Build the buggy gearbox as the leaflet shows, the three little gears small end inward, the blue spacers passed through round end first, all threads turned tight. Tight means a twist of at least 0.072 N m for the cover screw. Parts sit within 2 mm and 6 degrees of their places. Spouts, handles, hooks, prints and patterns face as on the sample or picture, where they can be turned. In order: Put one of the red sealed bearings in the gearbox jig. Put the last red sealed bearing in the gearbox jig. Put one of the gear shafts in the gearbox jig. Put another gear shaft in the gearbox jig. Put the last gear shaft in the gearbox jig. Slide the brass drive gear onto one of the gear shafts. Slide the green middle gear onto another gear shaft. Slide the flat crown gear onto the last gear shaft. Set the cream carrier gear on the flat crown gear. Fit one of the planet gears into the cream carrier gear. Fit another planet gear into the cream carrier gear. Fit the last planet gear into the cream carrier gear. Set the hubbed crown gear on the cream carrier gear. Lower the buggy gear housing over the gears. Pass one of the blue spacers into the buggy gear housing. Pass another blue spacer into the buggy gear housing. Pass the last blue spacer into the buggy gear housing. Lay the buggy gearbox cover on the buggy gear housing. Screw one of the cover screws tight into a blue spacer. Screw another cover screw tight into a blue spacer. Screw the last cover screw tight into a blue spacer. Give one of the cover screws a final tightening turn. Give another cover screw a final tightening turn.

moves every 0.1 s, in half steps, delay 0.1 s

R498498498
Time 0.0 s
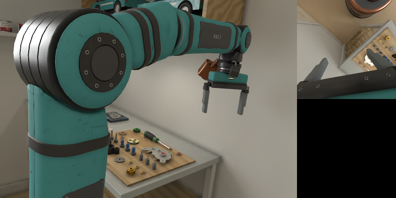C512 R563546429500600500400500492110

E496509
E487532
R498496498 E473566
E458601
E447629
E440643
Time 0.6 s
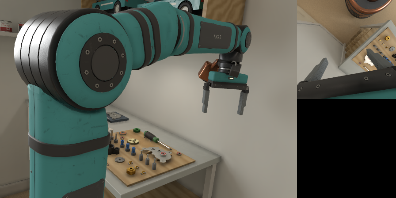C512 R563545429500600500400500492110

E441643
E447628
E459600
E474563
hold
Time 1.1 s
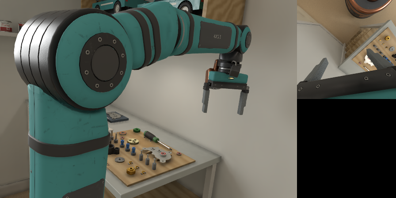C512 R563545429500600500400500492110

hold
hold
hold
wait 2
E500498
E500487
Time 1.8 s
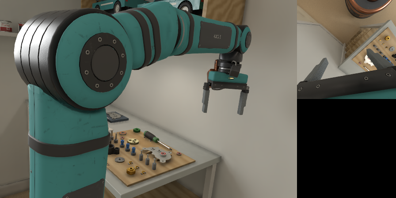C512 R563545429500600500400500492110

E509474
E541477
E581484
E619494
E647498
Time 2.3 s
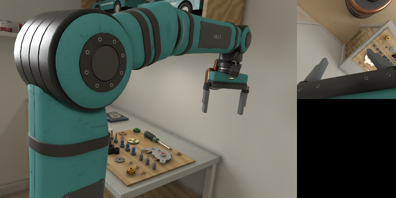C512 R563545429500600500400500492110

E665499
E674500
E675500
E659510
E607547
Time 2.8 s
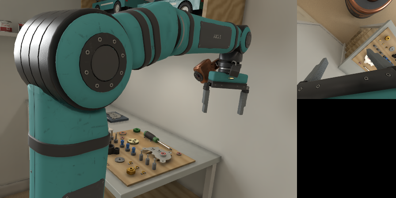C512 R563545429500600500400500492110

E558574
E521582
E506564
hold
hold
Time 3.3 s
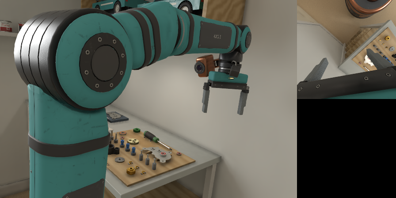C512 R563545429500600500400500492110

hold
hold
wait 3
E500495
E500478
E500451
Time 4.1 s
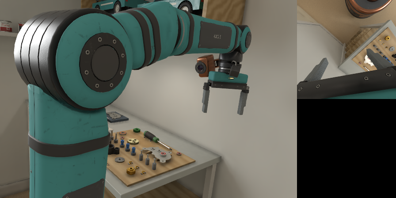C512 R563545429500600500400500492110

E488431
E443445
E394467
E354487
E335496
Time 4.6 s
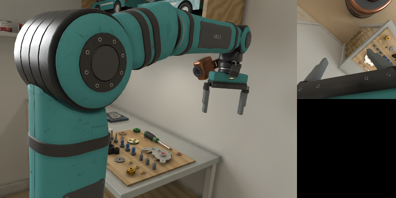C512 R563545429500600500400500492110

E331499
E339500
E355500
E380500
E412500
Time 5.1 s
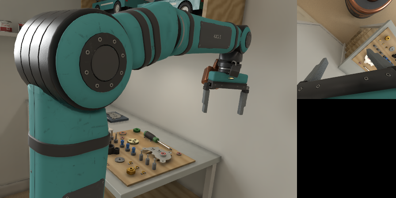C512 R563545429500600500400500492110

E447500
hold
hold
hold
hold
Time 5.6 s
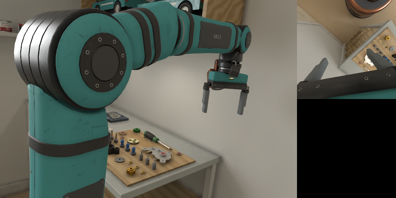C512 R563545429500600500400500492110

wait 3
B501503498
B504508494
B508514490
B511520485
B514525481
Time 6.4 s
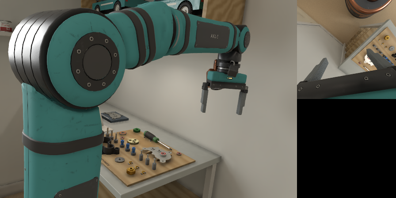C512 R561546429500600500400500494110

B517531476
B520536473
B523541469
B526546466
B528550462
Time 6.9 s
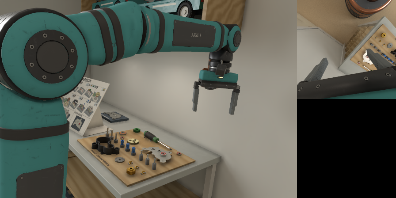C512 R554545429500600500400500503110

B530554459
B533557456
B535560454
B537563451
B538565450
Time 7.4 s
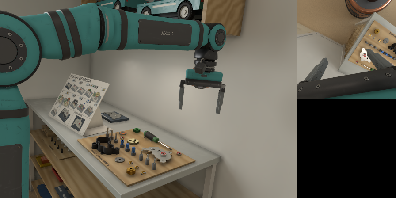C512 R541546431500600500402500520110

B539567449
B539568448
B540569447
B540569447
B540569447
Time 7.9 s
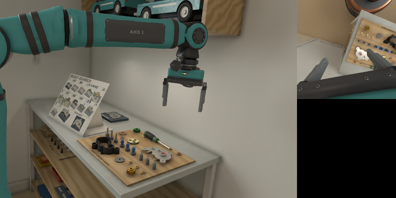C512 R529545434500600500407500535110

B540568448
B539567449
B538565450
B536562451
B535560454
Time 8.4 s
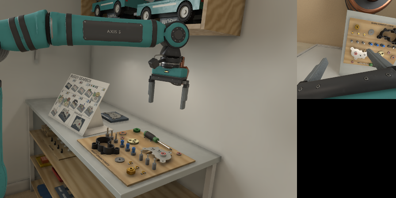C512 R517545441500600500414500552110

B533557457
B530554459
B528549462
B525545466
B523540469
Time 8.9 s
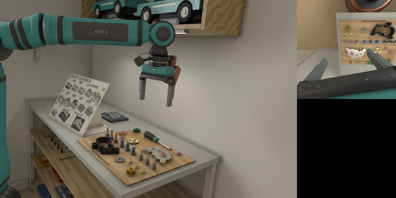C512 R507545448500600500423500564110

B520536473
B517530477
B513525482
B510519485
B507513490
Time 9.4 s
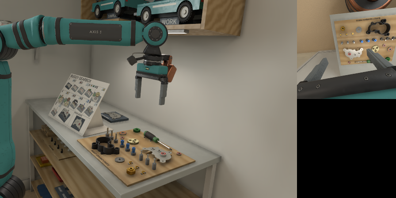C512 R503545452500600500428500570110

B504507494
hold
hold
hold
hold
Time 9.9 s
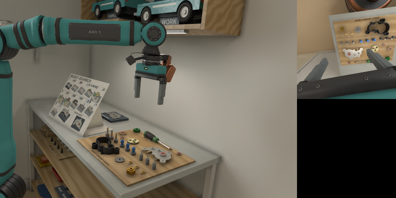C512 R502545453500600500429500571110

hold
R503504506
R511514511500504500500
R527534524500510500500
R541552535500518500460
R559572548500526500460
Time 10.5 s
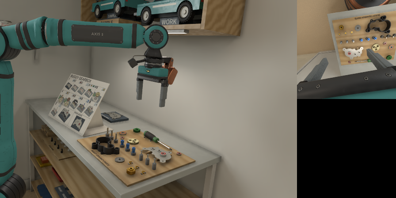C512 R505549455500600500432500573110

R571586559500532500460
R578594566500534500460
R580600566501536498473
R580600567501536498500
R579602565501538498500
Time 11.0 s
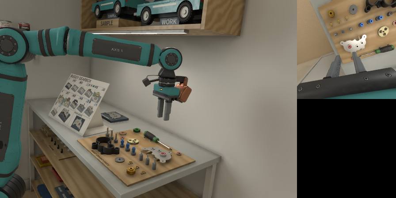C512 R522570469499600500452500588033

R578602565501536498500
R574604562501536498500
R567602558501534498500
R559598549498532499500
R545588538500526500500
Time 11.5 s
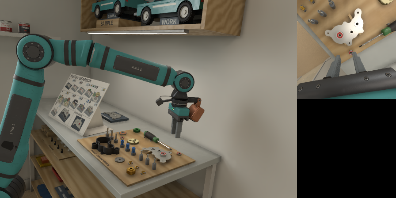C512 R536589480500600500474500596033

R531574526500520498500
R515554515500512498500
R507534507
R501518504
hold
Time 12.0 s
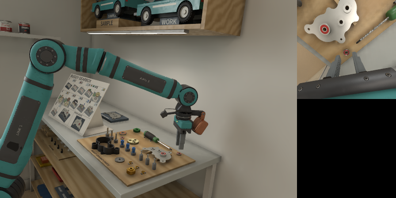C512 R542603485500600500485500599033

hold
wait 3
R496494499
hold
hold
R496496499
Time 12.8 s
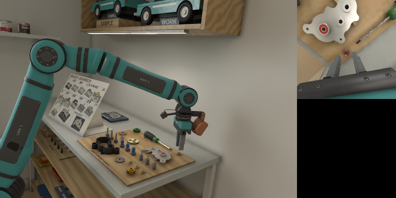C512 R542603485500600500485500599033

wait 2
R498504500500502500500
R500514500
R500526498
R500532498
R500528498
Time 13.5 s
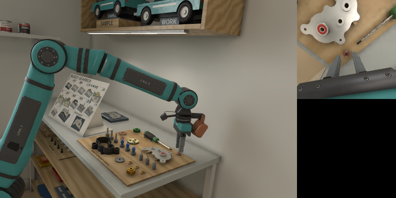C512 R542606485500600500486500599033

R498520500
hold
R496504501
hold
R498498500500500500467
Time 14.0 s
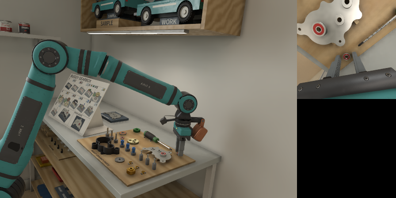C512 R542610485500600500486500599033

hold
hold
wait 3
R498486500
R498472502
R491448509
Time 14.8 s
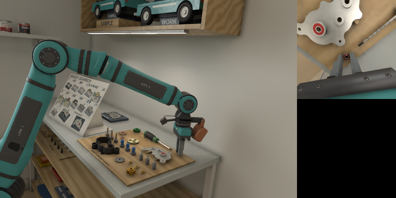C512 R542610484500600500486500599021

R481432521
R460426551
R440432578
R423450600
R413464611
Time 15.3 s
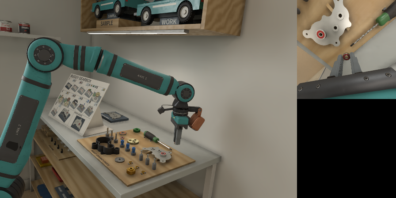C512 R537598491500600500486500599021

R410480616
R408488618
R408494620502500500500
R408494620
R408494620
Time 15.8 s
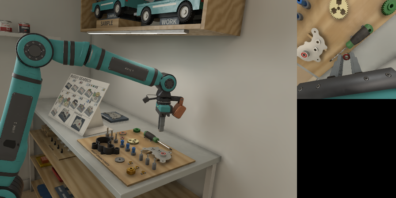C512 R520594515500600499486501599021

R408496620
R408494620
R408496620
R408496620
R408496618
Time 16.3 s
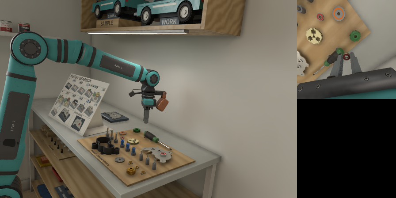C512 R501593539500600500486501599021

R408496618
R408496618
R410496620
R410496620
R410496620
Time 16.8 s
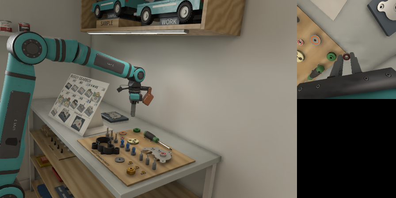C512 R481593566500600500486501599021

R410496620
R410496620
R410496618
R408500618
R410504616
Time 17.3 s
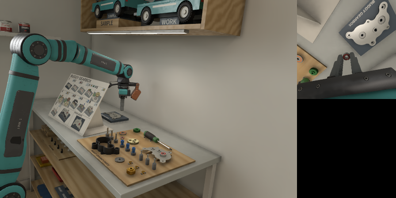C512 R464592589500600500486501599021

R415512611
R425522600
R440532580
R455538558
R473534534
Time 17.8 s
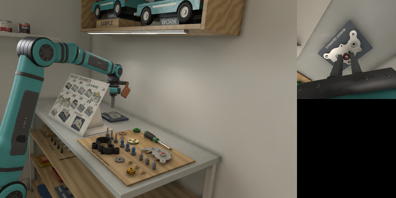C512 R447596611500600499486501599021

R486526516502500500500
R495516503
hold
hold
hold
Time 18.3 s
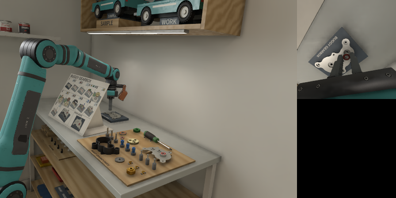C512 R444601616500600500486500599021

hold
hold
hold
R501498496
R503498496
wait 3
R500504498
R500512500
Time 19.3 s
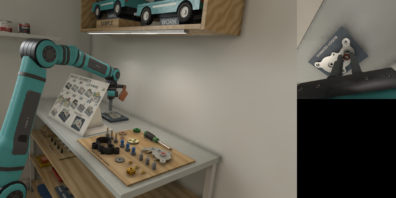C512 R444602615500600500486500599021

R500518502
R500520502
R498516500
R498514498
R500514498
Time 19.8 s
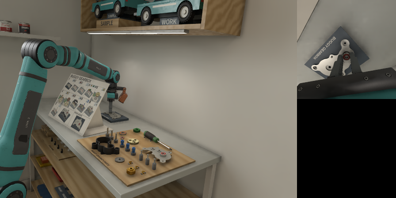C512 R444606616500600500486500599021

R500514498
R500514498
R501514496
hold
hold
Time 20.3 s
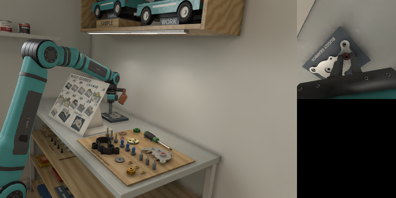C512 R444608616500600501486499599021

R500504498
R500498498
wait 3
R501498496500500500510
R501498496500500500504
hold
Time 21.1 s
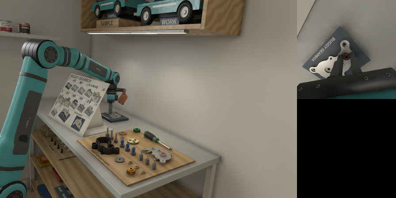C512 R444608616500600500486500599021

hold
R498490498
R498476498
R507458493
R523440483500498500500
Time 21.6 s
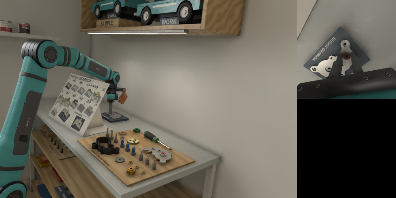C512 R444606616500600500486500599025

R548438464
R575444442500496500500
R595458423500494500508
R605472409500492500500
R604482400
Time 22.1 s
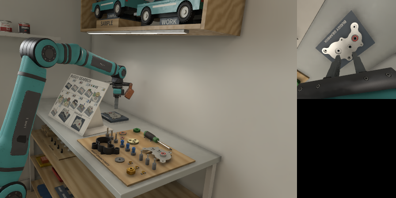C512 R457596607500600500483500599033

R597490391500494498500
R589494383500494498500
R579496375500494498500
R568496369500494500500
R554496364500494500500
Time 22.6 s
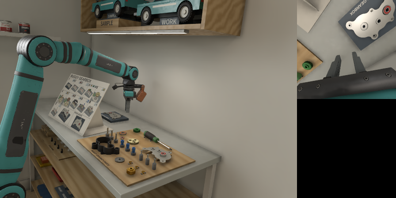C512 R476594584500600501479499598033

R539496359498494500500
R527496356499494498500
R514496355499494498500
R501498354499492498500
R488500354
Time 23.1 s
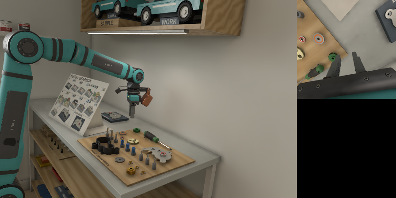C512 R483594552500600501474499597033

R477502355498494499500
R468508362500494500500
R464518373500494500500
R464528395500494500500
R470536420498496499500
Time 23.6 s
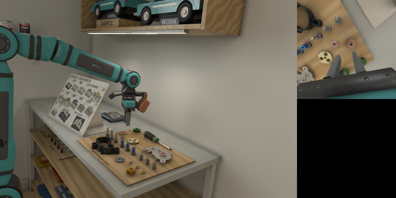C512 R478596527500600501470499595033

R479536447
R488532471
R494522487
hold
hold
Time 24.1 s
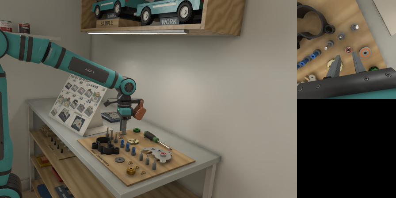C512 R475603518500600500469500595033

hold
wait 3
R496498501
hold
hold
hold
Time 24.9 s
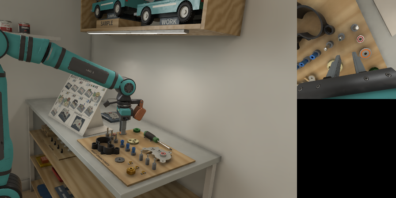C512 R475603518500600500469500595033

hold
R492498504500498500500
R487498508500494500500
R478498516500486500500
R469498523500480500500
R462498529500474500500
R457498532500470500500
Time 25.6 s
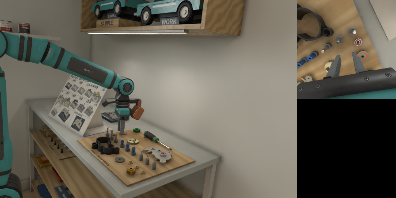C512 R472603520500600500463500593033

R460498531500472500500
R464498527500476500500
R473498520500484500500
R480498514500490500500
R489498507
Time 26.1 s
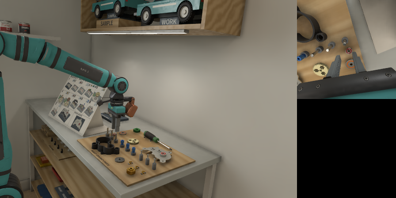C512 R464603526500600500446501584033

hold
hold
hold
R498506499
R498516499
R498526499
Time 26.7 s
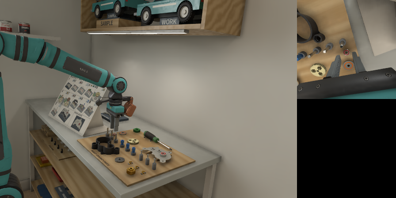C512 R463604527500600500445500584033

R498532499
R498528499
R498520499
R498512499
hold
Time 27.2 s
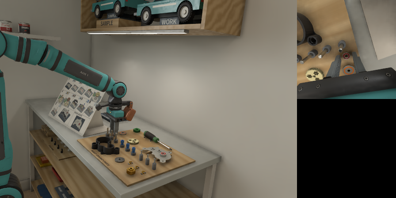C512 R463609527500600500445500584033

hold
hold
R498498499500498500467
hold
hold
hold
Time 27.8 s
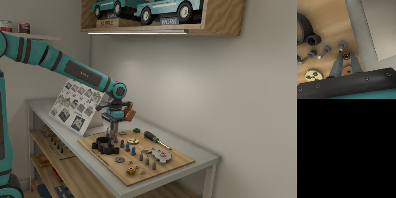C512 R463610527500600500445500583021

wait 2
R498486499
R500472500
R508450506
R521436516
R545430540500498500500
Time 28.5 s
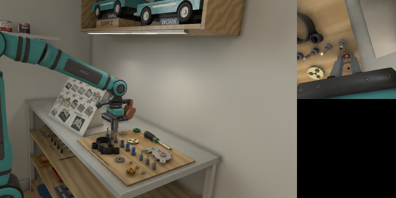C512 R464605528500600500445500583021

R568436564
R579452591500496500500
R575466611
R551480627502496501500
R525490636503496499500
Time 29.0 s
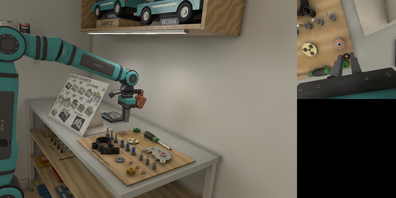C512 R477595543500600499443501582021

R489494638503496500500
R460496636501496498500
R434496630501496498500
R421500626500496500500
R414504621502496501500
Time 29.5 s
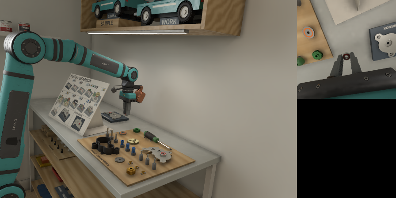C512 R473594571501600500441501580021

R413508617502496501500
R422516611502496501500
R433524602
R452536582502498501500
R471544561502498501500
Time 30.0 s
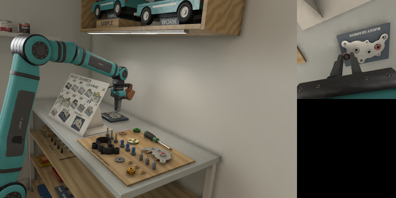C512 R457597595500600500439501579021

R485540532
R495532513
hold
R498506499
hold
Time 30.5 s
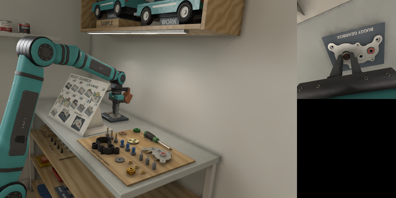C512 R455604601500600500438500578021

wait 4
R502496497
hold
hold
R500498497
hold
hold
R500502497
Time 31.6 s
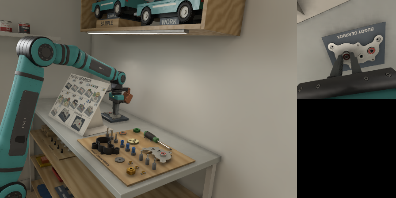C512 R455605601500600500438500578021

R500506497
R500510497
R500510497
R500512497
R500514497
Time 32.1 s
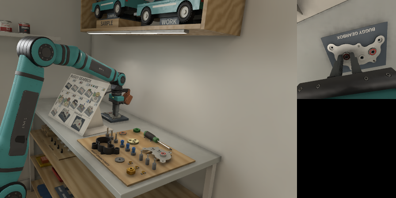C512 R455606601500600500438500578021

R500514497
R500516497
R498514499
hold
R498504499
R500500497
R500498497
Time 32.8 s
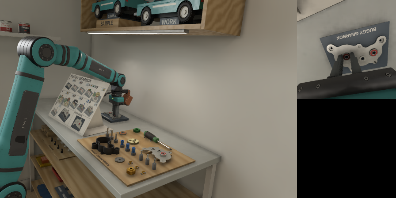C512 R455608601500600500438500578021

hold
hold
R498498499500500500510
R498498499500500500504
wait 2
R500498497
hold
R500496497
R500482497
R499466494
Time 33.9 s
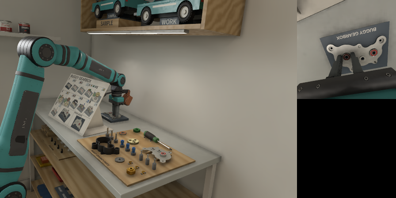C512 R455608601500600500438500578024

R503444480
R508432458
R526432426
R542442398500500500497
R563458384
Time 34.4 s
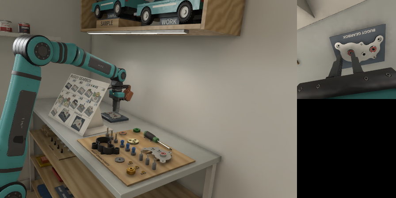C512 R456598596500600500438500578024

R576468382
R585478383
R588482383500502500500
R587486380500510500500
R579486377498520499500
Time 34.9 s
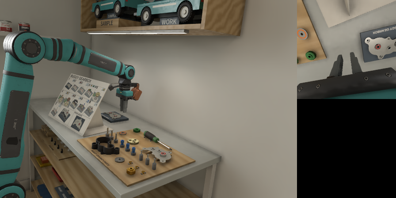C512 R471592572499600500438499578021

R560486370498530499500
R537486364498534499500
R496486364498536499500
R460486370498536499500
R423492383498536499500
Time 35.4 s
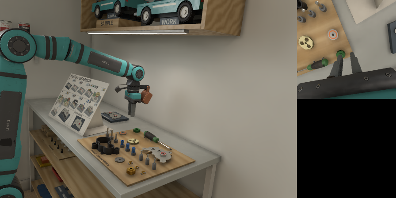C512 R483589546499600501454499589021

R399496399498534499500
R390504418498532499500
R395514435498530499500
R414528452500526500500
R436536468500520500500
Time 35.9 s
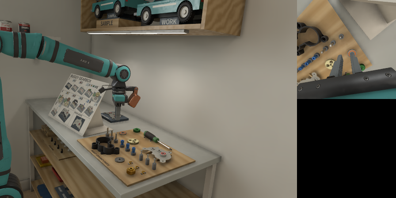C512 R464589526500600500476500597021

R461536482
R479528490
R492516497
hold
hold
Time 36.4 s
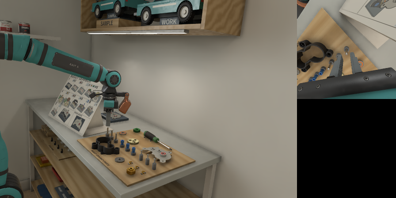C512 R456596521500600500485500599021

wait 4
R498500500
hold
hold
hold
R498506500
R498516500
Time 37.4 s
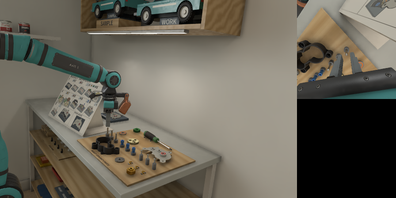C512 R456596522500600500485500599021

R500530500
R500538500
R500534498
R498526498
R498512498
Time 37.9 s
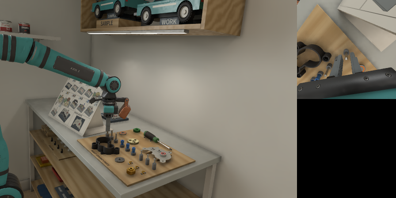C512 R456603522500600500485500599021

hold
R498500500
R498500500500500500479
hold
hold
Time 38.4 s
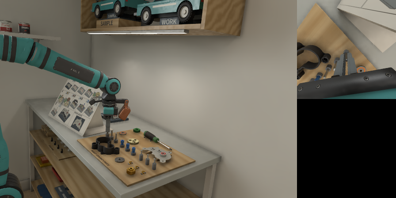C512 R456604522500600500485500599007

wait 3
R498492500
R498482500
R498464498
R500446498
R502422500500498500500
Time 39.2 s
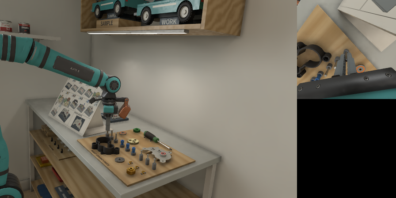C512 R456601522500600500485500599007

R507402505500496500500
R520386517500492500500
R534380528500488500500
R555388546500486500500
R572404562500486500500
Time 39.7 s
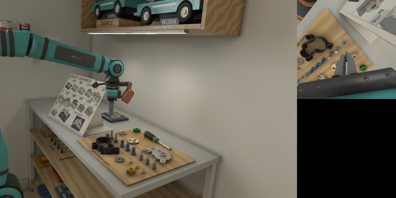C512 R460580525500600500480500598007

R583430581500486500500
R587454596500484500500
R582474609500484500500
R571488617500484500500
R554494625500486500500
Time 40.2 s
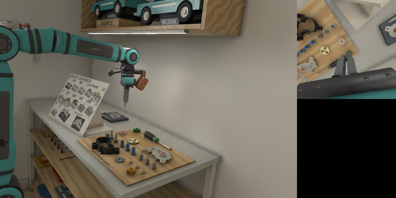C512 R476568542500600500470500595007

R537498632503486499500
R511498637503486499500
R487498638503486499500
R462498633500486500500
R444498628500486500500
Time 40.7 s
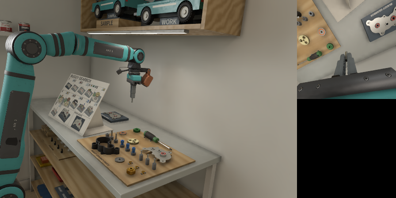C512 R480568573500600500459500591007

R429498622500484500500
R420498615502484501500
R411502608502484501500
R406506602502486501500
R403520597502486501500
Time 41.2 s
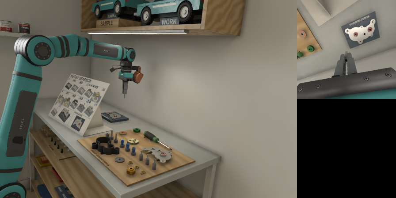C512 R466568595500600500450501587007

R404538592502486501500
R413562581502486501500
R425582569500486500500
R443596549500486500500
R462600534500488500500
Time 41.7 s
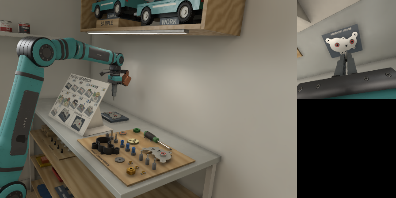C512 R447582614501600499441501581007

R478588516502492501500
R490574507
R494552501
R498536499
hold
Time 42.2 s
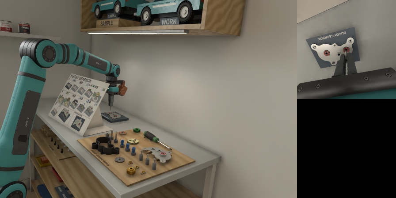C512 R444596616500600500438500579007

hold
hold
R500498497
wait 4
R501496496
hold
hold
R500500497
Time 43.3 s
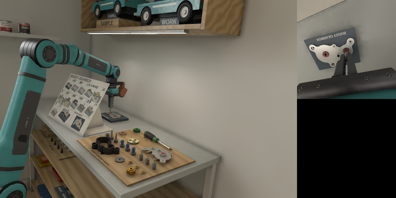C512 R444598616500600500438500579007

R500506497500498500500
R500508497
R500510497
R500514497
R500520497
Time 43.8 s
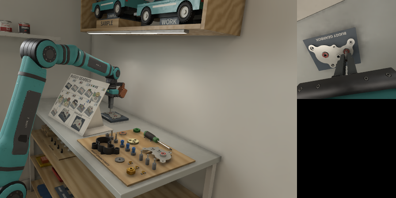C512 R444599616500600500438500578007

R501526498
R501530498
R501528498
R500522497
R500514497
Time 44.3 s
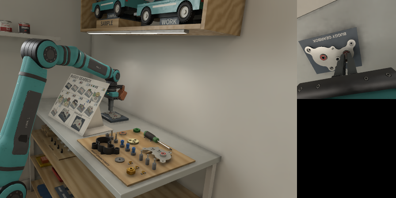C512 R444604616500600500438500578007

R500510497
R500504497
R500498497
hold
hold
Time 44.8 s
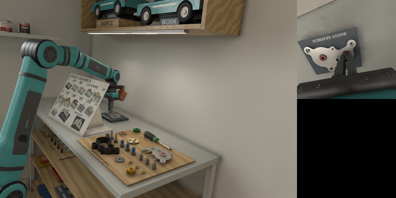C512 R444604616500600500438500578007

hold
R500498497501500498510
R500498497500500500507
hold
R500496497500500500500
R500490497
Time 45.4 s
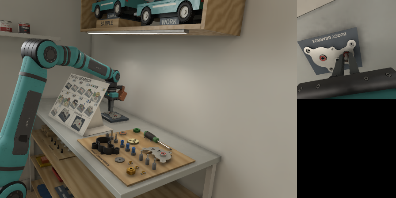C512 R444604616500600500438500578014

R500482497
R500466497
R500448497
R510432490
R527422476
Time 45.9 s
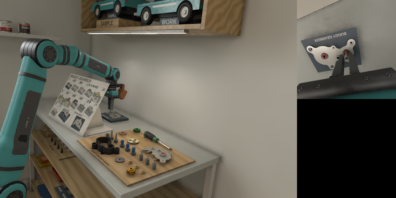C512 R444600616500600500438500578014

R552428452
R573442431
R589462415500500500508
R596476403
R594488396
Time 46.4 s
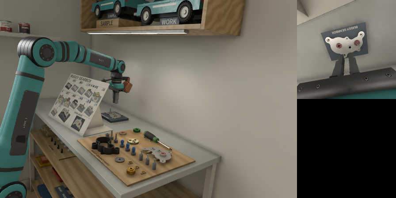C512 R455587607500600500438500578021

R590492390
R584494385
R576496382
R567498377
R557498371
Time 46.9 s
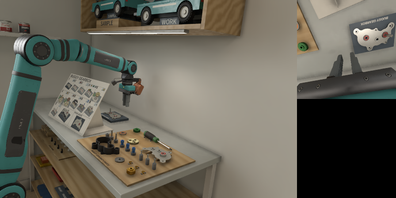C512 R475586582500600500438500578022

R540498366
R526498362
R509496361
R494496360
R477498362
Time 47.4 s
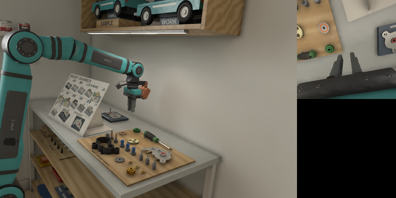C512 R482586557500600500438500578022

R462498365
R447502371
R438506376
R432514387
R432522399
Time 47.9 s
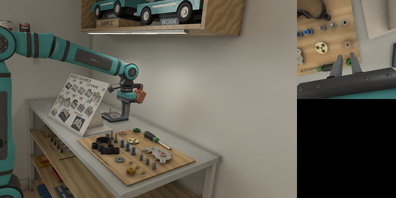C512 R474587530500600501438500578022

R441530420
R454538443
R469538462
R482532481
R492520491
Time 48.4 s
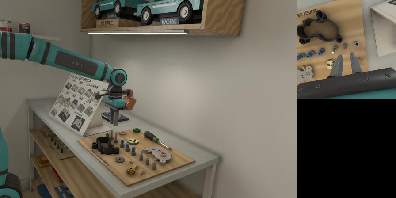C512 R463593514500600500438500578022

R497510498
hold
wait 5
R497498500
hold
hold
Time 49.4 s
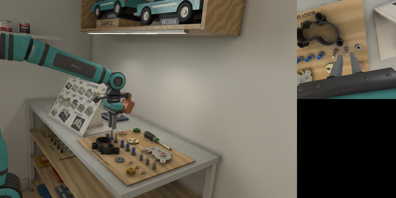C512 R462596513500600500438500578022

R498508499
R498518499
R498532499502502501500
R499538502
R500534500
R498526499500500500500
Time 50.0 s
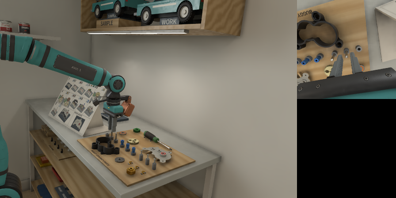C512 R462600513500600500438500579022

hold
R498504499
hold
R498500499500500500478
hold
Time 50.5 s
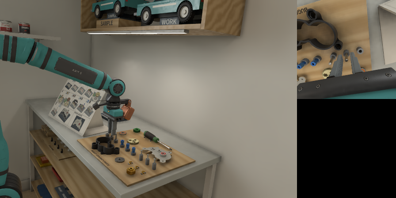C512 R462604513500600500438500579020

hold
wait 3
R497492500
R497482500
R498464499
R502448501
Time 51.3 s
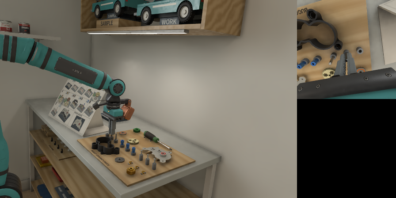C512 R462603513500600500438500579007

R516432518
R533428539
R558436569
R573452591
R579472610
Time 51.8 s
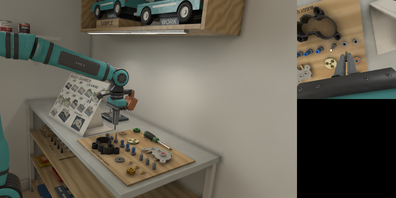C512 R468590520500600500438500579007

R573484621
R561492629
R547494634
R529496640
R513498642
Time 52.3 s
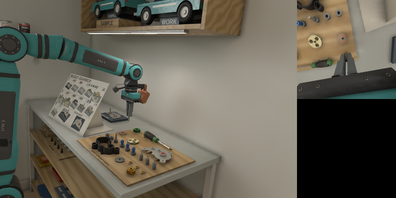C512 R481587543499600500438500579007

R491498643
R476498641
R456498636
R442498632
R430498628
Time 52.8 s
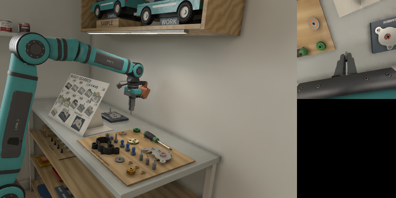C512 R481588572500600500438500579007

R421498623
R414502616
R409506609500498500500
R410516598
R417524585
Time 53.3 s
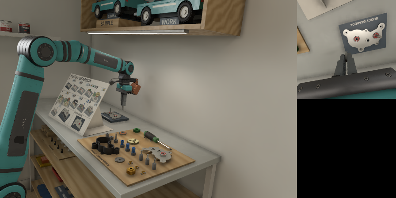C512 R465588598500600500438500578007

R434536563
R452542544
R472540522
R487530510
R496518502
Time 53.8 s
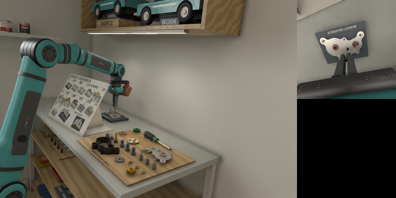C512 R452595611500600499437501578007

hold
hold
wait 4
R501496496
hold
hold
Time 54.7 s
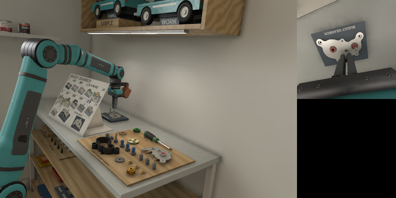C512 R451598612500600500437500578007

hold
hold
R500500497
R500506497
R500508497
R501512498
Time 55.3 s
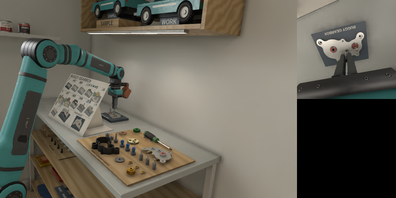C512 R451599612500600500437500578007

R501514498
R500520497
R500524497501502498500
R500528497
R500524497
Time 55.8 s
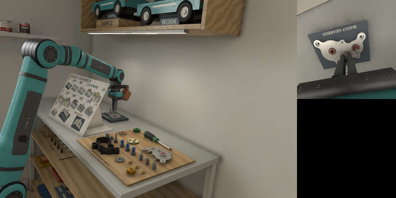C512 R452603612500600500438500578007

R500516497500500500500
R500512497
R500510497
R500504497
R500498497
hold
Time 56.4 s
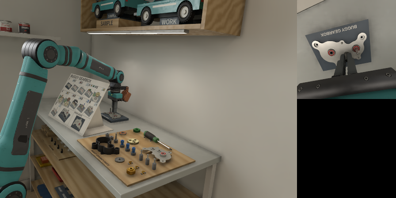C512 R452604612500600500438500578007

hold
hold
R500498497500500500510
R500498497500500500507
hold
hold
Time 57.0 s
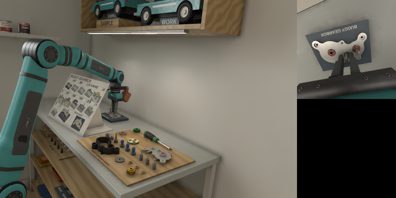C512 R452604612500600500438500578014

R500490497
R500482497
R500466497
R500448497
R509432489
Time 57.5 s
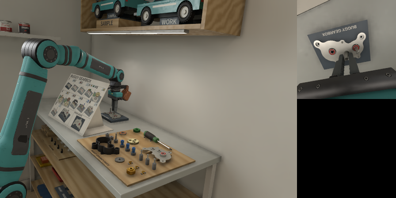C512 R451601611500600500438500578014

R526424477
R550428453
R571444429
R585460409500500500508
R586476397
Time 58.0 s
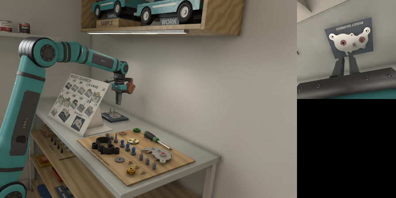C512 R462588602500600500438500578022

R584486390
R578492386
R570494379
R561498375
R552498370
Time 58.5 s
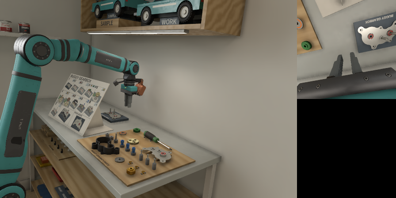C512 R476586581500600500438500578022

R540498366
R528496364
R517496363
R504498363
R492498361
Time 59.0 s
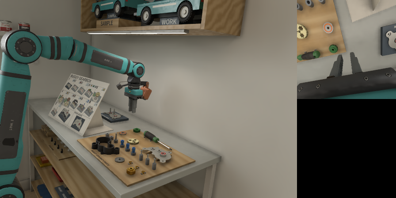C512 R483586554500600500438500578022

R481498363
R470498364
R460502367
R453506369
R450512379
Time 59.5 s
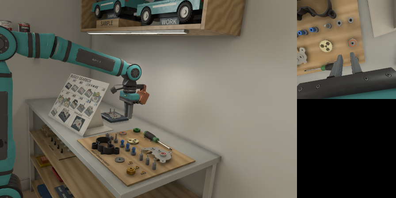C512 R479587526500600501438500578022

R449520393
R456530414
R464538436
R475538460
R486532479
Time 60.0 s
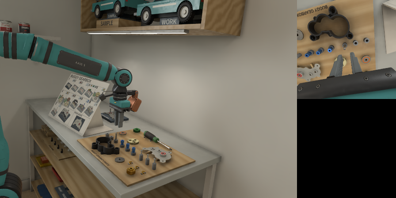C512 R470592507500600500438500578022

R492522491
R497510498500500500500
hold
hold
R498498499
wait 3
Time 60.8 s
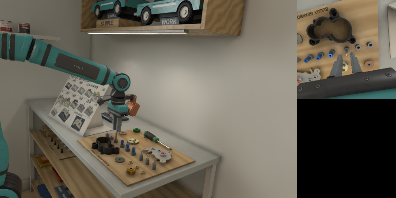C512 R469596505500600500438500578022

R497498500
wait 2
R497508500
R497518500
R497532500
R498538499
R500534500
R498524499
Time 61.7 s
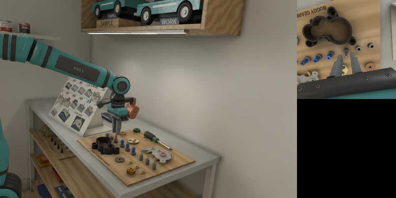C512 R469601505500600500438500578022

R498514499
hold
hold
hold
R499498502500500500478
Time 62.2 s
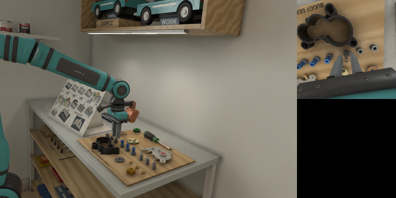C512 R469604505500600500438500578022

hold
hold
R498498499
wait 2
R498490499
R498482499
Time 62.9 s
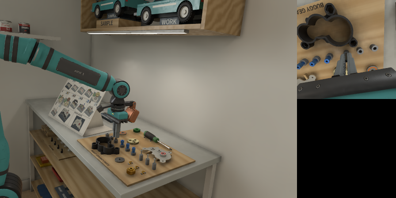C512 R469604505500600500438500578007

R497464500
R500450503
R509434520
R523428541
R539436574
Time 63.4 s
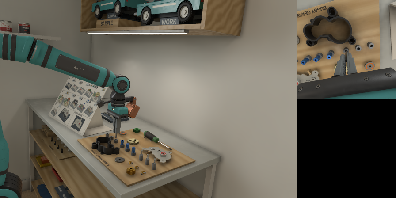C512 R470596507500600500438500578007

R548452597
R551470617
R547482624
R538490629
R528496632
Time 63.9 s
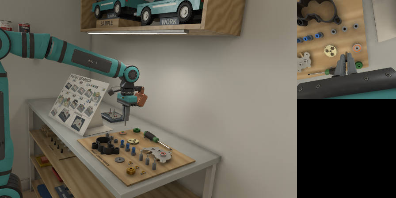C512 R479588528500600499438500578007

R517498636
R506498637
R492498636
R479498634
R465498631
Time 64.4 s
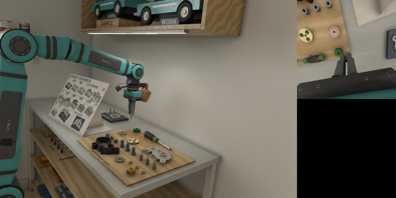C512 R482588553500600499438500578007

R454496629
R442498625
R431500619
R423504613
R417510605
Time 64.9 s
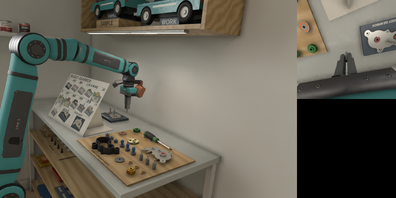C512 R473588580500600499438501578007

R420518592
R426528577
R441536555
R459542536
R478536518
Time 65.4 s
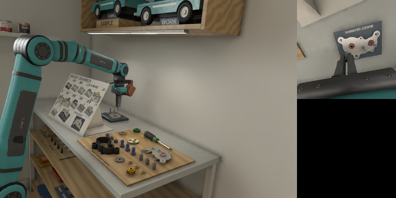C512 R458592598500600500438501578007

R489526507
R497514500
hold
R500500497
hold
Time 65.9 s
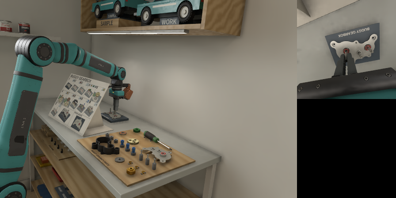C512 R455598601500600500438500578007

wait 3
R500496497
hold
hold
R501500498
R501506498
R501510498
R500512497
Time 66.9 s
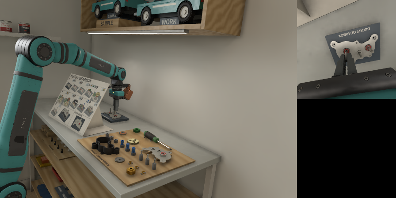C512 R455599601500600500438500578007

R500514497
R500520497
R500526497
R500530497
R500530497
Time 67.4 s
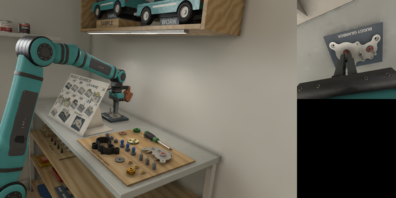C512 R455602601500600500438500578007

R500524497
hold
hold
R500504497
R500498497
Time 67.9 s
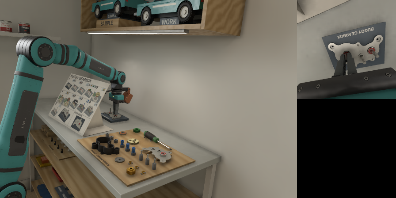C512 R455604601500600500438500578007

hold
hold
hold
R500498497500500500510
R500498497500500500507
hold
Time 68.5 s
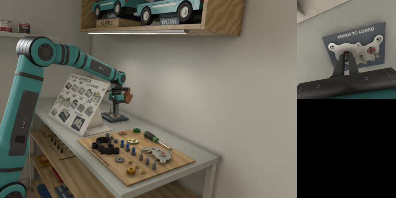C512 R455604601500600500438500578017

hold
R498490499
R498482499
R500464500
R501446498
R508430486
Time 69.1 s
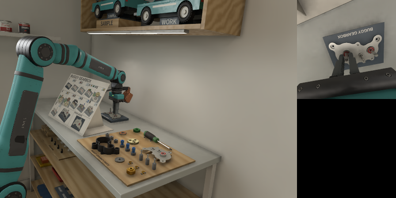C512 R455602601500600500438500578014

R523420467
R543428439
R563446414
R573466395500502500516
R577480383
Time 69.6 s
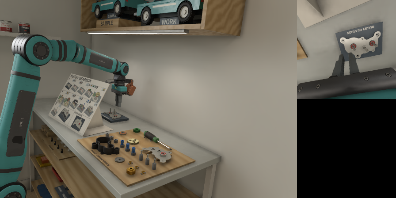C512 R461589593500600500438500578014

R577490377
R574498375498502499500
R571502373
R566504372498502499500
R561502368
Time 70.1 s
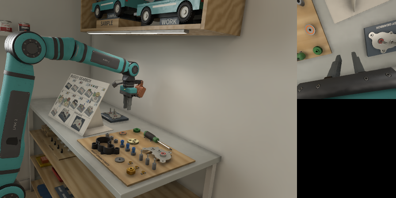C512 R478587566500600500439500579030

R556502367500504500500
R553502364
R548502363
R544502361498502499500
R539502360
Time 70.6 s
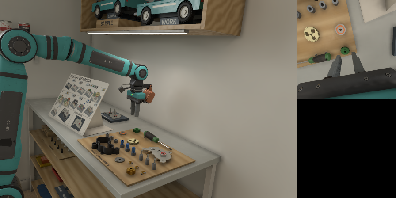C512 R488588542499600501441499580030

R533502358498502499500
R527502358498502499500
R522504358
R517502357498502499500
R515502356498502499500
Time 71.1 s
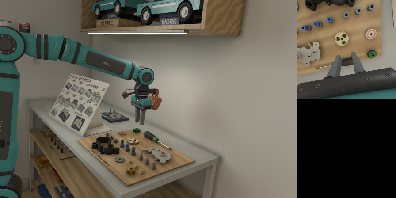C512 R496589510500600501442499581030

R510502355
R504502356498502499500
R499502355498502499500
R493504356
R490502354498502499500
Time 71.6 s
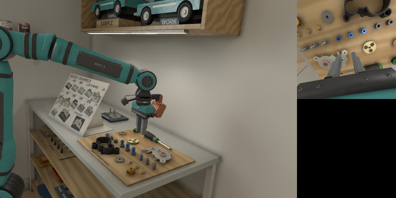C512 R498590484500600501443499582030

R484506355
R481510355497502501500
R479516364497504501500
R476522375
R478530396
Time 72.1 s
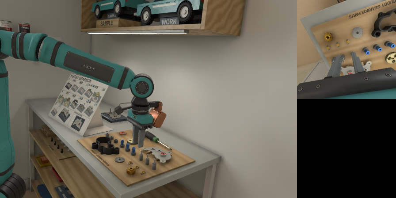C512 R495592454500600501444499583030

R481538420
R486540448
R490534472
R494522487
hold
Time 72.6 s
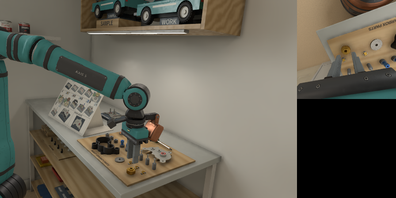C512 R492599438500600500445499583030

hold
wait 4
R496498502
hold
hold
hold
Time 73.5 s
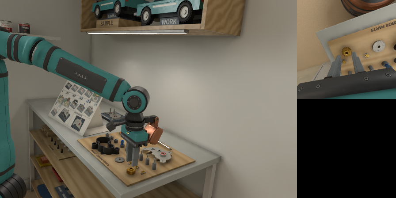C512 R492601438500600500445500583030

hold
R497504501
R497512501
R497522501
R497528501
R497524501
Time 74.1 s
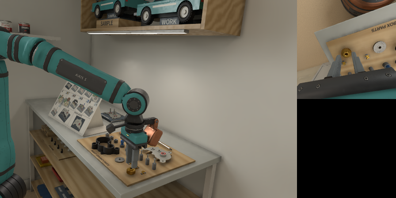C512 R492603438500600500445500583030

R497518501
R497508501
hold
R497500501
R498498499500500500470
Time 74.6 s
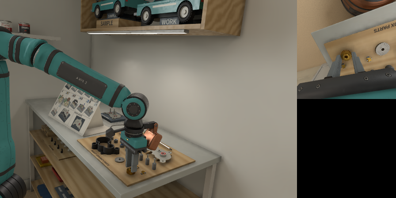C512 R492607438500600500445500583030

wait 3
R497498501
hold
hold
R497486501
R498472503
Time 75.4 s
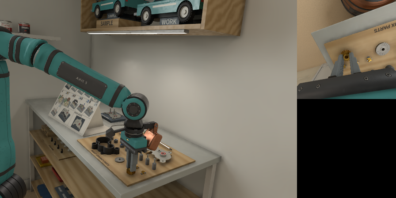C512 R492607438500600500445500584017

R498450511
R498434525
R499428557
R498430590
R498444619
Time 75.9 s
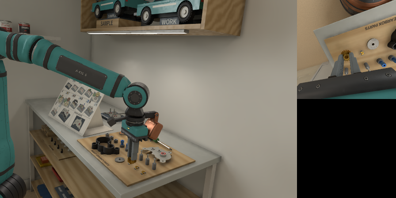C512 R492596443500600500445500584017

R499458633501498498500
R500472641
R501482644
R499486646
R499490646502498501500
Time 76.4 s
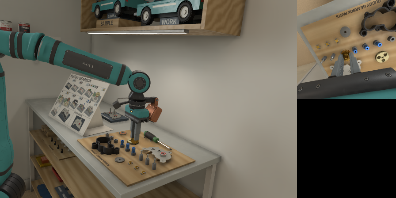C512 R492589474500600499444501583017

R499492646
R498492646
R495492646
R492490647503498499500
R490492646
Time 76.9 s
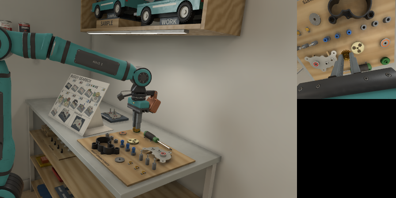C512 R492588500500600499444501583017

R488492645
R485492645
R482492646
R477490645
R473492644500498500500
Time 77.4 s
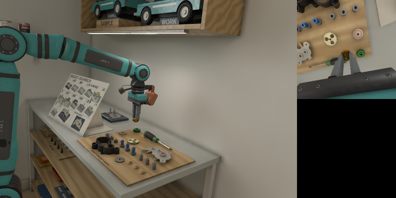C512 R489586533500600500443500582017

R467490642
R462492642
R458492639
R453492638503498500500
R447492634
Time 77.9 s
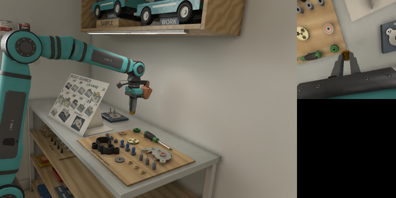C512 R483585559500600499442501582017

R440492632
R434490630
R429492626502498501500
R421492623
R415494617
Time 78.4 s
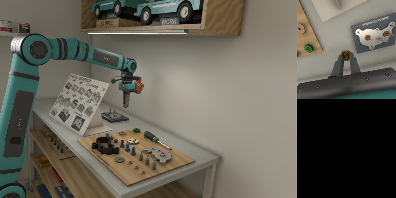C512 R469583589501600500441500581017

R410496613
R406502607
R409512597500498500500
R416522584
R435534561
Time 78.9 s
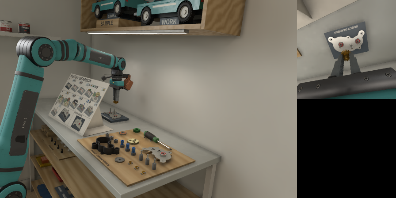C512 R452584609501600500440501580017

R454542541
R476538519
R490530507
hold
R500506497
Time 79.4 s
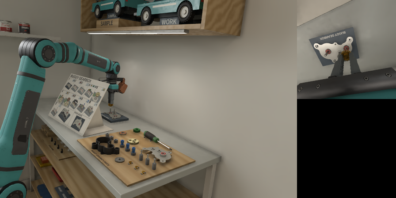C512 R444592616501600500440501580017

hold
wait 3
R501498496
R502498494
hold
R502496497
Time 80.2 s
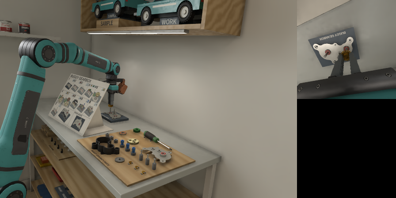C512 R444593616501600500440500580017

hold
hold
R500500497
R500504497
R500508497
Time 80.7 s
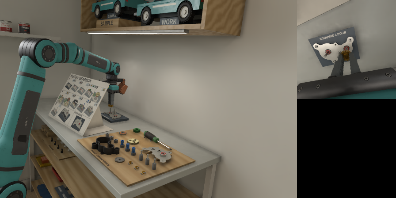C512 R445593616501600500440500580017

R501512498
R501520498
R501530498
R500536497
R500536497
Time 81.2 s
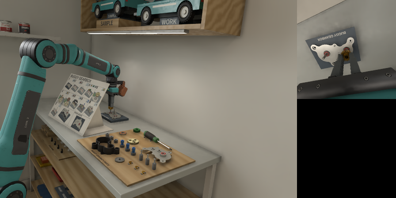C512 R445597616501600500440500580017

R500528497
R500518497
R500508497
hold
hold
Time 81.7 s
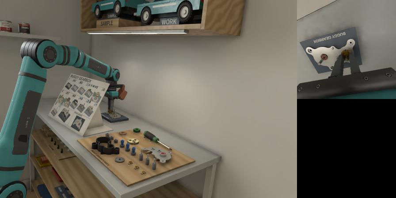C512 R444602616501600500440500580017

R500498497500500500510
R500498497500500500506
hold
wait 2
R501490498
R501482498
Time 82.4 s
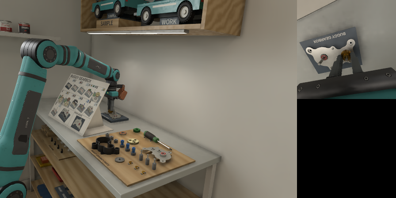C512 R444603616501600500440500580023

R501464498
R502448494
R512434477500508500500
R528430453500518500500
R549442424500528500500
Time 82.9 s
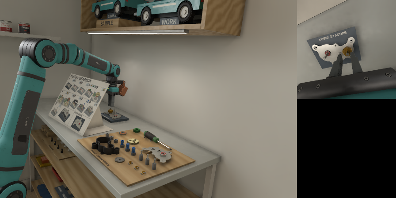C512 R445594615501600500442500581023

R564458401500536500507
R573476388500540500500
R576490382500542500500
R576498381500542500500
R576504380500542500500
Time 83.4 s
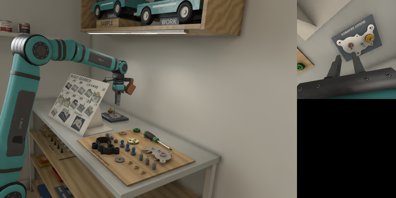C512 R460588592500600500467500595030

R577506381500542500500
R577506380500542500500
R577506379498542500500
R577508380498542500500
R577512382498542500500
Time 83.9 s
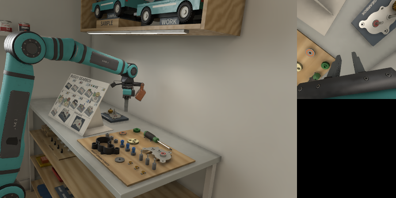C512 R475589570500600501494499600030

R573516384500540500500
R569524392500538500500
R560530404498534498500
R548538426498528498500
R534542446498520498500
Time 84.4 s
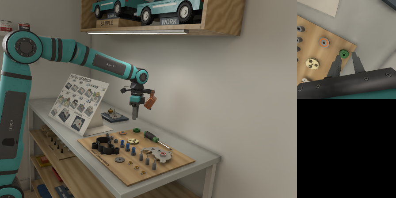C512 R489594548499600501522500598030

R519538469
R508528485
R503514495500502500500
R499506498
hold
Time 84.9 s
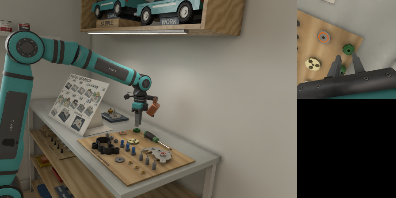C512 R493601543499600500528500596030

hold
hold
hold
hold
R496498501
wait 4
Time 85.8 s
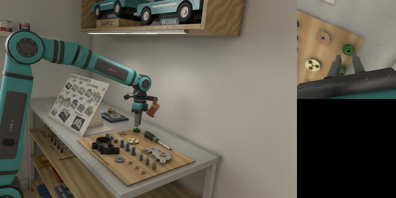C512 R493601543499600500529500596030

R497496503499502498500
R495496506499506498500
R495496510499510498500
R495498512500514500500
R495498510500512500500
R494498508500510500500
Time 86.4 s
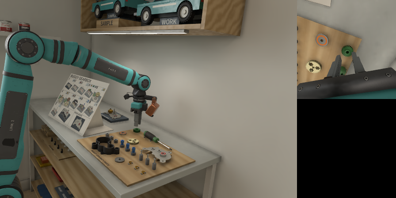C512 R492601544500600500534500594030

hold
hold
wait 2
R500504500
R500512500
R500522500
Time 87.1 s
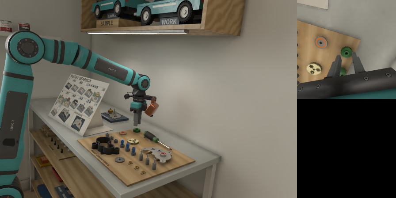C512 R492601545500600500537500593030

R497528499
R497524499
R497518499
hold
R499504498
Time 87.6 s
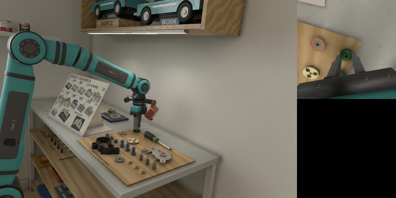C512 R492606545500600500537500593030

hold
R500500500500500500470
R498498501
hold
hold
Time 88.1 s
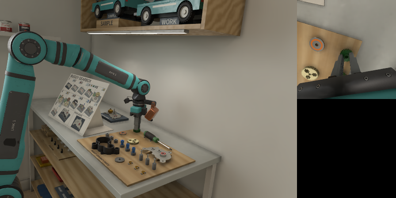C512 R492607545500600500537500593017

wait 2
R497486499
R497472499
R494450507
R488436518500498500500
R472428543
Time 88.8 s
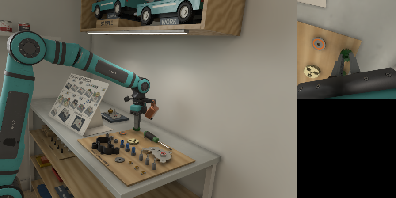C512 R492603545500600500537500593017

R457428566
R442436589500498500500
R436450605500496500500
R429464611
R428472615
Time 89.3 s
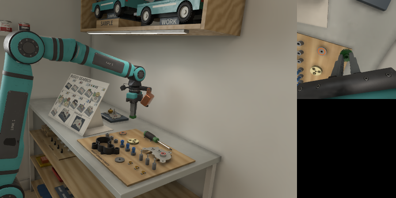C512 R484590559500600499535501593017

R425476615503498501500
R428478616503496501500
R428482616
R427486616
R426490615500496500500
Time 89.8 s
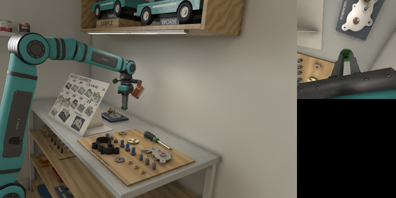C512 R469585583500600500533500594017

R427496612
R435504605
R442516591503498501500
R457528567
R470538544
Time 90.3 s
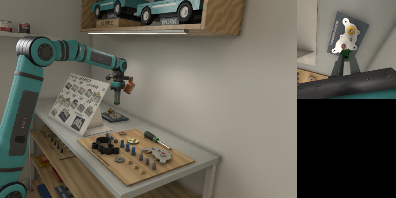C512 R455585606501600499532501595017

R484536522
R492528509
R498514501
hold
hold
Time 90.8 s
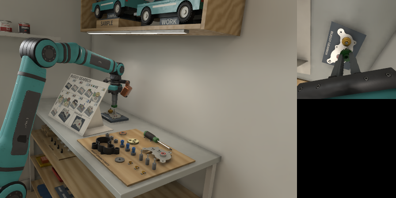C512 R451592612500600500531500595017

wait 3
R501498496
hold
hold
R501496497
hold
hold
R501500497
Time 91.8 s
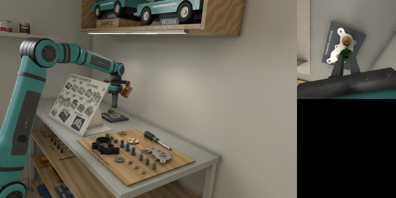C512 R451593612500600500531500595017

R501504497500498500500
R501510497
R499514498
R499522498
R499530498
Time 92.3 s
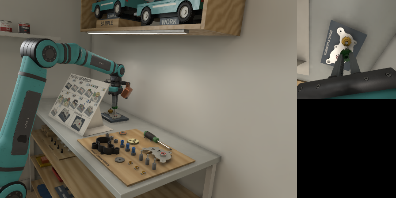C512 R452595612500600500530500595017

R499534498
R499536498
R499528496
R501518496
R501508497
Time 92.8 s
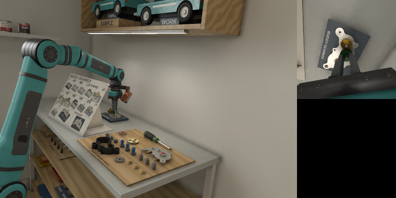C512 R452602612500600500530500595017

hold
hold
R499498498
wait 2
R499498498500500500510
R499498498500500500506
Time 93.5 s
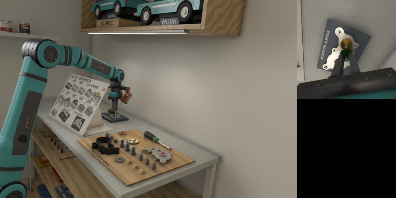C512 R452602612500600500530500595017

hold
hold
R499494498
R499486498
R499474498
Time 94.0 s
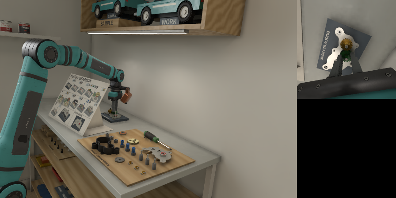C512 R452602612500600500530500595023

R499456496
R508440487
R521428468
R542434441500502500500
R559448414
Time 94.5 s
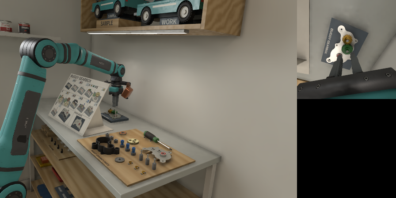C512 R453593609500600500530500595023

R569466394500502500528
R571482382
R568494375500502500500
R563500372
R558502369
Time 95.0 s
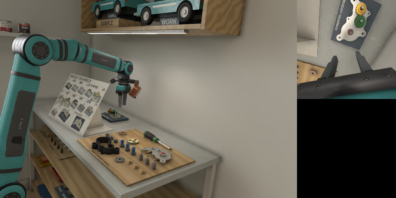C512 R467588588500600500531500595051

R550502367499502498500
R545504365
R541504364
R536504363
R531504362498502501500
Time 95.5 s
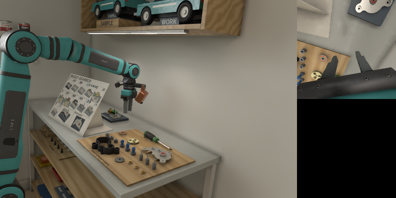C512 R477589560500600501532499595051

R524504361
R519504360
R514504359499502498500
R509504359
R505504358499502498500
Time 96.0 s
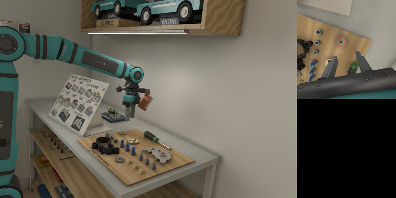C512 R482590532499600501534500594051

R502504359
R499504358498502501500
R497504358
R492504358497502499500
R490504359497502499500
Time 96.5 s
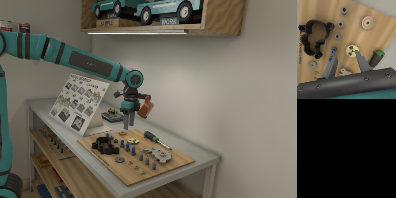C512 R483591503499600501535499594051

R488508359
R485512360
R485520366498502501500
R485524377
R487532400
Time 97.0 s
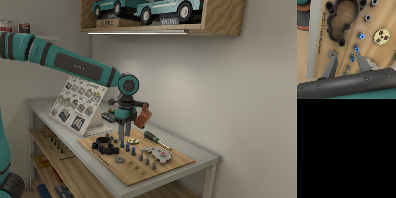C512 R480594474499600501536500593051

R490538425
R491538450
R495532472
R497522488
hold
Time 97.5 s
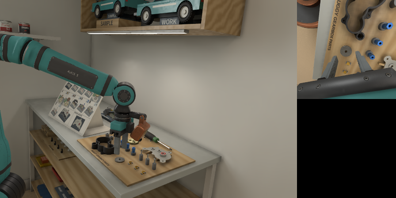C512 R479602461499600500537500593051

hold
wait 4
R496498501
hold
hold
hold
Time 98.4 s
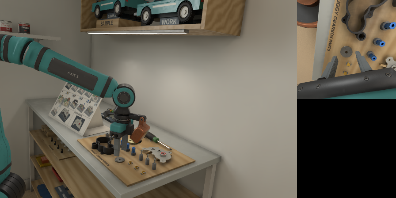C512 R479603461499600500536500593051

hold
R497506499
R497518499
R497532499
R497538499
R497534499
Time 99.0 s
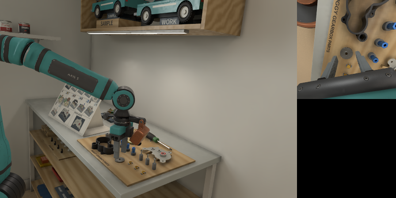C512 R479606461499600500536500593051

R497524499
R498514501
hold
hold
hold
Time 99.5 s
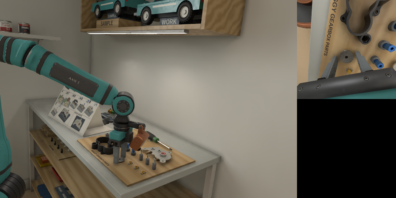C512 R479611461499600500536500593051

R497498499500502500460
R497498499500502500460
R497498499500500500460
R500498500499500498490
R500498500499500498490
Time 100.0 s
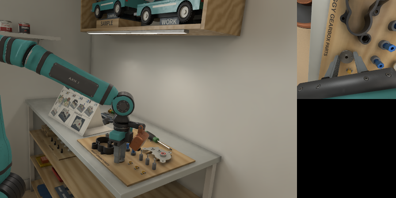C512 R479611461499600500537500593038

R498498501500500500490
hold
R497498499
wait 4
R498484501
R499468503
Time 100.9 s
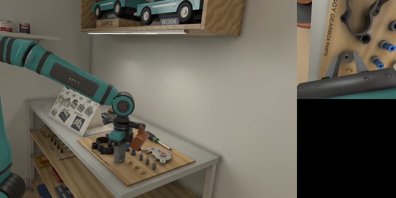C512 R479611461499600500537500593038

R503446512499494498500
R506432526501488497500
R514428552502474499500
R521434580500464500500
R528448603500456500500
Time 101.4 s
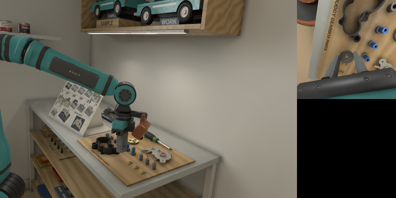C512 R481598468500600500526500597038

R529460614500452500500
R526472619502450500500
R522480622502450500500
R517486625502450500500
R514490626502450500500
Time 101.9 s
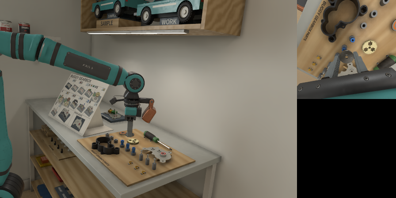C512 R486593490500600499495501600038

R509490627502450500500
R504490628502450500500
R499490627502452500500
R494490628502452501500
R489490627502452501500
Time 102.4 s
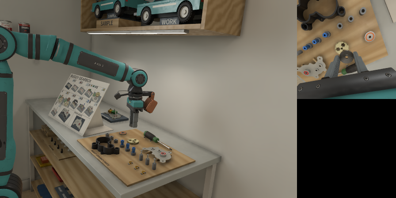C512 R488591516500600499461501592038

R484490627502450501500
R480490626502450501500
R476492625502450501500
R469490623501450498500
R465492621501450499500
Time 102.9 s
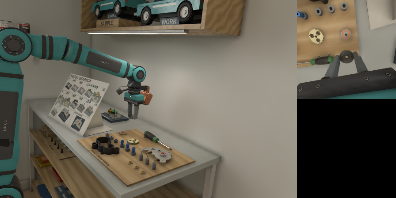C512 R484589545500600499429500570038

R459490621501450499500
R455490620501450502500
R450490618501450502500
R446490614501452502500
R442492612503452501500
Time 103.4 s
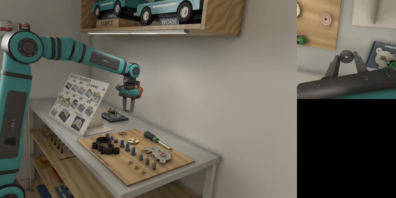C512 R476588567500600499410500544038

R439494610503452501500
R435496609502450499500
R432502605500452500500
R433510596500456500500
R439522585500462502500
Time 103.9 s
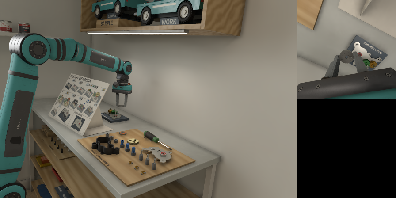C512 R463587590501600500401501510038

R453534564502472502500
R465540545502482502500
R480538522
R490530510
hold
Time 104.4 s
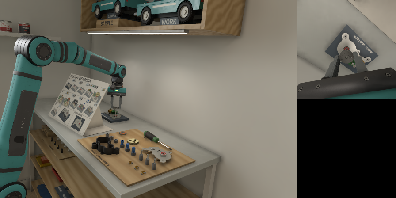C512 R455595601500600500400500494038

R500506498
hold
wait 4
R500496496
hold
hold
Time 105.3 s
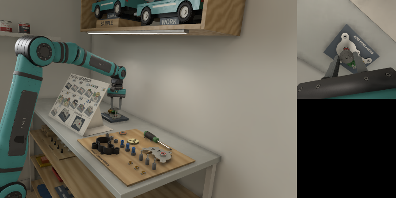C512 R455596601500600500400500494038

R500502496
R500506496
R500510496
R500512496
R500520498
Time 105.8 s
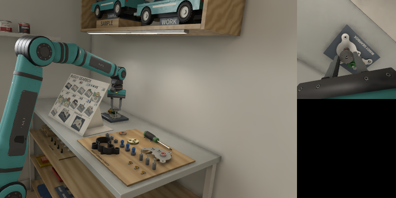C512 R455598601500600500400500494038

R500530498
R500536498
R500536498
R500528498
R500520498
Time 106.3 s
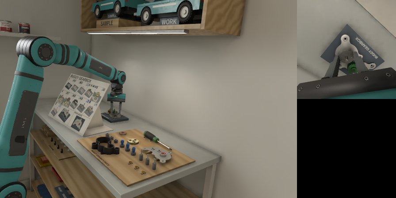C512 R455605601500600500400500494038

hold
hold
hold
R498500498500500500510
R498500498500500500507
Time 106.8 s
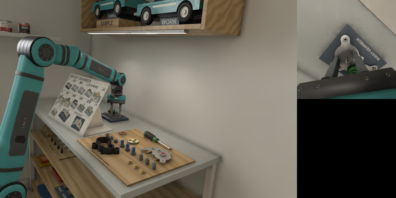C512 R455606601500600500400500494038

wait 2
R500496498
R500492498
R500486498
R500476498
R500464496
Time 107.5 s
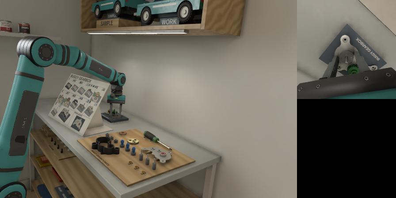C512 R455606601500600500400500494045

R505450482
R512440465500502498500
R524442431500504500500
R536450402500506500522
R544466380500506500500
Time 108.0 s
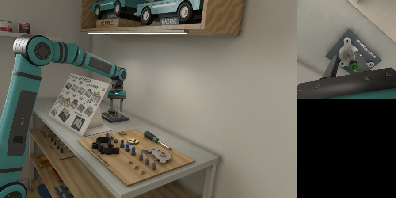C512 R457596594500600500400500495045

R548476368500508500500
R548486365
R549492365500508500500
R550496365
R549498366498508498500
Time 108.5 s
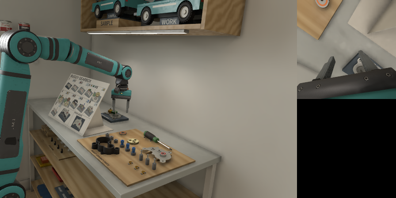C512 R467592568500600501400500500067

R549498366498508498500
R548498365498508500500
R548498365500508500500
R548498366498506500500
R549502365498506498500
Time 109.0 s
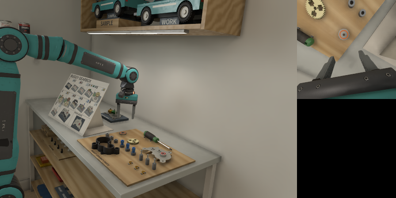C512 R476592543499600501400499505067

R548508369498506498500
R544516377498508498500
R540522391
R531532415498506500500
R524538437
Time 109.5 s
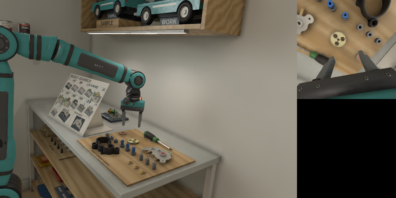C512 R487595515500600501401500510067

R512536463
R506528481
R501516494
hold
hold
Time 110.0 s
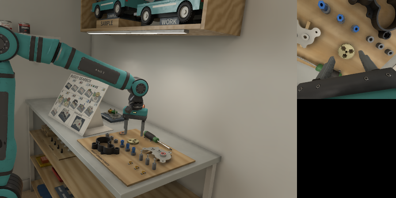C512 R489601509499600500401499512067

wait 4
R496498500
hold
hold
hold
R498508500
R498518500
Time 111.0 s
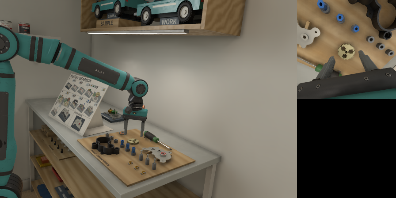C512 R489602509500600500401500512067

R498534500
R498542498
R498538498
R498526498
R498514500
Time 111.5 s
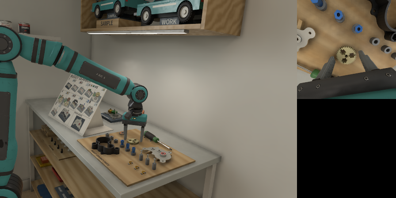C512 R489609509500600500401500512067

hold
R498502500
hold
R498498498500500500460
R498496500500500500460
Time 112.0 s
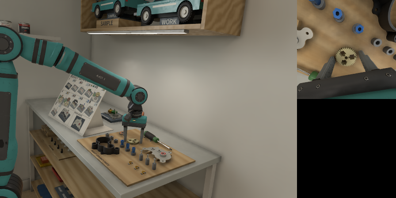C512 R489611509500600500401500512066

R498496500500500500460
R498498500502500500490
R498498500502500498490
R498498498500500498490
hold
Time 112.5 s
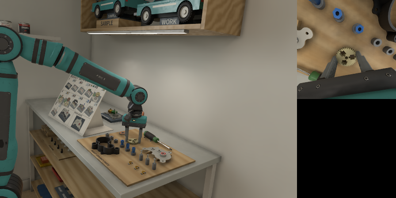C512 R489611509500600501401500512052

R498498500500500500500
hold
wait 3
R498486498
R498472500
R495448509500498500500
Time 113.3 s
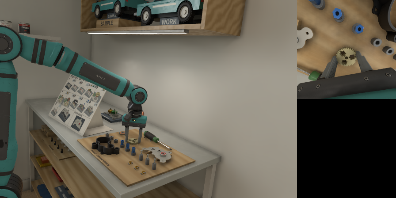C512 R489610509500600500401500512052

R489432523500496500500
R478424555500492500500
R467426584500490500500
R457440613500486500500
R450454626500486500500
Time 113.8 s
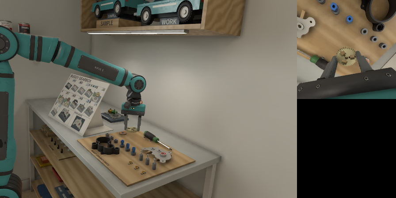C512 R486597518500600500400500507052

R448468634500484500500
R447476636500486500500
R447480637502486500500
R446484638502486502500
R445484637502486502500
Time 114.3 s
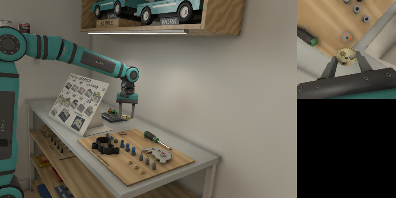C512 R476591546501600499400501497052

R446486638502486502500
R447486639502486500500
R446486638502486500500
R448490637502484500500
R447494637502484500500
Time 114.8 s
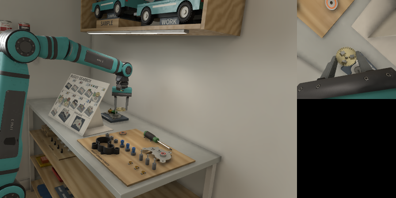C512 R464588577500600500401500486052

R451506628502486500500
R456516616500488500500
R467532589500492500500
R477540563502494500500
R486540534
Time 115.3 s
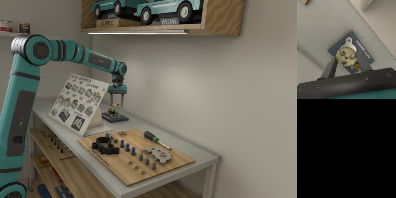C512 R456591598500600499402500478052

R493530513502498500500
R498516501
R500506498
hold
hold
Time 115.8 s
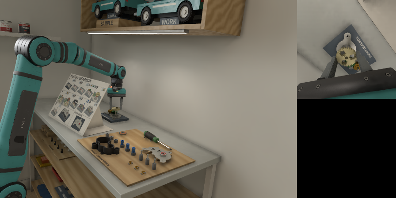C512 R455596601500600500403500477052

hold
hold
hold
hold
R501498496
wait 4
R499500498
R499504498
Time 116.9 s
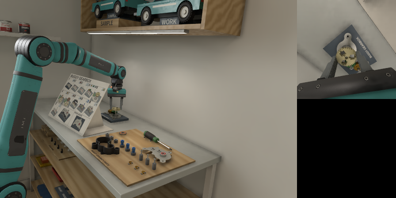C512 R455596601500600500403500477052

R499508498
R500510498
R500516498
R500524498
R500530498
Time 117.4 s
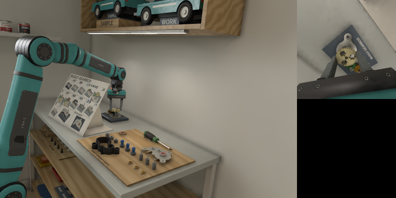C512 R455599601500600500403500477052

R500530498
R499524498
R499518498
hold
hold
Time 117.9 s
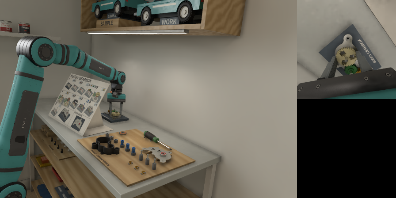C512 R455605601500600500403500477052

hold
R500498498500498500510
R500498498500498500509
hold
hold
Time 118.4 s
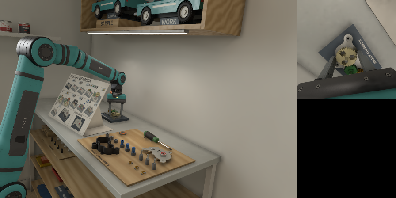C512 R455605601500600500403500476061

hold
R499488498
R499474498
R500452498
R501434494
R511422474
R519422447500496500500
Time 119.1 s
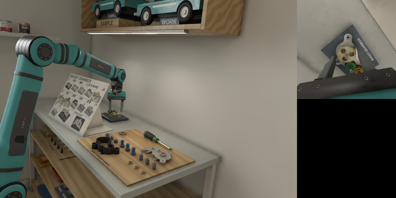C512 R455598601500600500403500476061

R532438413500494500500
R541458387500490500460
R547478370500488500500
R548492364500488500500
R545500363500488500500
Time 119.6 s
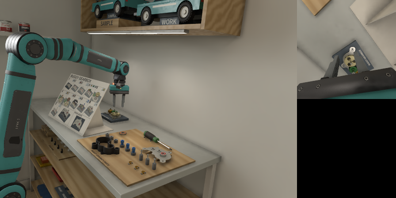C512 R461588584500600500404500471030

R544504363498488499500
R543506360498488499500
R541508360498488499500
R540508359500488500500
R538508360501488498500
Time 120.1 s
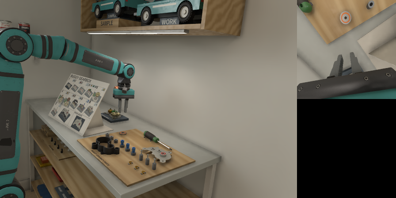C512 R471589556500600500407500463021

R537506359499488497500
R535506360498488499500
R532506358498488499500
R532508358498488499500
R528508358498488499500
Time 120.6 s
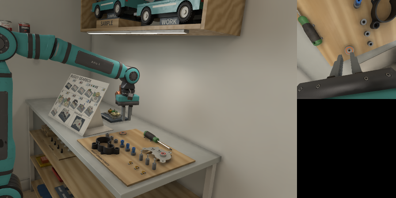C512 R478591528500600501411500455021

R527506356498488499500
R525506357498488499500
R523506357498488499500
R523508358498488499500
R522510356498488499500
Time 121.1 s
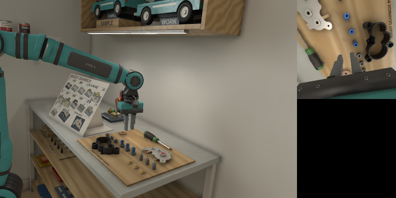C512 R484592498500600501415501448021

R520512356498488499500
R519516359498488499500
R515526369498490499500
R512534383498490499500
R508542409
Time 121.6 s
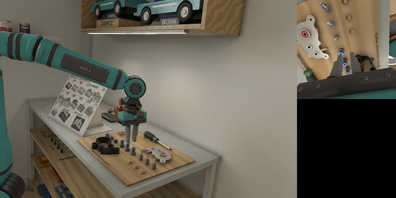C512 R488596470500600502419501441021

R505544434
R502538461497498500500
R500530480
R501516493
hold
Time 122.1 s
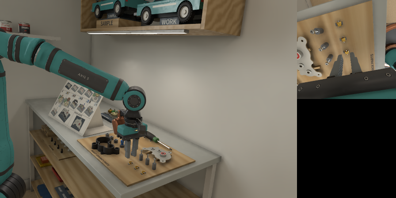C512 R490604456500600501421501438021

hold
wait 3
R496498502
hold
hold
hold
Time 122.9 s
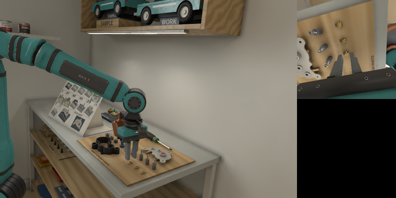C512 R490605456500600500421500438021

hold
R496508502492498494500
R496518502486498486500
R496524502479498481500
R497520500479498481500
R497512500484500487500
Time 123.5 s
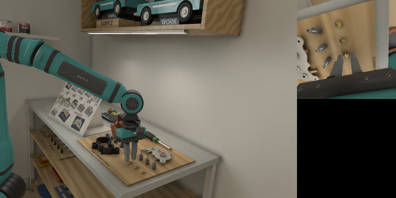C512 R490609456507599493422501437021

R498506499
R498502499497500497500
hold
hold
R497496500500500500479
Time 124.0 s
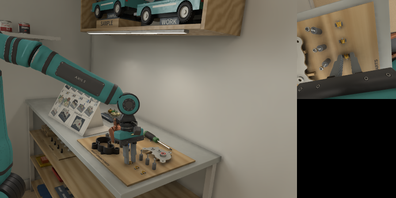C512 R490610456511599487422501437021

hold
hold
hold
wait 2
R497484500
R499470502
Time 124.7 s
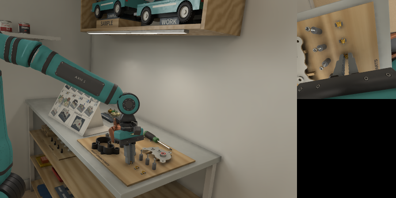C512 R490610456511599487422500437011

R502446510500504500500
R508432525502512501500
R521426553502524501500
R532432580503536502500
R541448604503544502500
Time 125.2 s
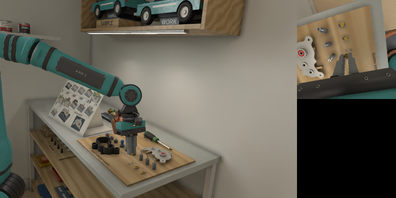C512 R491600460510599487419500442011

R543462618503548502500
R539474624504548500500
R536482627504548500500
R528486628504548500500
R525490631504550499500
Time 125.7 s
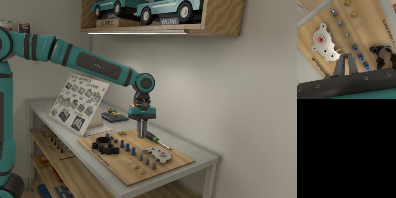C512 R500592486504599487403500474011

R519490632504550501500
R514492634506550501500
R505490633506550500500
R497492634506548500500
R488490633504548500500
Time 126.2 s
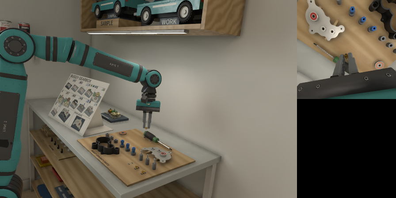C512 R504591510499599489400500506011

R481490634504548497500
R474490632504550497500
R465490630504550499500
R458490627504550499500
R452492624504550498500
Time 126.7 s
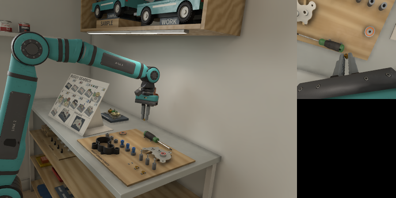C512 R501589538497600491408501540011

R444490620505548497500
R435490616505548497500
R427490614504548499500
R423490611504550499500
R417490607504550499500
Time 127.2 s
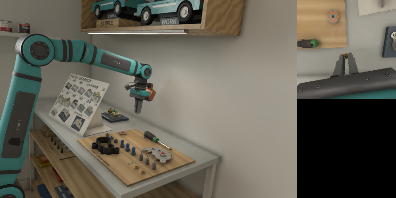C512 R488587565496600495430501572011

R413490602503550497500
R406492597502550497500
R404494592502550497500
R401500588504548498500
R399504585503548499500
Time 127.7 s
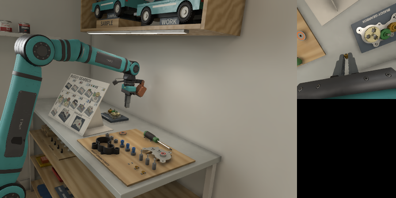C512 R472586584497600497457501590011

R405518576503542499500
R415530563501534498500
R440544543501522496500
R462550525
R482544509
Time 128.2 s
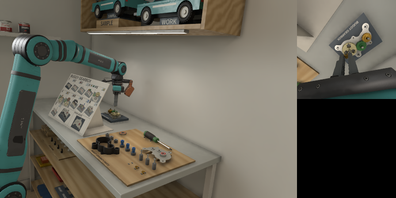C512 R453591599499600499483501599011

R493532503502502498500
R498518498
R500506498
hold
hold
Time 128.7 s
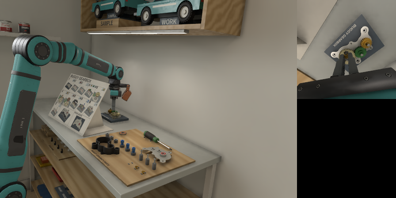C512 R451598601500600500486500599011

hold
hold
R501496496
hold
hold
R501498496
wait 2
R500500498500496500500
R500504500500494500500
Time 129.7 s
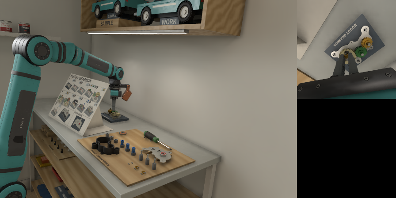C512 R451598600500600500486500599011

R500514500500494500500
R498522498
R498524498
R498518498
R500510498
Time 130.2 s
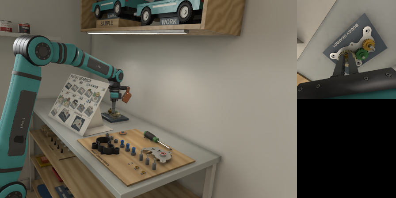C512 R451602600500600500483500598011

hold
hold
hold
R498498498500500500510
R498498498500500500504
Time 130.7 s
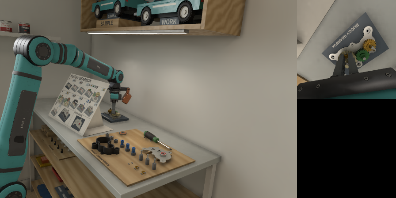C512 R451603600500600500483500599014

R498496498
R500486498
R500472498
R500452498
R500440498
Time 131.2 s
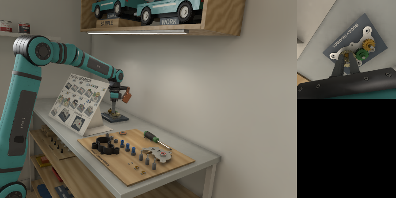C512 R451601600500600500483500599015

R498442498
R500456498
R500474498
R500488498
hold
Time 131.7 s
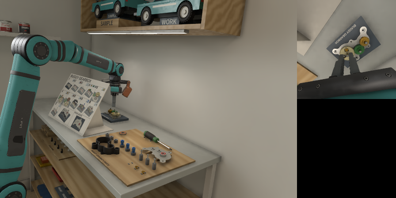C512 R451592600500600500483500599015

hold
R501488496
R504478490
R515464472500504500500
R529458450500510500506
R548462421500516500500
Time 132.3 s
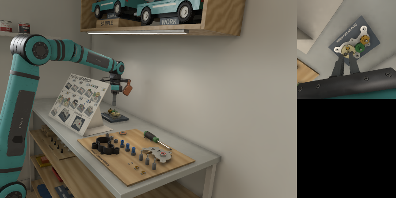C512 R453588598500600500484500599015

R560472398500522500500
R568486382500526500500
R569496374500528498500
R566504370500528498500
R564508369500528498500
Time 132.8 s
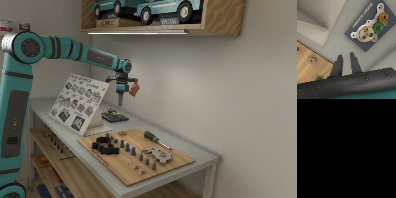C512 R465584577500600500500500600021

R561508369500528500500
R558510366498528500500
R555510366498528500500
R553510363498528498500
R550510363500528498500
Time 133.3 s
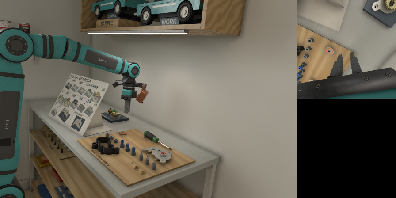C512 R478587550499600500520500598021

R547510362500528498500
R542510362498528499500
R539510362497528499500
R537510359497528499500
R534510359499528498500
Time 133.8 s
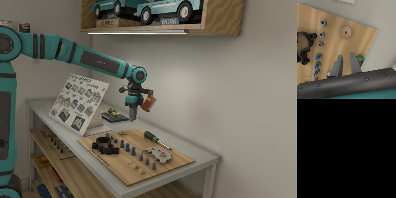C512 R488589519500600500541500591021

R530510357499528498500
R527512357499528498500
R524510357498528501500
R521510357498528501500
R518510356497528499500
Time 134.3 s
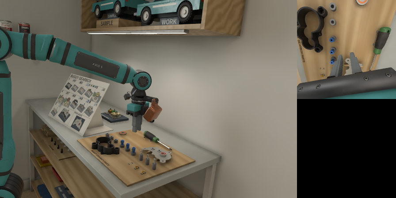C512 R493591493500600501557499582021

R515512356497528500500
R509514356499528498500
R506520359499528498500
R504528369499526499500
R503536384497522500500
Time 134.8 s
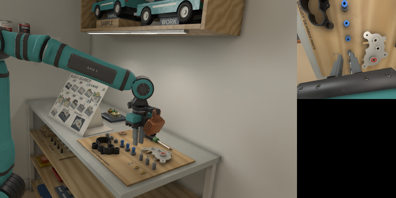C512 R496595464500600501572499569021

R502544409497516500500
R499546433497510500500
R498540462
R498530480
hold
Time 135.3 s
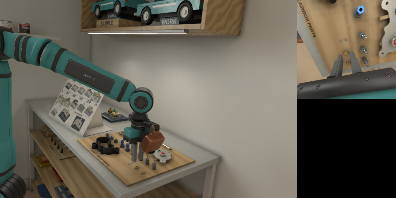C512 R496604448500600500578500562021

hold
hold
R497498500
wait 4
R496496502
hold
hold
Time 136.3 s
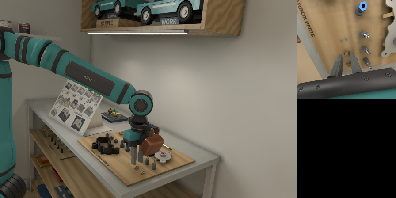C512 R496605448500600500578500562021

R497498500
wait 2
R497500500495502496500
R499504502491504493500
R497514500486506489500
R497522500484504488500
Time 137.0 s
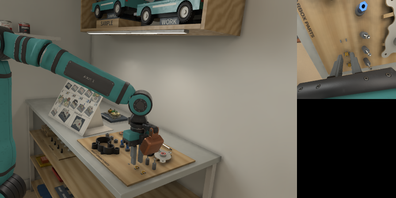C512 R496606448502600498579500561021

R498522499484502488500
R499516502485500486500
R497508500
hold
hold
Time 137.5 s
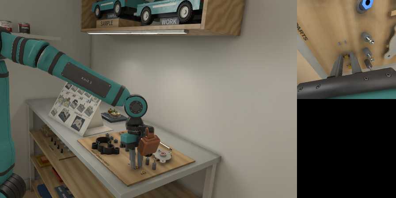C512 R496610448510599487580500560021

R498498499
R498498499500502500479
hold
R497498500
hold
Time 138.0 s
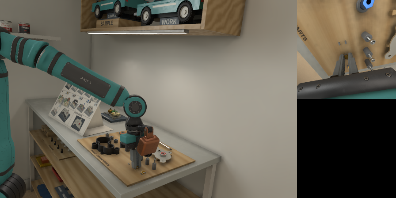C512 R496610448510599487581500559011

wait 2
R497484500
R498468503
R494446511
R491430528502498501500
R481426560
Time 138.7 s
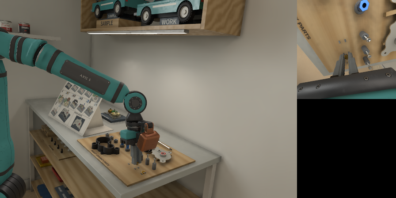C512 R496603450510599487580500559011

R475430591503498502500
R467444618503500502500
R464460631503500502500
R462474637503500502500
R461484638505500504500
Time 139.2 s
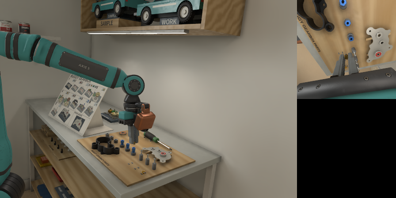C512 R491593469509599488580500560011

R460488640
R460490640505498504500
R462490641505498504500
R462490641
R462490642505500504500
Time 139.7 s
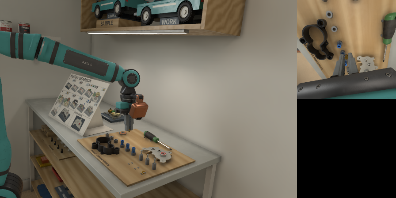C512 R483591498507599490580500561011

R461492641506500502500
R461490641506500502500
R461490641506500502500
R462492642505500504500
R462492642
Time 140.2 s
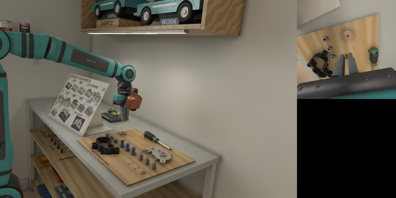C512 R476589527506600492580500561011

R462492642505498504500
R462490642
R462490639505498504500
R463490640505500504500
R462492640
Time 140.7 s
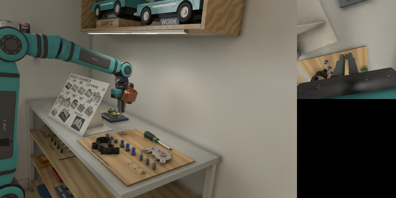C512 R468587556504600494579500561011

R464494641505500504500
R462500640
R464506639505500504500
R465518627
R470530611506500502500
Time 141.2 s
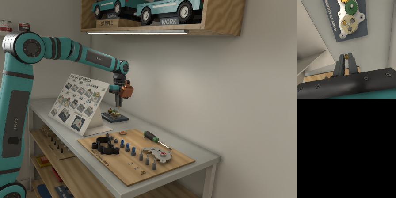C512 R460587587502600496579500561011

R479544580
R488552549505500504500
R494546521
R498534506503500502500
R500518500
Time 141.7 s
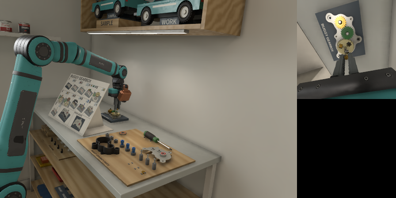C512 R457596598500600499579500561011

hold
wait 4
R500498497
R501498496
hold
hold
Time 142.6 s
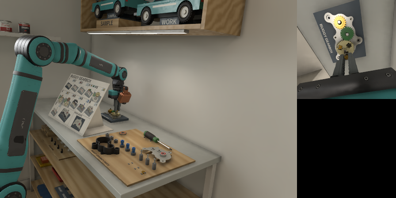C512 R457598598500600499579500561011

hold
hold
R498496499502502501500
R498498499502506501500
R500498500502512501500
R500500500500518500500
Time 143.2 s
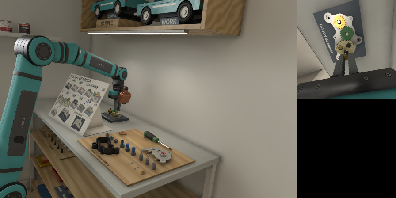C512 R457598598500600500580500560011

R500502500500518500500
R498506499500516500500
R498514499500510500500
R499520497
R499522497
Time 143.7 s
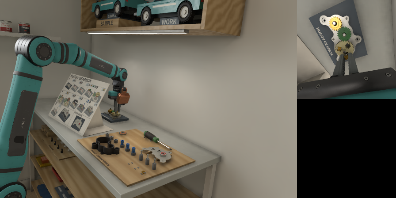C512 R457600598500600500586500551011

R499516497
R499508497
hold
hold
hold
R501498498500500500510
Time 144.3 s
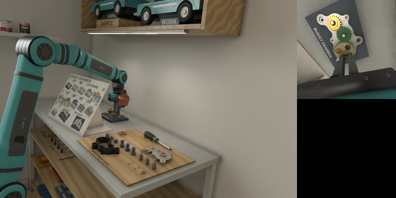C512 R457603598500600500586500551011

R500498500500500500504
hold
R498490499
R499482497
R499470497
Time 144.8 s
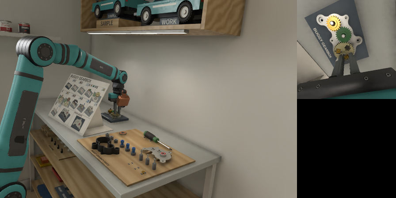C512 R457603598500600500586500551015

R499462497
R499464497
R499470497
hold
hold
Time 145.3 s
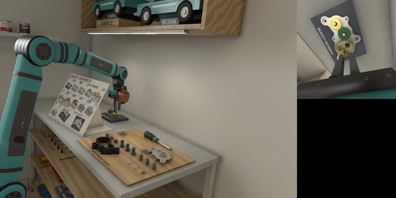C512 R457596598500600500586500551015

hold
hold
R500488496
R502476489
R508462470
R515456444501500498506
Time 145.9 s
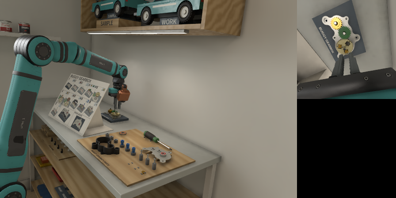C512 R458593597500600500586500551015

R526460409501498498500
R532470382
R538482365500496500500
R540492359
R541500359500496500500
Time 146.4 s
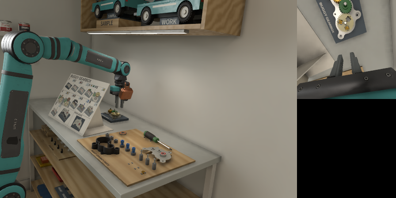C512 R463588577500600500586500552021

R540504358
R539506357498496499500
R539506357498496499500
R540506357498496499500
R538506358498496499500
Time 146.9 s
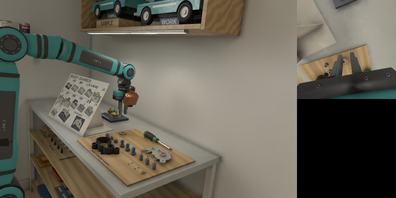C512 R472589548500600501584500554021

R539506359
R538506358498496499500
R540506356
R540506356498496499500
R540506358498496499500
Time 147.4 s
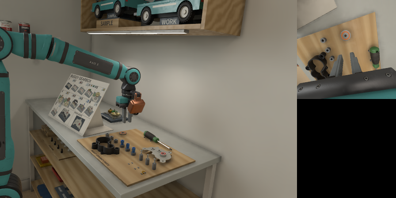C512 R480591519500600501583500556021

R541506358498496499500
R539506359498496499500
R539506357498496499500
R540506357
R541506357498496499500
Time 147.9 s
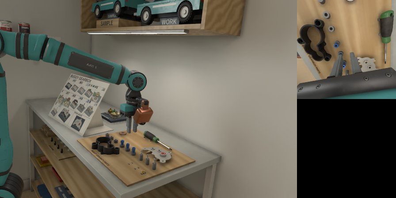C512 R489592488500600501581500559021

R539506358
R539508358498496499500
R540510358498496499500
R540516360
R538524371498496499500
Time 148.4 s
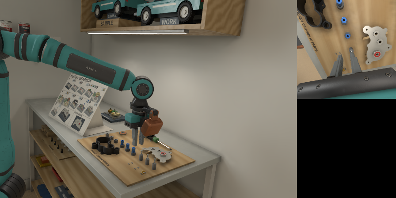C512 R497594462500600501580499561021

R532532383
R525540408
R517544432
R511540460
R506530479
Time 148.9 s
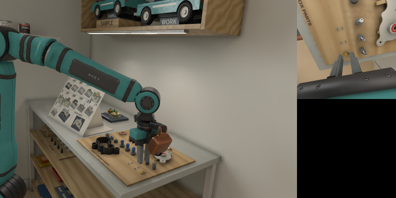C512 R503603440500600501579499562021

R501516493
R498506499
hold
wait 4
R496498502
hold
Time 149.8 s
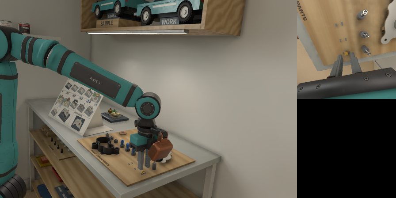C512 R503605440500600500579499562021

hold
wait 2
R497498500495502496500
R497502500491506493500
R497510500486508489500
R497518500484510488500
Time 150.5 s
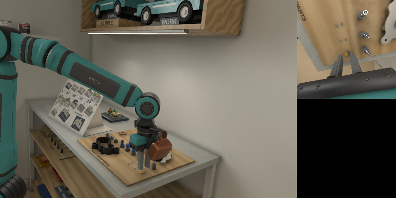C512 R503606440502600498579499561021

R499520502484506488500
R499518502484504488500
R497510500
R496506499493500495500
hold
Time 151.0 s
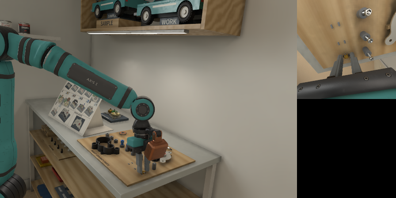C512 R503610440509599487582500557021

hold
hold
R500496500500500500479
hold
hold
R497498500
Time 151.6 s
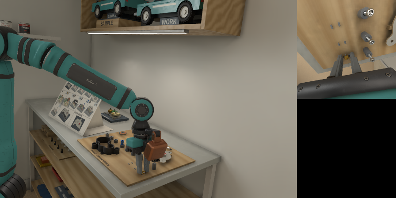C512 R503610440510599486582500558021

hold
hold
hold
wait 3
R497484500
R499468502
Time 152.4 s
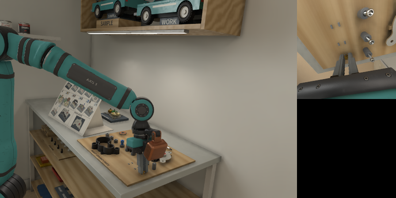C512 R503610440510599486582500558011

R499444512500496500500
R502430528502490501500
R508426562502476501500
R510432594503464502500
R512446621503454502500
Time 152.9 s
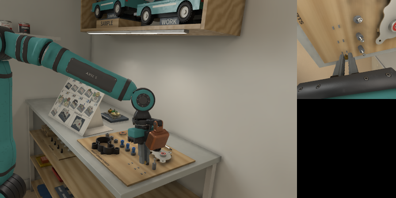C512 R503600444510599487579500562011

R510462634503450503500
R510474640504450501500
R505484644504450502500
R500488644504450502500
R496490645504448502500
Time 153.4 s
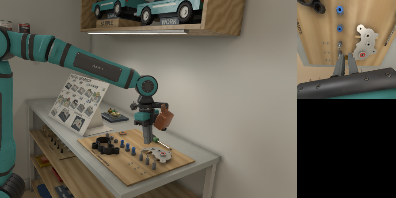C512 R506592473512599493551500586011

R492492643504448503500
R488492644503448503500
R484490642501450504500
R478490643501450504500
R474490642501450504500
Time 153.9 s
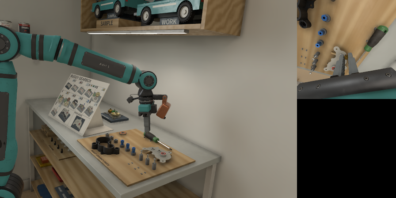C512 R505591500512599497520500598011

R469492643503448504500
R465492640502448504500
R460492640502448504500
R456492637502450504500
R452492636501450504500
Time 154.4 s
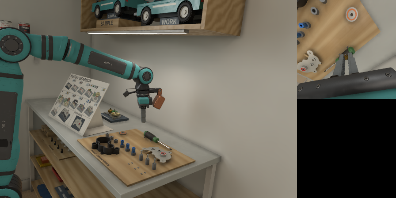C512 R499589529509600501484500599011

R445490635501450504500
R442492633501450503500
R437492632499448502500
R434492628499448502500
R430490626498448503500
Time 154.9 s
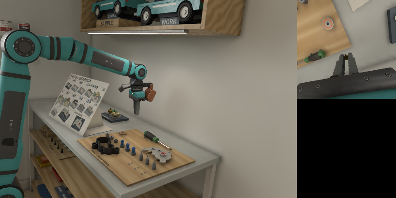C512 R489588556506600503450500587011

R428492625499450504500
R423492623499450504500
R419494621499450504500
R416500618498450504500
R415506614500450503500
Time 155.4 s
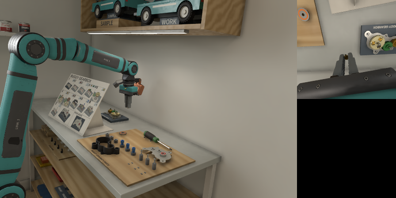C512 R474586582503600503423500563011

R418518602498456501500
R425532588498464501500
R445544563498476501500
R466554537497488503500
R485546517
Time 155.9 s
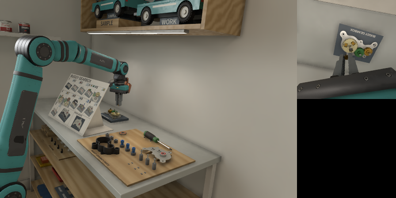C512 R458591602501600502408501538011

R495534504
R497518499498500501500
R499508496
hold
hold
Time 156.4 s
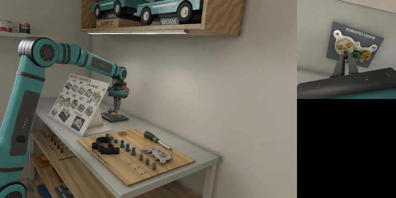C512 R456598605500600500407500537011

hold
hold
hold
R501496497
R502496495
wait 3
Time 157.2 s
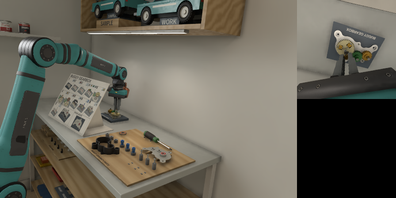C512 R456598604500600500407500537011

hold
R499498498500502500500
R499498498500506500500
R497502499500508500500
R497508499500510500500
R498516496
R499520498
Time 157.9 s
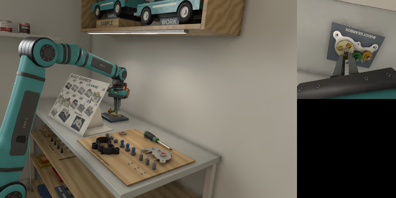C512 R456599604500600500409500541011

R501518497
R499512498
R499506498
R499502498
hold
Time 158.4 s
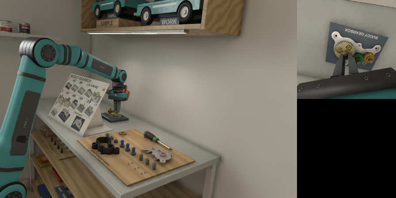C512 R456602604500600500409500542011

hold
hold
R498498496502500499510
R498498496502500499504
R498496496
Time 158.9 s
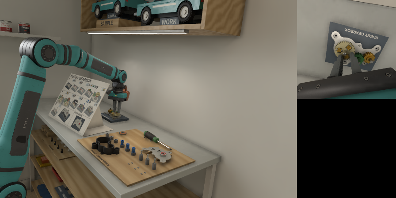C512 R456603604500600500409500542020

R501490497
R502482499
R501470497
R499462498
R499462498
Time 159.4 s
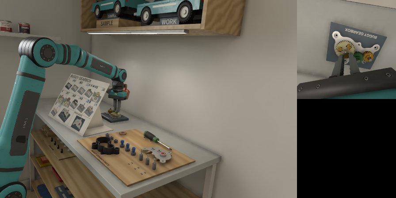C512 R456600604500600500409500542015

R499470498
hold
R499492498
hold
hold
hold
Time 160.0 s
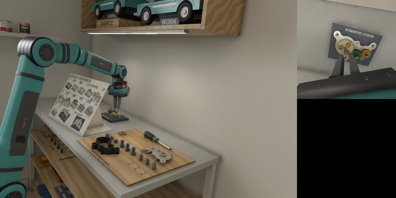C512 R456595604500600500409500542015

R500488496
R504478489
R514466474501498502500
R527460453501496502536
R545462425
R556470400500494500500
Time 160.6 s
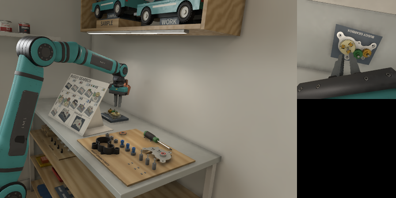C512 R459591600500600501409499540038

R562484383499494498500
R561496374499492498500
R554502371500492500500
R547508366500492500500
R539510364500494500500
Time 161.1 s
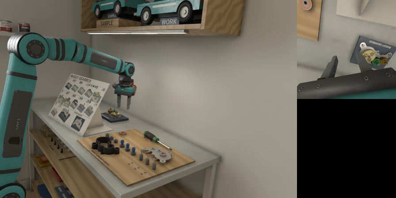C512 R470589579500600501407500536051

R531512362497494499500
R520514363497494499500
R509520365497492499500
R496528374
R490534389500494500500
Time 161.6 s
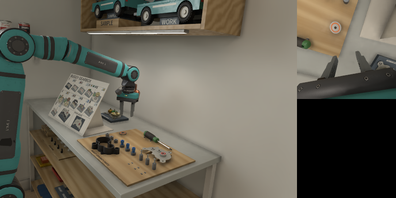C512 R476592548500600501405499531051

R487540414500496500500
R489542439500496500500
R491536463
R494528481
hold
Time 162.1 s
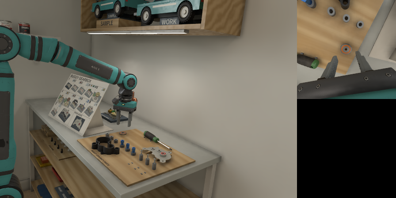C512 R474600533499600501404499529051

R498506499
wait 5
R498498501
hold
hold
R498508501
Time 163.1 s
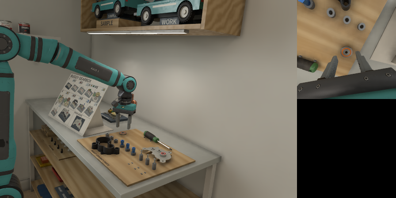C512 R474602533500600501404499529051

R498518499
R498532499
R498538499
R498534501
R498524501
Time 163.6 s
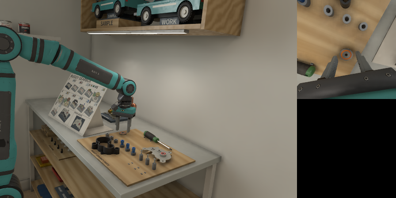C512 R474607533499600500404499529051

R498512499
R498504499
hold
hold
R500498500500500500460
R500498500500500500460
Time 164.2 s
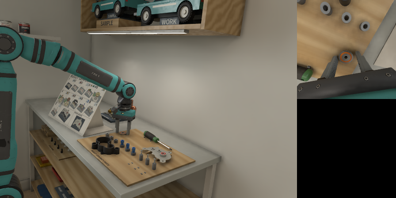C512 R474610533499600501404499529051

R499498498500500500460
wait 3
R498498501
hold
hold
R498486499
R498472501
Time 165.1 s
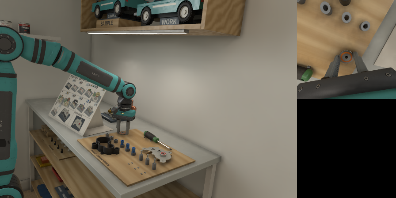C512 R474610533499600500404499529039

R500450508500498500500
R502434522500494500500
R506426555500492500500
R506424586500488500500
R502436613500488500500
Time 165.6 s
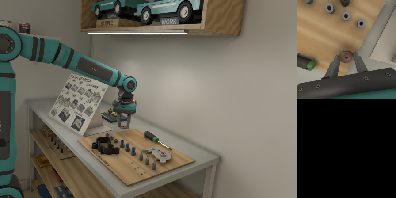C512 R475599538500600500403499526039

R492448628500486500500
R476462635500486500500
R464470637502486500500
R453476636502486500500
R446480633502486500500
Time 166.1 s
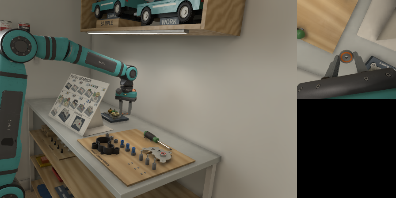C512 R473591562500600500401500517039

R439484631502486500500
R436490628500486500500
R439500620500488502500
R444512608500488502500
R458526581502492502500
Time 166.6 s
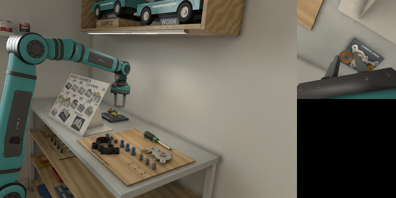C512 R461588589500600499400500507039

R469538556502494500500
R483536529
R492530512
R498516502
R500506498
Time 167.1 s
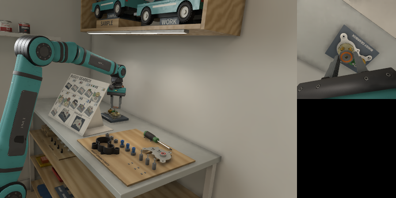C512 R455595601500600500400500503039

hold
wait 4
R502496496
hold
hold
hold
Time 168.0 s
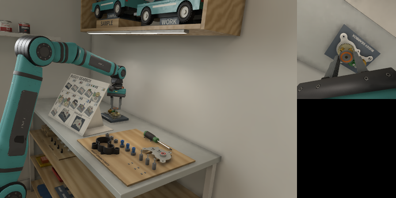C512 R455596601500600500400500503039

hold
R500502498
R500506498
R500510498
R500512498
R500518498
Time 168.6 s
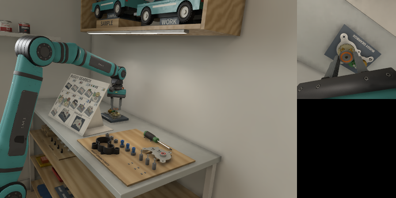C512 R455598601500600500400500503039

R500524498
R500524498
R500518498
hold
hold
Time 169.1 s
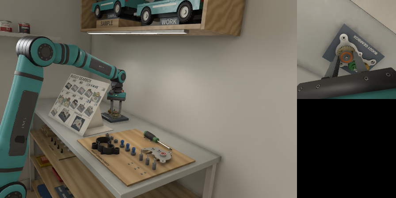C512 R455602601500600500400500503039

R498500498
hold
hold
R500500498500498500510
R500500498500498500507
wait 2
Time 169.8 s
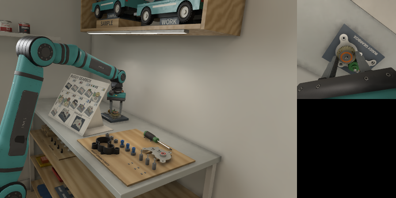C512 R455602601500600500400500502046

R498494498
R500490498
R500480498
R500468498
R502454488
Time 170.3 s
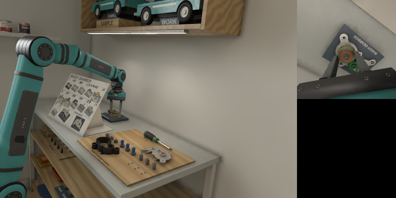C512 R455601601500600500400500502046

R509440472500498500500
R521438442500494500500
R534446407500490500500
R543462383500486500515
R548476368500484500500
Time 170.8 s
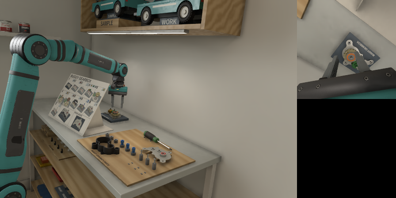C512 R459591591500600500400500499046

R549486365500484500500
R549494362500484500500
R546498361500484500500
R543500359500484500500
R539502358498484500500
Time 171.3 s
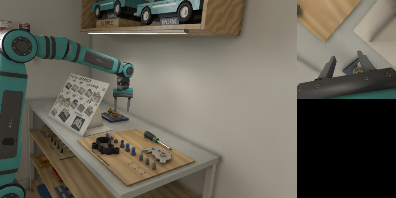C512 R470589561499600501401500486061

R532500357498484500500
R526500356498484498500
R519500355498484498500
R508502355498484498500
R500502354498484500500
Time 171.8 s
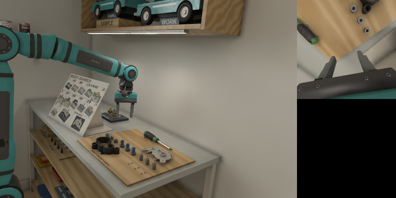C512 R475589534500600501403500476061

R486500356498484499500
R475500356498484499500
R462504360498484499500
R451508363498484499500
R444514373498484499500
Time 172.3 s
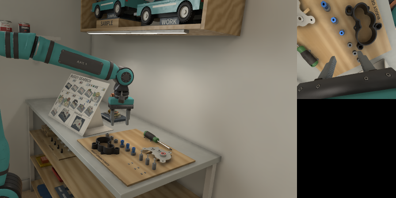C512 R471590505500600501406500465061

R439522386498484499500
R443530407500488500500
R452538431500492500500
R466538455500494500500
R479534474
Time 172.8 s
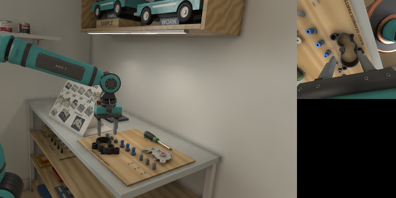C512 R460596485500600501410500456061

R490522488
R496510496498500499500
R498502499
R498500499
hold
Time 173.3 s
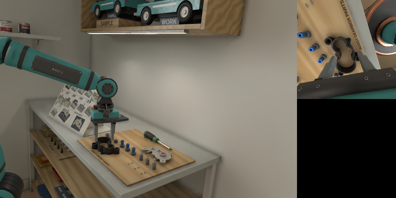C512 R458599483500600500410500455061

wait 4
R497498501
hold
hold
hold
R498506499
R498516499
R498528499
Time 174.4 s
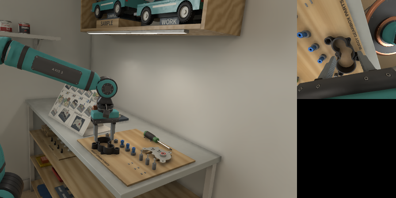C512 R458600483500600500410500455061

R500534500
R500528500
R498520499
R498512499
hold
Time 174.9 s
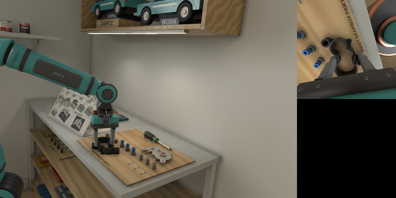C512 R458606483500600500410500455061

hold
hold
R498498499500500500460
R498498499500500500460
R498498499500500500460
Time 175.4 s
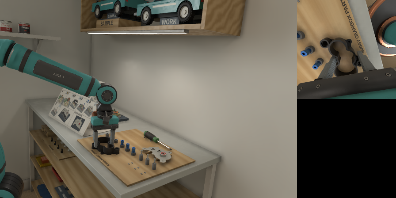C512 R458607483500600500410500455051

R498498499500500500490
R498498499500500500490
R498498499500500500490
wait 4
R498486499
R500472500
R505450507500506500500
R513436518500512500500
R530428544500526500500
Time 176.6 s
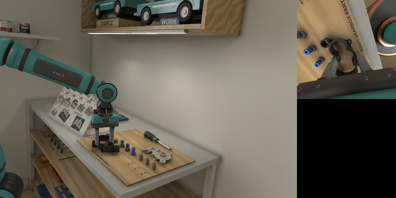C512 R458603483500600500410500456051

R546432568500536500500
R559444590500546500500
R563458603502550501500
R560472611502550501500
R556480614502550498500
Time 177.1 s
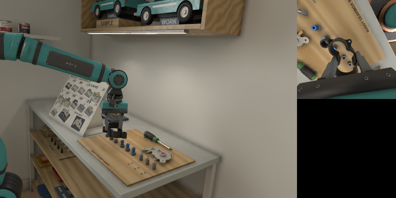C512 R468591497500600499402499480051

R551486618502550498500
R547488621502552498500
R540488626502552500500
R531488628500550500500
R524488630500550500500
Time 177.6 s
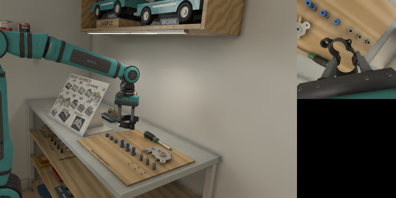C512 R479588524500600500402500520051

R515490630500550500500
R506490630502552499500
R496490631502550499500
R487488629502550499500
R478488629502550499500
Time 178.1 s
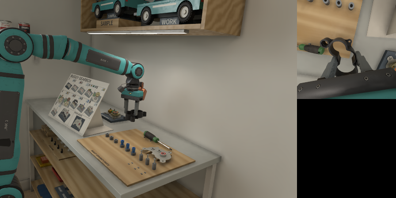C512 R482586548500600500414500550051

R468490628502552499500
R461488625502552499500
R453490623500552500500
R446488619501550501500
R437490616502550501500
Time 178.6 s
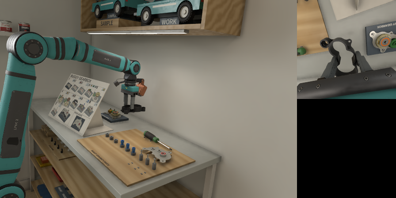C512 R476584575500600500437500578051

R433490614502550501500
R426496610500550500500
R423500605500550500500
R424510596500548500500
R428520584502542501500
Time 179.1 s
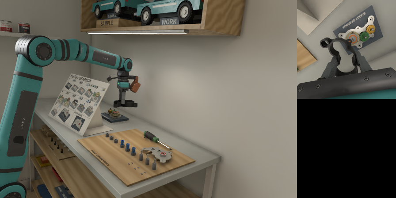C512 R463583598500600500469500595051

R443534562502530500500
R460544541502518500500
R479540521
R491530507500506500500
R498516500500514500500
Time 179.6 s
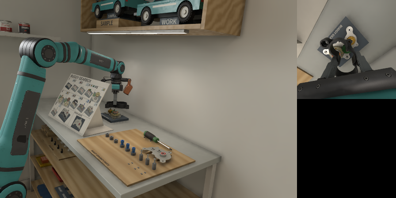C512 R451591612500600500490500599051

R500506498500534500500
R500500498500570500500
R500498498500606500500
R500496498500632500500
R500496498500636500500
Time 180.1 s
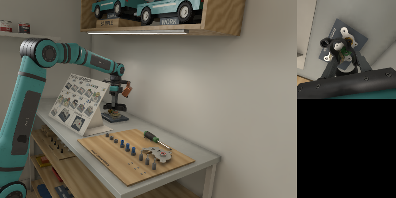C512 R451593612500600500522500598051

R499496498500612500500
R500496497500580500500
R500498497500544500500
hold
hold
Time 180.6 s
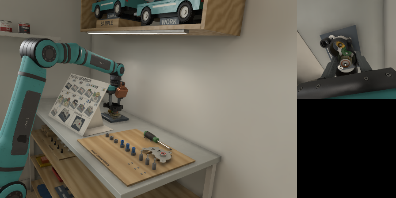C512 R451593612500600500582500557051

R499496497
R499496497500500500500
hold
R499500497
R501508498
R501518498
R501528498
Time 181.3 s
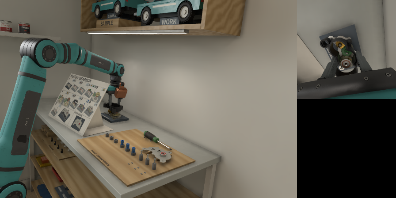C512 R451594612500600500583500555051

R499532497
R499528497
R499522497
R499516497
R499512497
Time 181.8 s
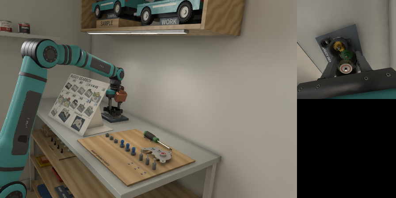C512 R451601612500600500583500555051

R499512497
R499510497
R499510497
R501510498
hold
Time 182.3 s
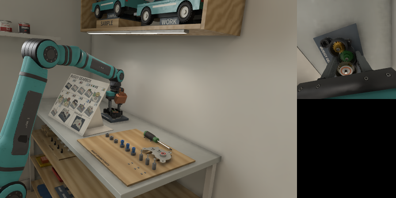C512 R451603612500600500583500555051

hold
R499500497500500500510
R498500499500500500506
hold
R499498497
R499494497
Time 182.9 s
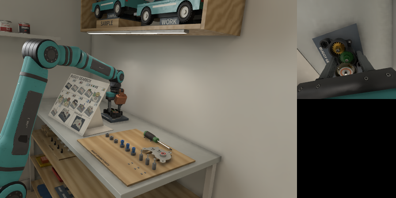C512 R451604612500600500583500555057

R499488497
R499478497
R499460497
R502444494
R508430477
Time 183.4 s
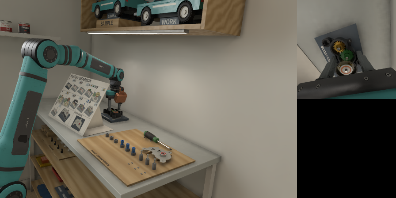C512 R451599612500600500583500555057

R518426452
R528438418500498500500
R539454391500498500467
R543474375500498500500
R543484368500498500500
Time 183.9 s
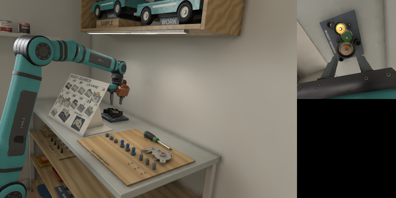C512 R456588599500600500583500556041

R540494366500496500500
R539498365
R537502365
R534502365500498500500
R532502364498498499500
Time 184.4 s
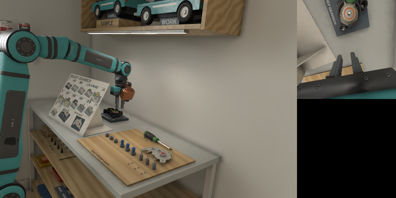C512 R465588571500600500582500558024

R531502363498496499500
R529502363
R527502364
R524502362498498499500
R522502362
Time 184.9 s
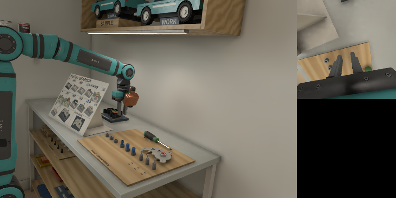C512 R471588544500600500581500559024

R520504361498496499500
R520504363
R517508363
R516512367498498499500
R512520376
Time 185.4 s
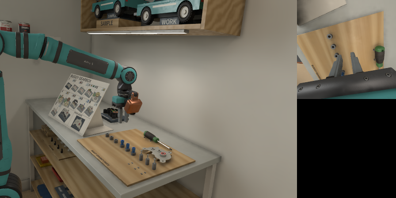C512 R475590515500600500579500561024

R508528390498496499500
R506536414
R505538438
R503534464
R499526482
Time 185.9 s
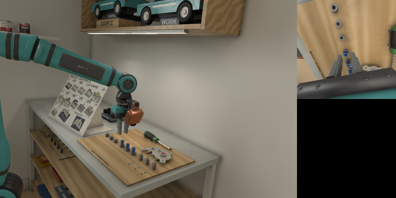C512 R477596496500600500578500562024

R498516493
hold
R498500499
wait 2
R498502499500498500500
R498508499500496500500
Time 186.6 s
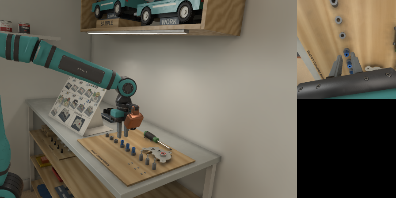C512 R477599495500600500578500562024

R498518499
R498524499500496500500
R497522500
R499516502
hold
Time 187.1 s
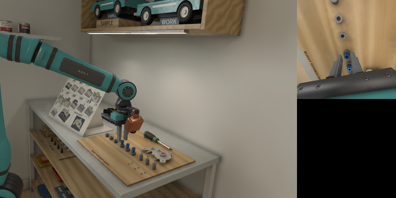C512 R477604494500600500577500564024

R498504499
R498500499
R498500499500500500476
hold
hold
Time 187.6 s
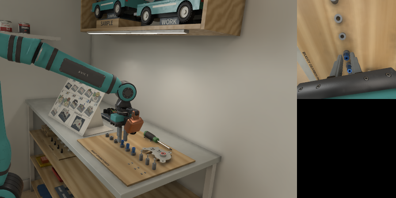C512 R477605495500600500577500564014

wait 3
R498492499
R498484499
R498468499
R497454503
R502438520500496500500
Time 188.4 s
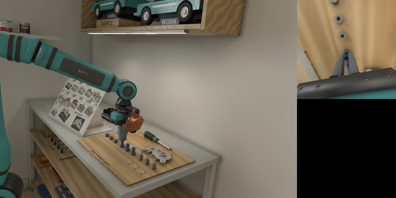C512 R477602494500600500577500564013

R505430544500490500500
R509434579500482500500
R509444609500474500500
R508460630501470501500
R505472640503468500500
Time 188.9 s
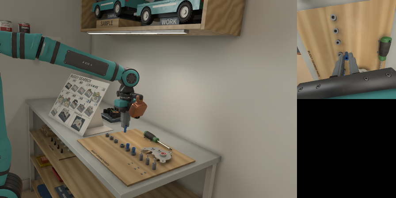C512 R479589508500600499569501572013

R498482643503470500500
R492486643503468500500
R484488643503468500500
R479490644503468500500
R472490643502470499500
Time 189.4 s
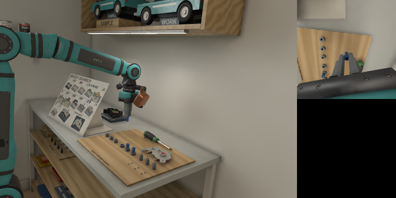C512 R478586540500600500550500587013

R466490642500468500500
R459492638500468500500
R453490636503468501500
R445492632503468501500
R438490630503468501500
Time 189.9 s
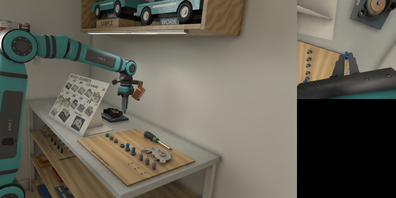C512 R471584566500600499531500595013

R432490627500468500500
R426490626502468500500
R420492620502468500500
R415492616502470502500
R409496610502470502500
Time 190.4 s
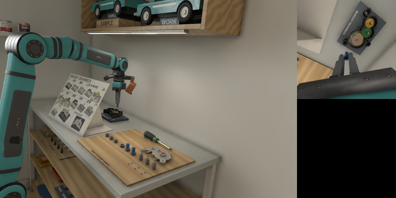C512 R457583592501600500509500600013

R407502606500470502500
R410514596500472500500
R418526582500474500500
R438538558502482500500
R460546536
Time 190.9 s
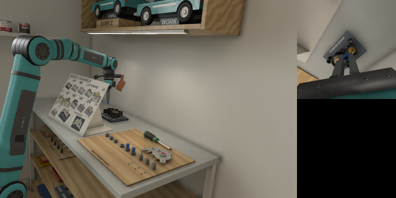C512 R439585612501600499488501599013

R480542516
R493532505
R498518500
hold
hold
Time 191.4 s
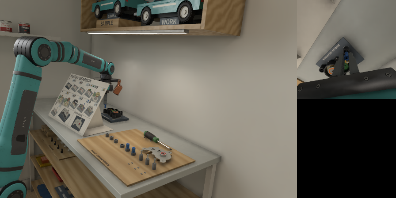C512 R435593616500600500486500599013

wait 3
R501496496
hold
hold
R501504496
R501510496
R500518498
R500520498
R500524498
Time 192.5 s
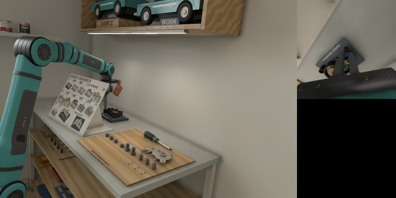C512 R435594616500600500486500599013

R500524498
R501522496
R500518498
R500512498
R500510498
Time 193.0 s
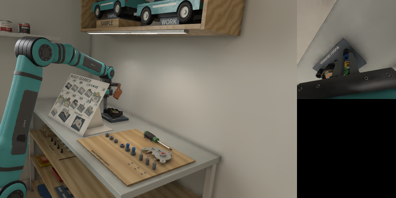C512 R435600616500600500486500599013

R498508498
R499506496
hold
hold
R500498498
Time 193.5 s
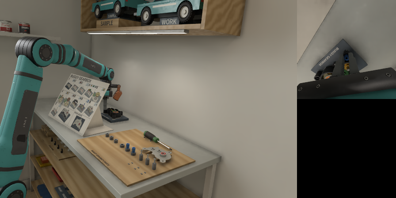C512 R435602616500600500486500599013

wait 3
R500498498500498500510
R500498498500498500503
hold
R500494498
R500486498
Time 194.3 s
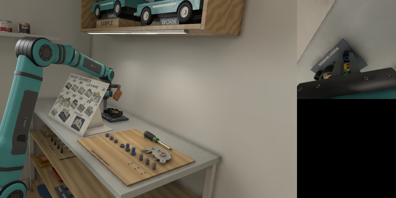C512 R435602616500600500485500599016

R500474498
R503460494
R516446486
R536436475
R565442455500496500500
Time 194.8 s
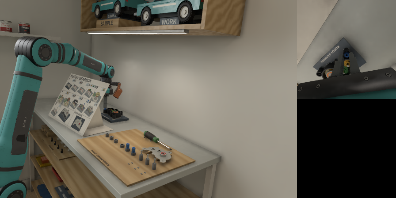C512 R436597615501600500485500599016

R593454437500494500508
R608470420500492500500
R613482410500492500500
R607490401500492500500
R602496395500492500500
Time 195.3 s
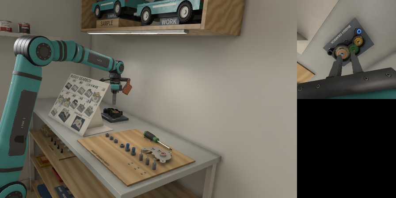C512 R453588603500600500481500598024

R595498387500492500500
R587500382500492500500
R580500375500490498500
R570498371499490498500
R561500367499492498500
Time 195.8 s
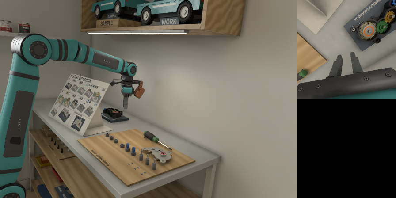C512 R473588581499600501475499597024

R552498363498492499500
R544500361500492500500
R535500358500492500500
R528500356498492499500
R519500355499492497500
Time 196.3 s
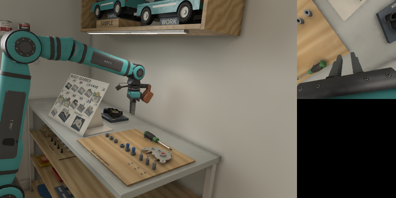C512 R484589553499600501469499595024

R513500355499492497500
R506500354499490497500
R502500354498490499500
R497500354498490499500
R492504355498492499500
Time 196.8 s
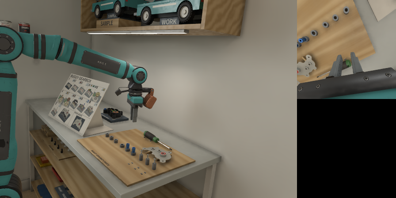C512 R487589523500600501463499593024

R487510357498492499500
R485516366498492499500
R485524378
R486534404500496500500
R489540429
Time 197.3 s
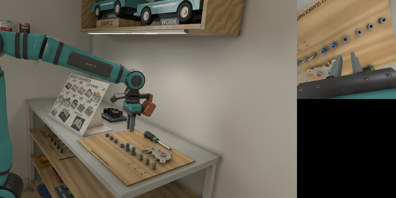C512 R485593492500600501458499591024

R493536459498498499500
R494528480
R497516492
hold
hold
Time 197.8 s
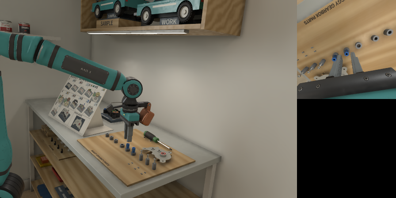C512 R484599485500600500457500590024

hold
hold
hold
hold
R496498503
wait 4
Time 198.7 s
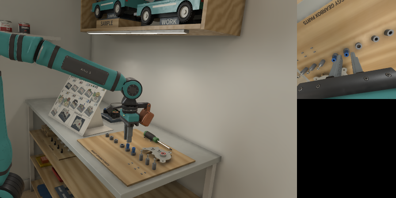C512 R484599485500600500457500590024

R498504499
R498510499500498500500
R498520499
R498522499
R498520499
R498514499
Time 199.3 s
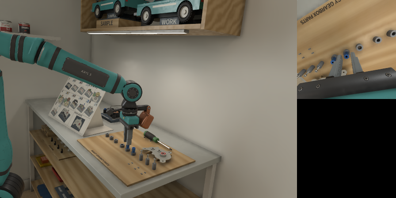C512 R484603485500600500456500590024

hold
R497504501
hold
R497500501500500500476
hold
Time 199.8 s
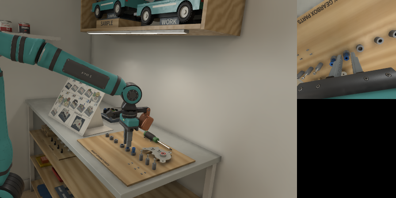C512 R484605485500600500456500590024

hold
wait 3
R498492499
R498484499
R498468499
R497454501
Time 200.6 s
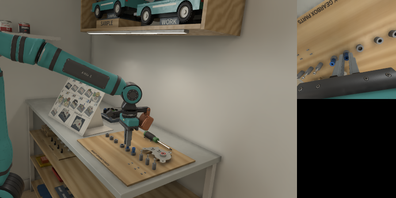C512 R484604485500600500456500590013

R501438516500496500500
R508430539500492500500
R513434573500484500500
R517444603500480500500
R518458623502476501500
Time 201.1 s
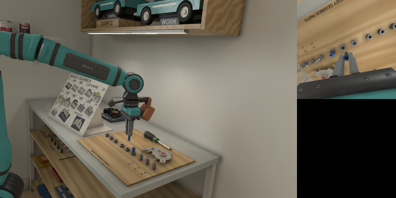C512 R485593490500600500453500588013

R516470632502476501500
R514480636502474501500
R508486638503476499500
R501488639503474500500
R492488639501476498500
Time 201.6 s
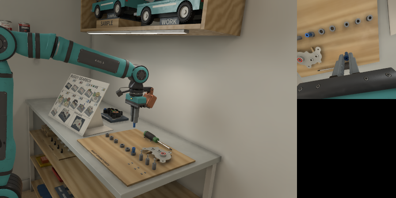C512 R489586517500600500438500579013

R485488639500474500500
R478490637500476500500
R469490635501474501500
R460490632503474500500
R447488627503474500500
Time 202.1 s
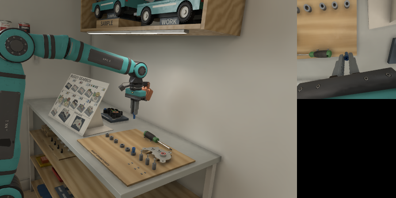C512 R485584548500600499424500565013

R438488623503476500500
R428490617501476502500
R420492613501476502500
R411498604500474500500
R405504598502474499500
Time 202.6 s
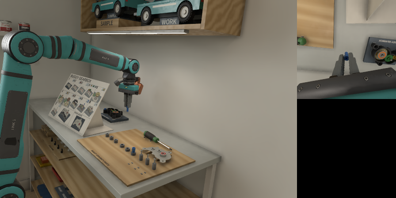C512 R474583570500600500415500552013

R406514582502476499500
R416526568503480501500
R437538545
R459546526501494502500
R479540511
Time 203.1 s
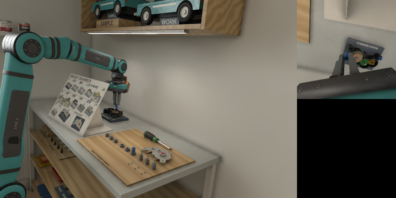C512 R456586587500600500407500538013

R491530504
R497516499
hold
hold
hold
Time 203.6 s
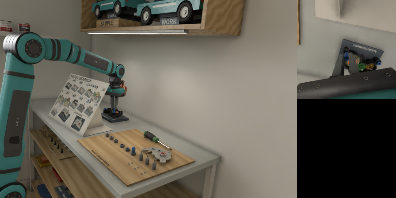C512 R454593589500600500407500537013

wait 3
R501498497
hold
hold
R500504496
R499510496
R499518496
R499520498
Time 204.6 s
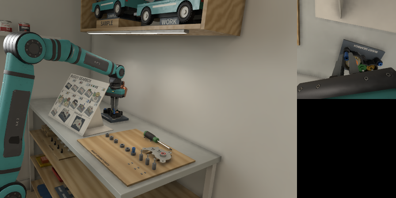C512 R454594589500600500407500537013

R499524498
R500524500
R499522498
R499520498
R499514498
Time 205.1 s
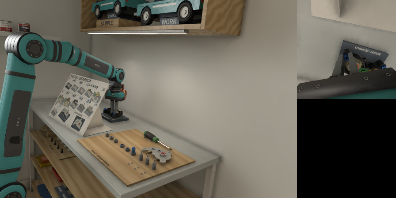C512 R454599589500600500407500537013

R499510498
R499508498
R499506498
hold
hold
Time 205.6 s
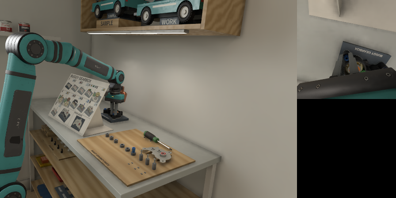C512 R454602589500600500407500537013

hold
R499500498500498500510
R499500498500498500503
R501496497
R501492497
R499482498
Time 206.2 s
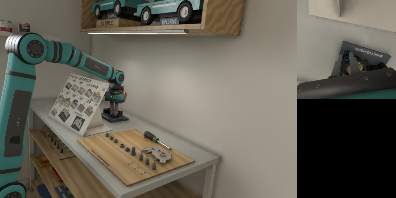C512 R454602589500600500407500536016

R499468498
R506454493500502500500
R524440484500504500500
R546440465500506500500
R574446442500510500500
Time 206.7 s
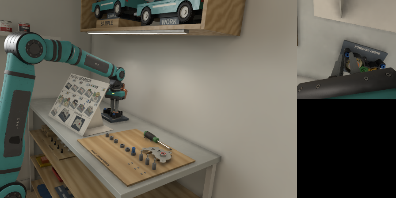C512 R455596588500600500407500537016

R590462420500512500508
R596476403500516500500
R589488390500516500500
R578494381500516500500
R566498374499514498500
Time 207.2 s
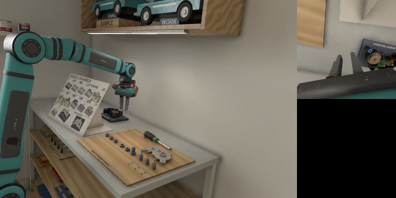C512 R472588573499600500411499545024

R556500368499514498500
R544500363499514498500
R534500360499514498500
R525500358499516498500
R517502356499516498500
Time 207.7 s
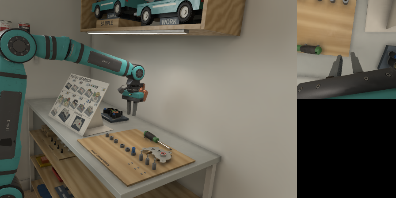C512 R484588546499600501416499554024

R514500356499516498500
R510500355499514498500
R508502357497514500500
R506502355497514500500
R509506356498516501500
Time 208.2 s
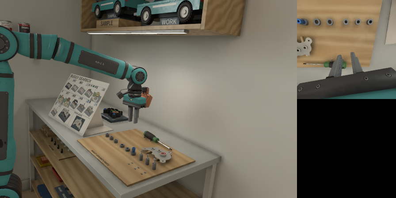C512 R487589517500600501422499563024

R512506356500514500500
R515514364499514499500
R519522376499512499500
R518530397497512500500
R516540422
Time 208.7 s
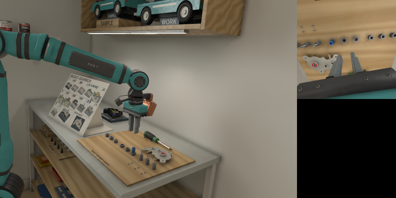C512 R490592486500600501430499571024

R513538449
R506534473499502499500
R501522487
hold
hold
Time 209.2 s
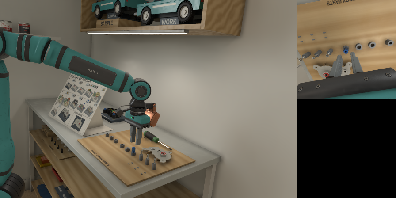C512 R493599477499600501432499573024

hold
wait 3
R496498502
hold
hold
hold
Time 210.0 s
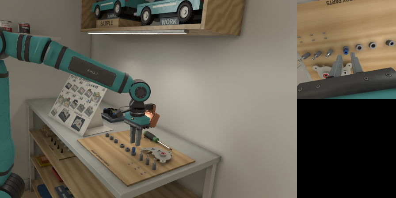C512 R492599477500600500432499573024

hold
R497508500
R497520500
R497526500
R497524500
R499516501
hold
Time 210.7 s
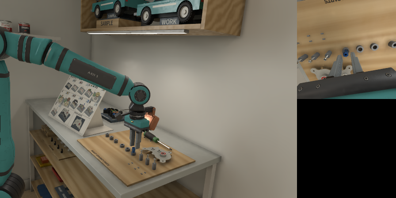C512 R492603478500600500432499573024

hold
R499498499
R499498499500500500476
hold
R497498500
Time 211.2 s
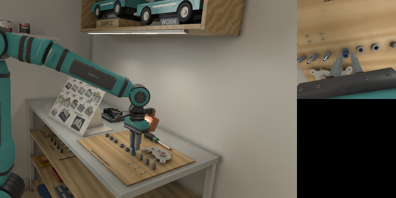C512 R492604478500600500432499573015

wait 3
R497492500
R497484500
R497468500
R497454503
R497438521500498500500
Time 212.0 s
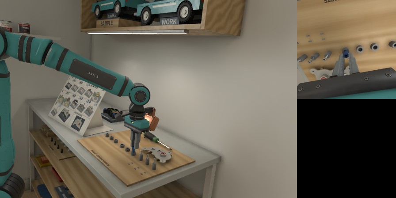C512 R492603478499600500432499573013

R495428544500494500500
R492432582500490500500
R488444612500488500500
R485460633500488500500
R481472643501488499500
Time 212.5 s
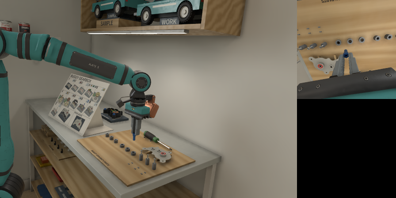C512 R492590488500600500429500570013

R478480645503486500500
R477486646503486500500
R477490646501486501500
R474490645501486502500
R472490646502486499500
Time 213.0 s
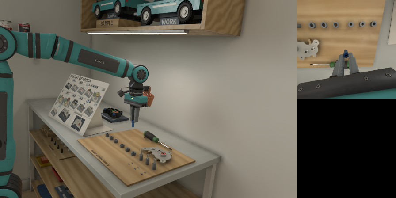C512 R488586518500600500423500563013

R469490646502486499500
R468490644502486499500
R466492645501488502500
R465492643501488502500
R464492644503486501500
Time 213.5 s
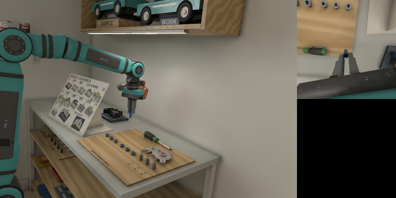C512 R482584551500600500416500555013

R461490644503486501500
R459490643503486501500
R458490642501486502500
R457492641500486500500
R454496640500486500500
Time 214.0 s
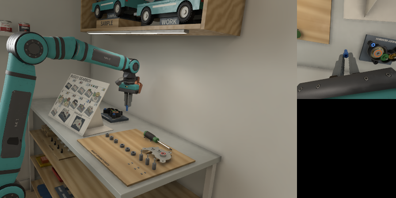C512 R474582580500600500411500546013

R453502638502488499500
R455512628503488501500
R459526613503490501500
R469540583
R479548554502496499500
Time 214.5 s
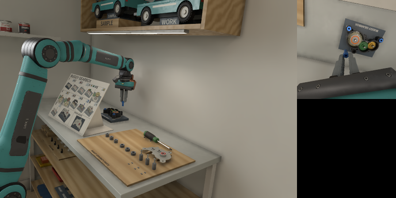C512 R466584605500600500408500539013

R488544524
R495532509
hold
R501506497
hold
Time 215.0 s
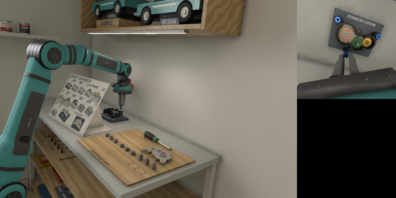C512 R463592612500600500407500537013

hold
hold
R499498498
hold
R501498497
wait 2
R500504496
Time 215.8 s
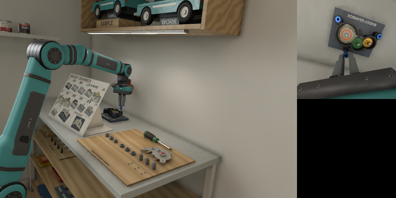C512 R463593612500600500407500537013

R499512496
R499518496
R499522498
R499524498
R501524497
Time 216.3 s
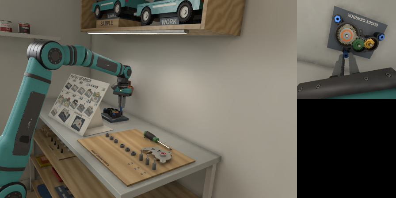C512 R463596612500600500407500537013

R501522497
R501518497
R499512498
R499510498
R499508498
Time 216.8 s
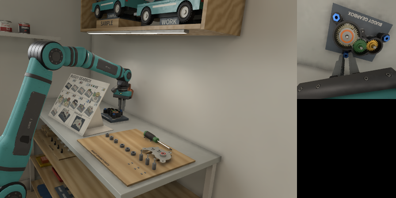C512 R463601612500600500407500537013

R499506498
hold
R501500497
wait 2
R501500497500500500510
R501500497500500500503
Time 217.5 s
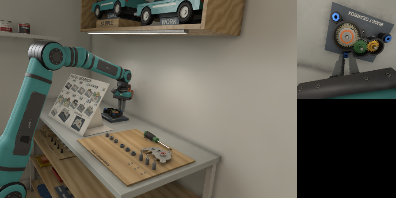C512 R463602612500600500407500537013

R501498497
R499498498
R501500497
hold
hold
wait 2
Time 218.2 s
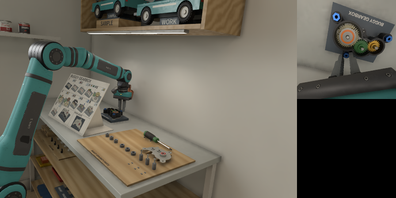C512 R463602612500600500407500537016

R499496498
R500494500
hold
R500492500
R500490500
R499488498
R501488497
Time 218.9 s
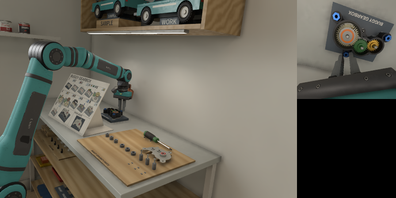C512 R463601612500600500407500537016

R501486497
R501484497
R499480498
R499478498
R499476498
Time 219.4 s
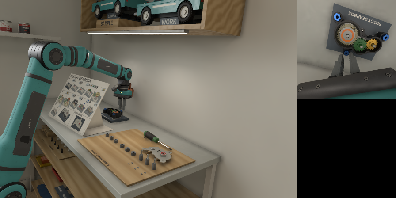C512 R464599612500600500407500537016

R499482498
R499488498
hold
hold
hold
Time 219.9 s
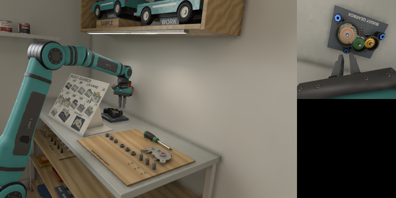C512 R463596612500600500407500537016

R500488496
R503478490
R512462470500502500500
R522456446500506500524
R537458414500510500500
R546466390500512500500
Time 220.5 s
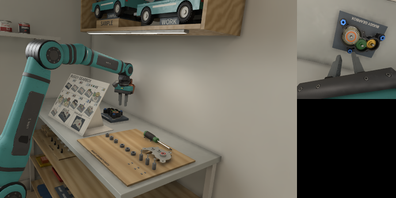C512 R466591607500600500408500539038

R554478372500514500500
R556488367500514500500
R556496365500514500500
R555500365500514500500
R555502365499514498500
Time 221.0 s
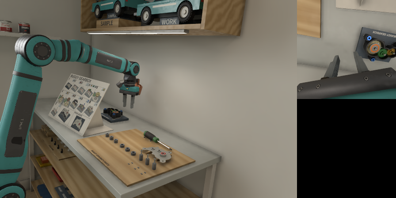C512 R477587582500600501412499547040

R557502363497514499500
R557502363497514499500
R556502365497514499500
R556504365499514498500
R555502365499514498500
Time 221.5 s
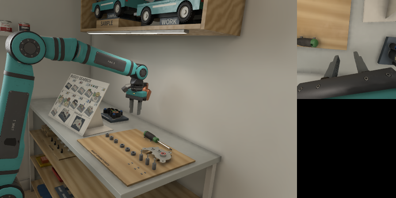C512 R488588554499600500417499556040

R556502364500516500500
R556502366500516500500
R557502367499514498500
R556502365499514498500
R556502365497514500500
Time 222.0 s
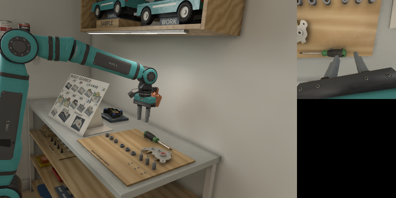C512 R501589524500600501424499565040

R556502365497514500500
R557504366497514500500
R555504366499514499500
R557506366499514499500
R555510369499514499500
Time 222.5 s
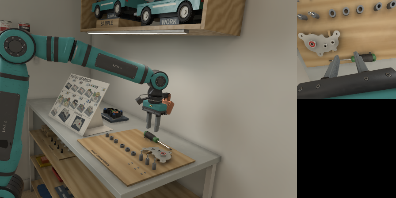C512 R512590499499600501431499572040

R553518377499514499500
R546526390499512499500
R536536412498510499500
R527540437
R515536463
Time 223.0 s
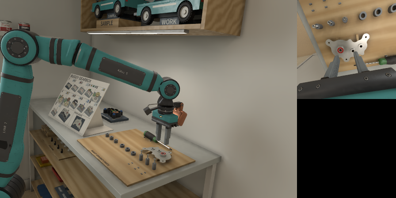C512 R522596476499600501437499578040

R508528481
hold
hold
R497500500
hold
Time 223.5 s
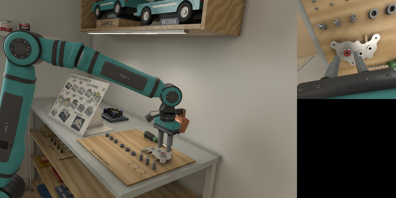C512 R523601472500600500438500578040

hold
hold
hold
R496496502
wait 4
R497506500
R497514500500502500500
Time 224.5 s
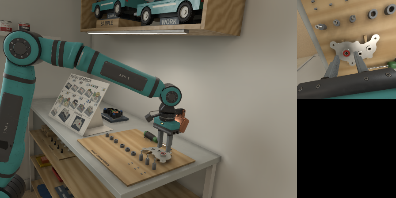C512 R523601472500600500438500578040

R497526500
R497530500
R497526500
R497518500
R498510499
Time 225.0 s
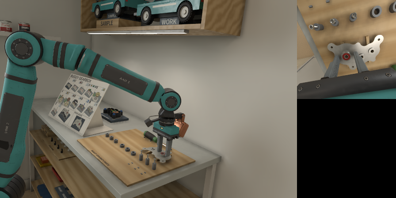C512 R523606472500600500438500579040

hold
hold
R497498500
R497498500500500500460
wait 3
R497496500
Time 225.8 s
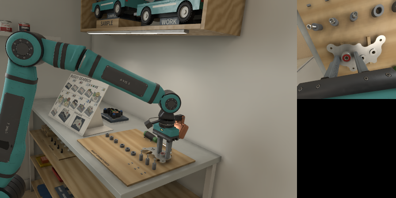C512 R523607472500600500438500579040

hold
hold
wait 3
R497486500
R496474505
R491454518
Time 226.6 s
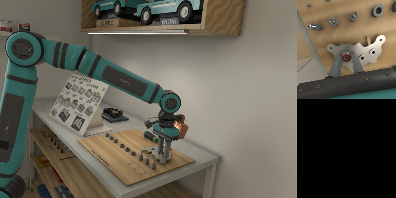C512 R523607472500600500438500579027

R484440536
R473434567
R462438594
R454452617
R447464626
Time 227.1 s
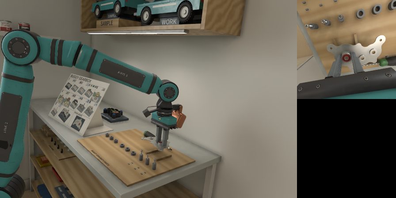C512 R519596484500600499438500579027

R446476631
R442482632
R441486631
R438488632
R436488630
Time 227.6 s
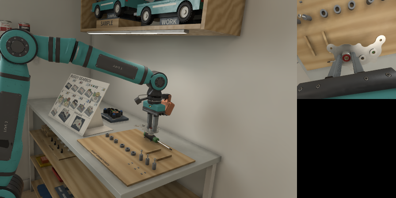C512 R508592510500600499438501579027

R435488629
R435488629
R433490628
R431490627
R430490625
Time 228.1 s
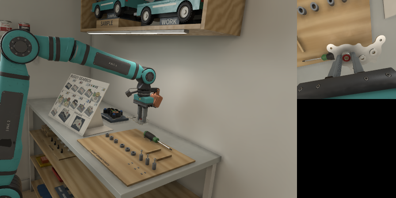C512 R495590537500600499438501579027

R427488626
R427488626
R425488624
R424490623
R422490622
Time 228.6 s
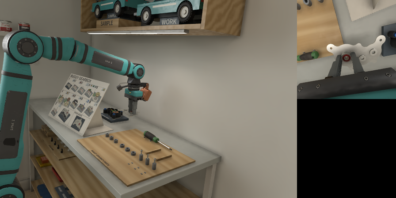C512 R482588560500600499438501579027

R421492621
R421494621
R420500618
R425508609
R430518595
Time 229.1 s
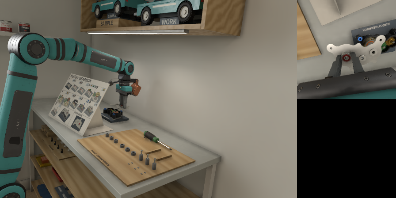C512 R466587585500600499438501579027

R445528574
R459536552
R477534530
R489528514
R498516503
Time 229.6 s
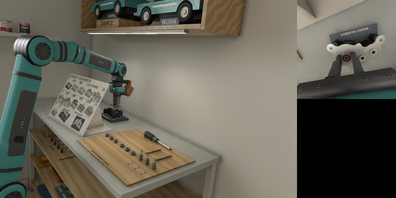C512 R455594601500600500438500579027

hold
hold
R500496497
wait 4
R501496496
hold
hold
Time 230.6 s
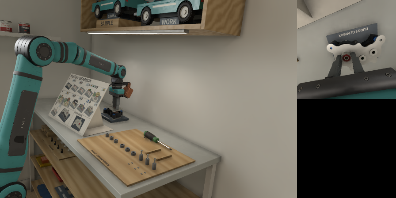C512 R455595601500600500438500579027

hold
R501498498
hold
hold
R500502497
R498506499
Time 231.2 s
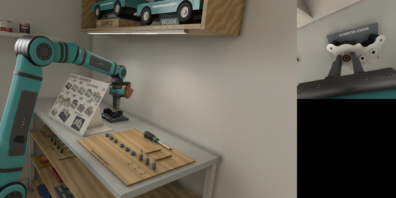C512 R455595601500600500438500579027

R498508499
R500508500
R500510497
R500510497
R500510497
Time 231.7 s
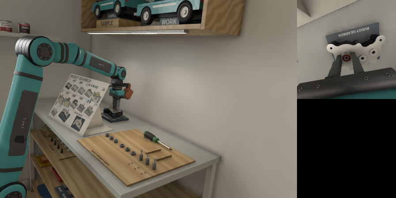C512 R455598601500600500438500579027

R500508497
hold
hold
R501500498500500500510
R501500498500500500507
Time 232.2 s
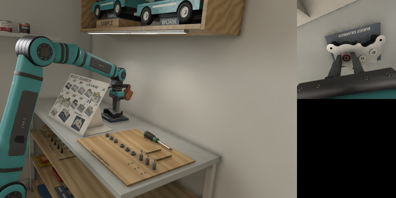C512 R455599601500600500438500579038

hold
R498492499
R498484499
R498472499
R502458494500498500500
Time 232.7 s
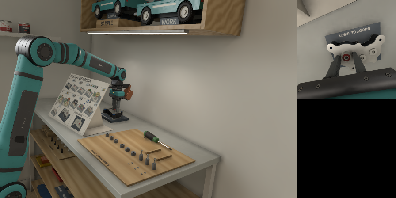C512 R455598601500600500438500579034

R512444479500492500500
R525434461500484500500
R544440435500470500500
R557454414500460500484
R566472398500452500500
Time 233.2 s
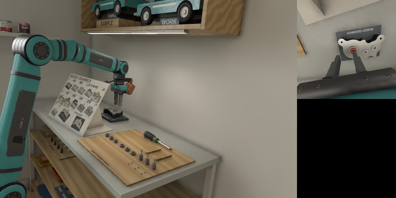C512 R460587595500600500430500572034

R567482391500450500500
R565492388500448500500
R561496387500448500500
R558500384500448500500
R558500385499448498500
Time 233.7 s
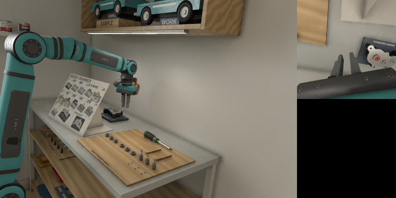C512 R473585573499600500409499542018

R555500383499448498500
R553498383499448498500
R550500380500448500500
R545498378500448500500
R544500379500448500500
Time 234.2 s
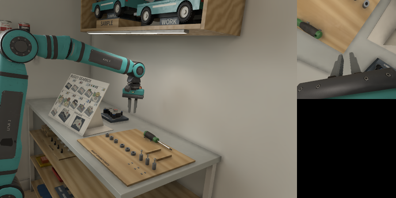C512 R484585549500600500400500506018

R541500379500448498500
R538500378498448498500
R533500375498448500500
R531500376498450500500
R529498375500450500500
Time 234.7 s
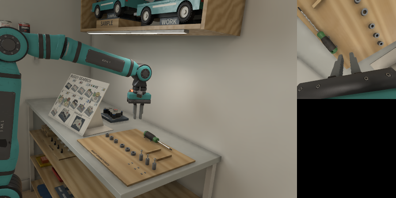C512 R493586523499600500405500470018

R524500375500450500500
R521500372498448499500
R520502373498448499500
R517500371498448499500
R512504372498448499500
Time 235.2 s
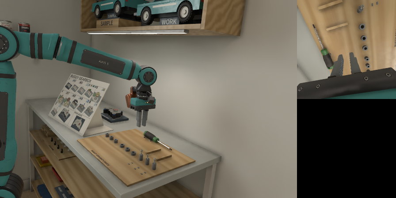C512 R498586497499600501422500437018

R511508374498448499500
R506516381499452499500
R504524391499456498500
R501534410497466500500
R500538431497476499500
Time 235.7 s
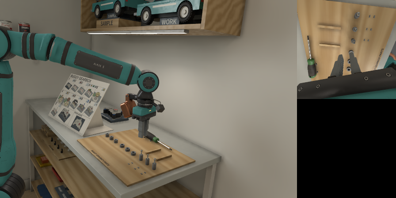C512 R500590473500600501448501415018

R499536459
R498528479
R498516492
R499506498500500500500
hold
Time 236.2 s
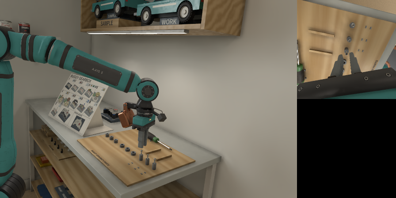C512 R500596465500600500455500411018

R498498501
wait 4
R495498503
hold
hold
hold
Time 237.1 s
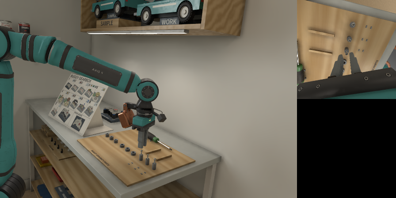C512 R500596466500600500455500411018

hold
R497508499
R496518497
R496524497
R497522499
hold
R498506501
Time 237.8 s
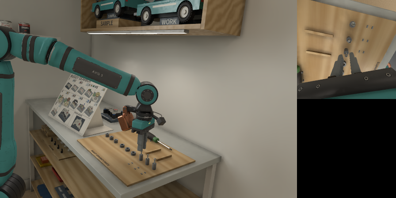C512 R500600465500600500455500411018

hold
R497500499500498500482
R497498499
hold
hold
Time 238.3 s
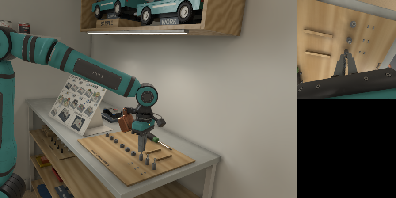C512 R500601465500600500455500410008

hold
hold
R498488501
R498476501
R498454501
R497436504
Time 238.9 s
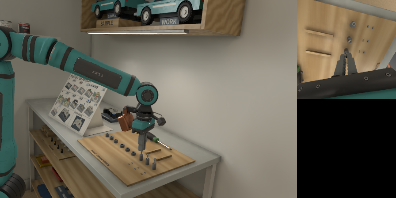C512 R500599466499600500456500410007

R494422523500496500500
R492420551500490500500
R487430587500482500500
R486448615500476500500
R484466632502470499500
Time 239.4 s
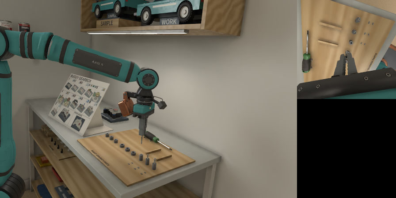C512 R499585474500600500461499408007

R485478640502468499500
R484486641502466499500
R482490643502468499500
R482492645502468500500
R480494645502468500500
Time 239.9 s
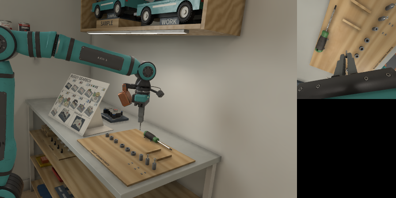C512 R496581503500600499483499402007

R480496643502466500500
R477494643502466500500
R475494642502468500500
R470494642502468500500
R465494641502468500500
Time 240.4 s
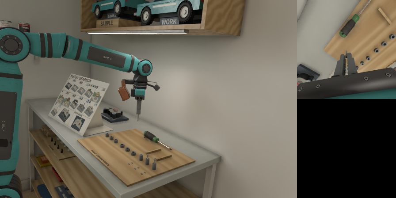C512 R492580532500600500506500400007

R461494639502468500500
R457494638500468502500
R452494636500466502500
R446496634502466500500
R440494631502468501500
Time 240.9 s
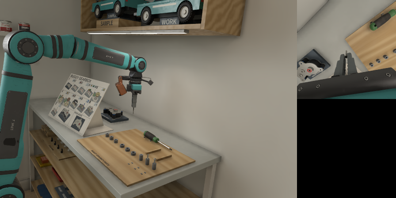C512 R483579564500600499531499405007

R432494625502468501500
R427494622502468501500
R420494618502468501500
R412494613502468501500
R405494608502468501500
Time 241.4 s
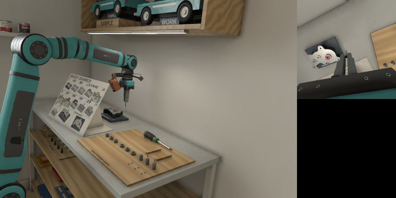C512 R470578587500600500549500413007

R399496603500466500500
R394498595500468500500
R391504588502468501500
R394514576502472501500
R403522564501474501500
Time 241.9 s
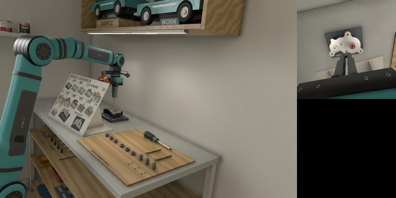C512 R449579607500600499568499427007

R423532545501482501500
R446540530
R470538514501496501500
R487530506
hold
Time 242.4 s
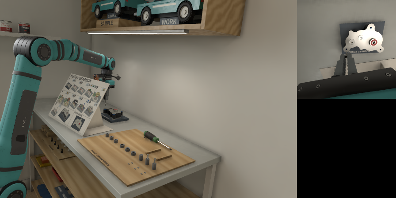C512 R436586616500600500575500434007

hold
R500500497
hold
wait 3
R503496495
hold
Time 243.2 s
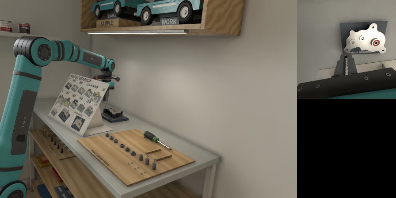C512 R435588616500600500575500434007

hold
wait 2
R500502497
R502506496
R502510496
R502512496
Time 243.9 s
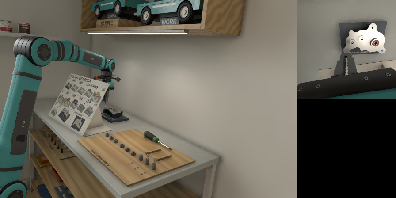C512 R436588616500600500575500434007

R500510497
R500508497
R500504497
hold
hold
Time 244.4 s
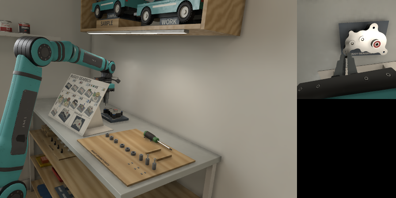C512 R436591615500600500575500434007

hold
R499508498
R499520498
R499534498
R500538497
R500532497
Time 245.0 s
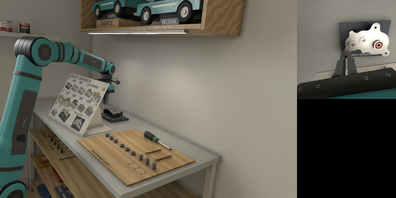C512 R436594616500600500575500434007

R500522497500502500500
R500512497500518500500
R502504496500540500500
R500500497500578500500
R501500496500610500500
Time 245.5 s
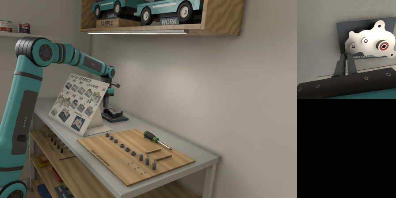C512 R436598616500600500570500428007

R501500496500634500500
R500500496500644500500
R501500496500646500500
R500500496500646500500
R500500496500646500500
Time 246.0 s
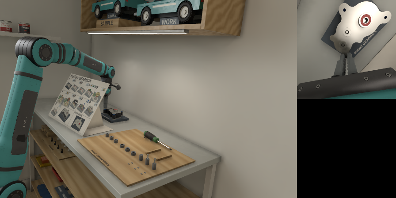C512 R436598616500600500489500401007

R501500496500646500500
R501500497500646500500
R500500497500648500500
R500500497498648499500
R502500496498648499500
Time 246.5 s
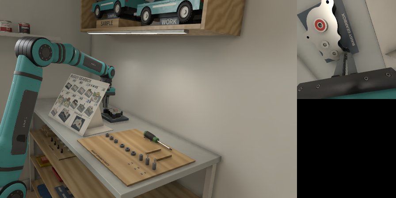C512 R436598616500600500405500468007

R501500496500646500500
R502500496500646500500
R502500498500646498500
R501500497499646498500
R500500497499648498500
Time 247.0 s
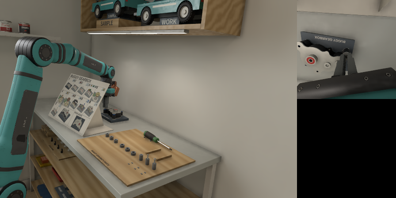C512 R436599616499600500418499557007

R501500496500648500500
R502500497500648500500
R501500496500646500500
R502500496498646500500
R502500496498646500500
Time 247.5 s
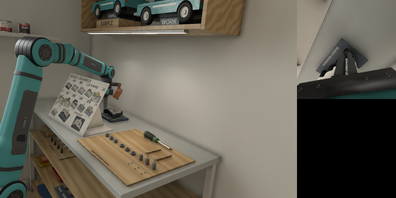C512 R436599616499600501508499600007

R501500496498646501500
R503500496497648499500
R502500496497648500500
R501500496498642499500
R502500496500618500500
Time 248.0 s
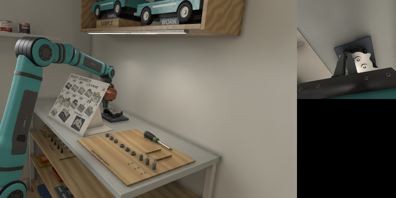C512 R436599616500600500590500544007

R501500496500588500510
R500500496500552500507
hold
R500496498500508500500
R500494498500498500500
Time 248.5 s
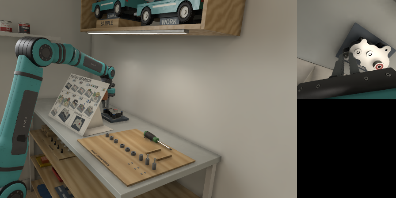C512 R436599615500600500599500485014

R500496498500480500500
R500496498500456500500
R499498496500418500500
R500496496500386500500
R500498496500366500500
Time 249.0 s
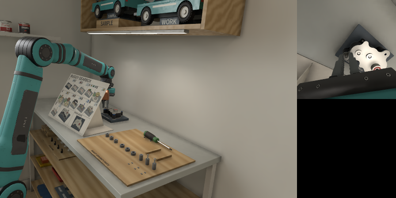C512 R436599616500600500600500505014

R500496498500358500500
R501498498500356500500
R501496498500354500500
R500496497500354500500
R499496498500354500500
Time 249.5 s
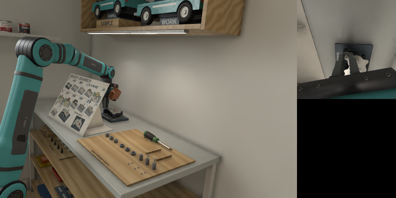C512 R436599616500600500551500586014

R499498496500354500500
R500498498502354500500
R500498496502354500500
R501496498502356501500
R499496497500356500500
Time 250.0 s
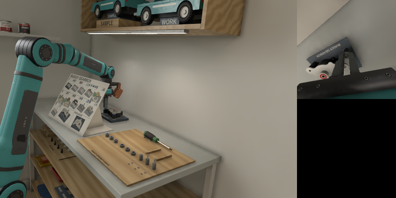C512 R436599616500600500451500587014

R500496497500354500500
R500498497500354500500
R501498497500354500500
R500498498500354500500
R500496498500354500500
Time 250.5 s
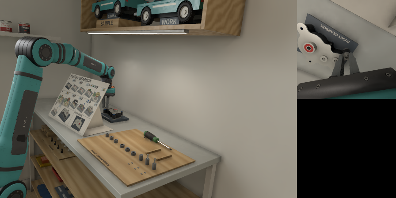C512 R436599615500600500400500503014

R500496498500354502500
R501496498499356502500
R501498498499356502500
R500498497500356500500
R500496496500354500500
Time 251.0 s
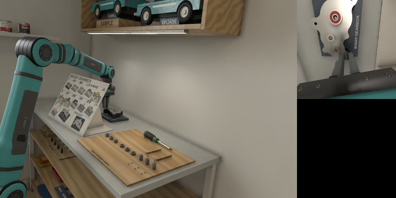C512 R436599616500600500447500415014

R499496496500354500500
R500496498500354500500
R500498498500358500500
R501498498500380500500
R499498497500408500500
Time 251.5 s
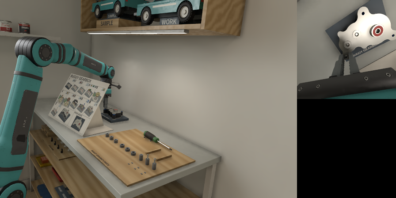C512 R436599615500600500546500411014

R498496499500446500500
hold
hold
hold
hold
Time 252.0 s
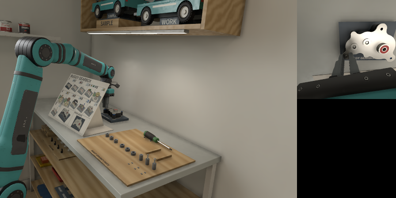C512 R436599616500600500578500437014

R500496497500500500486
hold
hold
hold
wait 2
R500496497500520500500
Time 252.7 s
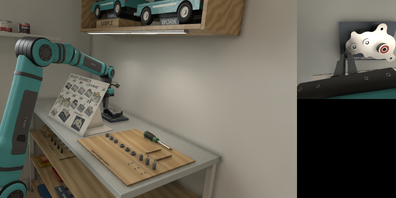C512 R436599616500600500578500437008

R500496497500544500500
R500496497500584500500
R500496497500614500500
R500496497500634500500
R501496498500642500500
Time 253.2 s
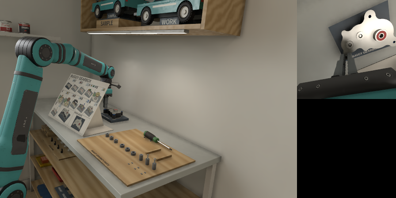C512 R436599616500600500541500409008

R501496496500644500500
R500496496500646500500
R502496496502646500500
R501496496500646500500
R501496497500646500500
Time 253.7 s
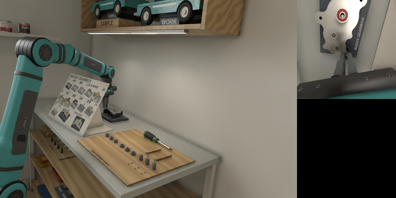C512 R436599616500600500434500424008

R500496497499646498500
R501496496498646499500
R500496496501646498500
R501496496500646498500
R500496496500644498500
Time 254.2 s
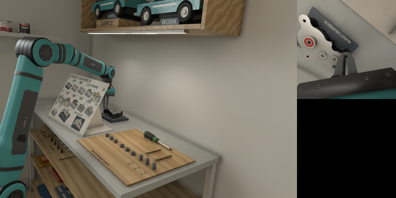C512 R436599616500600500400500508008

R499496496498644500500
R500496496500644500500
R499496496500646500500
R500496497500646500500
R500496496498646499500
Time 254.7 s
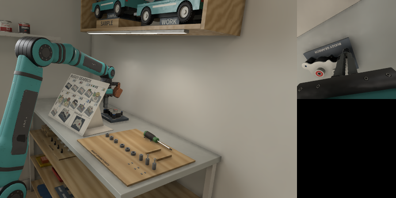C512 R436599616500600501456499590008

R500496496498646499500
R501496496498646500500
R500496496500646500500
R499496496500646500500
R501496497500646500500
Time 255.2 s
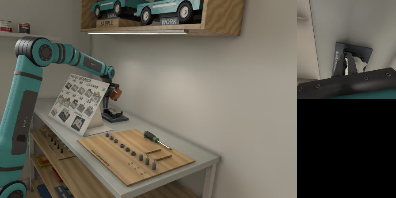C512 R436599616500600500555500583008

R500496497498644501500
R500496497499640502500
R499496497499620502500
R501496498500592500510
R500496498500554500506
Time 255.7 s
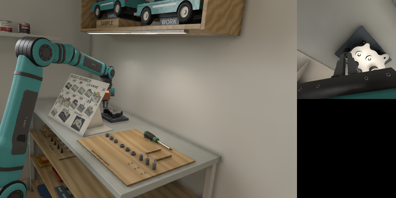C512 R436599616500600500600500502008

R500496498500526500500
hold
R499498496500498500500
R499496496500480500500
R499496496500456500500
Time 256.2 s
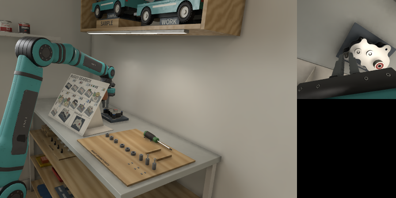C512 R436599616500600500599500485014

R500496498500418500500
R500498498500386500500
R500498498500364500500
R500498498500358500500
R501496498502356501500
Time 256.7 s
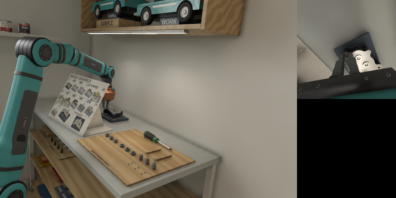C512 R436599616500600500581500559014

R500496497502354501500
R500496497500354500500
R500498496500354500500
R499498498500354500500
R500498498500354500500
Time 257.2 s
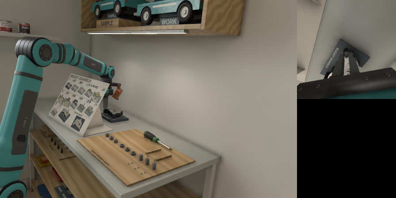C512 R436599616500600499501501600014

R500496498502354500500
R501496498502356501500
R500496496502356501500
R500498497500354500500
R500498497500354500500
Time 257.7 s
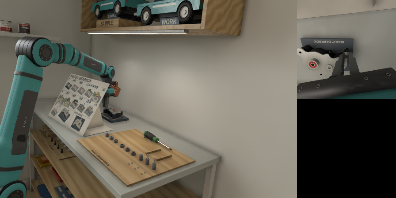C512 R436599616500600500415500552014

R499498498500354500500
R500496498500354500500
R500496498500354500500
R500496498500354500500
R501498498499356502500
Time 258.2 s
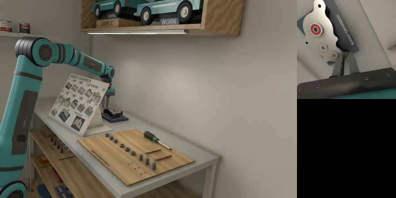C512 R436599616501600500412500452014

R499498497501356503500
R500498497501356501500
R501496497500354500500
R501496497500354500500
R500496498500354500500
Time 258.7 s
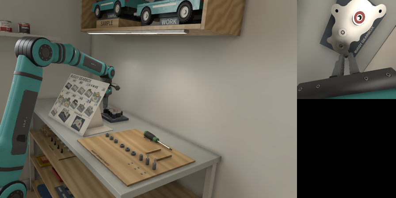C512 R436599615500600500496500400014

R500498498500358500500
R499498498500380500500
R499498497500408500500
R500498497500446500500
hold
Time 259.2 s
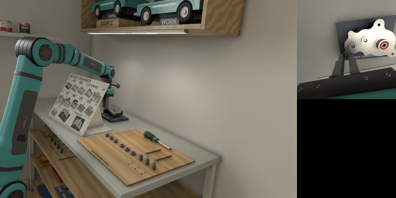C512 R436599616500600500574500432014

hold
hold
hold
R500498497500500500486
hold
hold
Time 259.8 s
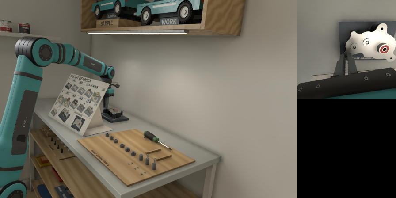C512 R436599616500600500578500437008

hold
R500498497
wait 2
R500498497500520500500
R500498497500544500500
R500498497500584500500
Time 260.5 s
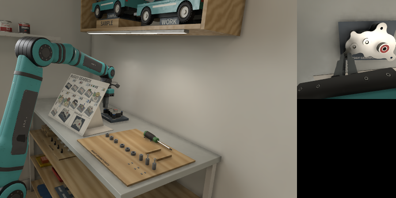C512 R436599616500600500575500434008

R500498497500614500500
R501498498500634500500
R501498498500642500500
R501498496500644500500
R500498496500646500500
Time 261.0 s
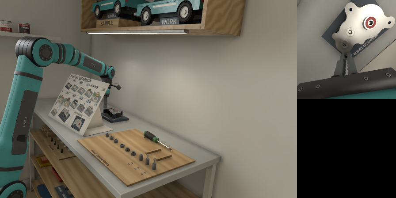C512 R436599616500600500501500400007

R502498496500646498500
R501498498499646498500
R501498497499646498500
R502498496500646500500
R501498496501646498500
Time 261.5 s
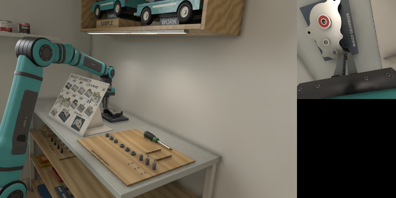C512 R436599616500600499414500448007

R500498496501646498500
R501498496500646498500
R500498496500646500500
R501498496500644500500
R500498496500644500500
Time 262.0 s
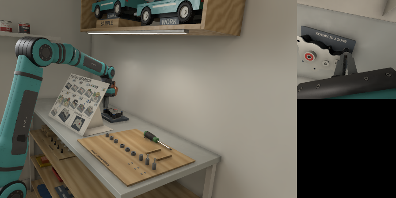C512 R436599616500600500417500556007

R499498496500644500500
R500498497500646500500
R500498496499646502500
R500498496497646501500
R501498496498646500500
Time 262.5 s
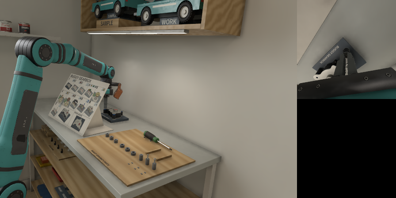C512 R436599616500600501496499600007

R500498496498646500500
R499498496500646500500
R499496498500646500500
R500496497500646500500
R500496497500640500500
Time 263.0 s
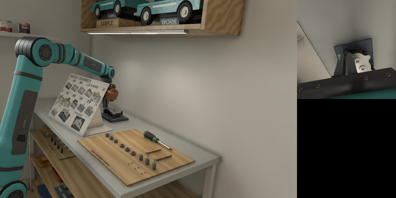C512 R436599616500600500584500554007

R499496497500620500500
R501496498500590500510
R500496498500554500507
hold
hold
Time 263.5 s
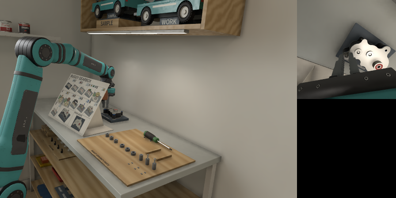C512 R436599616500600500599500485014

R500498498500498502500
R500498498500480502500
R499498496500456500500
R499498496500418500500
R500496496500388500500
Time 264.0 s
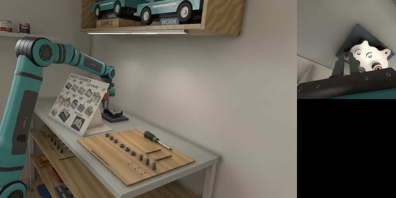C512 R436599616500600500600500499014

R500496498500366500500
R500496498500358500500
R499498497500354500500
R500498497502354501500
R500498497501354501500
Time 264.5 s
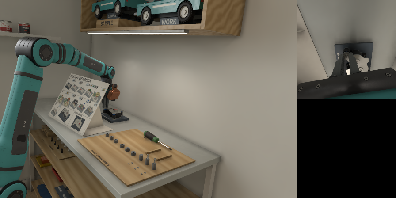C512 R436599616500600499551501586014

R501496497502354499500
R499496498502354499500
R500496498502354500500
R500498498500354500500
R501498498500356500500
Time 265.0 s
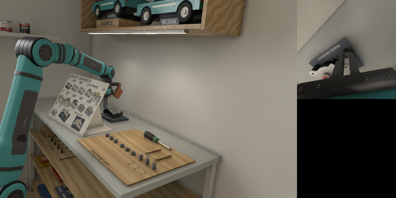C512 R436599616500600500461500592014

R499498497500356500500
R500496497502356501500
R500496497501354502500
R501496497500354500500
R500496498500354500500
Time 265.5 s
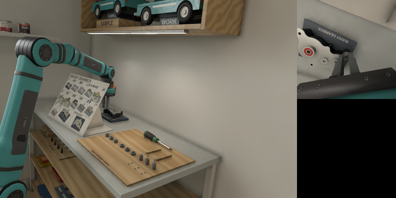C512 R436599616500600500401500513014

R500498498500354500500
R501498496500354500500
R502498496502354501500
R499496497502354501500
R499496499501356501500
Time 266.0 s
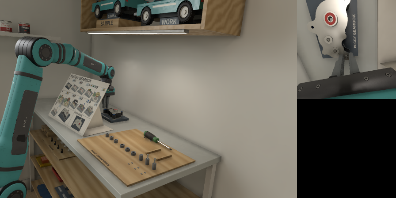C512 R436599615500600500439500421014

R499496498500356500500
R499498498500354500500
R502498498500354500500
R500498498500358500500
R501496498500380500500
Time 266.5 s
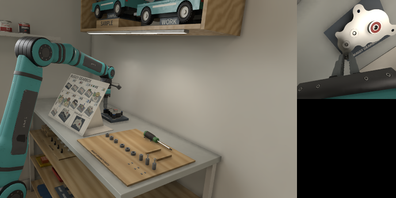C512 R436599615500600500537500407014

R499496497500408500500
R500498497500446500500
hold
hold
hold
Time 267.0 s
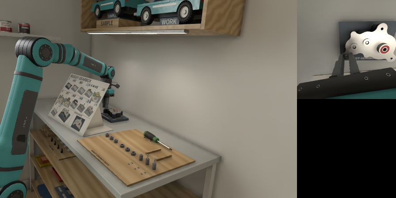C512 R436599615499600500578501437014

hold
R500496497500500500486
hold
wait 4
R500496497500520500500
R500496497499544498500
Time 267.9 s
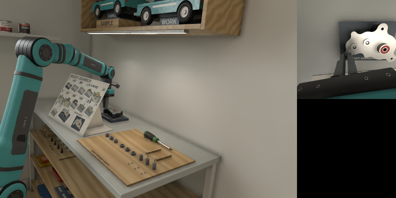C512 R436599616499600500578501437008

R500496497499584498500
R500496497500614500500
R500496497500634500500
R501496498500642500500
R501496496500644500500
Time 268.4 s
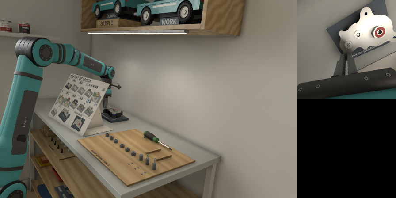C512 R436599616500600500522500402008

R500496496500646498500
R502496496500646498500
R501496498499646498500
R501496497500646500500
R500496497502646499500
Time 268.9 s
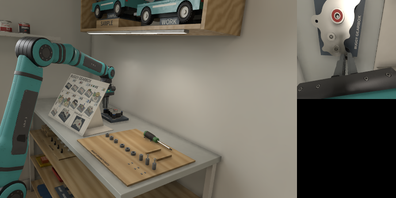C512 R436599616500600500427500432008

R501496496501646498500
R500496496501646498500
R501496496500644500500
R500496496500644500500
R501496496500644500500
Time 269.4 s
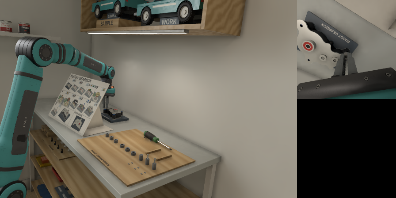C512 R436599616500600500402500518008

R500496496500646500500
R499496496499646498500
R500496497499646499500
R499496497498646499500
R500496496499646502500
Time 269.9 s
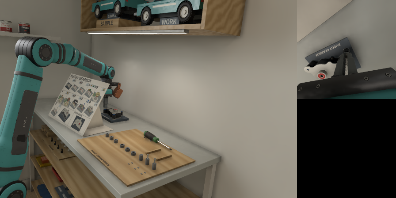C512 R436599616500600500465500594008

R501496496500646500500
R500496496500646500500
R499496496498646501500
R501496497498646501500
R500496497498644501500
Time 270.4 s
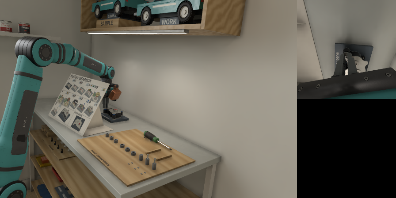C512 R436599616500600500564500577008

R500496497500640500500
R499496497500620500500
R501496498500592500500
R500496498500554500500
R500496498500526500500
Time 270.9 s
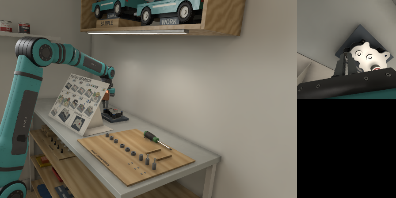C512 R436599616500600500600500496008

hold
hold
hold
R500496498500500500510
R500496498500500500506
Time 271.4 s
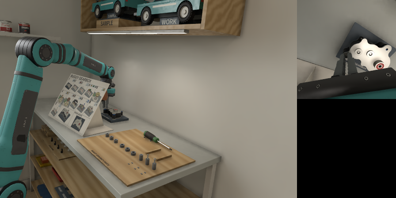C512 R436599616500600500599500485013

hold
hold
R499494496
R499484496
R503468495
R512450484502494500500
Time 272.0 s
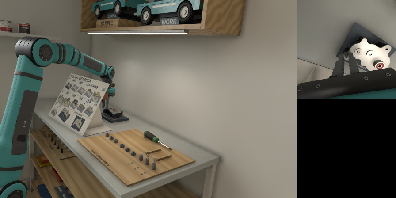C512 R436598615500600500599500485014

R525438468502486500500
R546442441502474500500
R562452419500462500504
R572468405500454500500
R574480397500450500500
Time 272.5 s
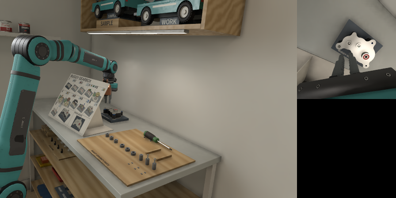C512 R442589608500600500600500497017

R574490395500450500500
R574494393498450500500
R573496391498450500500
R570496390499448498500
R567498389501448498500
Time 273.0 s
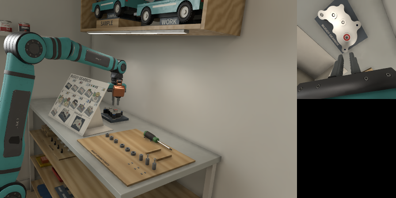C512 R457586587499600500595501532018

R564498388501448498500
R564498389500450500500
R563500386498450499500
R560498385498450499500
R559498385498448499500
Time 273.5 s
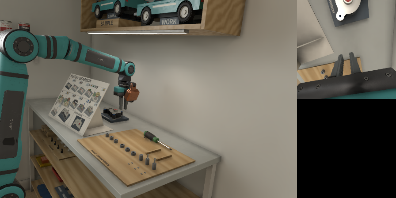C512 R471586565499600501577500564018

R556498384499448499500
R554498384500448497500
R551498383499450498500
R549498382499450498500
R548498381499450498500
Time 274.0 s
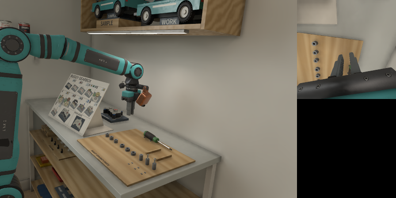C512 R483586541500600500549500587018

R545498379499448498500
R543498378500448500500
R541498379500448500500
R539498379500450500500
R537498378498450498500
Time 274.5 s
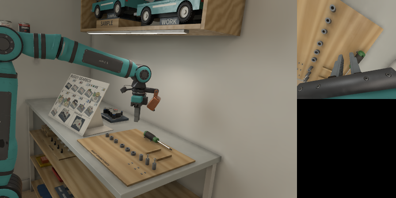C512 R492587516499600501514499599018

R536498377498450498500
R532498376498448498500
R531500376498448500500
R529500375498448500500
R526504377498448500500
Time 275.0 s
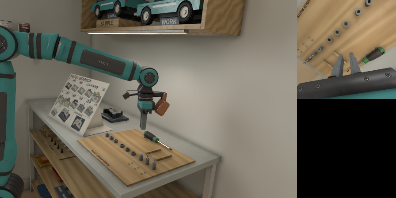C512 R500587491500600500478500598018

R525508378501450498500
R520514383501452498500
R518522391498458499500
R513530411498468499500
R510538433498478499500
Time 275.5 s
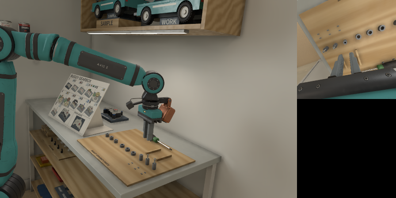C512 R505589466500600501446499584018

R505536459
R500528480
R499516492
hold
hold
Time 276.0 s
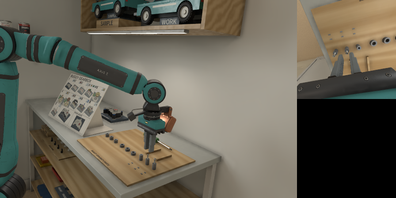C512 R507596457500600500438500578018

R497498500
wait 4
R495496503
hold
hold
R497498500
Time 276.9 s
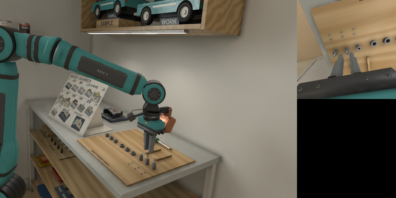C512 R507596457500600500438500578018

hold
hold
R497508500
R497518500
R497524500
R497522500
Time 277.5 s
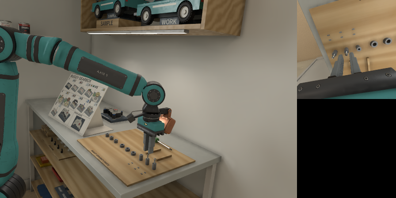C512 R507598457500600500438500578018

R497514500
hold
hold
hold
R497498500500500500482
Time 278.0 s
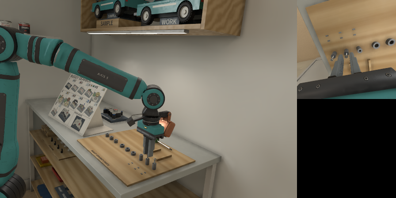C512 R507601457500600500438500578018

hold
hold
hold
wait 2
R498488499
R498476499
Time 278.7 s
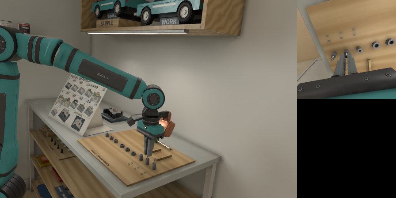C512 R506601457500600500438500578008

R498454499
R496436505500498500500
R494424523500490500500
R493420548500480500500
R491432575500468500500
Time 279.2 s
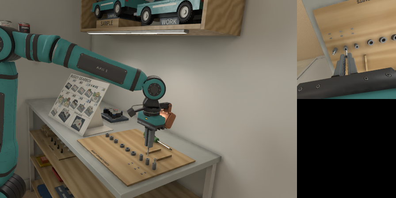C512 R506591459500600500436500577008

R488448596500460500500
R484466609500454500500
R483476617500450500500
R478484619500450500500
R475490618503450500500
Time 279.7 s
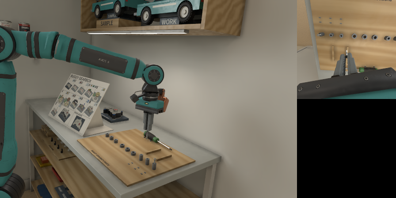C512 R504582479500600499416501554008

R474492616503450501500
R471492615503450501500
R471492616502450499500
R467494616500450500500
R463494615500450500500
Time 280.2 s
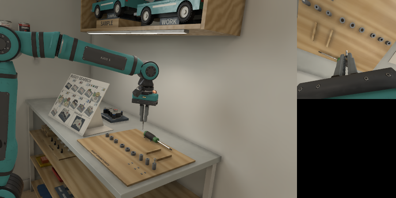C512 R499581503500600500402500521008

R462494613500450500500
R458494613502450500500
R456494612502450500500
R454494610502450500500
R452494609502450500500
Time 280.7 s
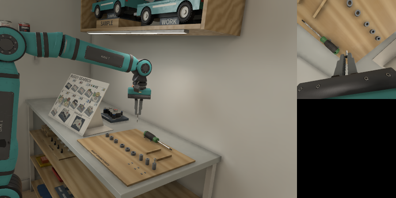C512 R491580527501600499401501486008

R450494609502450500500
R447494608501450502500
R445492606499450502500
R443492604500450500500
R440494602500450500500
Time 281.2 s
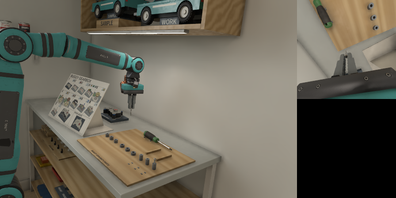C512 R481579549500600499412500452008

R437494602502450501500
R434494601502450501500
R435496599502450501500
R433500597501452501500
R432506595501452501500
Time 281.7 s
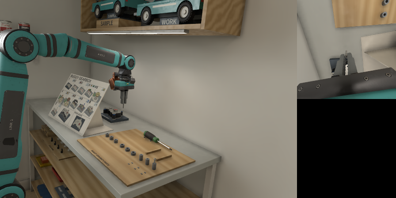C512 R468578570500600500435500424008

R433512589501454502500
R438520579500458500500
R448532561500470500500
R462540544500480500500
R478538523
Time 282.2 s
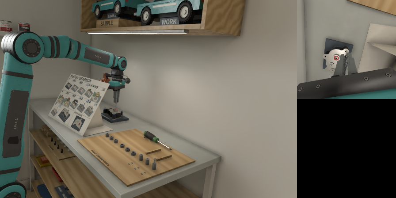C512 R455583588500600499461499408008

R489530511503494501500
R496516502503486501500
R499506498502468499500
R499500498500430500500
R499498498500396500500
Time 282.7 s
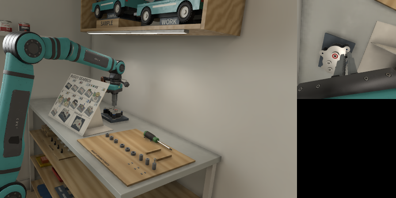C512 R454587590500600500472500404008

R500498498500370500500
R500498498500364500500
R500496498500388500500
R501496498500420500500
R499498497500458500500
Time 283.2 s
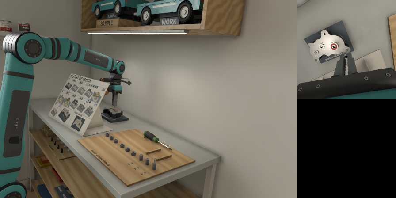C512 R454587590500600500553500415008

R499498497
hold
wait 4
R501498496
hold
hold
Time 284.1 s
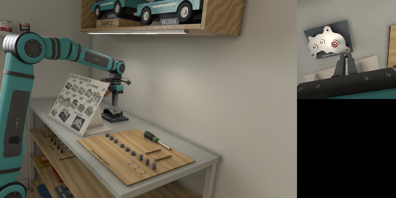C512 R454587589500600500563500422008

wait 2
R500502497
R500506497
R500510497
R500512497
R498512499
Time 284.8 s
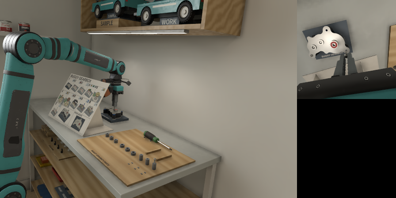C512 R454589589500600500563500422008

R498510499
hold
hold
hold
hold
R500510497
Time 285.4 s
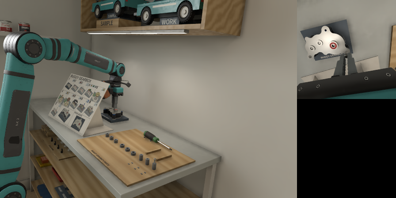C512 R454591589500600500563500422008

R500522497
R500534497
R500538497
R500532497
R498522499500502500500
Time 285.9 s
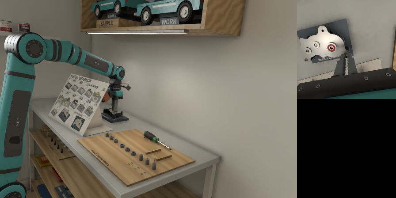C512 R454597589500600500563500422008

R498512499500518500500
R500504497498540499500
R500502497498578499500
R499502497500610500500
R501502498500634500500
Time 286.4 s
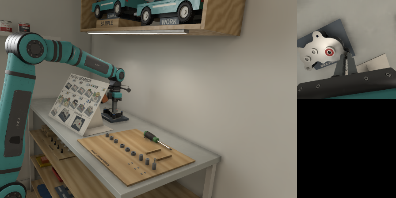C512 R454598589500600500540500409008

R501502498500642500500
R500502498500646500500
R500502498500646500500
R499502498502648499500
R501502497502646499500
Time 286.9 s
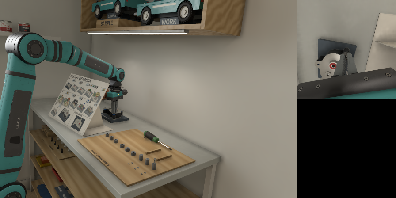C512 R454598589500600500445500417008

R500502497502646499500
R500500497500646500500
R499500497500648500500
R501500498500648500500
R500500498500648500500
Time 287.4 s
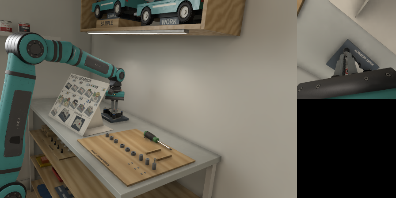C512 R454598589500600500400500506008

R500500498500646500500
R501500497500646500500
R501500497499646498500
R500500497499646499500
R499500497498648499500
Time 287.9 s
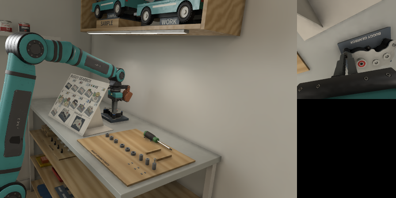C512 R454599589500600500454500589008

R499500497500648500500
R500500498500648500500
R500500498500646500500
R500500498500646500500
R499500498500646500500
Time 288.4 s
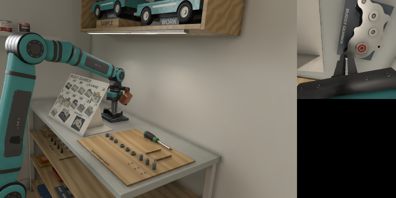C512 R454599589500600500562500579008

R500500497500646500500
R500500497500646500500
R499500497500642500500
R501500498500620500500
R500500498500590500510
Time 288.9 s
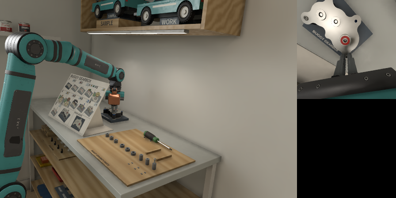C512 R454599589500600500600500499008

R500500498500552500506
hold
hold
R499496498500498500500
R499496498500480500500
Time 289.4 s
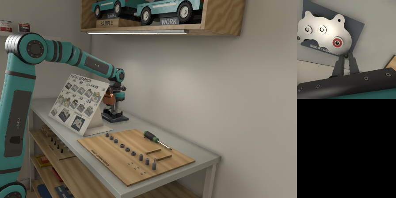C512 R454599589500600500595500468014

R499498498500456500500
R499498498500418500500
R500498498500388500500
R500496498500366500500
R498496498500358500500
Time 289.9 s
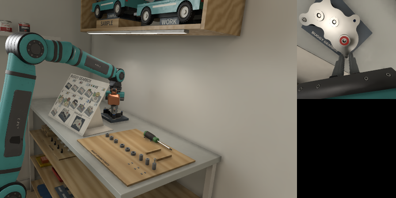C512 R454599589500600500599500515014

R499496498500354500500
R499498497500354500500
R500498497500354500500
R500498497500354500500
R499498498500354500500
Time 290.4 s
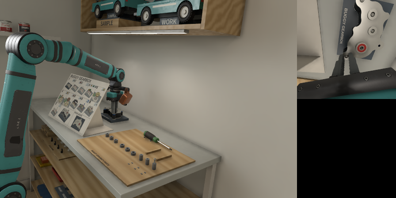C512 R454599589500600500538500592014

R499498498502354499500
R500498498502354500500
R498496498502356500500
R499496497500356500500
R498498499500356500500
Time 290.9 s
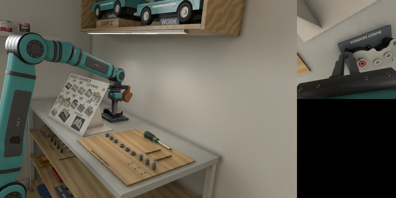C512 R454599589500600500440500580014

R500498497500354500500
R499498498500354500500
R499496498500354500500
R500496498500354500500
R500498498500354500500
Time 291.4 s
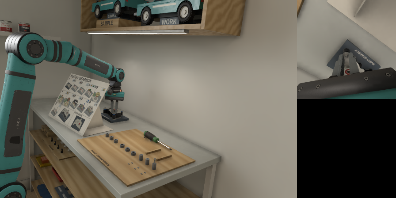C512 R454599589500600500401500489014

R500498498500354500500
R501498498500354500500
R501498498500354500500
R499498499500356500500
R499498498498356501500
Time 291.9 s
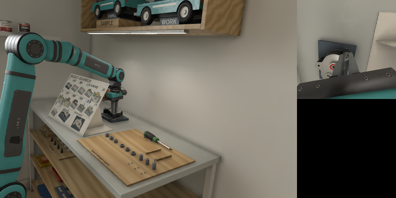C512 R454599589501600500469500405014

R499496498498356501500
R500496498500358500500
R500498498500380500500
R499498497500408500500
R498498499500446500500
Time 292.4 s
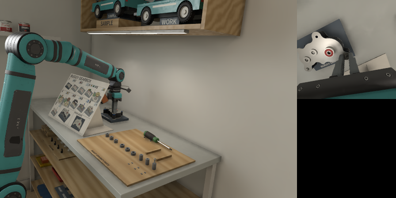C512 R454599589500600500552500415014

R498496499500474500500
hold
hold
hold
R500498497500500500486
hold
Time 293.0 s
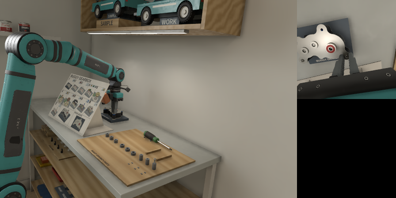C512 R454599589500600500566500425014

hold
hold
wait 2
R500498497500520500500
R500498497500546500500
R500498497500584500500
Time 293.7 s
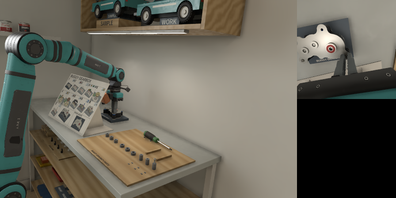C512 R454599589500600500565500424007

R500498497500614500500
R499498497500634500500
R501498498500644500500
R500498498500646500500
R500498498500648500500
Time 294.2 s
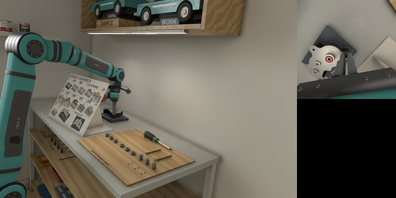C512 R454599589500600500495500400007

R499498498500646500500
R501498497500646500500
R500498497502646499500
R500498497501646498500
R499498497501646498500
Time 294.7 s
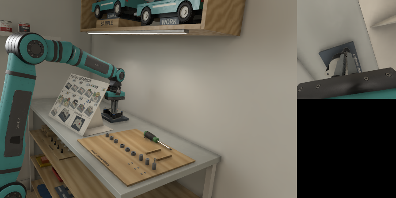C512 R454599589500600500411500454007

R499498496500644500500
R500498496500646500500
R499498496500646500500
R499498496500646500500
R500498496500644500500
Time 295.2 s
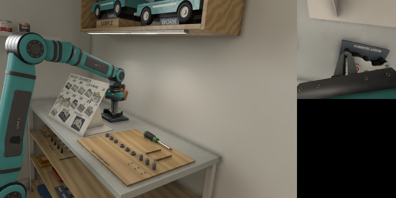C512 R454599589500600500415500553007

R500498497500644500500
R499498497500646500500
R499498497500646500500
R498498498498646500500
R498498498498646500500
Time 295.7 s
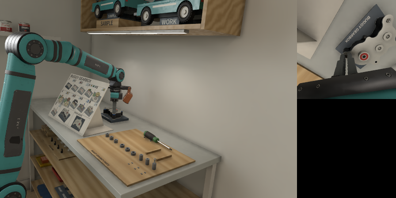C512 R454599589500600501513499599007

R500498498500646500500
R499498498501646502500
R499498498501646502500
R500498497500644500500
R499498497500640500500
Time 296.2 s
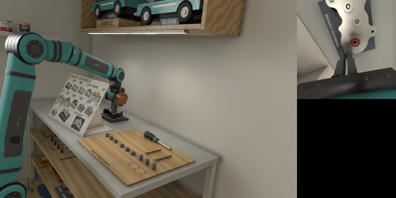C512 R454599589500600500588500548007

R499498498500620500500
R498498498500592500510
R500498498500554500507
R500498498500526502500
hold
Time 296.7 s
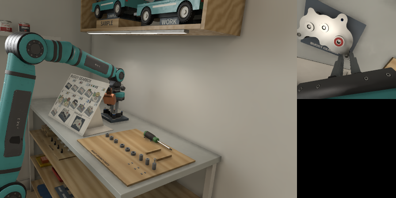C512 R454599589500600500596500471014

R499496498500498500500
R499496498500480500500
R499498498500456500500
R499498498500418500500
R500498498500386500500
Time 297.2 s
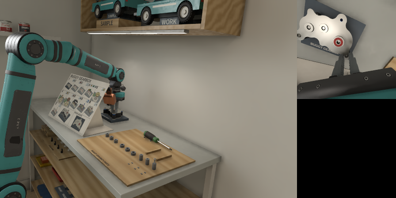C512 R454599589500600500597500477014

R498496498500364500500
R498496498500358500500
R499498498500356500500
R499498497500354500500
R500498497500354500500
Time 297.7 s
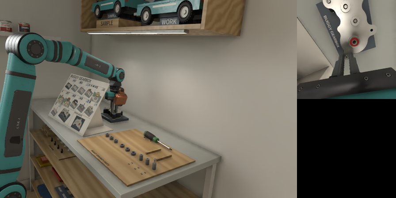C512 R454599589500600500579500561014

R499498498502354499500
R499498498502354499500
R499498498502354499500
R500496498500354500500
R500496498500356500500
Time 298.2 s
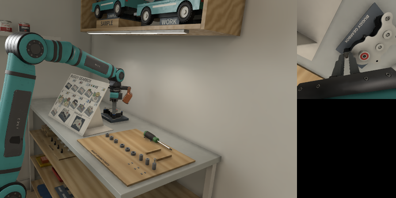C512 R454599589500600500477500597014

R501496498500356500500
R499498497500354500500
R500498497500354500500
R499498498500354500500
R499498498501354502500
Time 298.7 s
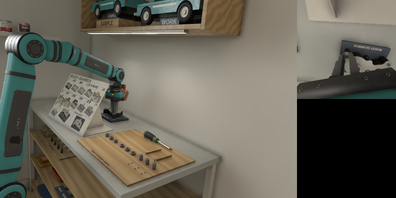C512 R454599589501600500408501539014

R500498498500354502500
R500498498500354502500
R500498498500356500500
R500496500500356500500
R498496499500356500500
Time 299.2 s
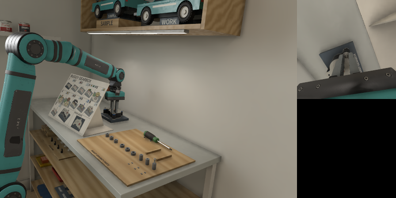C512 R454599589500600500420500441014

R499496499500354500500
R499498498500354500500
R499498498500354500500
R500498498500358500500
R500498498500380500500
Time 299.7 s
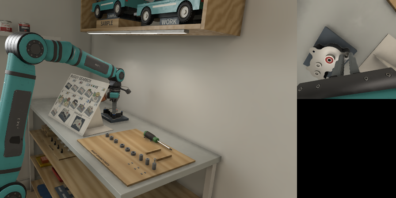C512 R454599589500600500510500401014

R501498498500408500500
R499498497500446500500
hold
hold
hold
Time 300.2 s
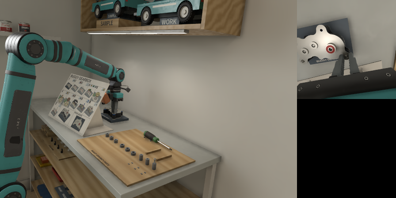C512 R454599589500600500566500425014

hold
R500498500500500500486
hold
hold
hold
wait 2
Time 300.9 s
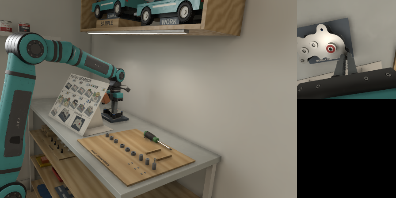C512 R454599589500600500566500425008

R500498497500520500500
R500498497500546500500
R500498497500584500500
R500498497500614500500
R499498497500634500500
R501498498500642500500
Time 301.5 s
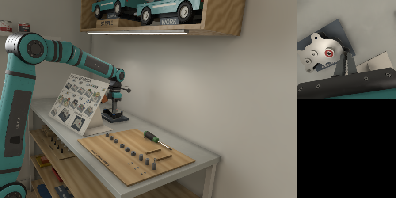C512 R454599589500600500534500406008

R500498498500644500500
R500498498500646500500
R499498498499646498500
R501498497499646498500
R500498497500646500500
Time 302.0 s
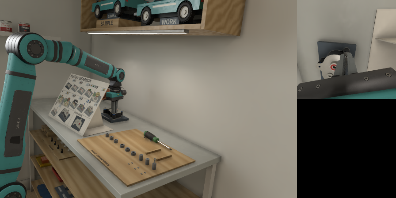C512 R454599589500600500437500422008

R500498497501646498500
R499498497501646498500
R499498496501644498500
R500498496500644500500
R499498496500644500500
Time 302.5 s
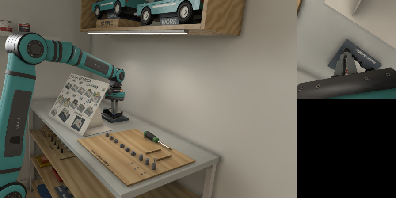C512 R454599589500600500403500525008

R499498496500646500500
R498498497500646500500
R499498496500646500500
R499498497499646502500
R499498497499646502500
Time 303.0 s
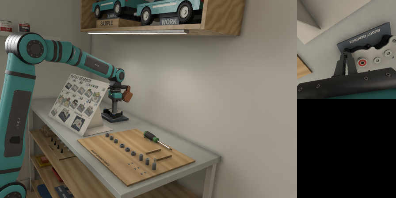C512 R454599589500600501472499596008

R498498498498646502500
R498498498498646500500
R500498498498644500500
R499498498500644500500
R499498498500646500500
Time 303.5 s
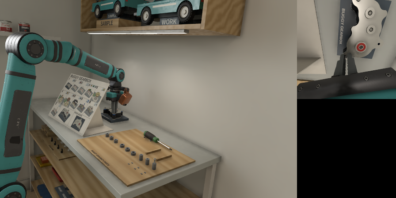C512 R454599589500600500568500573008

R498498499500646500500
R499498497500642500500
R499498498500620500500
R500498498500592500510
R500498498500554500506
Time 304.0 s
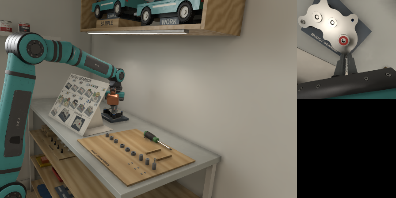C512 R454599589500600500600500492008

hold
hold
R499496498500498500500
R499496498500480500500
R499496498500456500500
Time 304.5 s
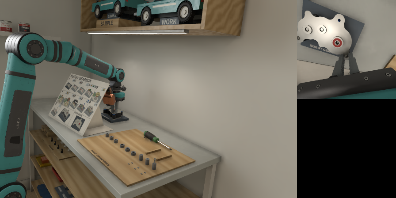C512 R454599589500600500595500468014

R499498498500418500500
R500498498500386500500
R500498498500366500500
R498498498500358500500
R499498498500356500500
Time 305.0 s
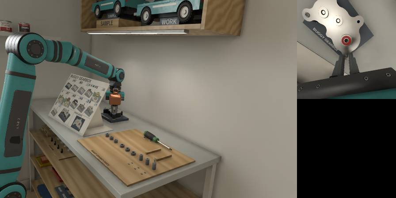C512 R454599589500600500594500534014

R499498497500354500500
R498496499500354500500
R499496498500354500500
R499496498500354500500
R499498498500354500500
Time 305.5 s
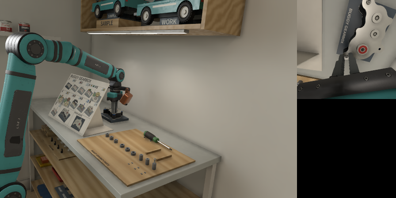C512 R454599589500600500528500596014

R500498498500354500500
R500498498502354500500
R499498497502354501500
R499498497502356501500
R500498497500356500500
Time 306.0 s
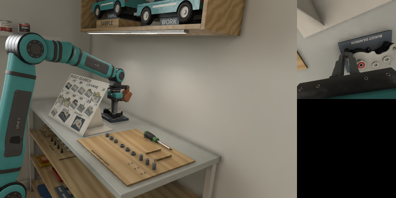C512 R454599589500600500431500573014

R499498498500356500500
R499496498500354500500
R500496498500354500500
R500496498500354500500
R500498498500354500500
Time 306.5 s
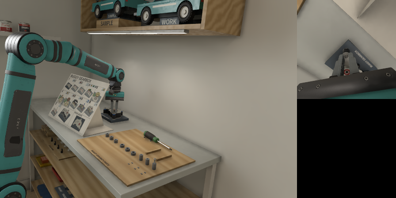C512 R454599589500600500402500478014

R501498498500354500500
R498498499500354500500
R499498499500354500500
R499498498500356500500
R499498498500356500500
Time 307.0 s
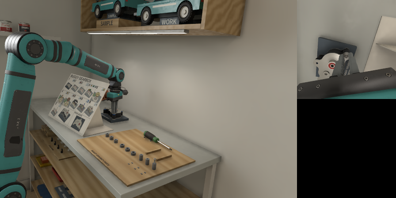C512 R454599589500600500469500405014

R500498498500360500500
R500496498500380500500
R501496498498408499500
R501498498498446499500
R498500499500474500500
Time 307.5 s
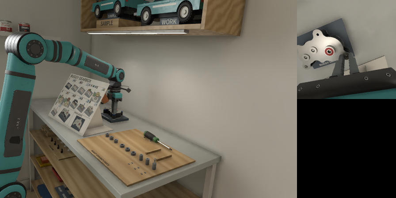C512 R454599589500600500557500418014

R498500499500492500500
hold
hold
R500496497500500500486
hold
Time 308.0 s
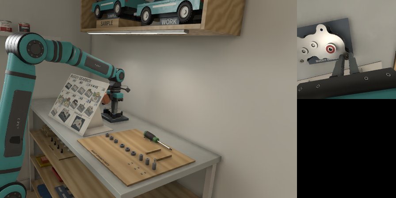C512 R454599589500600500566500425014

R500496497
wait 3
R500496497500520500500
R500496497500546500500
R500496497500584500500
R500496497500614500500
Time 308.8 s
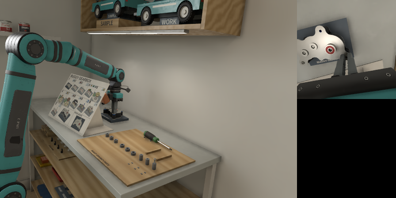C512 R454599589500600500559500420008

R499496497500634500500
R499496497500642500500
R500496498500644500500
R500496498500646500500
R499496498500646500500
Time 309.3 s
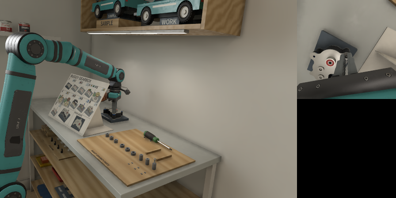C512 R454599589500600500474500403008

R499496498500646500500
R500496497502646499500
R500496497501646498500
R499496497501646498500
R499496498500646500500
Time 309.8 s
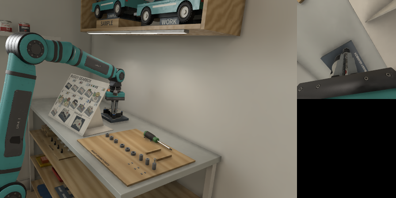C512 R454599589500600500404500473008

R500496498500644500500
R499496496500644500500
R499496496500644500500
R499496498500646500500
R500496497500646500500
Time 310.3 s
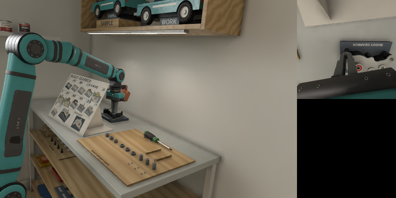C512 R454599589500600500435500576008

R499496497500646500500
R499496497500646500500
R498496498500646500500
R500496498500646500500
R500496498500646500500
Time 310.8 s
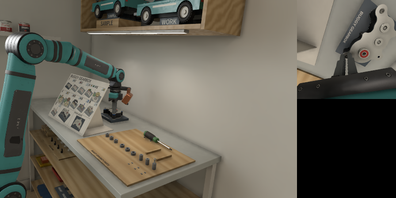C512 R454599589500600500533499594008

R499496498498646501500
R499496498498646501500
R500496497499644502500
R499496497500640500500
R499496498500620500500
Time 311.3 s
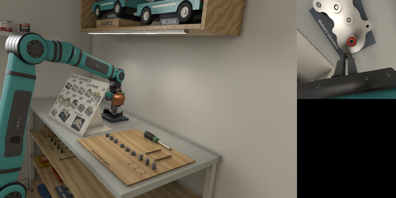C512 R454599589500600500596500529008

R498496498500592500500
R500496498500554500500
R500496498500526500500
hold
hold
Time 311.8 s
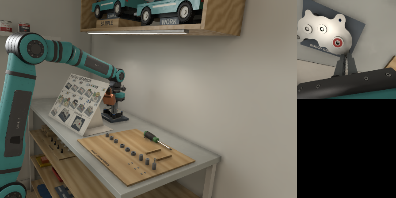C512 R454599589500600500595500469008

hold
R499496498500500500510
R499496498500500500506
hold
hold
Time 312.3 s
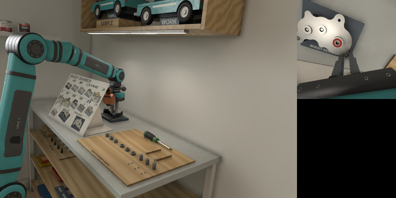C512 R454599589500600500595500468014

R499496498
R499484498
R503468497
R515450489502494499500
R533440480502488499500
R561442463500474500500
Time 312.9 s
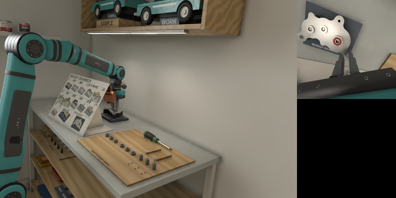C512 R455594589500600500595500469014

R585454449500462500504
R603470437500454500500
R608480428500452500500
R607488425500450500500
R603492421500450500500
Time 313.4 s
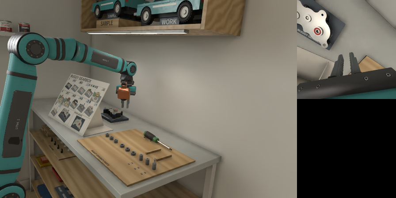C512 R473587578500600500600500497018

R600496416500448498500
R597498411500450498500
R593498407498450498500
R590500403498450500500
R583500398498450499500
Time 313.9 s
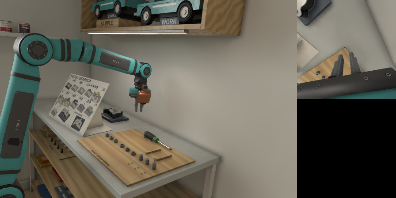C512 R494586560499600500595500532018

R579500395501450498500
R572498390501450498500
R565498388501450498500
R558498383498448499500
R553498379498450499500
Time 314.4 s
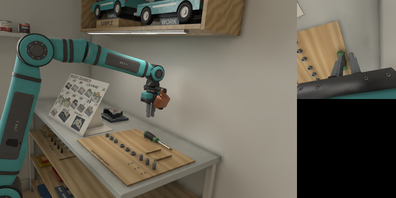C512 R511587536499600501575500567018

R545498377499450499500
R538498375499450499500
R529498373499450498500
R522498370499450498500
R514498371499450498500
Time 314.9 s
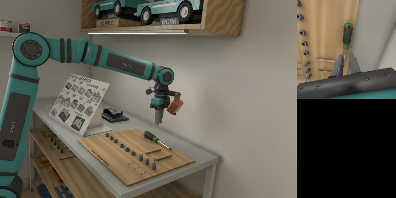C512 R519587513500600500549500587018

R508498369499448498500
R502498370500448500500
R497498370500448500500
R490498370498450501500
R484498371498450498500
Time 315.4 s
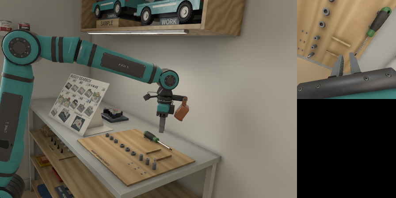C512 R520587483500600501511499599018

R479502370498450498500
R475508373500450500500
R471514381500454500500
R471524392498458500500
R476532415498470500500
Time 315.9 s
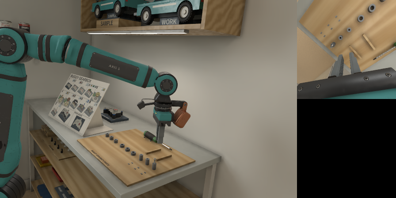C512 R516589458500600501477499597018

R480536436498480500500
R488534461
R492528479
hold
R497506497
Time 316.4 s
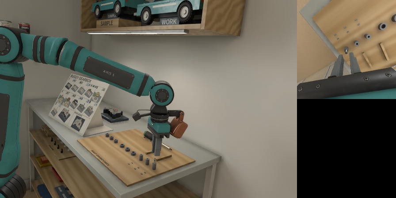C512 R513596449500600500469500595018

hold
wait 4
R495496503500498500500
hold
hold
hold
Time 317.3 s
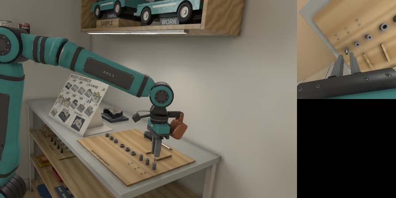C512 R513596449500600500468500595018

hold
R498508499
R498518499
R498524499
R498520499
R498512499
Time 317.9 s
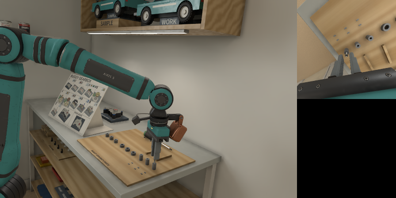C512 R513600449500600500468500595018

hold
R496502501
hold
R497498501500500500482
hold
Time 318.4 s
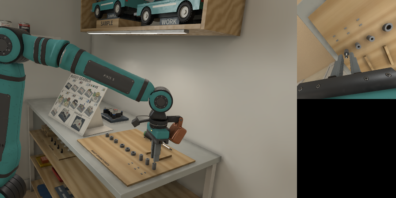C512 R513601449500600500468500595016

hold
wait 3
R496488499
R496476499
R496454499
R497436503
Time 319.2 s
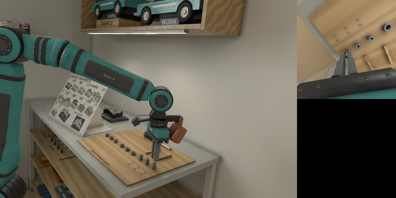C512 R513600449499600500468500595008

R492422525501492498500
R483420549500482500500
R473432578500468500500
R468448597500458500500
R462466608500452500500
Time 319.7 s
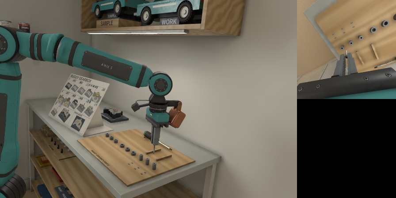C512 R511586455500600499461500592008

R461476612502450501500
R461486616502450501500
R462490617502450501500
R461492618501448498500
R461494617501448499500
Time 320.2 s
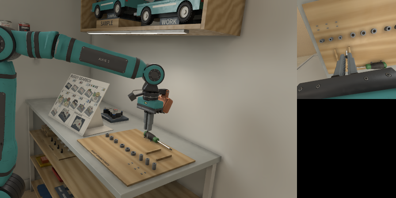C512 R504581478500600499431500573008

R460494616503448500500
R460496618501450502500
R461496618501450502500
R461496617501450502500
R461496617503448501500
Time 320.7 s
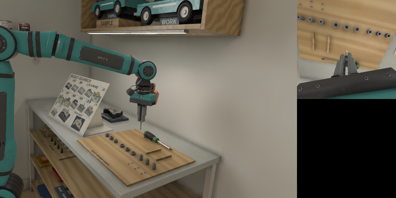C512 R496580505500600499408501540008

R462494616502448499500
R461494617502448499500
R461494618502450500500
R461494617500450502500
R461496617500450502500
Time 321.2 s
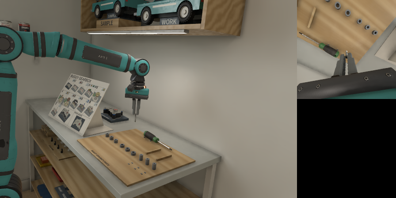C512 R489580526501600499400501508008

R463496616500448500500
R461494616502448500500
R462494616502448500500
R463494617502450500500
R462496616502450501500
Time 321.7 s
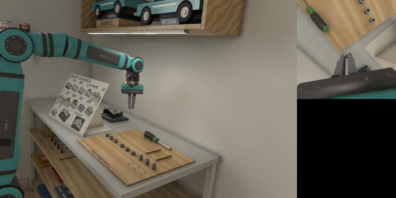C512 R481579550501600499404500472008

R461494616502450501500
R460494616502450501500
R461494616500448500500
R463496616500450500500
R463496615500448500500
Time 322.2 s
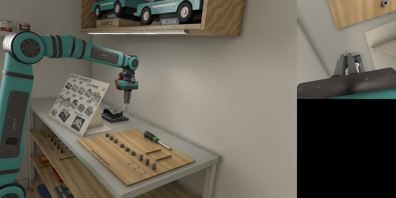C512 R473578577501600500423500437008

R463500614501450501500
R462504613501450501500
R464512609501454502500
R467520601501458502500
R474532580500470500500
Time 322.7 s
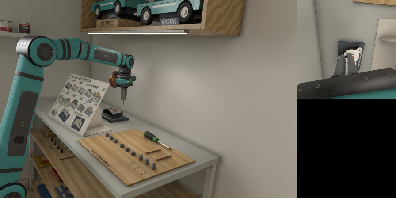C512 R466579598500600500447500415008

R479542557500480500500
R489538532
R493530514502494499500
R499514503502484499500
R499506498503464501500
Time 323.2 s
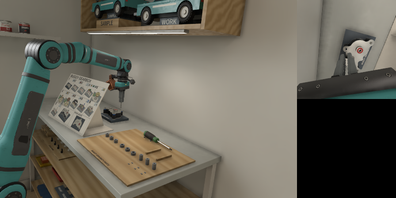C512 R462586611500600499460499408008

R501500497501426502500
R501498497500392500500
R501498498500368500500
R500496496500362500500
R498498498500386500500
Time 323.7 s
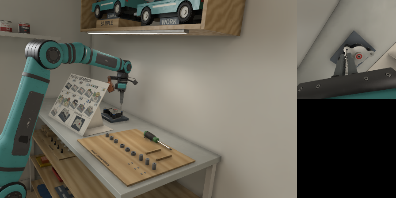C512 R462588611500600500512500401008

R499498497500416500500
R499498497498454499500
hold
R500496497500494500500
hold
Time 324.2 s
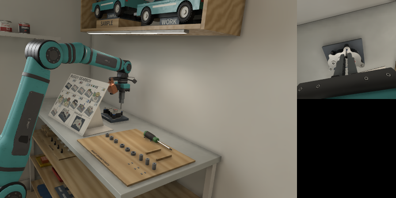C512 R462588611500600500565499424008

hold
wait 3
R501498496
hold
hold
hold
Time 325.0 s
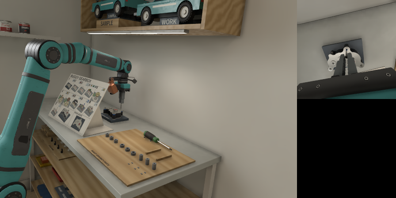C512 R462588610500600500565500424008

hold
R501502498
R503506497500498500500
R503510497
R501512498
R500510497
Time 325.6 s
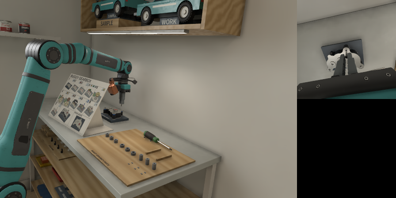C512 R463589610500600500565500424008

R498510499
hold
hold
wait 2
R501508498
R501520498
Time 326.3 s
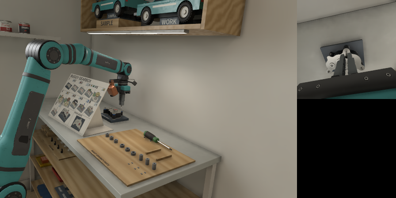C512 R463591610500600500565500424008

R500534497
R500538497
R500534497
R500524497500504500500
R500512497500518500500
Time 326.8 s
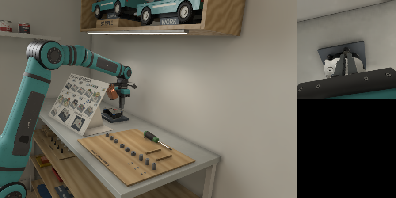C512 R463597610500600500565500424008

R500504497500540500500
R500500497500578500500
R500500497500612500500
R499500497500634500500
R499500497500642500500
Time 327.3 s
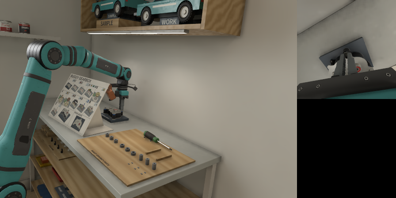C512 R463599610500600500535500406008

R500500498500646500500
R500500498500646500500
R500500498502648500500
R499500498502646499500
R499500498502648499500
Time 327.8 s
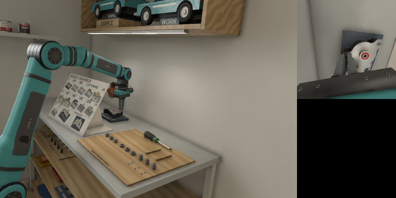C512 R463599610500600500430500428008

R501500498500646500500
R501500498500646500500
R501500498501646498500
R500500498500648498500
R500500500500648498500
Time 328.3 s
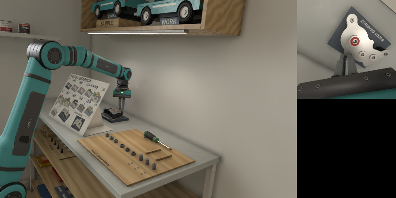C512 R463599610499600500401499513008

R502500499499648498500
R502500499499646498500
R501500499501646499500
R501500498501646498500
R501500498501646498500
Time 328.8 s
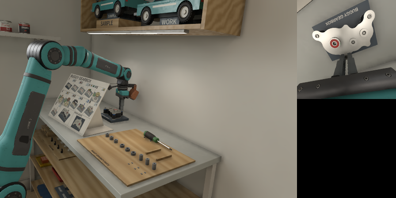C512 R463599610500600500461500592008

R502500498500648500500
R502498498500648500500
R502498498500648500500
R501498497499646498500
R500498497499646498500
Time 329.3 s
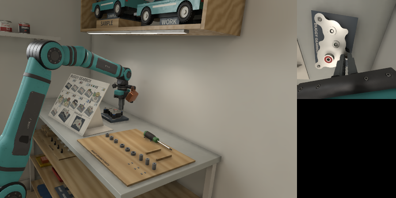C512 R463599610500600500560500580008

R501498498500646500500
R502498497500642500500
R501498496500618500500
R500498496500588500510
R500498496500550500506
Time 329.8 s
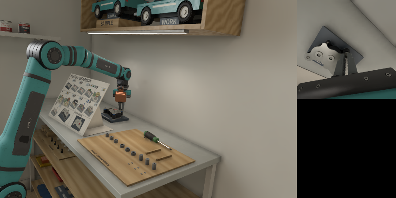C512 R463599610500600500599500486008

hold
R499498498
R499498498500498500500
R499498498500480500500
R499496498500456500500
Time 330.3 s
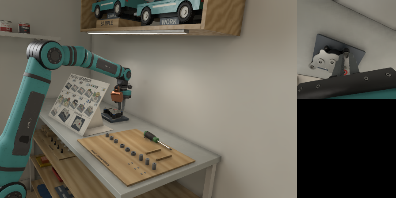C512 R463599610500600500596500471014

R499496498500418500500
R500496498500386500500
R500498498500366500500
R500498498500358500500
R501498498500356500500
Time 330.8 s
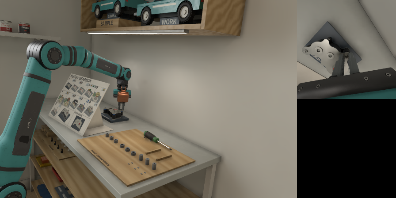C512 R463599610500600500593500537014

R501498498500354500500
R500496497500354500500
R499496498500354500500
R499496498500354500500
R499498498500354500500
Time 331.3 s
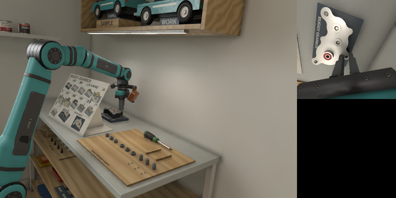C512 R463599610500600500516500599014

R500498498500354500500
R500498498500354500500
R499496497500354500500
R499496497500356500500
R500498497501356501500
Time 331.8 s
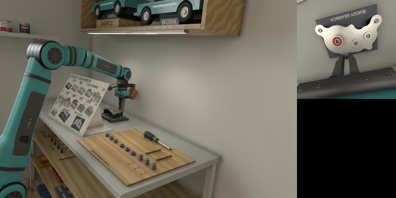C512 R463599610501600499430501571014

R501498497501356502500
R501498497501354502500
R500498498500354500500
R500496498500354500500
R499496498500354500500
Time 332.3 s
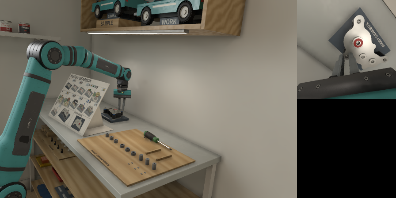C512 R463599610500600500403500476014

R499496497500354500500
R500498497500354500500
R500498497500354500500
R499498498500356500500
R499498498498356501500
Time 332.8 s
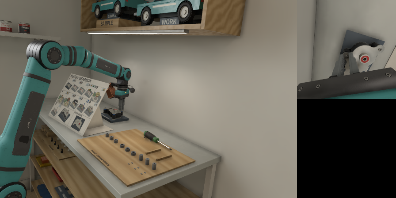C512 R463599610500600500482500402014

R500496498498360500500
R500498498500380500500
R501496498500408500500
R499496497500446500500
R498496499500474500500
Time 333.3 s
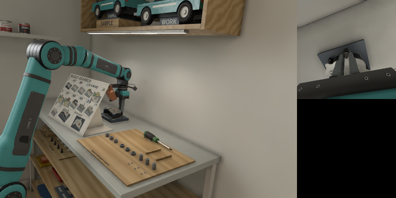C512 R463599610500600500559500419014

hold
hold
hold
R500496497500500500486
hold
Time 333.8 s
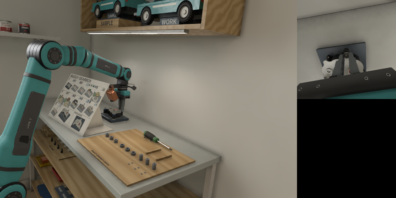C512 R463599610500600500568500427014

hold
hold
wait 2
R500496497500520500500
R500496497500544500500
R500496497500584500500
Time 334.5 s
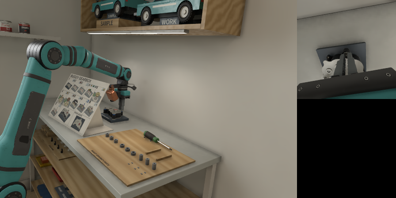C512 R463599610500600500567500426008

R500496497500614500500
R499496497500634500500
R499496497500642500500
R498496498500644500500
R500496498500646500500
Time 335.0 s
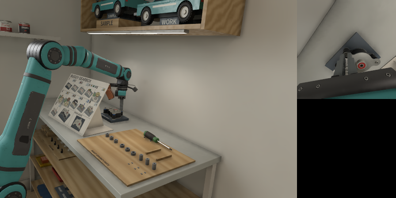C512 R463599610500600500487500401008

R500496498500646500500
R499496498502646499500
R499496498502646499500
R500496497501646498500
R499496497500646500500
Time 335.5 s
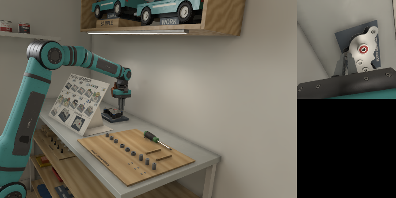C512 R463599610500600500412500452008

R499496498500646500500
R500496498500646500500
R500496498500644498500
R499496498499644498500
R499496498499644498500
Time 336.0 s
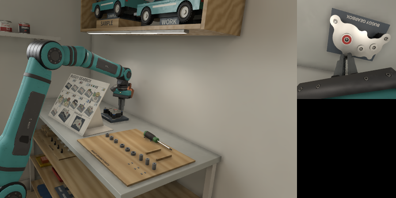C512 R463599610500600500414500551008

R499496499500646500500
R500496497500646500500
R499496497500646500500
R500496498500646500500
R500496498500646500500
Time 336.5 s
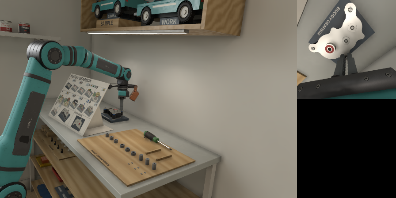C512 R463599610500600500500500600008

R500496498500646500500
R499496498500646500500
R500496497500646500500
R500496497500646500500
R499496497500640500500
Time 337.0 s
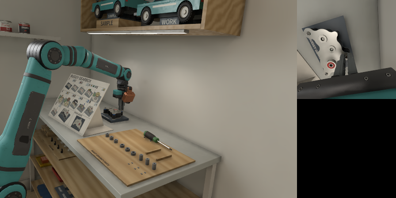C512 R463599610500600500591500541008

R499496497500618500500
R498496498500590500510
R500496498500554500506
hold
R499496498500508500500
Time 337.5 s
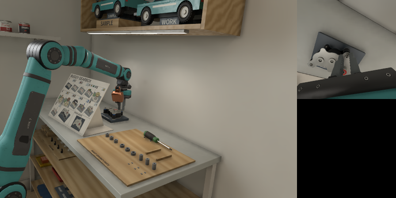C512 R463599610500600500597500474015

R499498498500498500500
R499496498500480500500
R499498498500456500500
R499498498500418500500
R500498498500388500500
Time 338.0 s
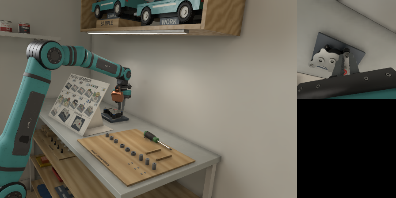C512 R463599610500600500599500484014

R500496496500366500500
R500496496500358500500
R501496498500354500500
R499498497500354500500
R498498499500354500500
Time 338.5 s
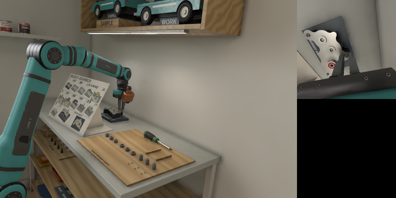C512 R463599610500600500577500563014

R499498498500354500500
R499496498500354500500
R501498498500354500500
R500498498500356500500
R500498498502356500500
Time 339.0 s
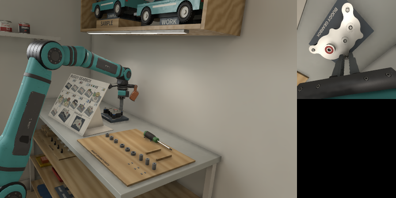C512 R463599610500600499484501599014

R499496497502354501500
R499496497502354501500
R500496497500354500500
R501498497500354500500
R501498497500354500500
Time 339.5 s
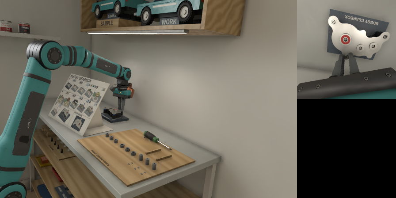C512 R463599610500600500407500537014

R500498498500354500500
R500496498500356500500
R499498498500356500500
R499496497499356502500
R500498497499354502500
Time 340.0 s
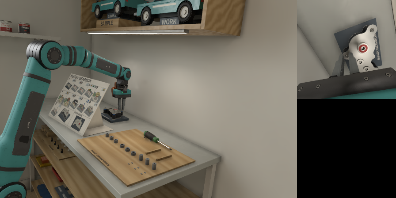C512 R463599610501600500428501431014

R500496497500354500500
R501498497500354500500
R499496498500354500500
R500498498500358500500
R500498500500380500500
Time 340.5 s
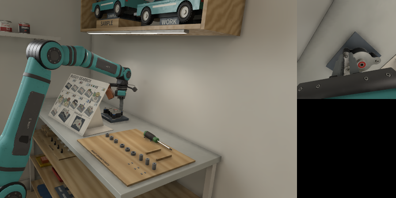C512 R463599610500600500523500403014

R499498497500410500500
R499498497500446500500
hold
hold
hold
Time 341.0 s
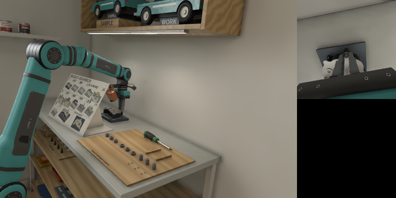C512 R463599610500600500568500427014

hold
R499498499500500500486
hold
hold
hold
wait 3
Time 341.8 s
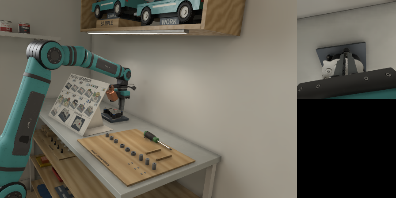C512 R463599610500600500568500427008

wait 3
R501496499500520500500
R501496499500544500500
R501496499500584500500
R501496498500614500500
R501496498500636500500
R501496498501644498500
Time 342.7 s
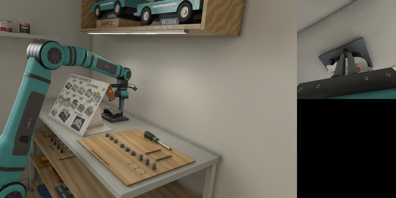C512 R463599610500600500537500407008

R500496498500646498500
R500496498502646498500
R500496498502646500500
R501496497502646499500
R500496497502646499500
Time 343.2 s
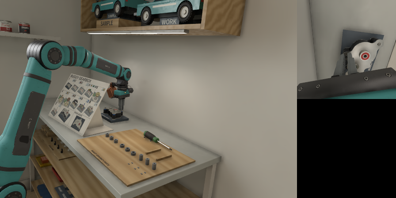C512 R463599610500600500431500427008

R500496497501644498500
R499496497501644498500
R499496496500646500500
R500496496500646500500
R500496496500646500500
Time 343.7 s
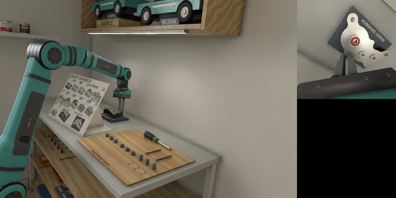C512 R463599610500600500401500512008

R499496496500646500500
R498496497500646500500
R499496496500646500500
R500496497500644500500
R499496497500644500500
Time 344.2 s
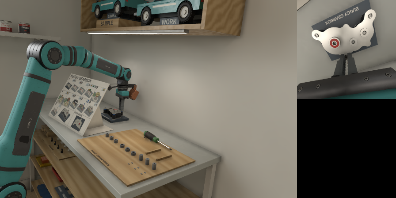C512 R463599610500600500470500595008

R498496498500644500500
R498496498500646500500
R498496498500646500500
R499496498500646500500
R499496498500646500500
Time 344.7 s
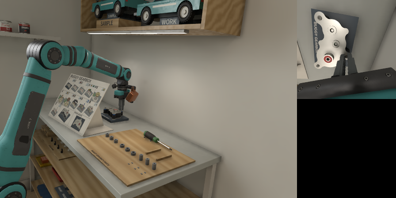C512 R463599610501600500566500575008

R499496499500646500500
R498496499502642501500
R499496497502620501500
R500496498502590500510
R500496498500554502506
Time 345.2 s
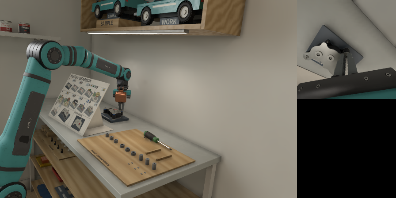C512 R463599610501600500600499494008

hold
hold
R499498498500498500500
R499496498500480500500
R499496498500456500500
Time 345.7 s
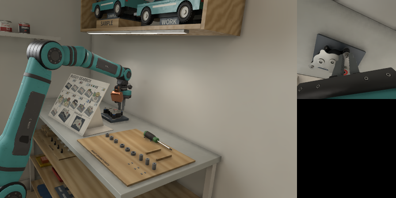C512 R463599610500600500596500471014

R499498498500418500500
R500498498500386500500
R500498498500366500500
R500496498500358500500
R499498498500356500500
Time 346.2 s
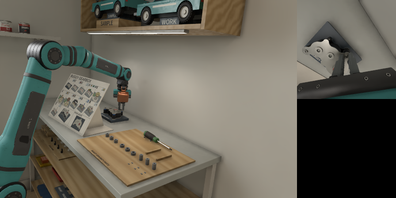C512 R463599610500600499593500537014

R499498497500354500500
R498498499500354500500
R500496497501354502500
R499496498501354502500
R499496498502354499500
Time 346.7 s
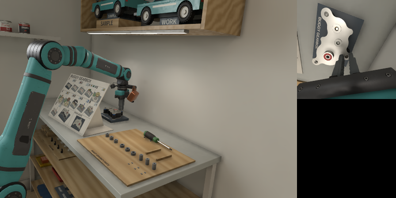C512 R463599610500600499526501597014

R500498498502354500500
R500498498500354500500
R501498498500354500500
R499498497500354500500
R500496497500356500500
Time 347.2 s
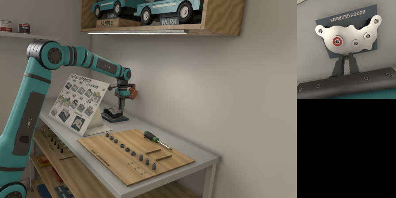C512 R463599610500600499430501571014

R499496496500356500500
R499496498500356500500
R500498498500354502500
R500498498500354502500
R500498498500354502500
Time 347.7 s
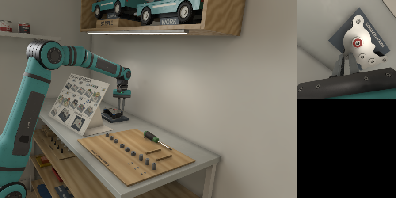C512 R463599610501600500403501476014

R501498498500354500500
R500496497500354500500
R499496498500354500500
R499496498500354500500
R499498498500356500500
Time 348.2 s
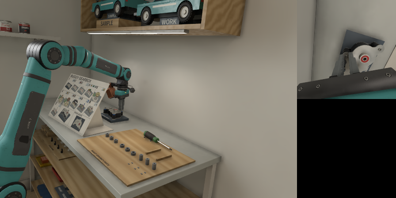C512 R463599610500600500482500402014

R500498498500360500500
R500498498500380500500
R501498498500408500500
R499498497500446500500
R500498497500474500500
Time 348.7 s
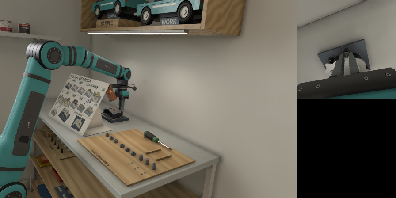C512 R463599610500600500559500420014

hold
hold
hold
R499498499500500500486
hold
hold
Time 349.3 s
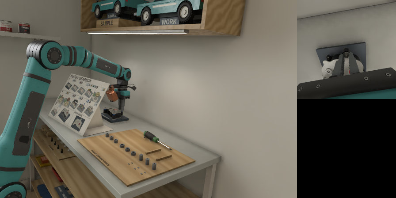C512 R463599610500600500568500427014

hold
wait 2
R500498497500520500500
R500498497500546500500
R500498497500584500500
R500498497500614500500
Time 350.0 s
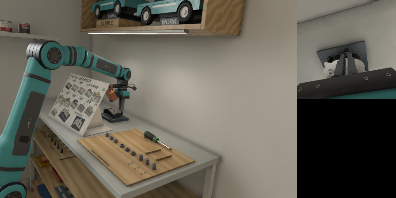C512 R463599610500600500557500418008

R499498497500634500500
R499498497500642500500
R500498498500644500500
R500498498500646500500
R500498498500646500500
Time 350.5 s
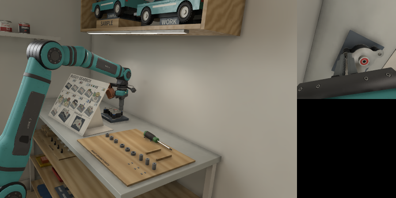C512 R463599610500600500457500410008

R499498498502646499500
R500496497502646499500
R500496497501646498500
R499496497501646498500
R499496498501646498500
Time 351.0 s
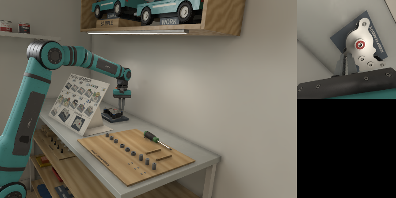C512 R463599610500600500400500491008

R500496498500644500500
R500496498500644500500
R499496498500646500500
R499496498502646499500
R500496497501646499500
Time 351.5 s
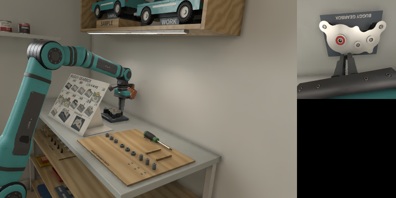C512 R463599610500600500434500575008

R500496497501646498500
R499496497500646500500
R498496498500646500500
R498496498500644500500
R500496498500644500500
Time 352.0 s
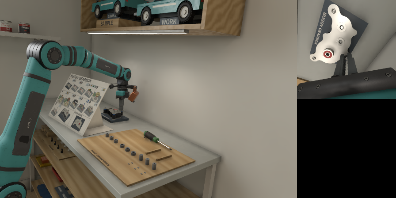C512 R463599610500600500541500591008

R499496498500646500500
R499496498500646500500
R500496497500646500500
R499496497502640501500
R499496497502620501500
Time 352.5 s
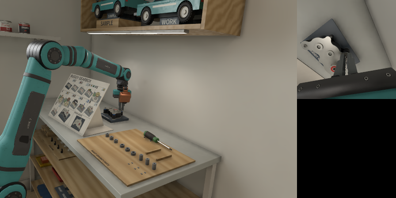C512 R463599610501600500598499522008

R500496498502592502510
R500496498500554502506
R500496498500526502500
hold
R499498498500498500500
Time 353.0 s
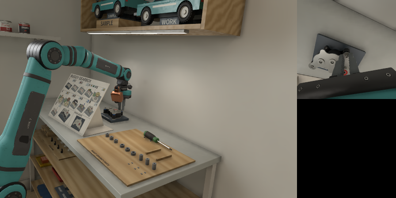C512 R463599610500600500596500470014

R499498498500480500500
R499498498500456500500
R499498498500420500500
R500496498500388500500
R500496498500366500500
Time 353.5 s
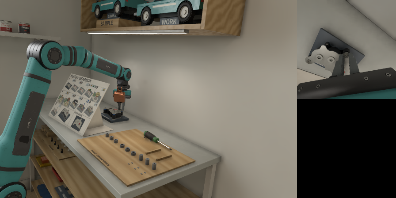C512 R463599610500600500600500498014

R500496498500356500500
R499498498500354500500
R499498497500354500500
R500498497500354500500
R500498497502354499500
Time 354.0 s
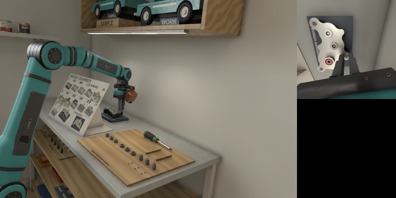C512 R463599610500600499545501589014

R499498498502356499500
R499496498502356499500
R500496498500356500500
R500496498500354500500
R499498497500354500500
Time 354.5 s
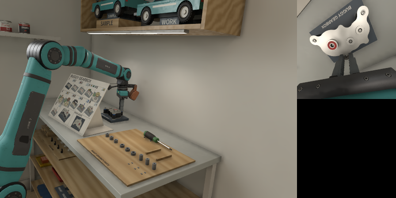C512 R463599610500600500456500590014

R499498497500354500500
R500498497500354500500
R501498497500354500500
R499496498500354500500
R500496498500354502500
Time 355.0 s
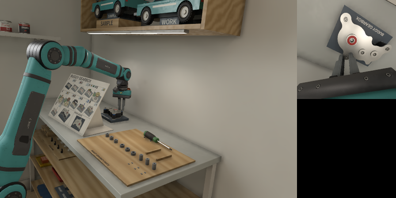C512 R463599610501600500400501507014

R500496498500356502500
R500498498500356502500
R501498498500356500500
R500498497500354500500
R500498497500354500500
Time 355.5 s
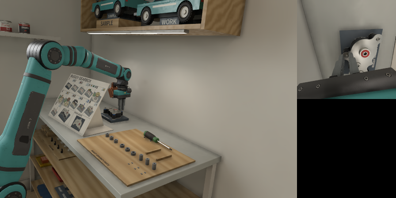C512 R463599610500600500443500418014

R499498498500354500500
R499496498500354500500
R500496498500358500500
R498496498500380500500
R499498497500410500500
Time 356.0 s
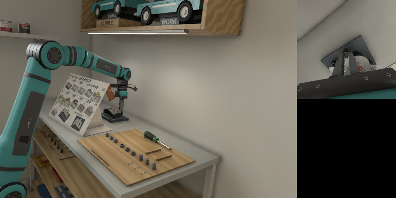C512 R463599610500600500541500409014

R499498497500448500500
hold
R500498497500492500500
hold
hold
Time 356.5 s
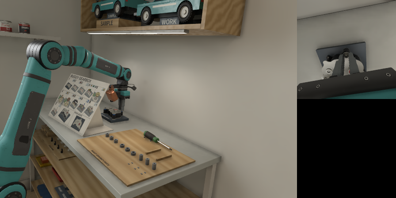C512 R463599610500600500567500426014

R500498500500500500486
hold
hold
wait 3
R501496499500520500500
R501496499500544500500
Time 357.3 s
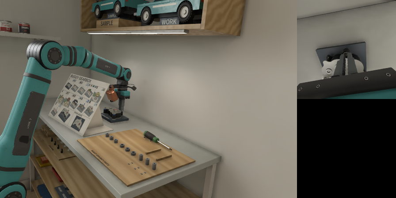C512 R463599610500600500568500426008

R501496499500584500500
R501496498501614498500
R501496498501636498500
R501496498501644498500
R500496498500646498500
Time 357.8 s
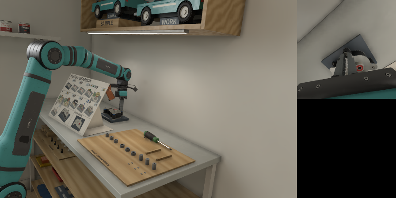C512 R463599610500600500507500400008

R500496498500646500500
R500496498502646500500
R501496497502646499500
R500496497502644499500
R500496497500644500500
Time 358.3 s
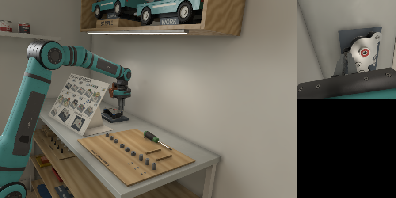C512 R463599610500600500424500435008

R499496497500644500500
R499496496500646500500
R500496496500646498500
R500496496500646498500
R499496496499646498500
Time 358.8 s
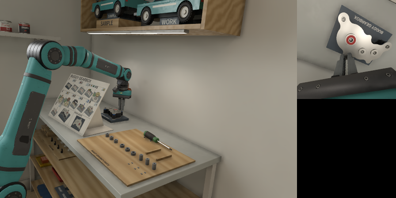C512 R463599610500600500405500533008

R498496497500646500500
R500496497500646500500
R500496497500646500500
R501496498500646500500
R500498498500646500500
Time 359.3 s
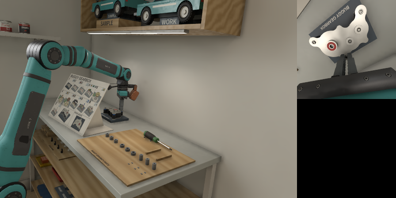C512 R463599610500600500480500598008

R500498498500646500500
R500498498500646500500
R499498498500646500500
R499498498500646500500
R499498499500646500500
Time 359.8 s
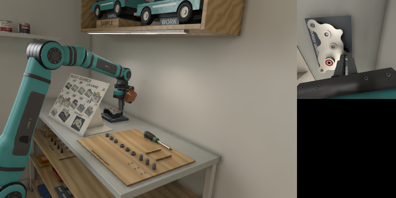C512 R463599610500600500581500559008

R499498497500642500500
R499498497500620500500
R500498498500590502500
R500498498500554502500
hold
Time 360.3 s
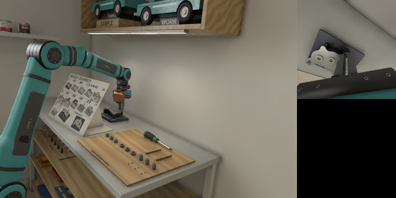C512 R463599610500600500597500477008

hold
hold
hold
R499498498500500500510
R499498498500500500507
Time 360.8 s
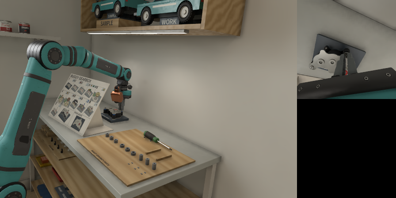C512 R463599610500600500596500471007

hold
hold
R499488498
R499476498
R491470499502494499500
R477476501502486499500
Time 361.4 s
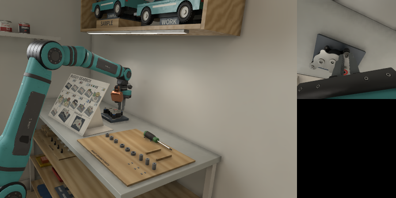C512 R463598610500600500596500471014

R459486504500474500500
R448494508500462500500
R441496510500454500500
R439496509500452500500
R439496509500452500500
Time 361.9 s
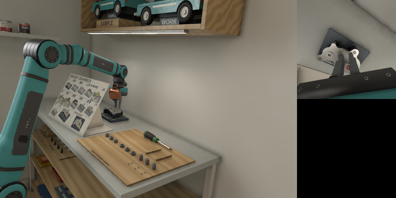C512 R455596612500600500599500489014

R438496508500452500500
R440496510500452500500
R445496509500456500500
R450496508500460500500
R460496505502468500500
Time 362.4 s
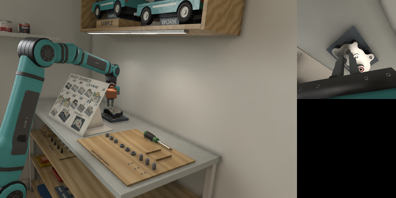C512 R443595614500600500597500523014

R468498503502476501500
R477500500502486501500
R485500501500486500500
R492500499500480500500
R496498498500452500500
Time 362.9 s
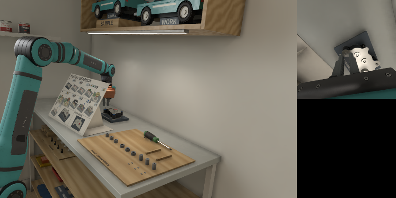C512 R436596615500600500592500539014

R499498497500414500500
R501498498500380500500
R501498498500362500500
R500498497500356500500
R499496498500356500500
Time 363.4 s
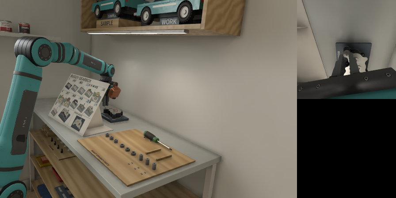C512 R436596615500600500554500584014

R499496498500356500500
R500496498500354500500
R500498498500354500500
R501496496500354500500
R499496497500354500500
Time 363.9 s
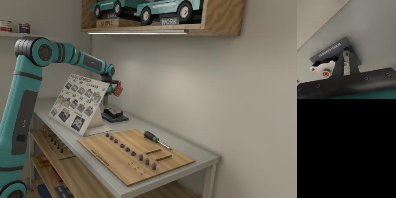C512 R436596615500600500455500589014

R500496497500354500500
R500498497500354500500
R501498497500356500500
R501498498500356500500
R500496498500354502500
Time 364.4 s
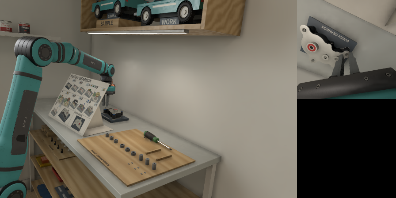C512 R436596615501600500400501506014

R500496498500354502500
R499496497499354502500
R499498497500356500500
R500498497500354500500
R501498497500354500500
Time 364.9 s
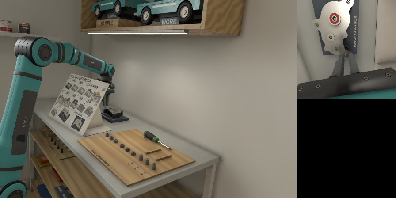C512 R436596615500600500452500412014

R501498497500354500500
R500498498500354500500
R500496498500356500500
R499496498500374500500
R499496497500406500500
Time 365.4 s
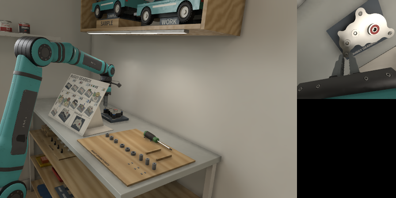C512 R436596615500600500543500410014

R500498497500444500500
R500498497500472500500
hold
hold
hold
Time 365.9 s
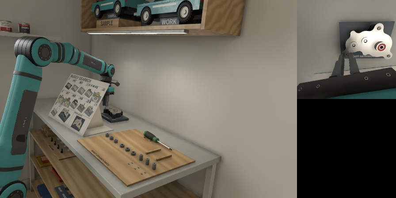C512 R436596615500600500577500437014

hold
R502504499
R502512499
R502516499
R502516499
hold
R500504497
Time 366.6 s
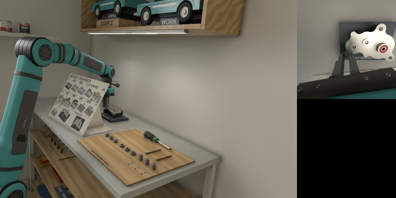C512 R436598616500600500577500437014

hold
R500498497500500500486
hold
hold
hold
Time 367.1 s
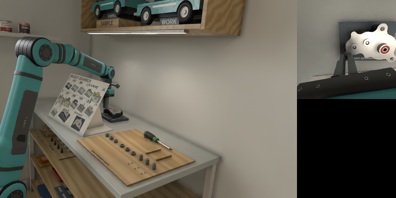C512 R436599616500600500577500437008

R500496497500504500500
R500498497500520500500
R500498497500544500500
R500498497500580500500
R501498499500612500500
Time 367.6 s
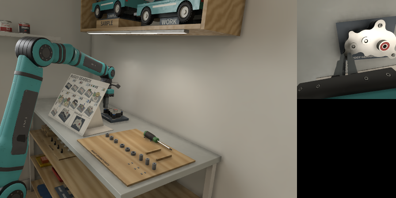C512 R436599616500600500563500422008

R501498498500634500500
R501498498501642498500
R501498498501646498500
R502498498500646498500
R502498498502646500500
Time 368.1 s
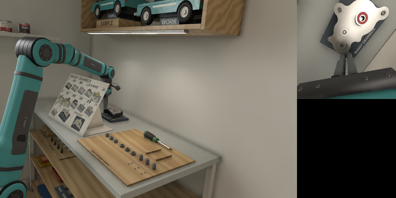C512 R436599616500600500480500402008

R501498497502646499500
R501496497502646499500
R500496497502646499500
R501496498501646498500
R501496498501646498500
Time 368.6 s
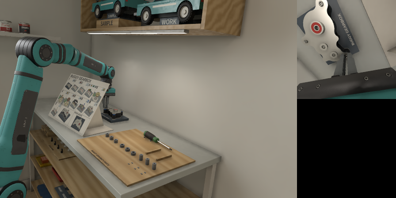C512 R436599616500600500403500478008

R500496498500646498500
R502496498500646498500
R502498498500646500500
R501498497502646499500
R501498497502646499500
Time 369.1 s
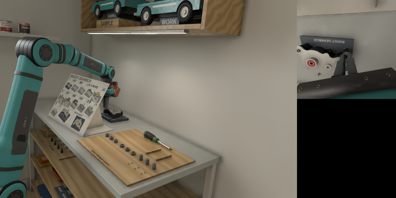C512 R436599616500600500424500565008

R501498496499646499500
R500498496500646500500
R501498498500646500500
R500498498500646500500
R500498498500646500500
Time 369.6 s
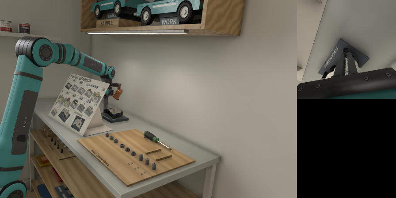C512 R436599616500600500517500598008

R499498498500646500500
R499498498500646500500
R499498498500646500500
R500498500500642500500
R501498498500620500500
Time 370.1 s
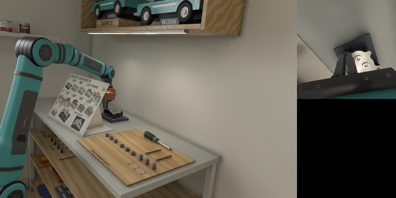C512 R436599615500600500594500535008

R501498498500590500500
R502498498502552500500
R502498498502526500500
hold
R502498498500502500500
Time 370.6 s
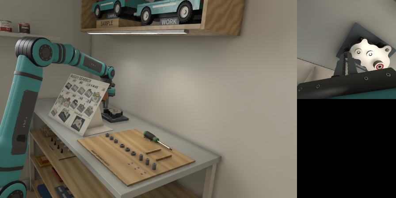C512 R436599616500600500599500485008

hold
hold
R502498498500500500510
R502498498500500500506
hold
R500496498
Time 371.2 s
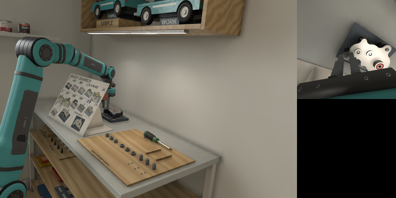C512 R436599616500600500599500484013

R500492498
R500488498
R500480498
R499468496
R504466489500494500500
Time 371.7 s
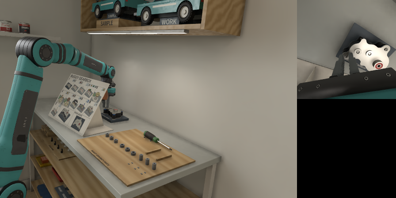C512 R436598616500600500599500484014

R513474478500484500500
R523486464500474500500
R530494454500464500500
R535496447500458500500
R536496445500456500500
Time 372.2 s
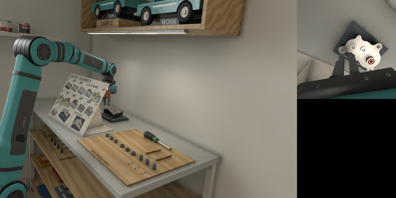C512 R439594611500600500600500496014

R537496445500454498500
R537496445500454498500
R535496445500454500500
R535494444500454500500
R534496448500456500500
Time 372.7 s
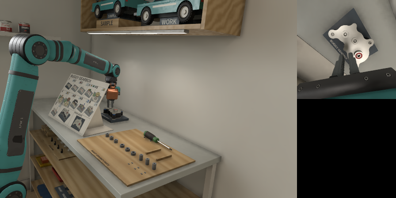C512 R447594600500600500596500528014

R533498452500460500500
R528498458500466500500
R524498463500474500500
R517504471501484498500
R509510482
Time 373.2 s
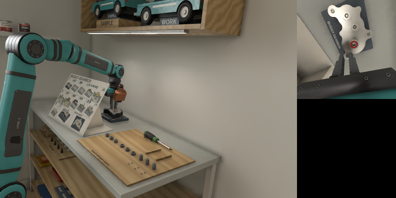C512 R453594591500600500584500554014

R503512492500490500500
R499506497500478500500
R501502498500448500500
R500498497500410500500
R500498497500378500500
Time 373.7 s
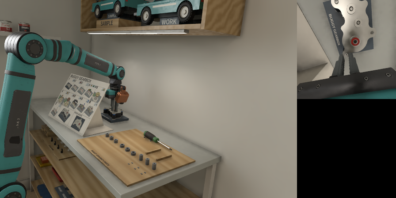C512 R454596589500600500572500569014

R499498499500362500500
R499498498500356500500
R499496498500356500500
R500496498500354500500
R500496498500354500500
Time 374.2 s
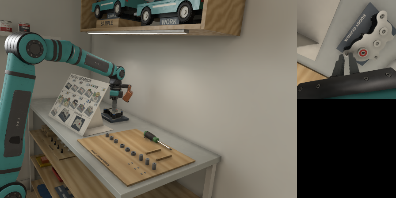C512 R454596589500600499493501600014

R501498498500354500500
R499498497500354500500
R498498499502354501500
R499498498501354502500
R499498498501356502500
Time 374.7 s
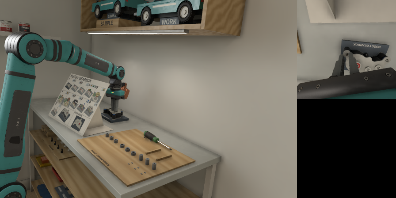C512 R454596589500600499411501545014

R499498498500356500500
R500496498500356500500
R500496498500354500500
R501498498500354500500
R501498498500354500500
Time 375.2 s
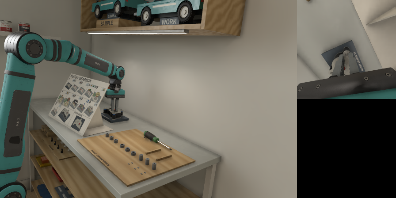C512 R454596589501600500416500446014

R499498499500354500500
R499496498500354500500
R499498498498354501500
R500498498498354500500
R500498498498372500500
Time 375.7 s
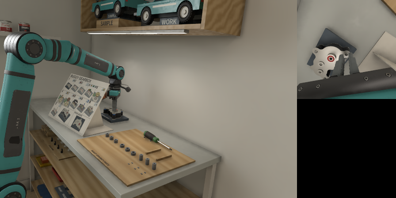C512 R454596589501600500504500400014

R499498498500402500500
R499496497500440500500
R498498499500470500500
hold
hold
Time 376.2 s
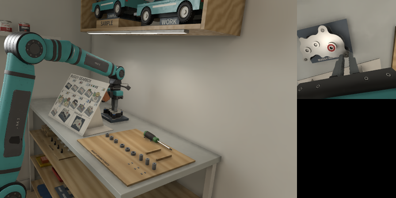C512 R454596589500600500564500424014

hold
hold
R500504497
R500512497
R500518497
R498516499
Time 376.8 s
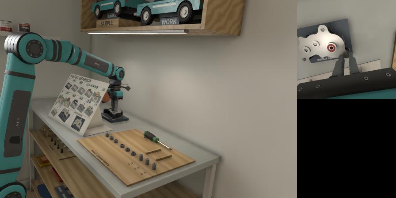C512 R454597589500600500565500424014

R498510499
hold
R500500497
R500498497500500500486
hold
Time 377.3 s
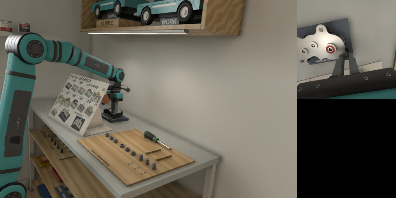C512 R454599589500600500565500424014

hold
hold
R500498497500504500500
R500498497500520500500
R500498497500544500500
R500498497500580500500
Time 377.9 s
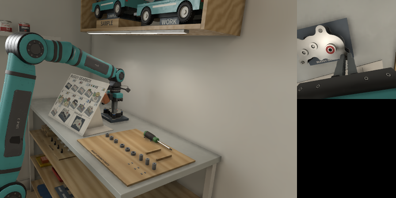C512 R454599589500600500561500421008

R500498497500612500500
R499498497500634500500
R501498498502642501500
R500498498502644500500
R500498498502646500500
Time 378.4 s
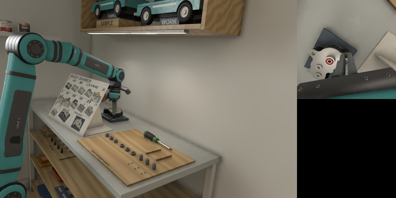C512 R454599589500600500483500401008

R501498498499646498500
R501498497499646498500
R500498497500644500500
R500498497501646498500
R499498497501646498500
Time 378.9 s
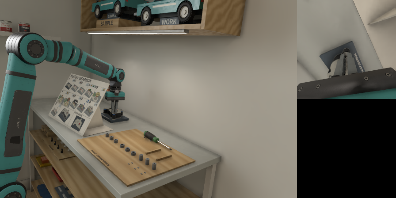C512 R454599589500600500407500464008

R501498496501646498500
R500498496500646498500
R500498498500646500500
R499498498500646500500
R501498497500646500500
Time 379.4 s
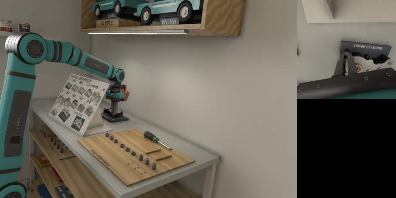C512 R454599589500600500422500562008

R500498497499646499500
R499498497498646499500
R501498498499646497500
R500498498500646498500
R500498498500646500500
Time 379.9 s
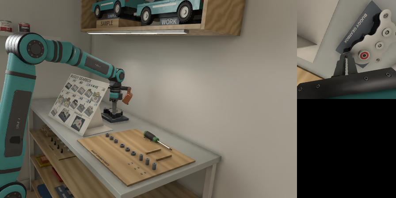C512 R454599589500600500524500597008

R500498498500646500500
R501498497500646500500
R500498497500646500500
R500498497500646500500
R498498499500642500500
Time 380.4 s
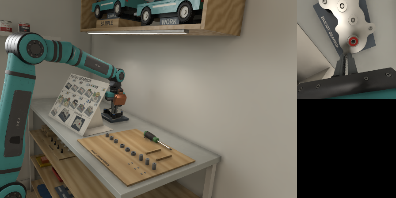C512 R454599589500600500596500529008

R500498500500620500500
R500498500500590500500
R500498498500554500500
hold
hold
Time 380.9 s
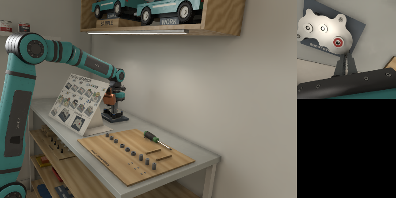C512 R454599589500600499595500469008

hold
hold
R499498498500500500510
R499498498500500500507
R499494498
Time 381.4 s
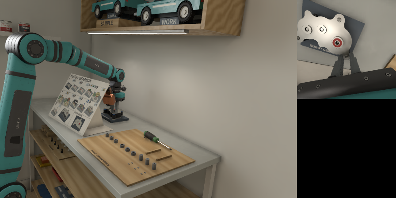C512 R454599589500600500595500468017

R499484498
R500468500502498499500
R497454516502490499500
R495442535500480500500
R494432559500470500500
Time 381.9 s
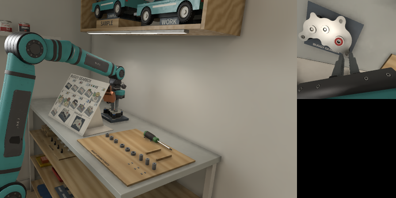C512 R454594590500600500595500470014

R494424571500462500540
R491420572500458500540
R492424567500460500540
R493436557500466500539
R495448546500472500500
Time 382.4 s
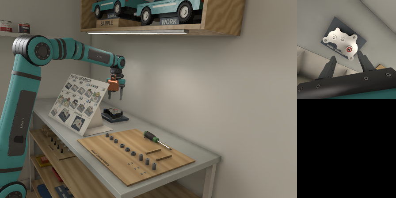C512 R453580604500600500600500496070

R496462532502482500500
R498472520502490500500
R497484510
R500492504500498500500
hold
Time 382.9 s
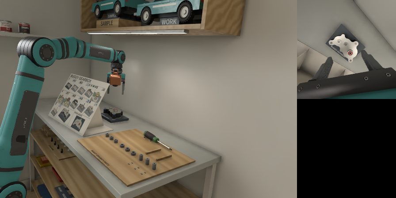C512 R452573610500600500600500507080

hold
hold
hold
hold
hold
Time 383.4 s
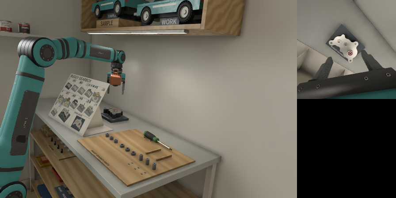C512 R452573610500600500600500507080

hold
hold
hold
hold
hold
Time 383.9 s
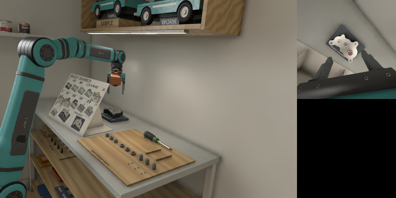C512 R452573610500600500600500507080

done
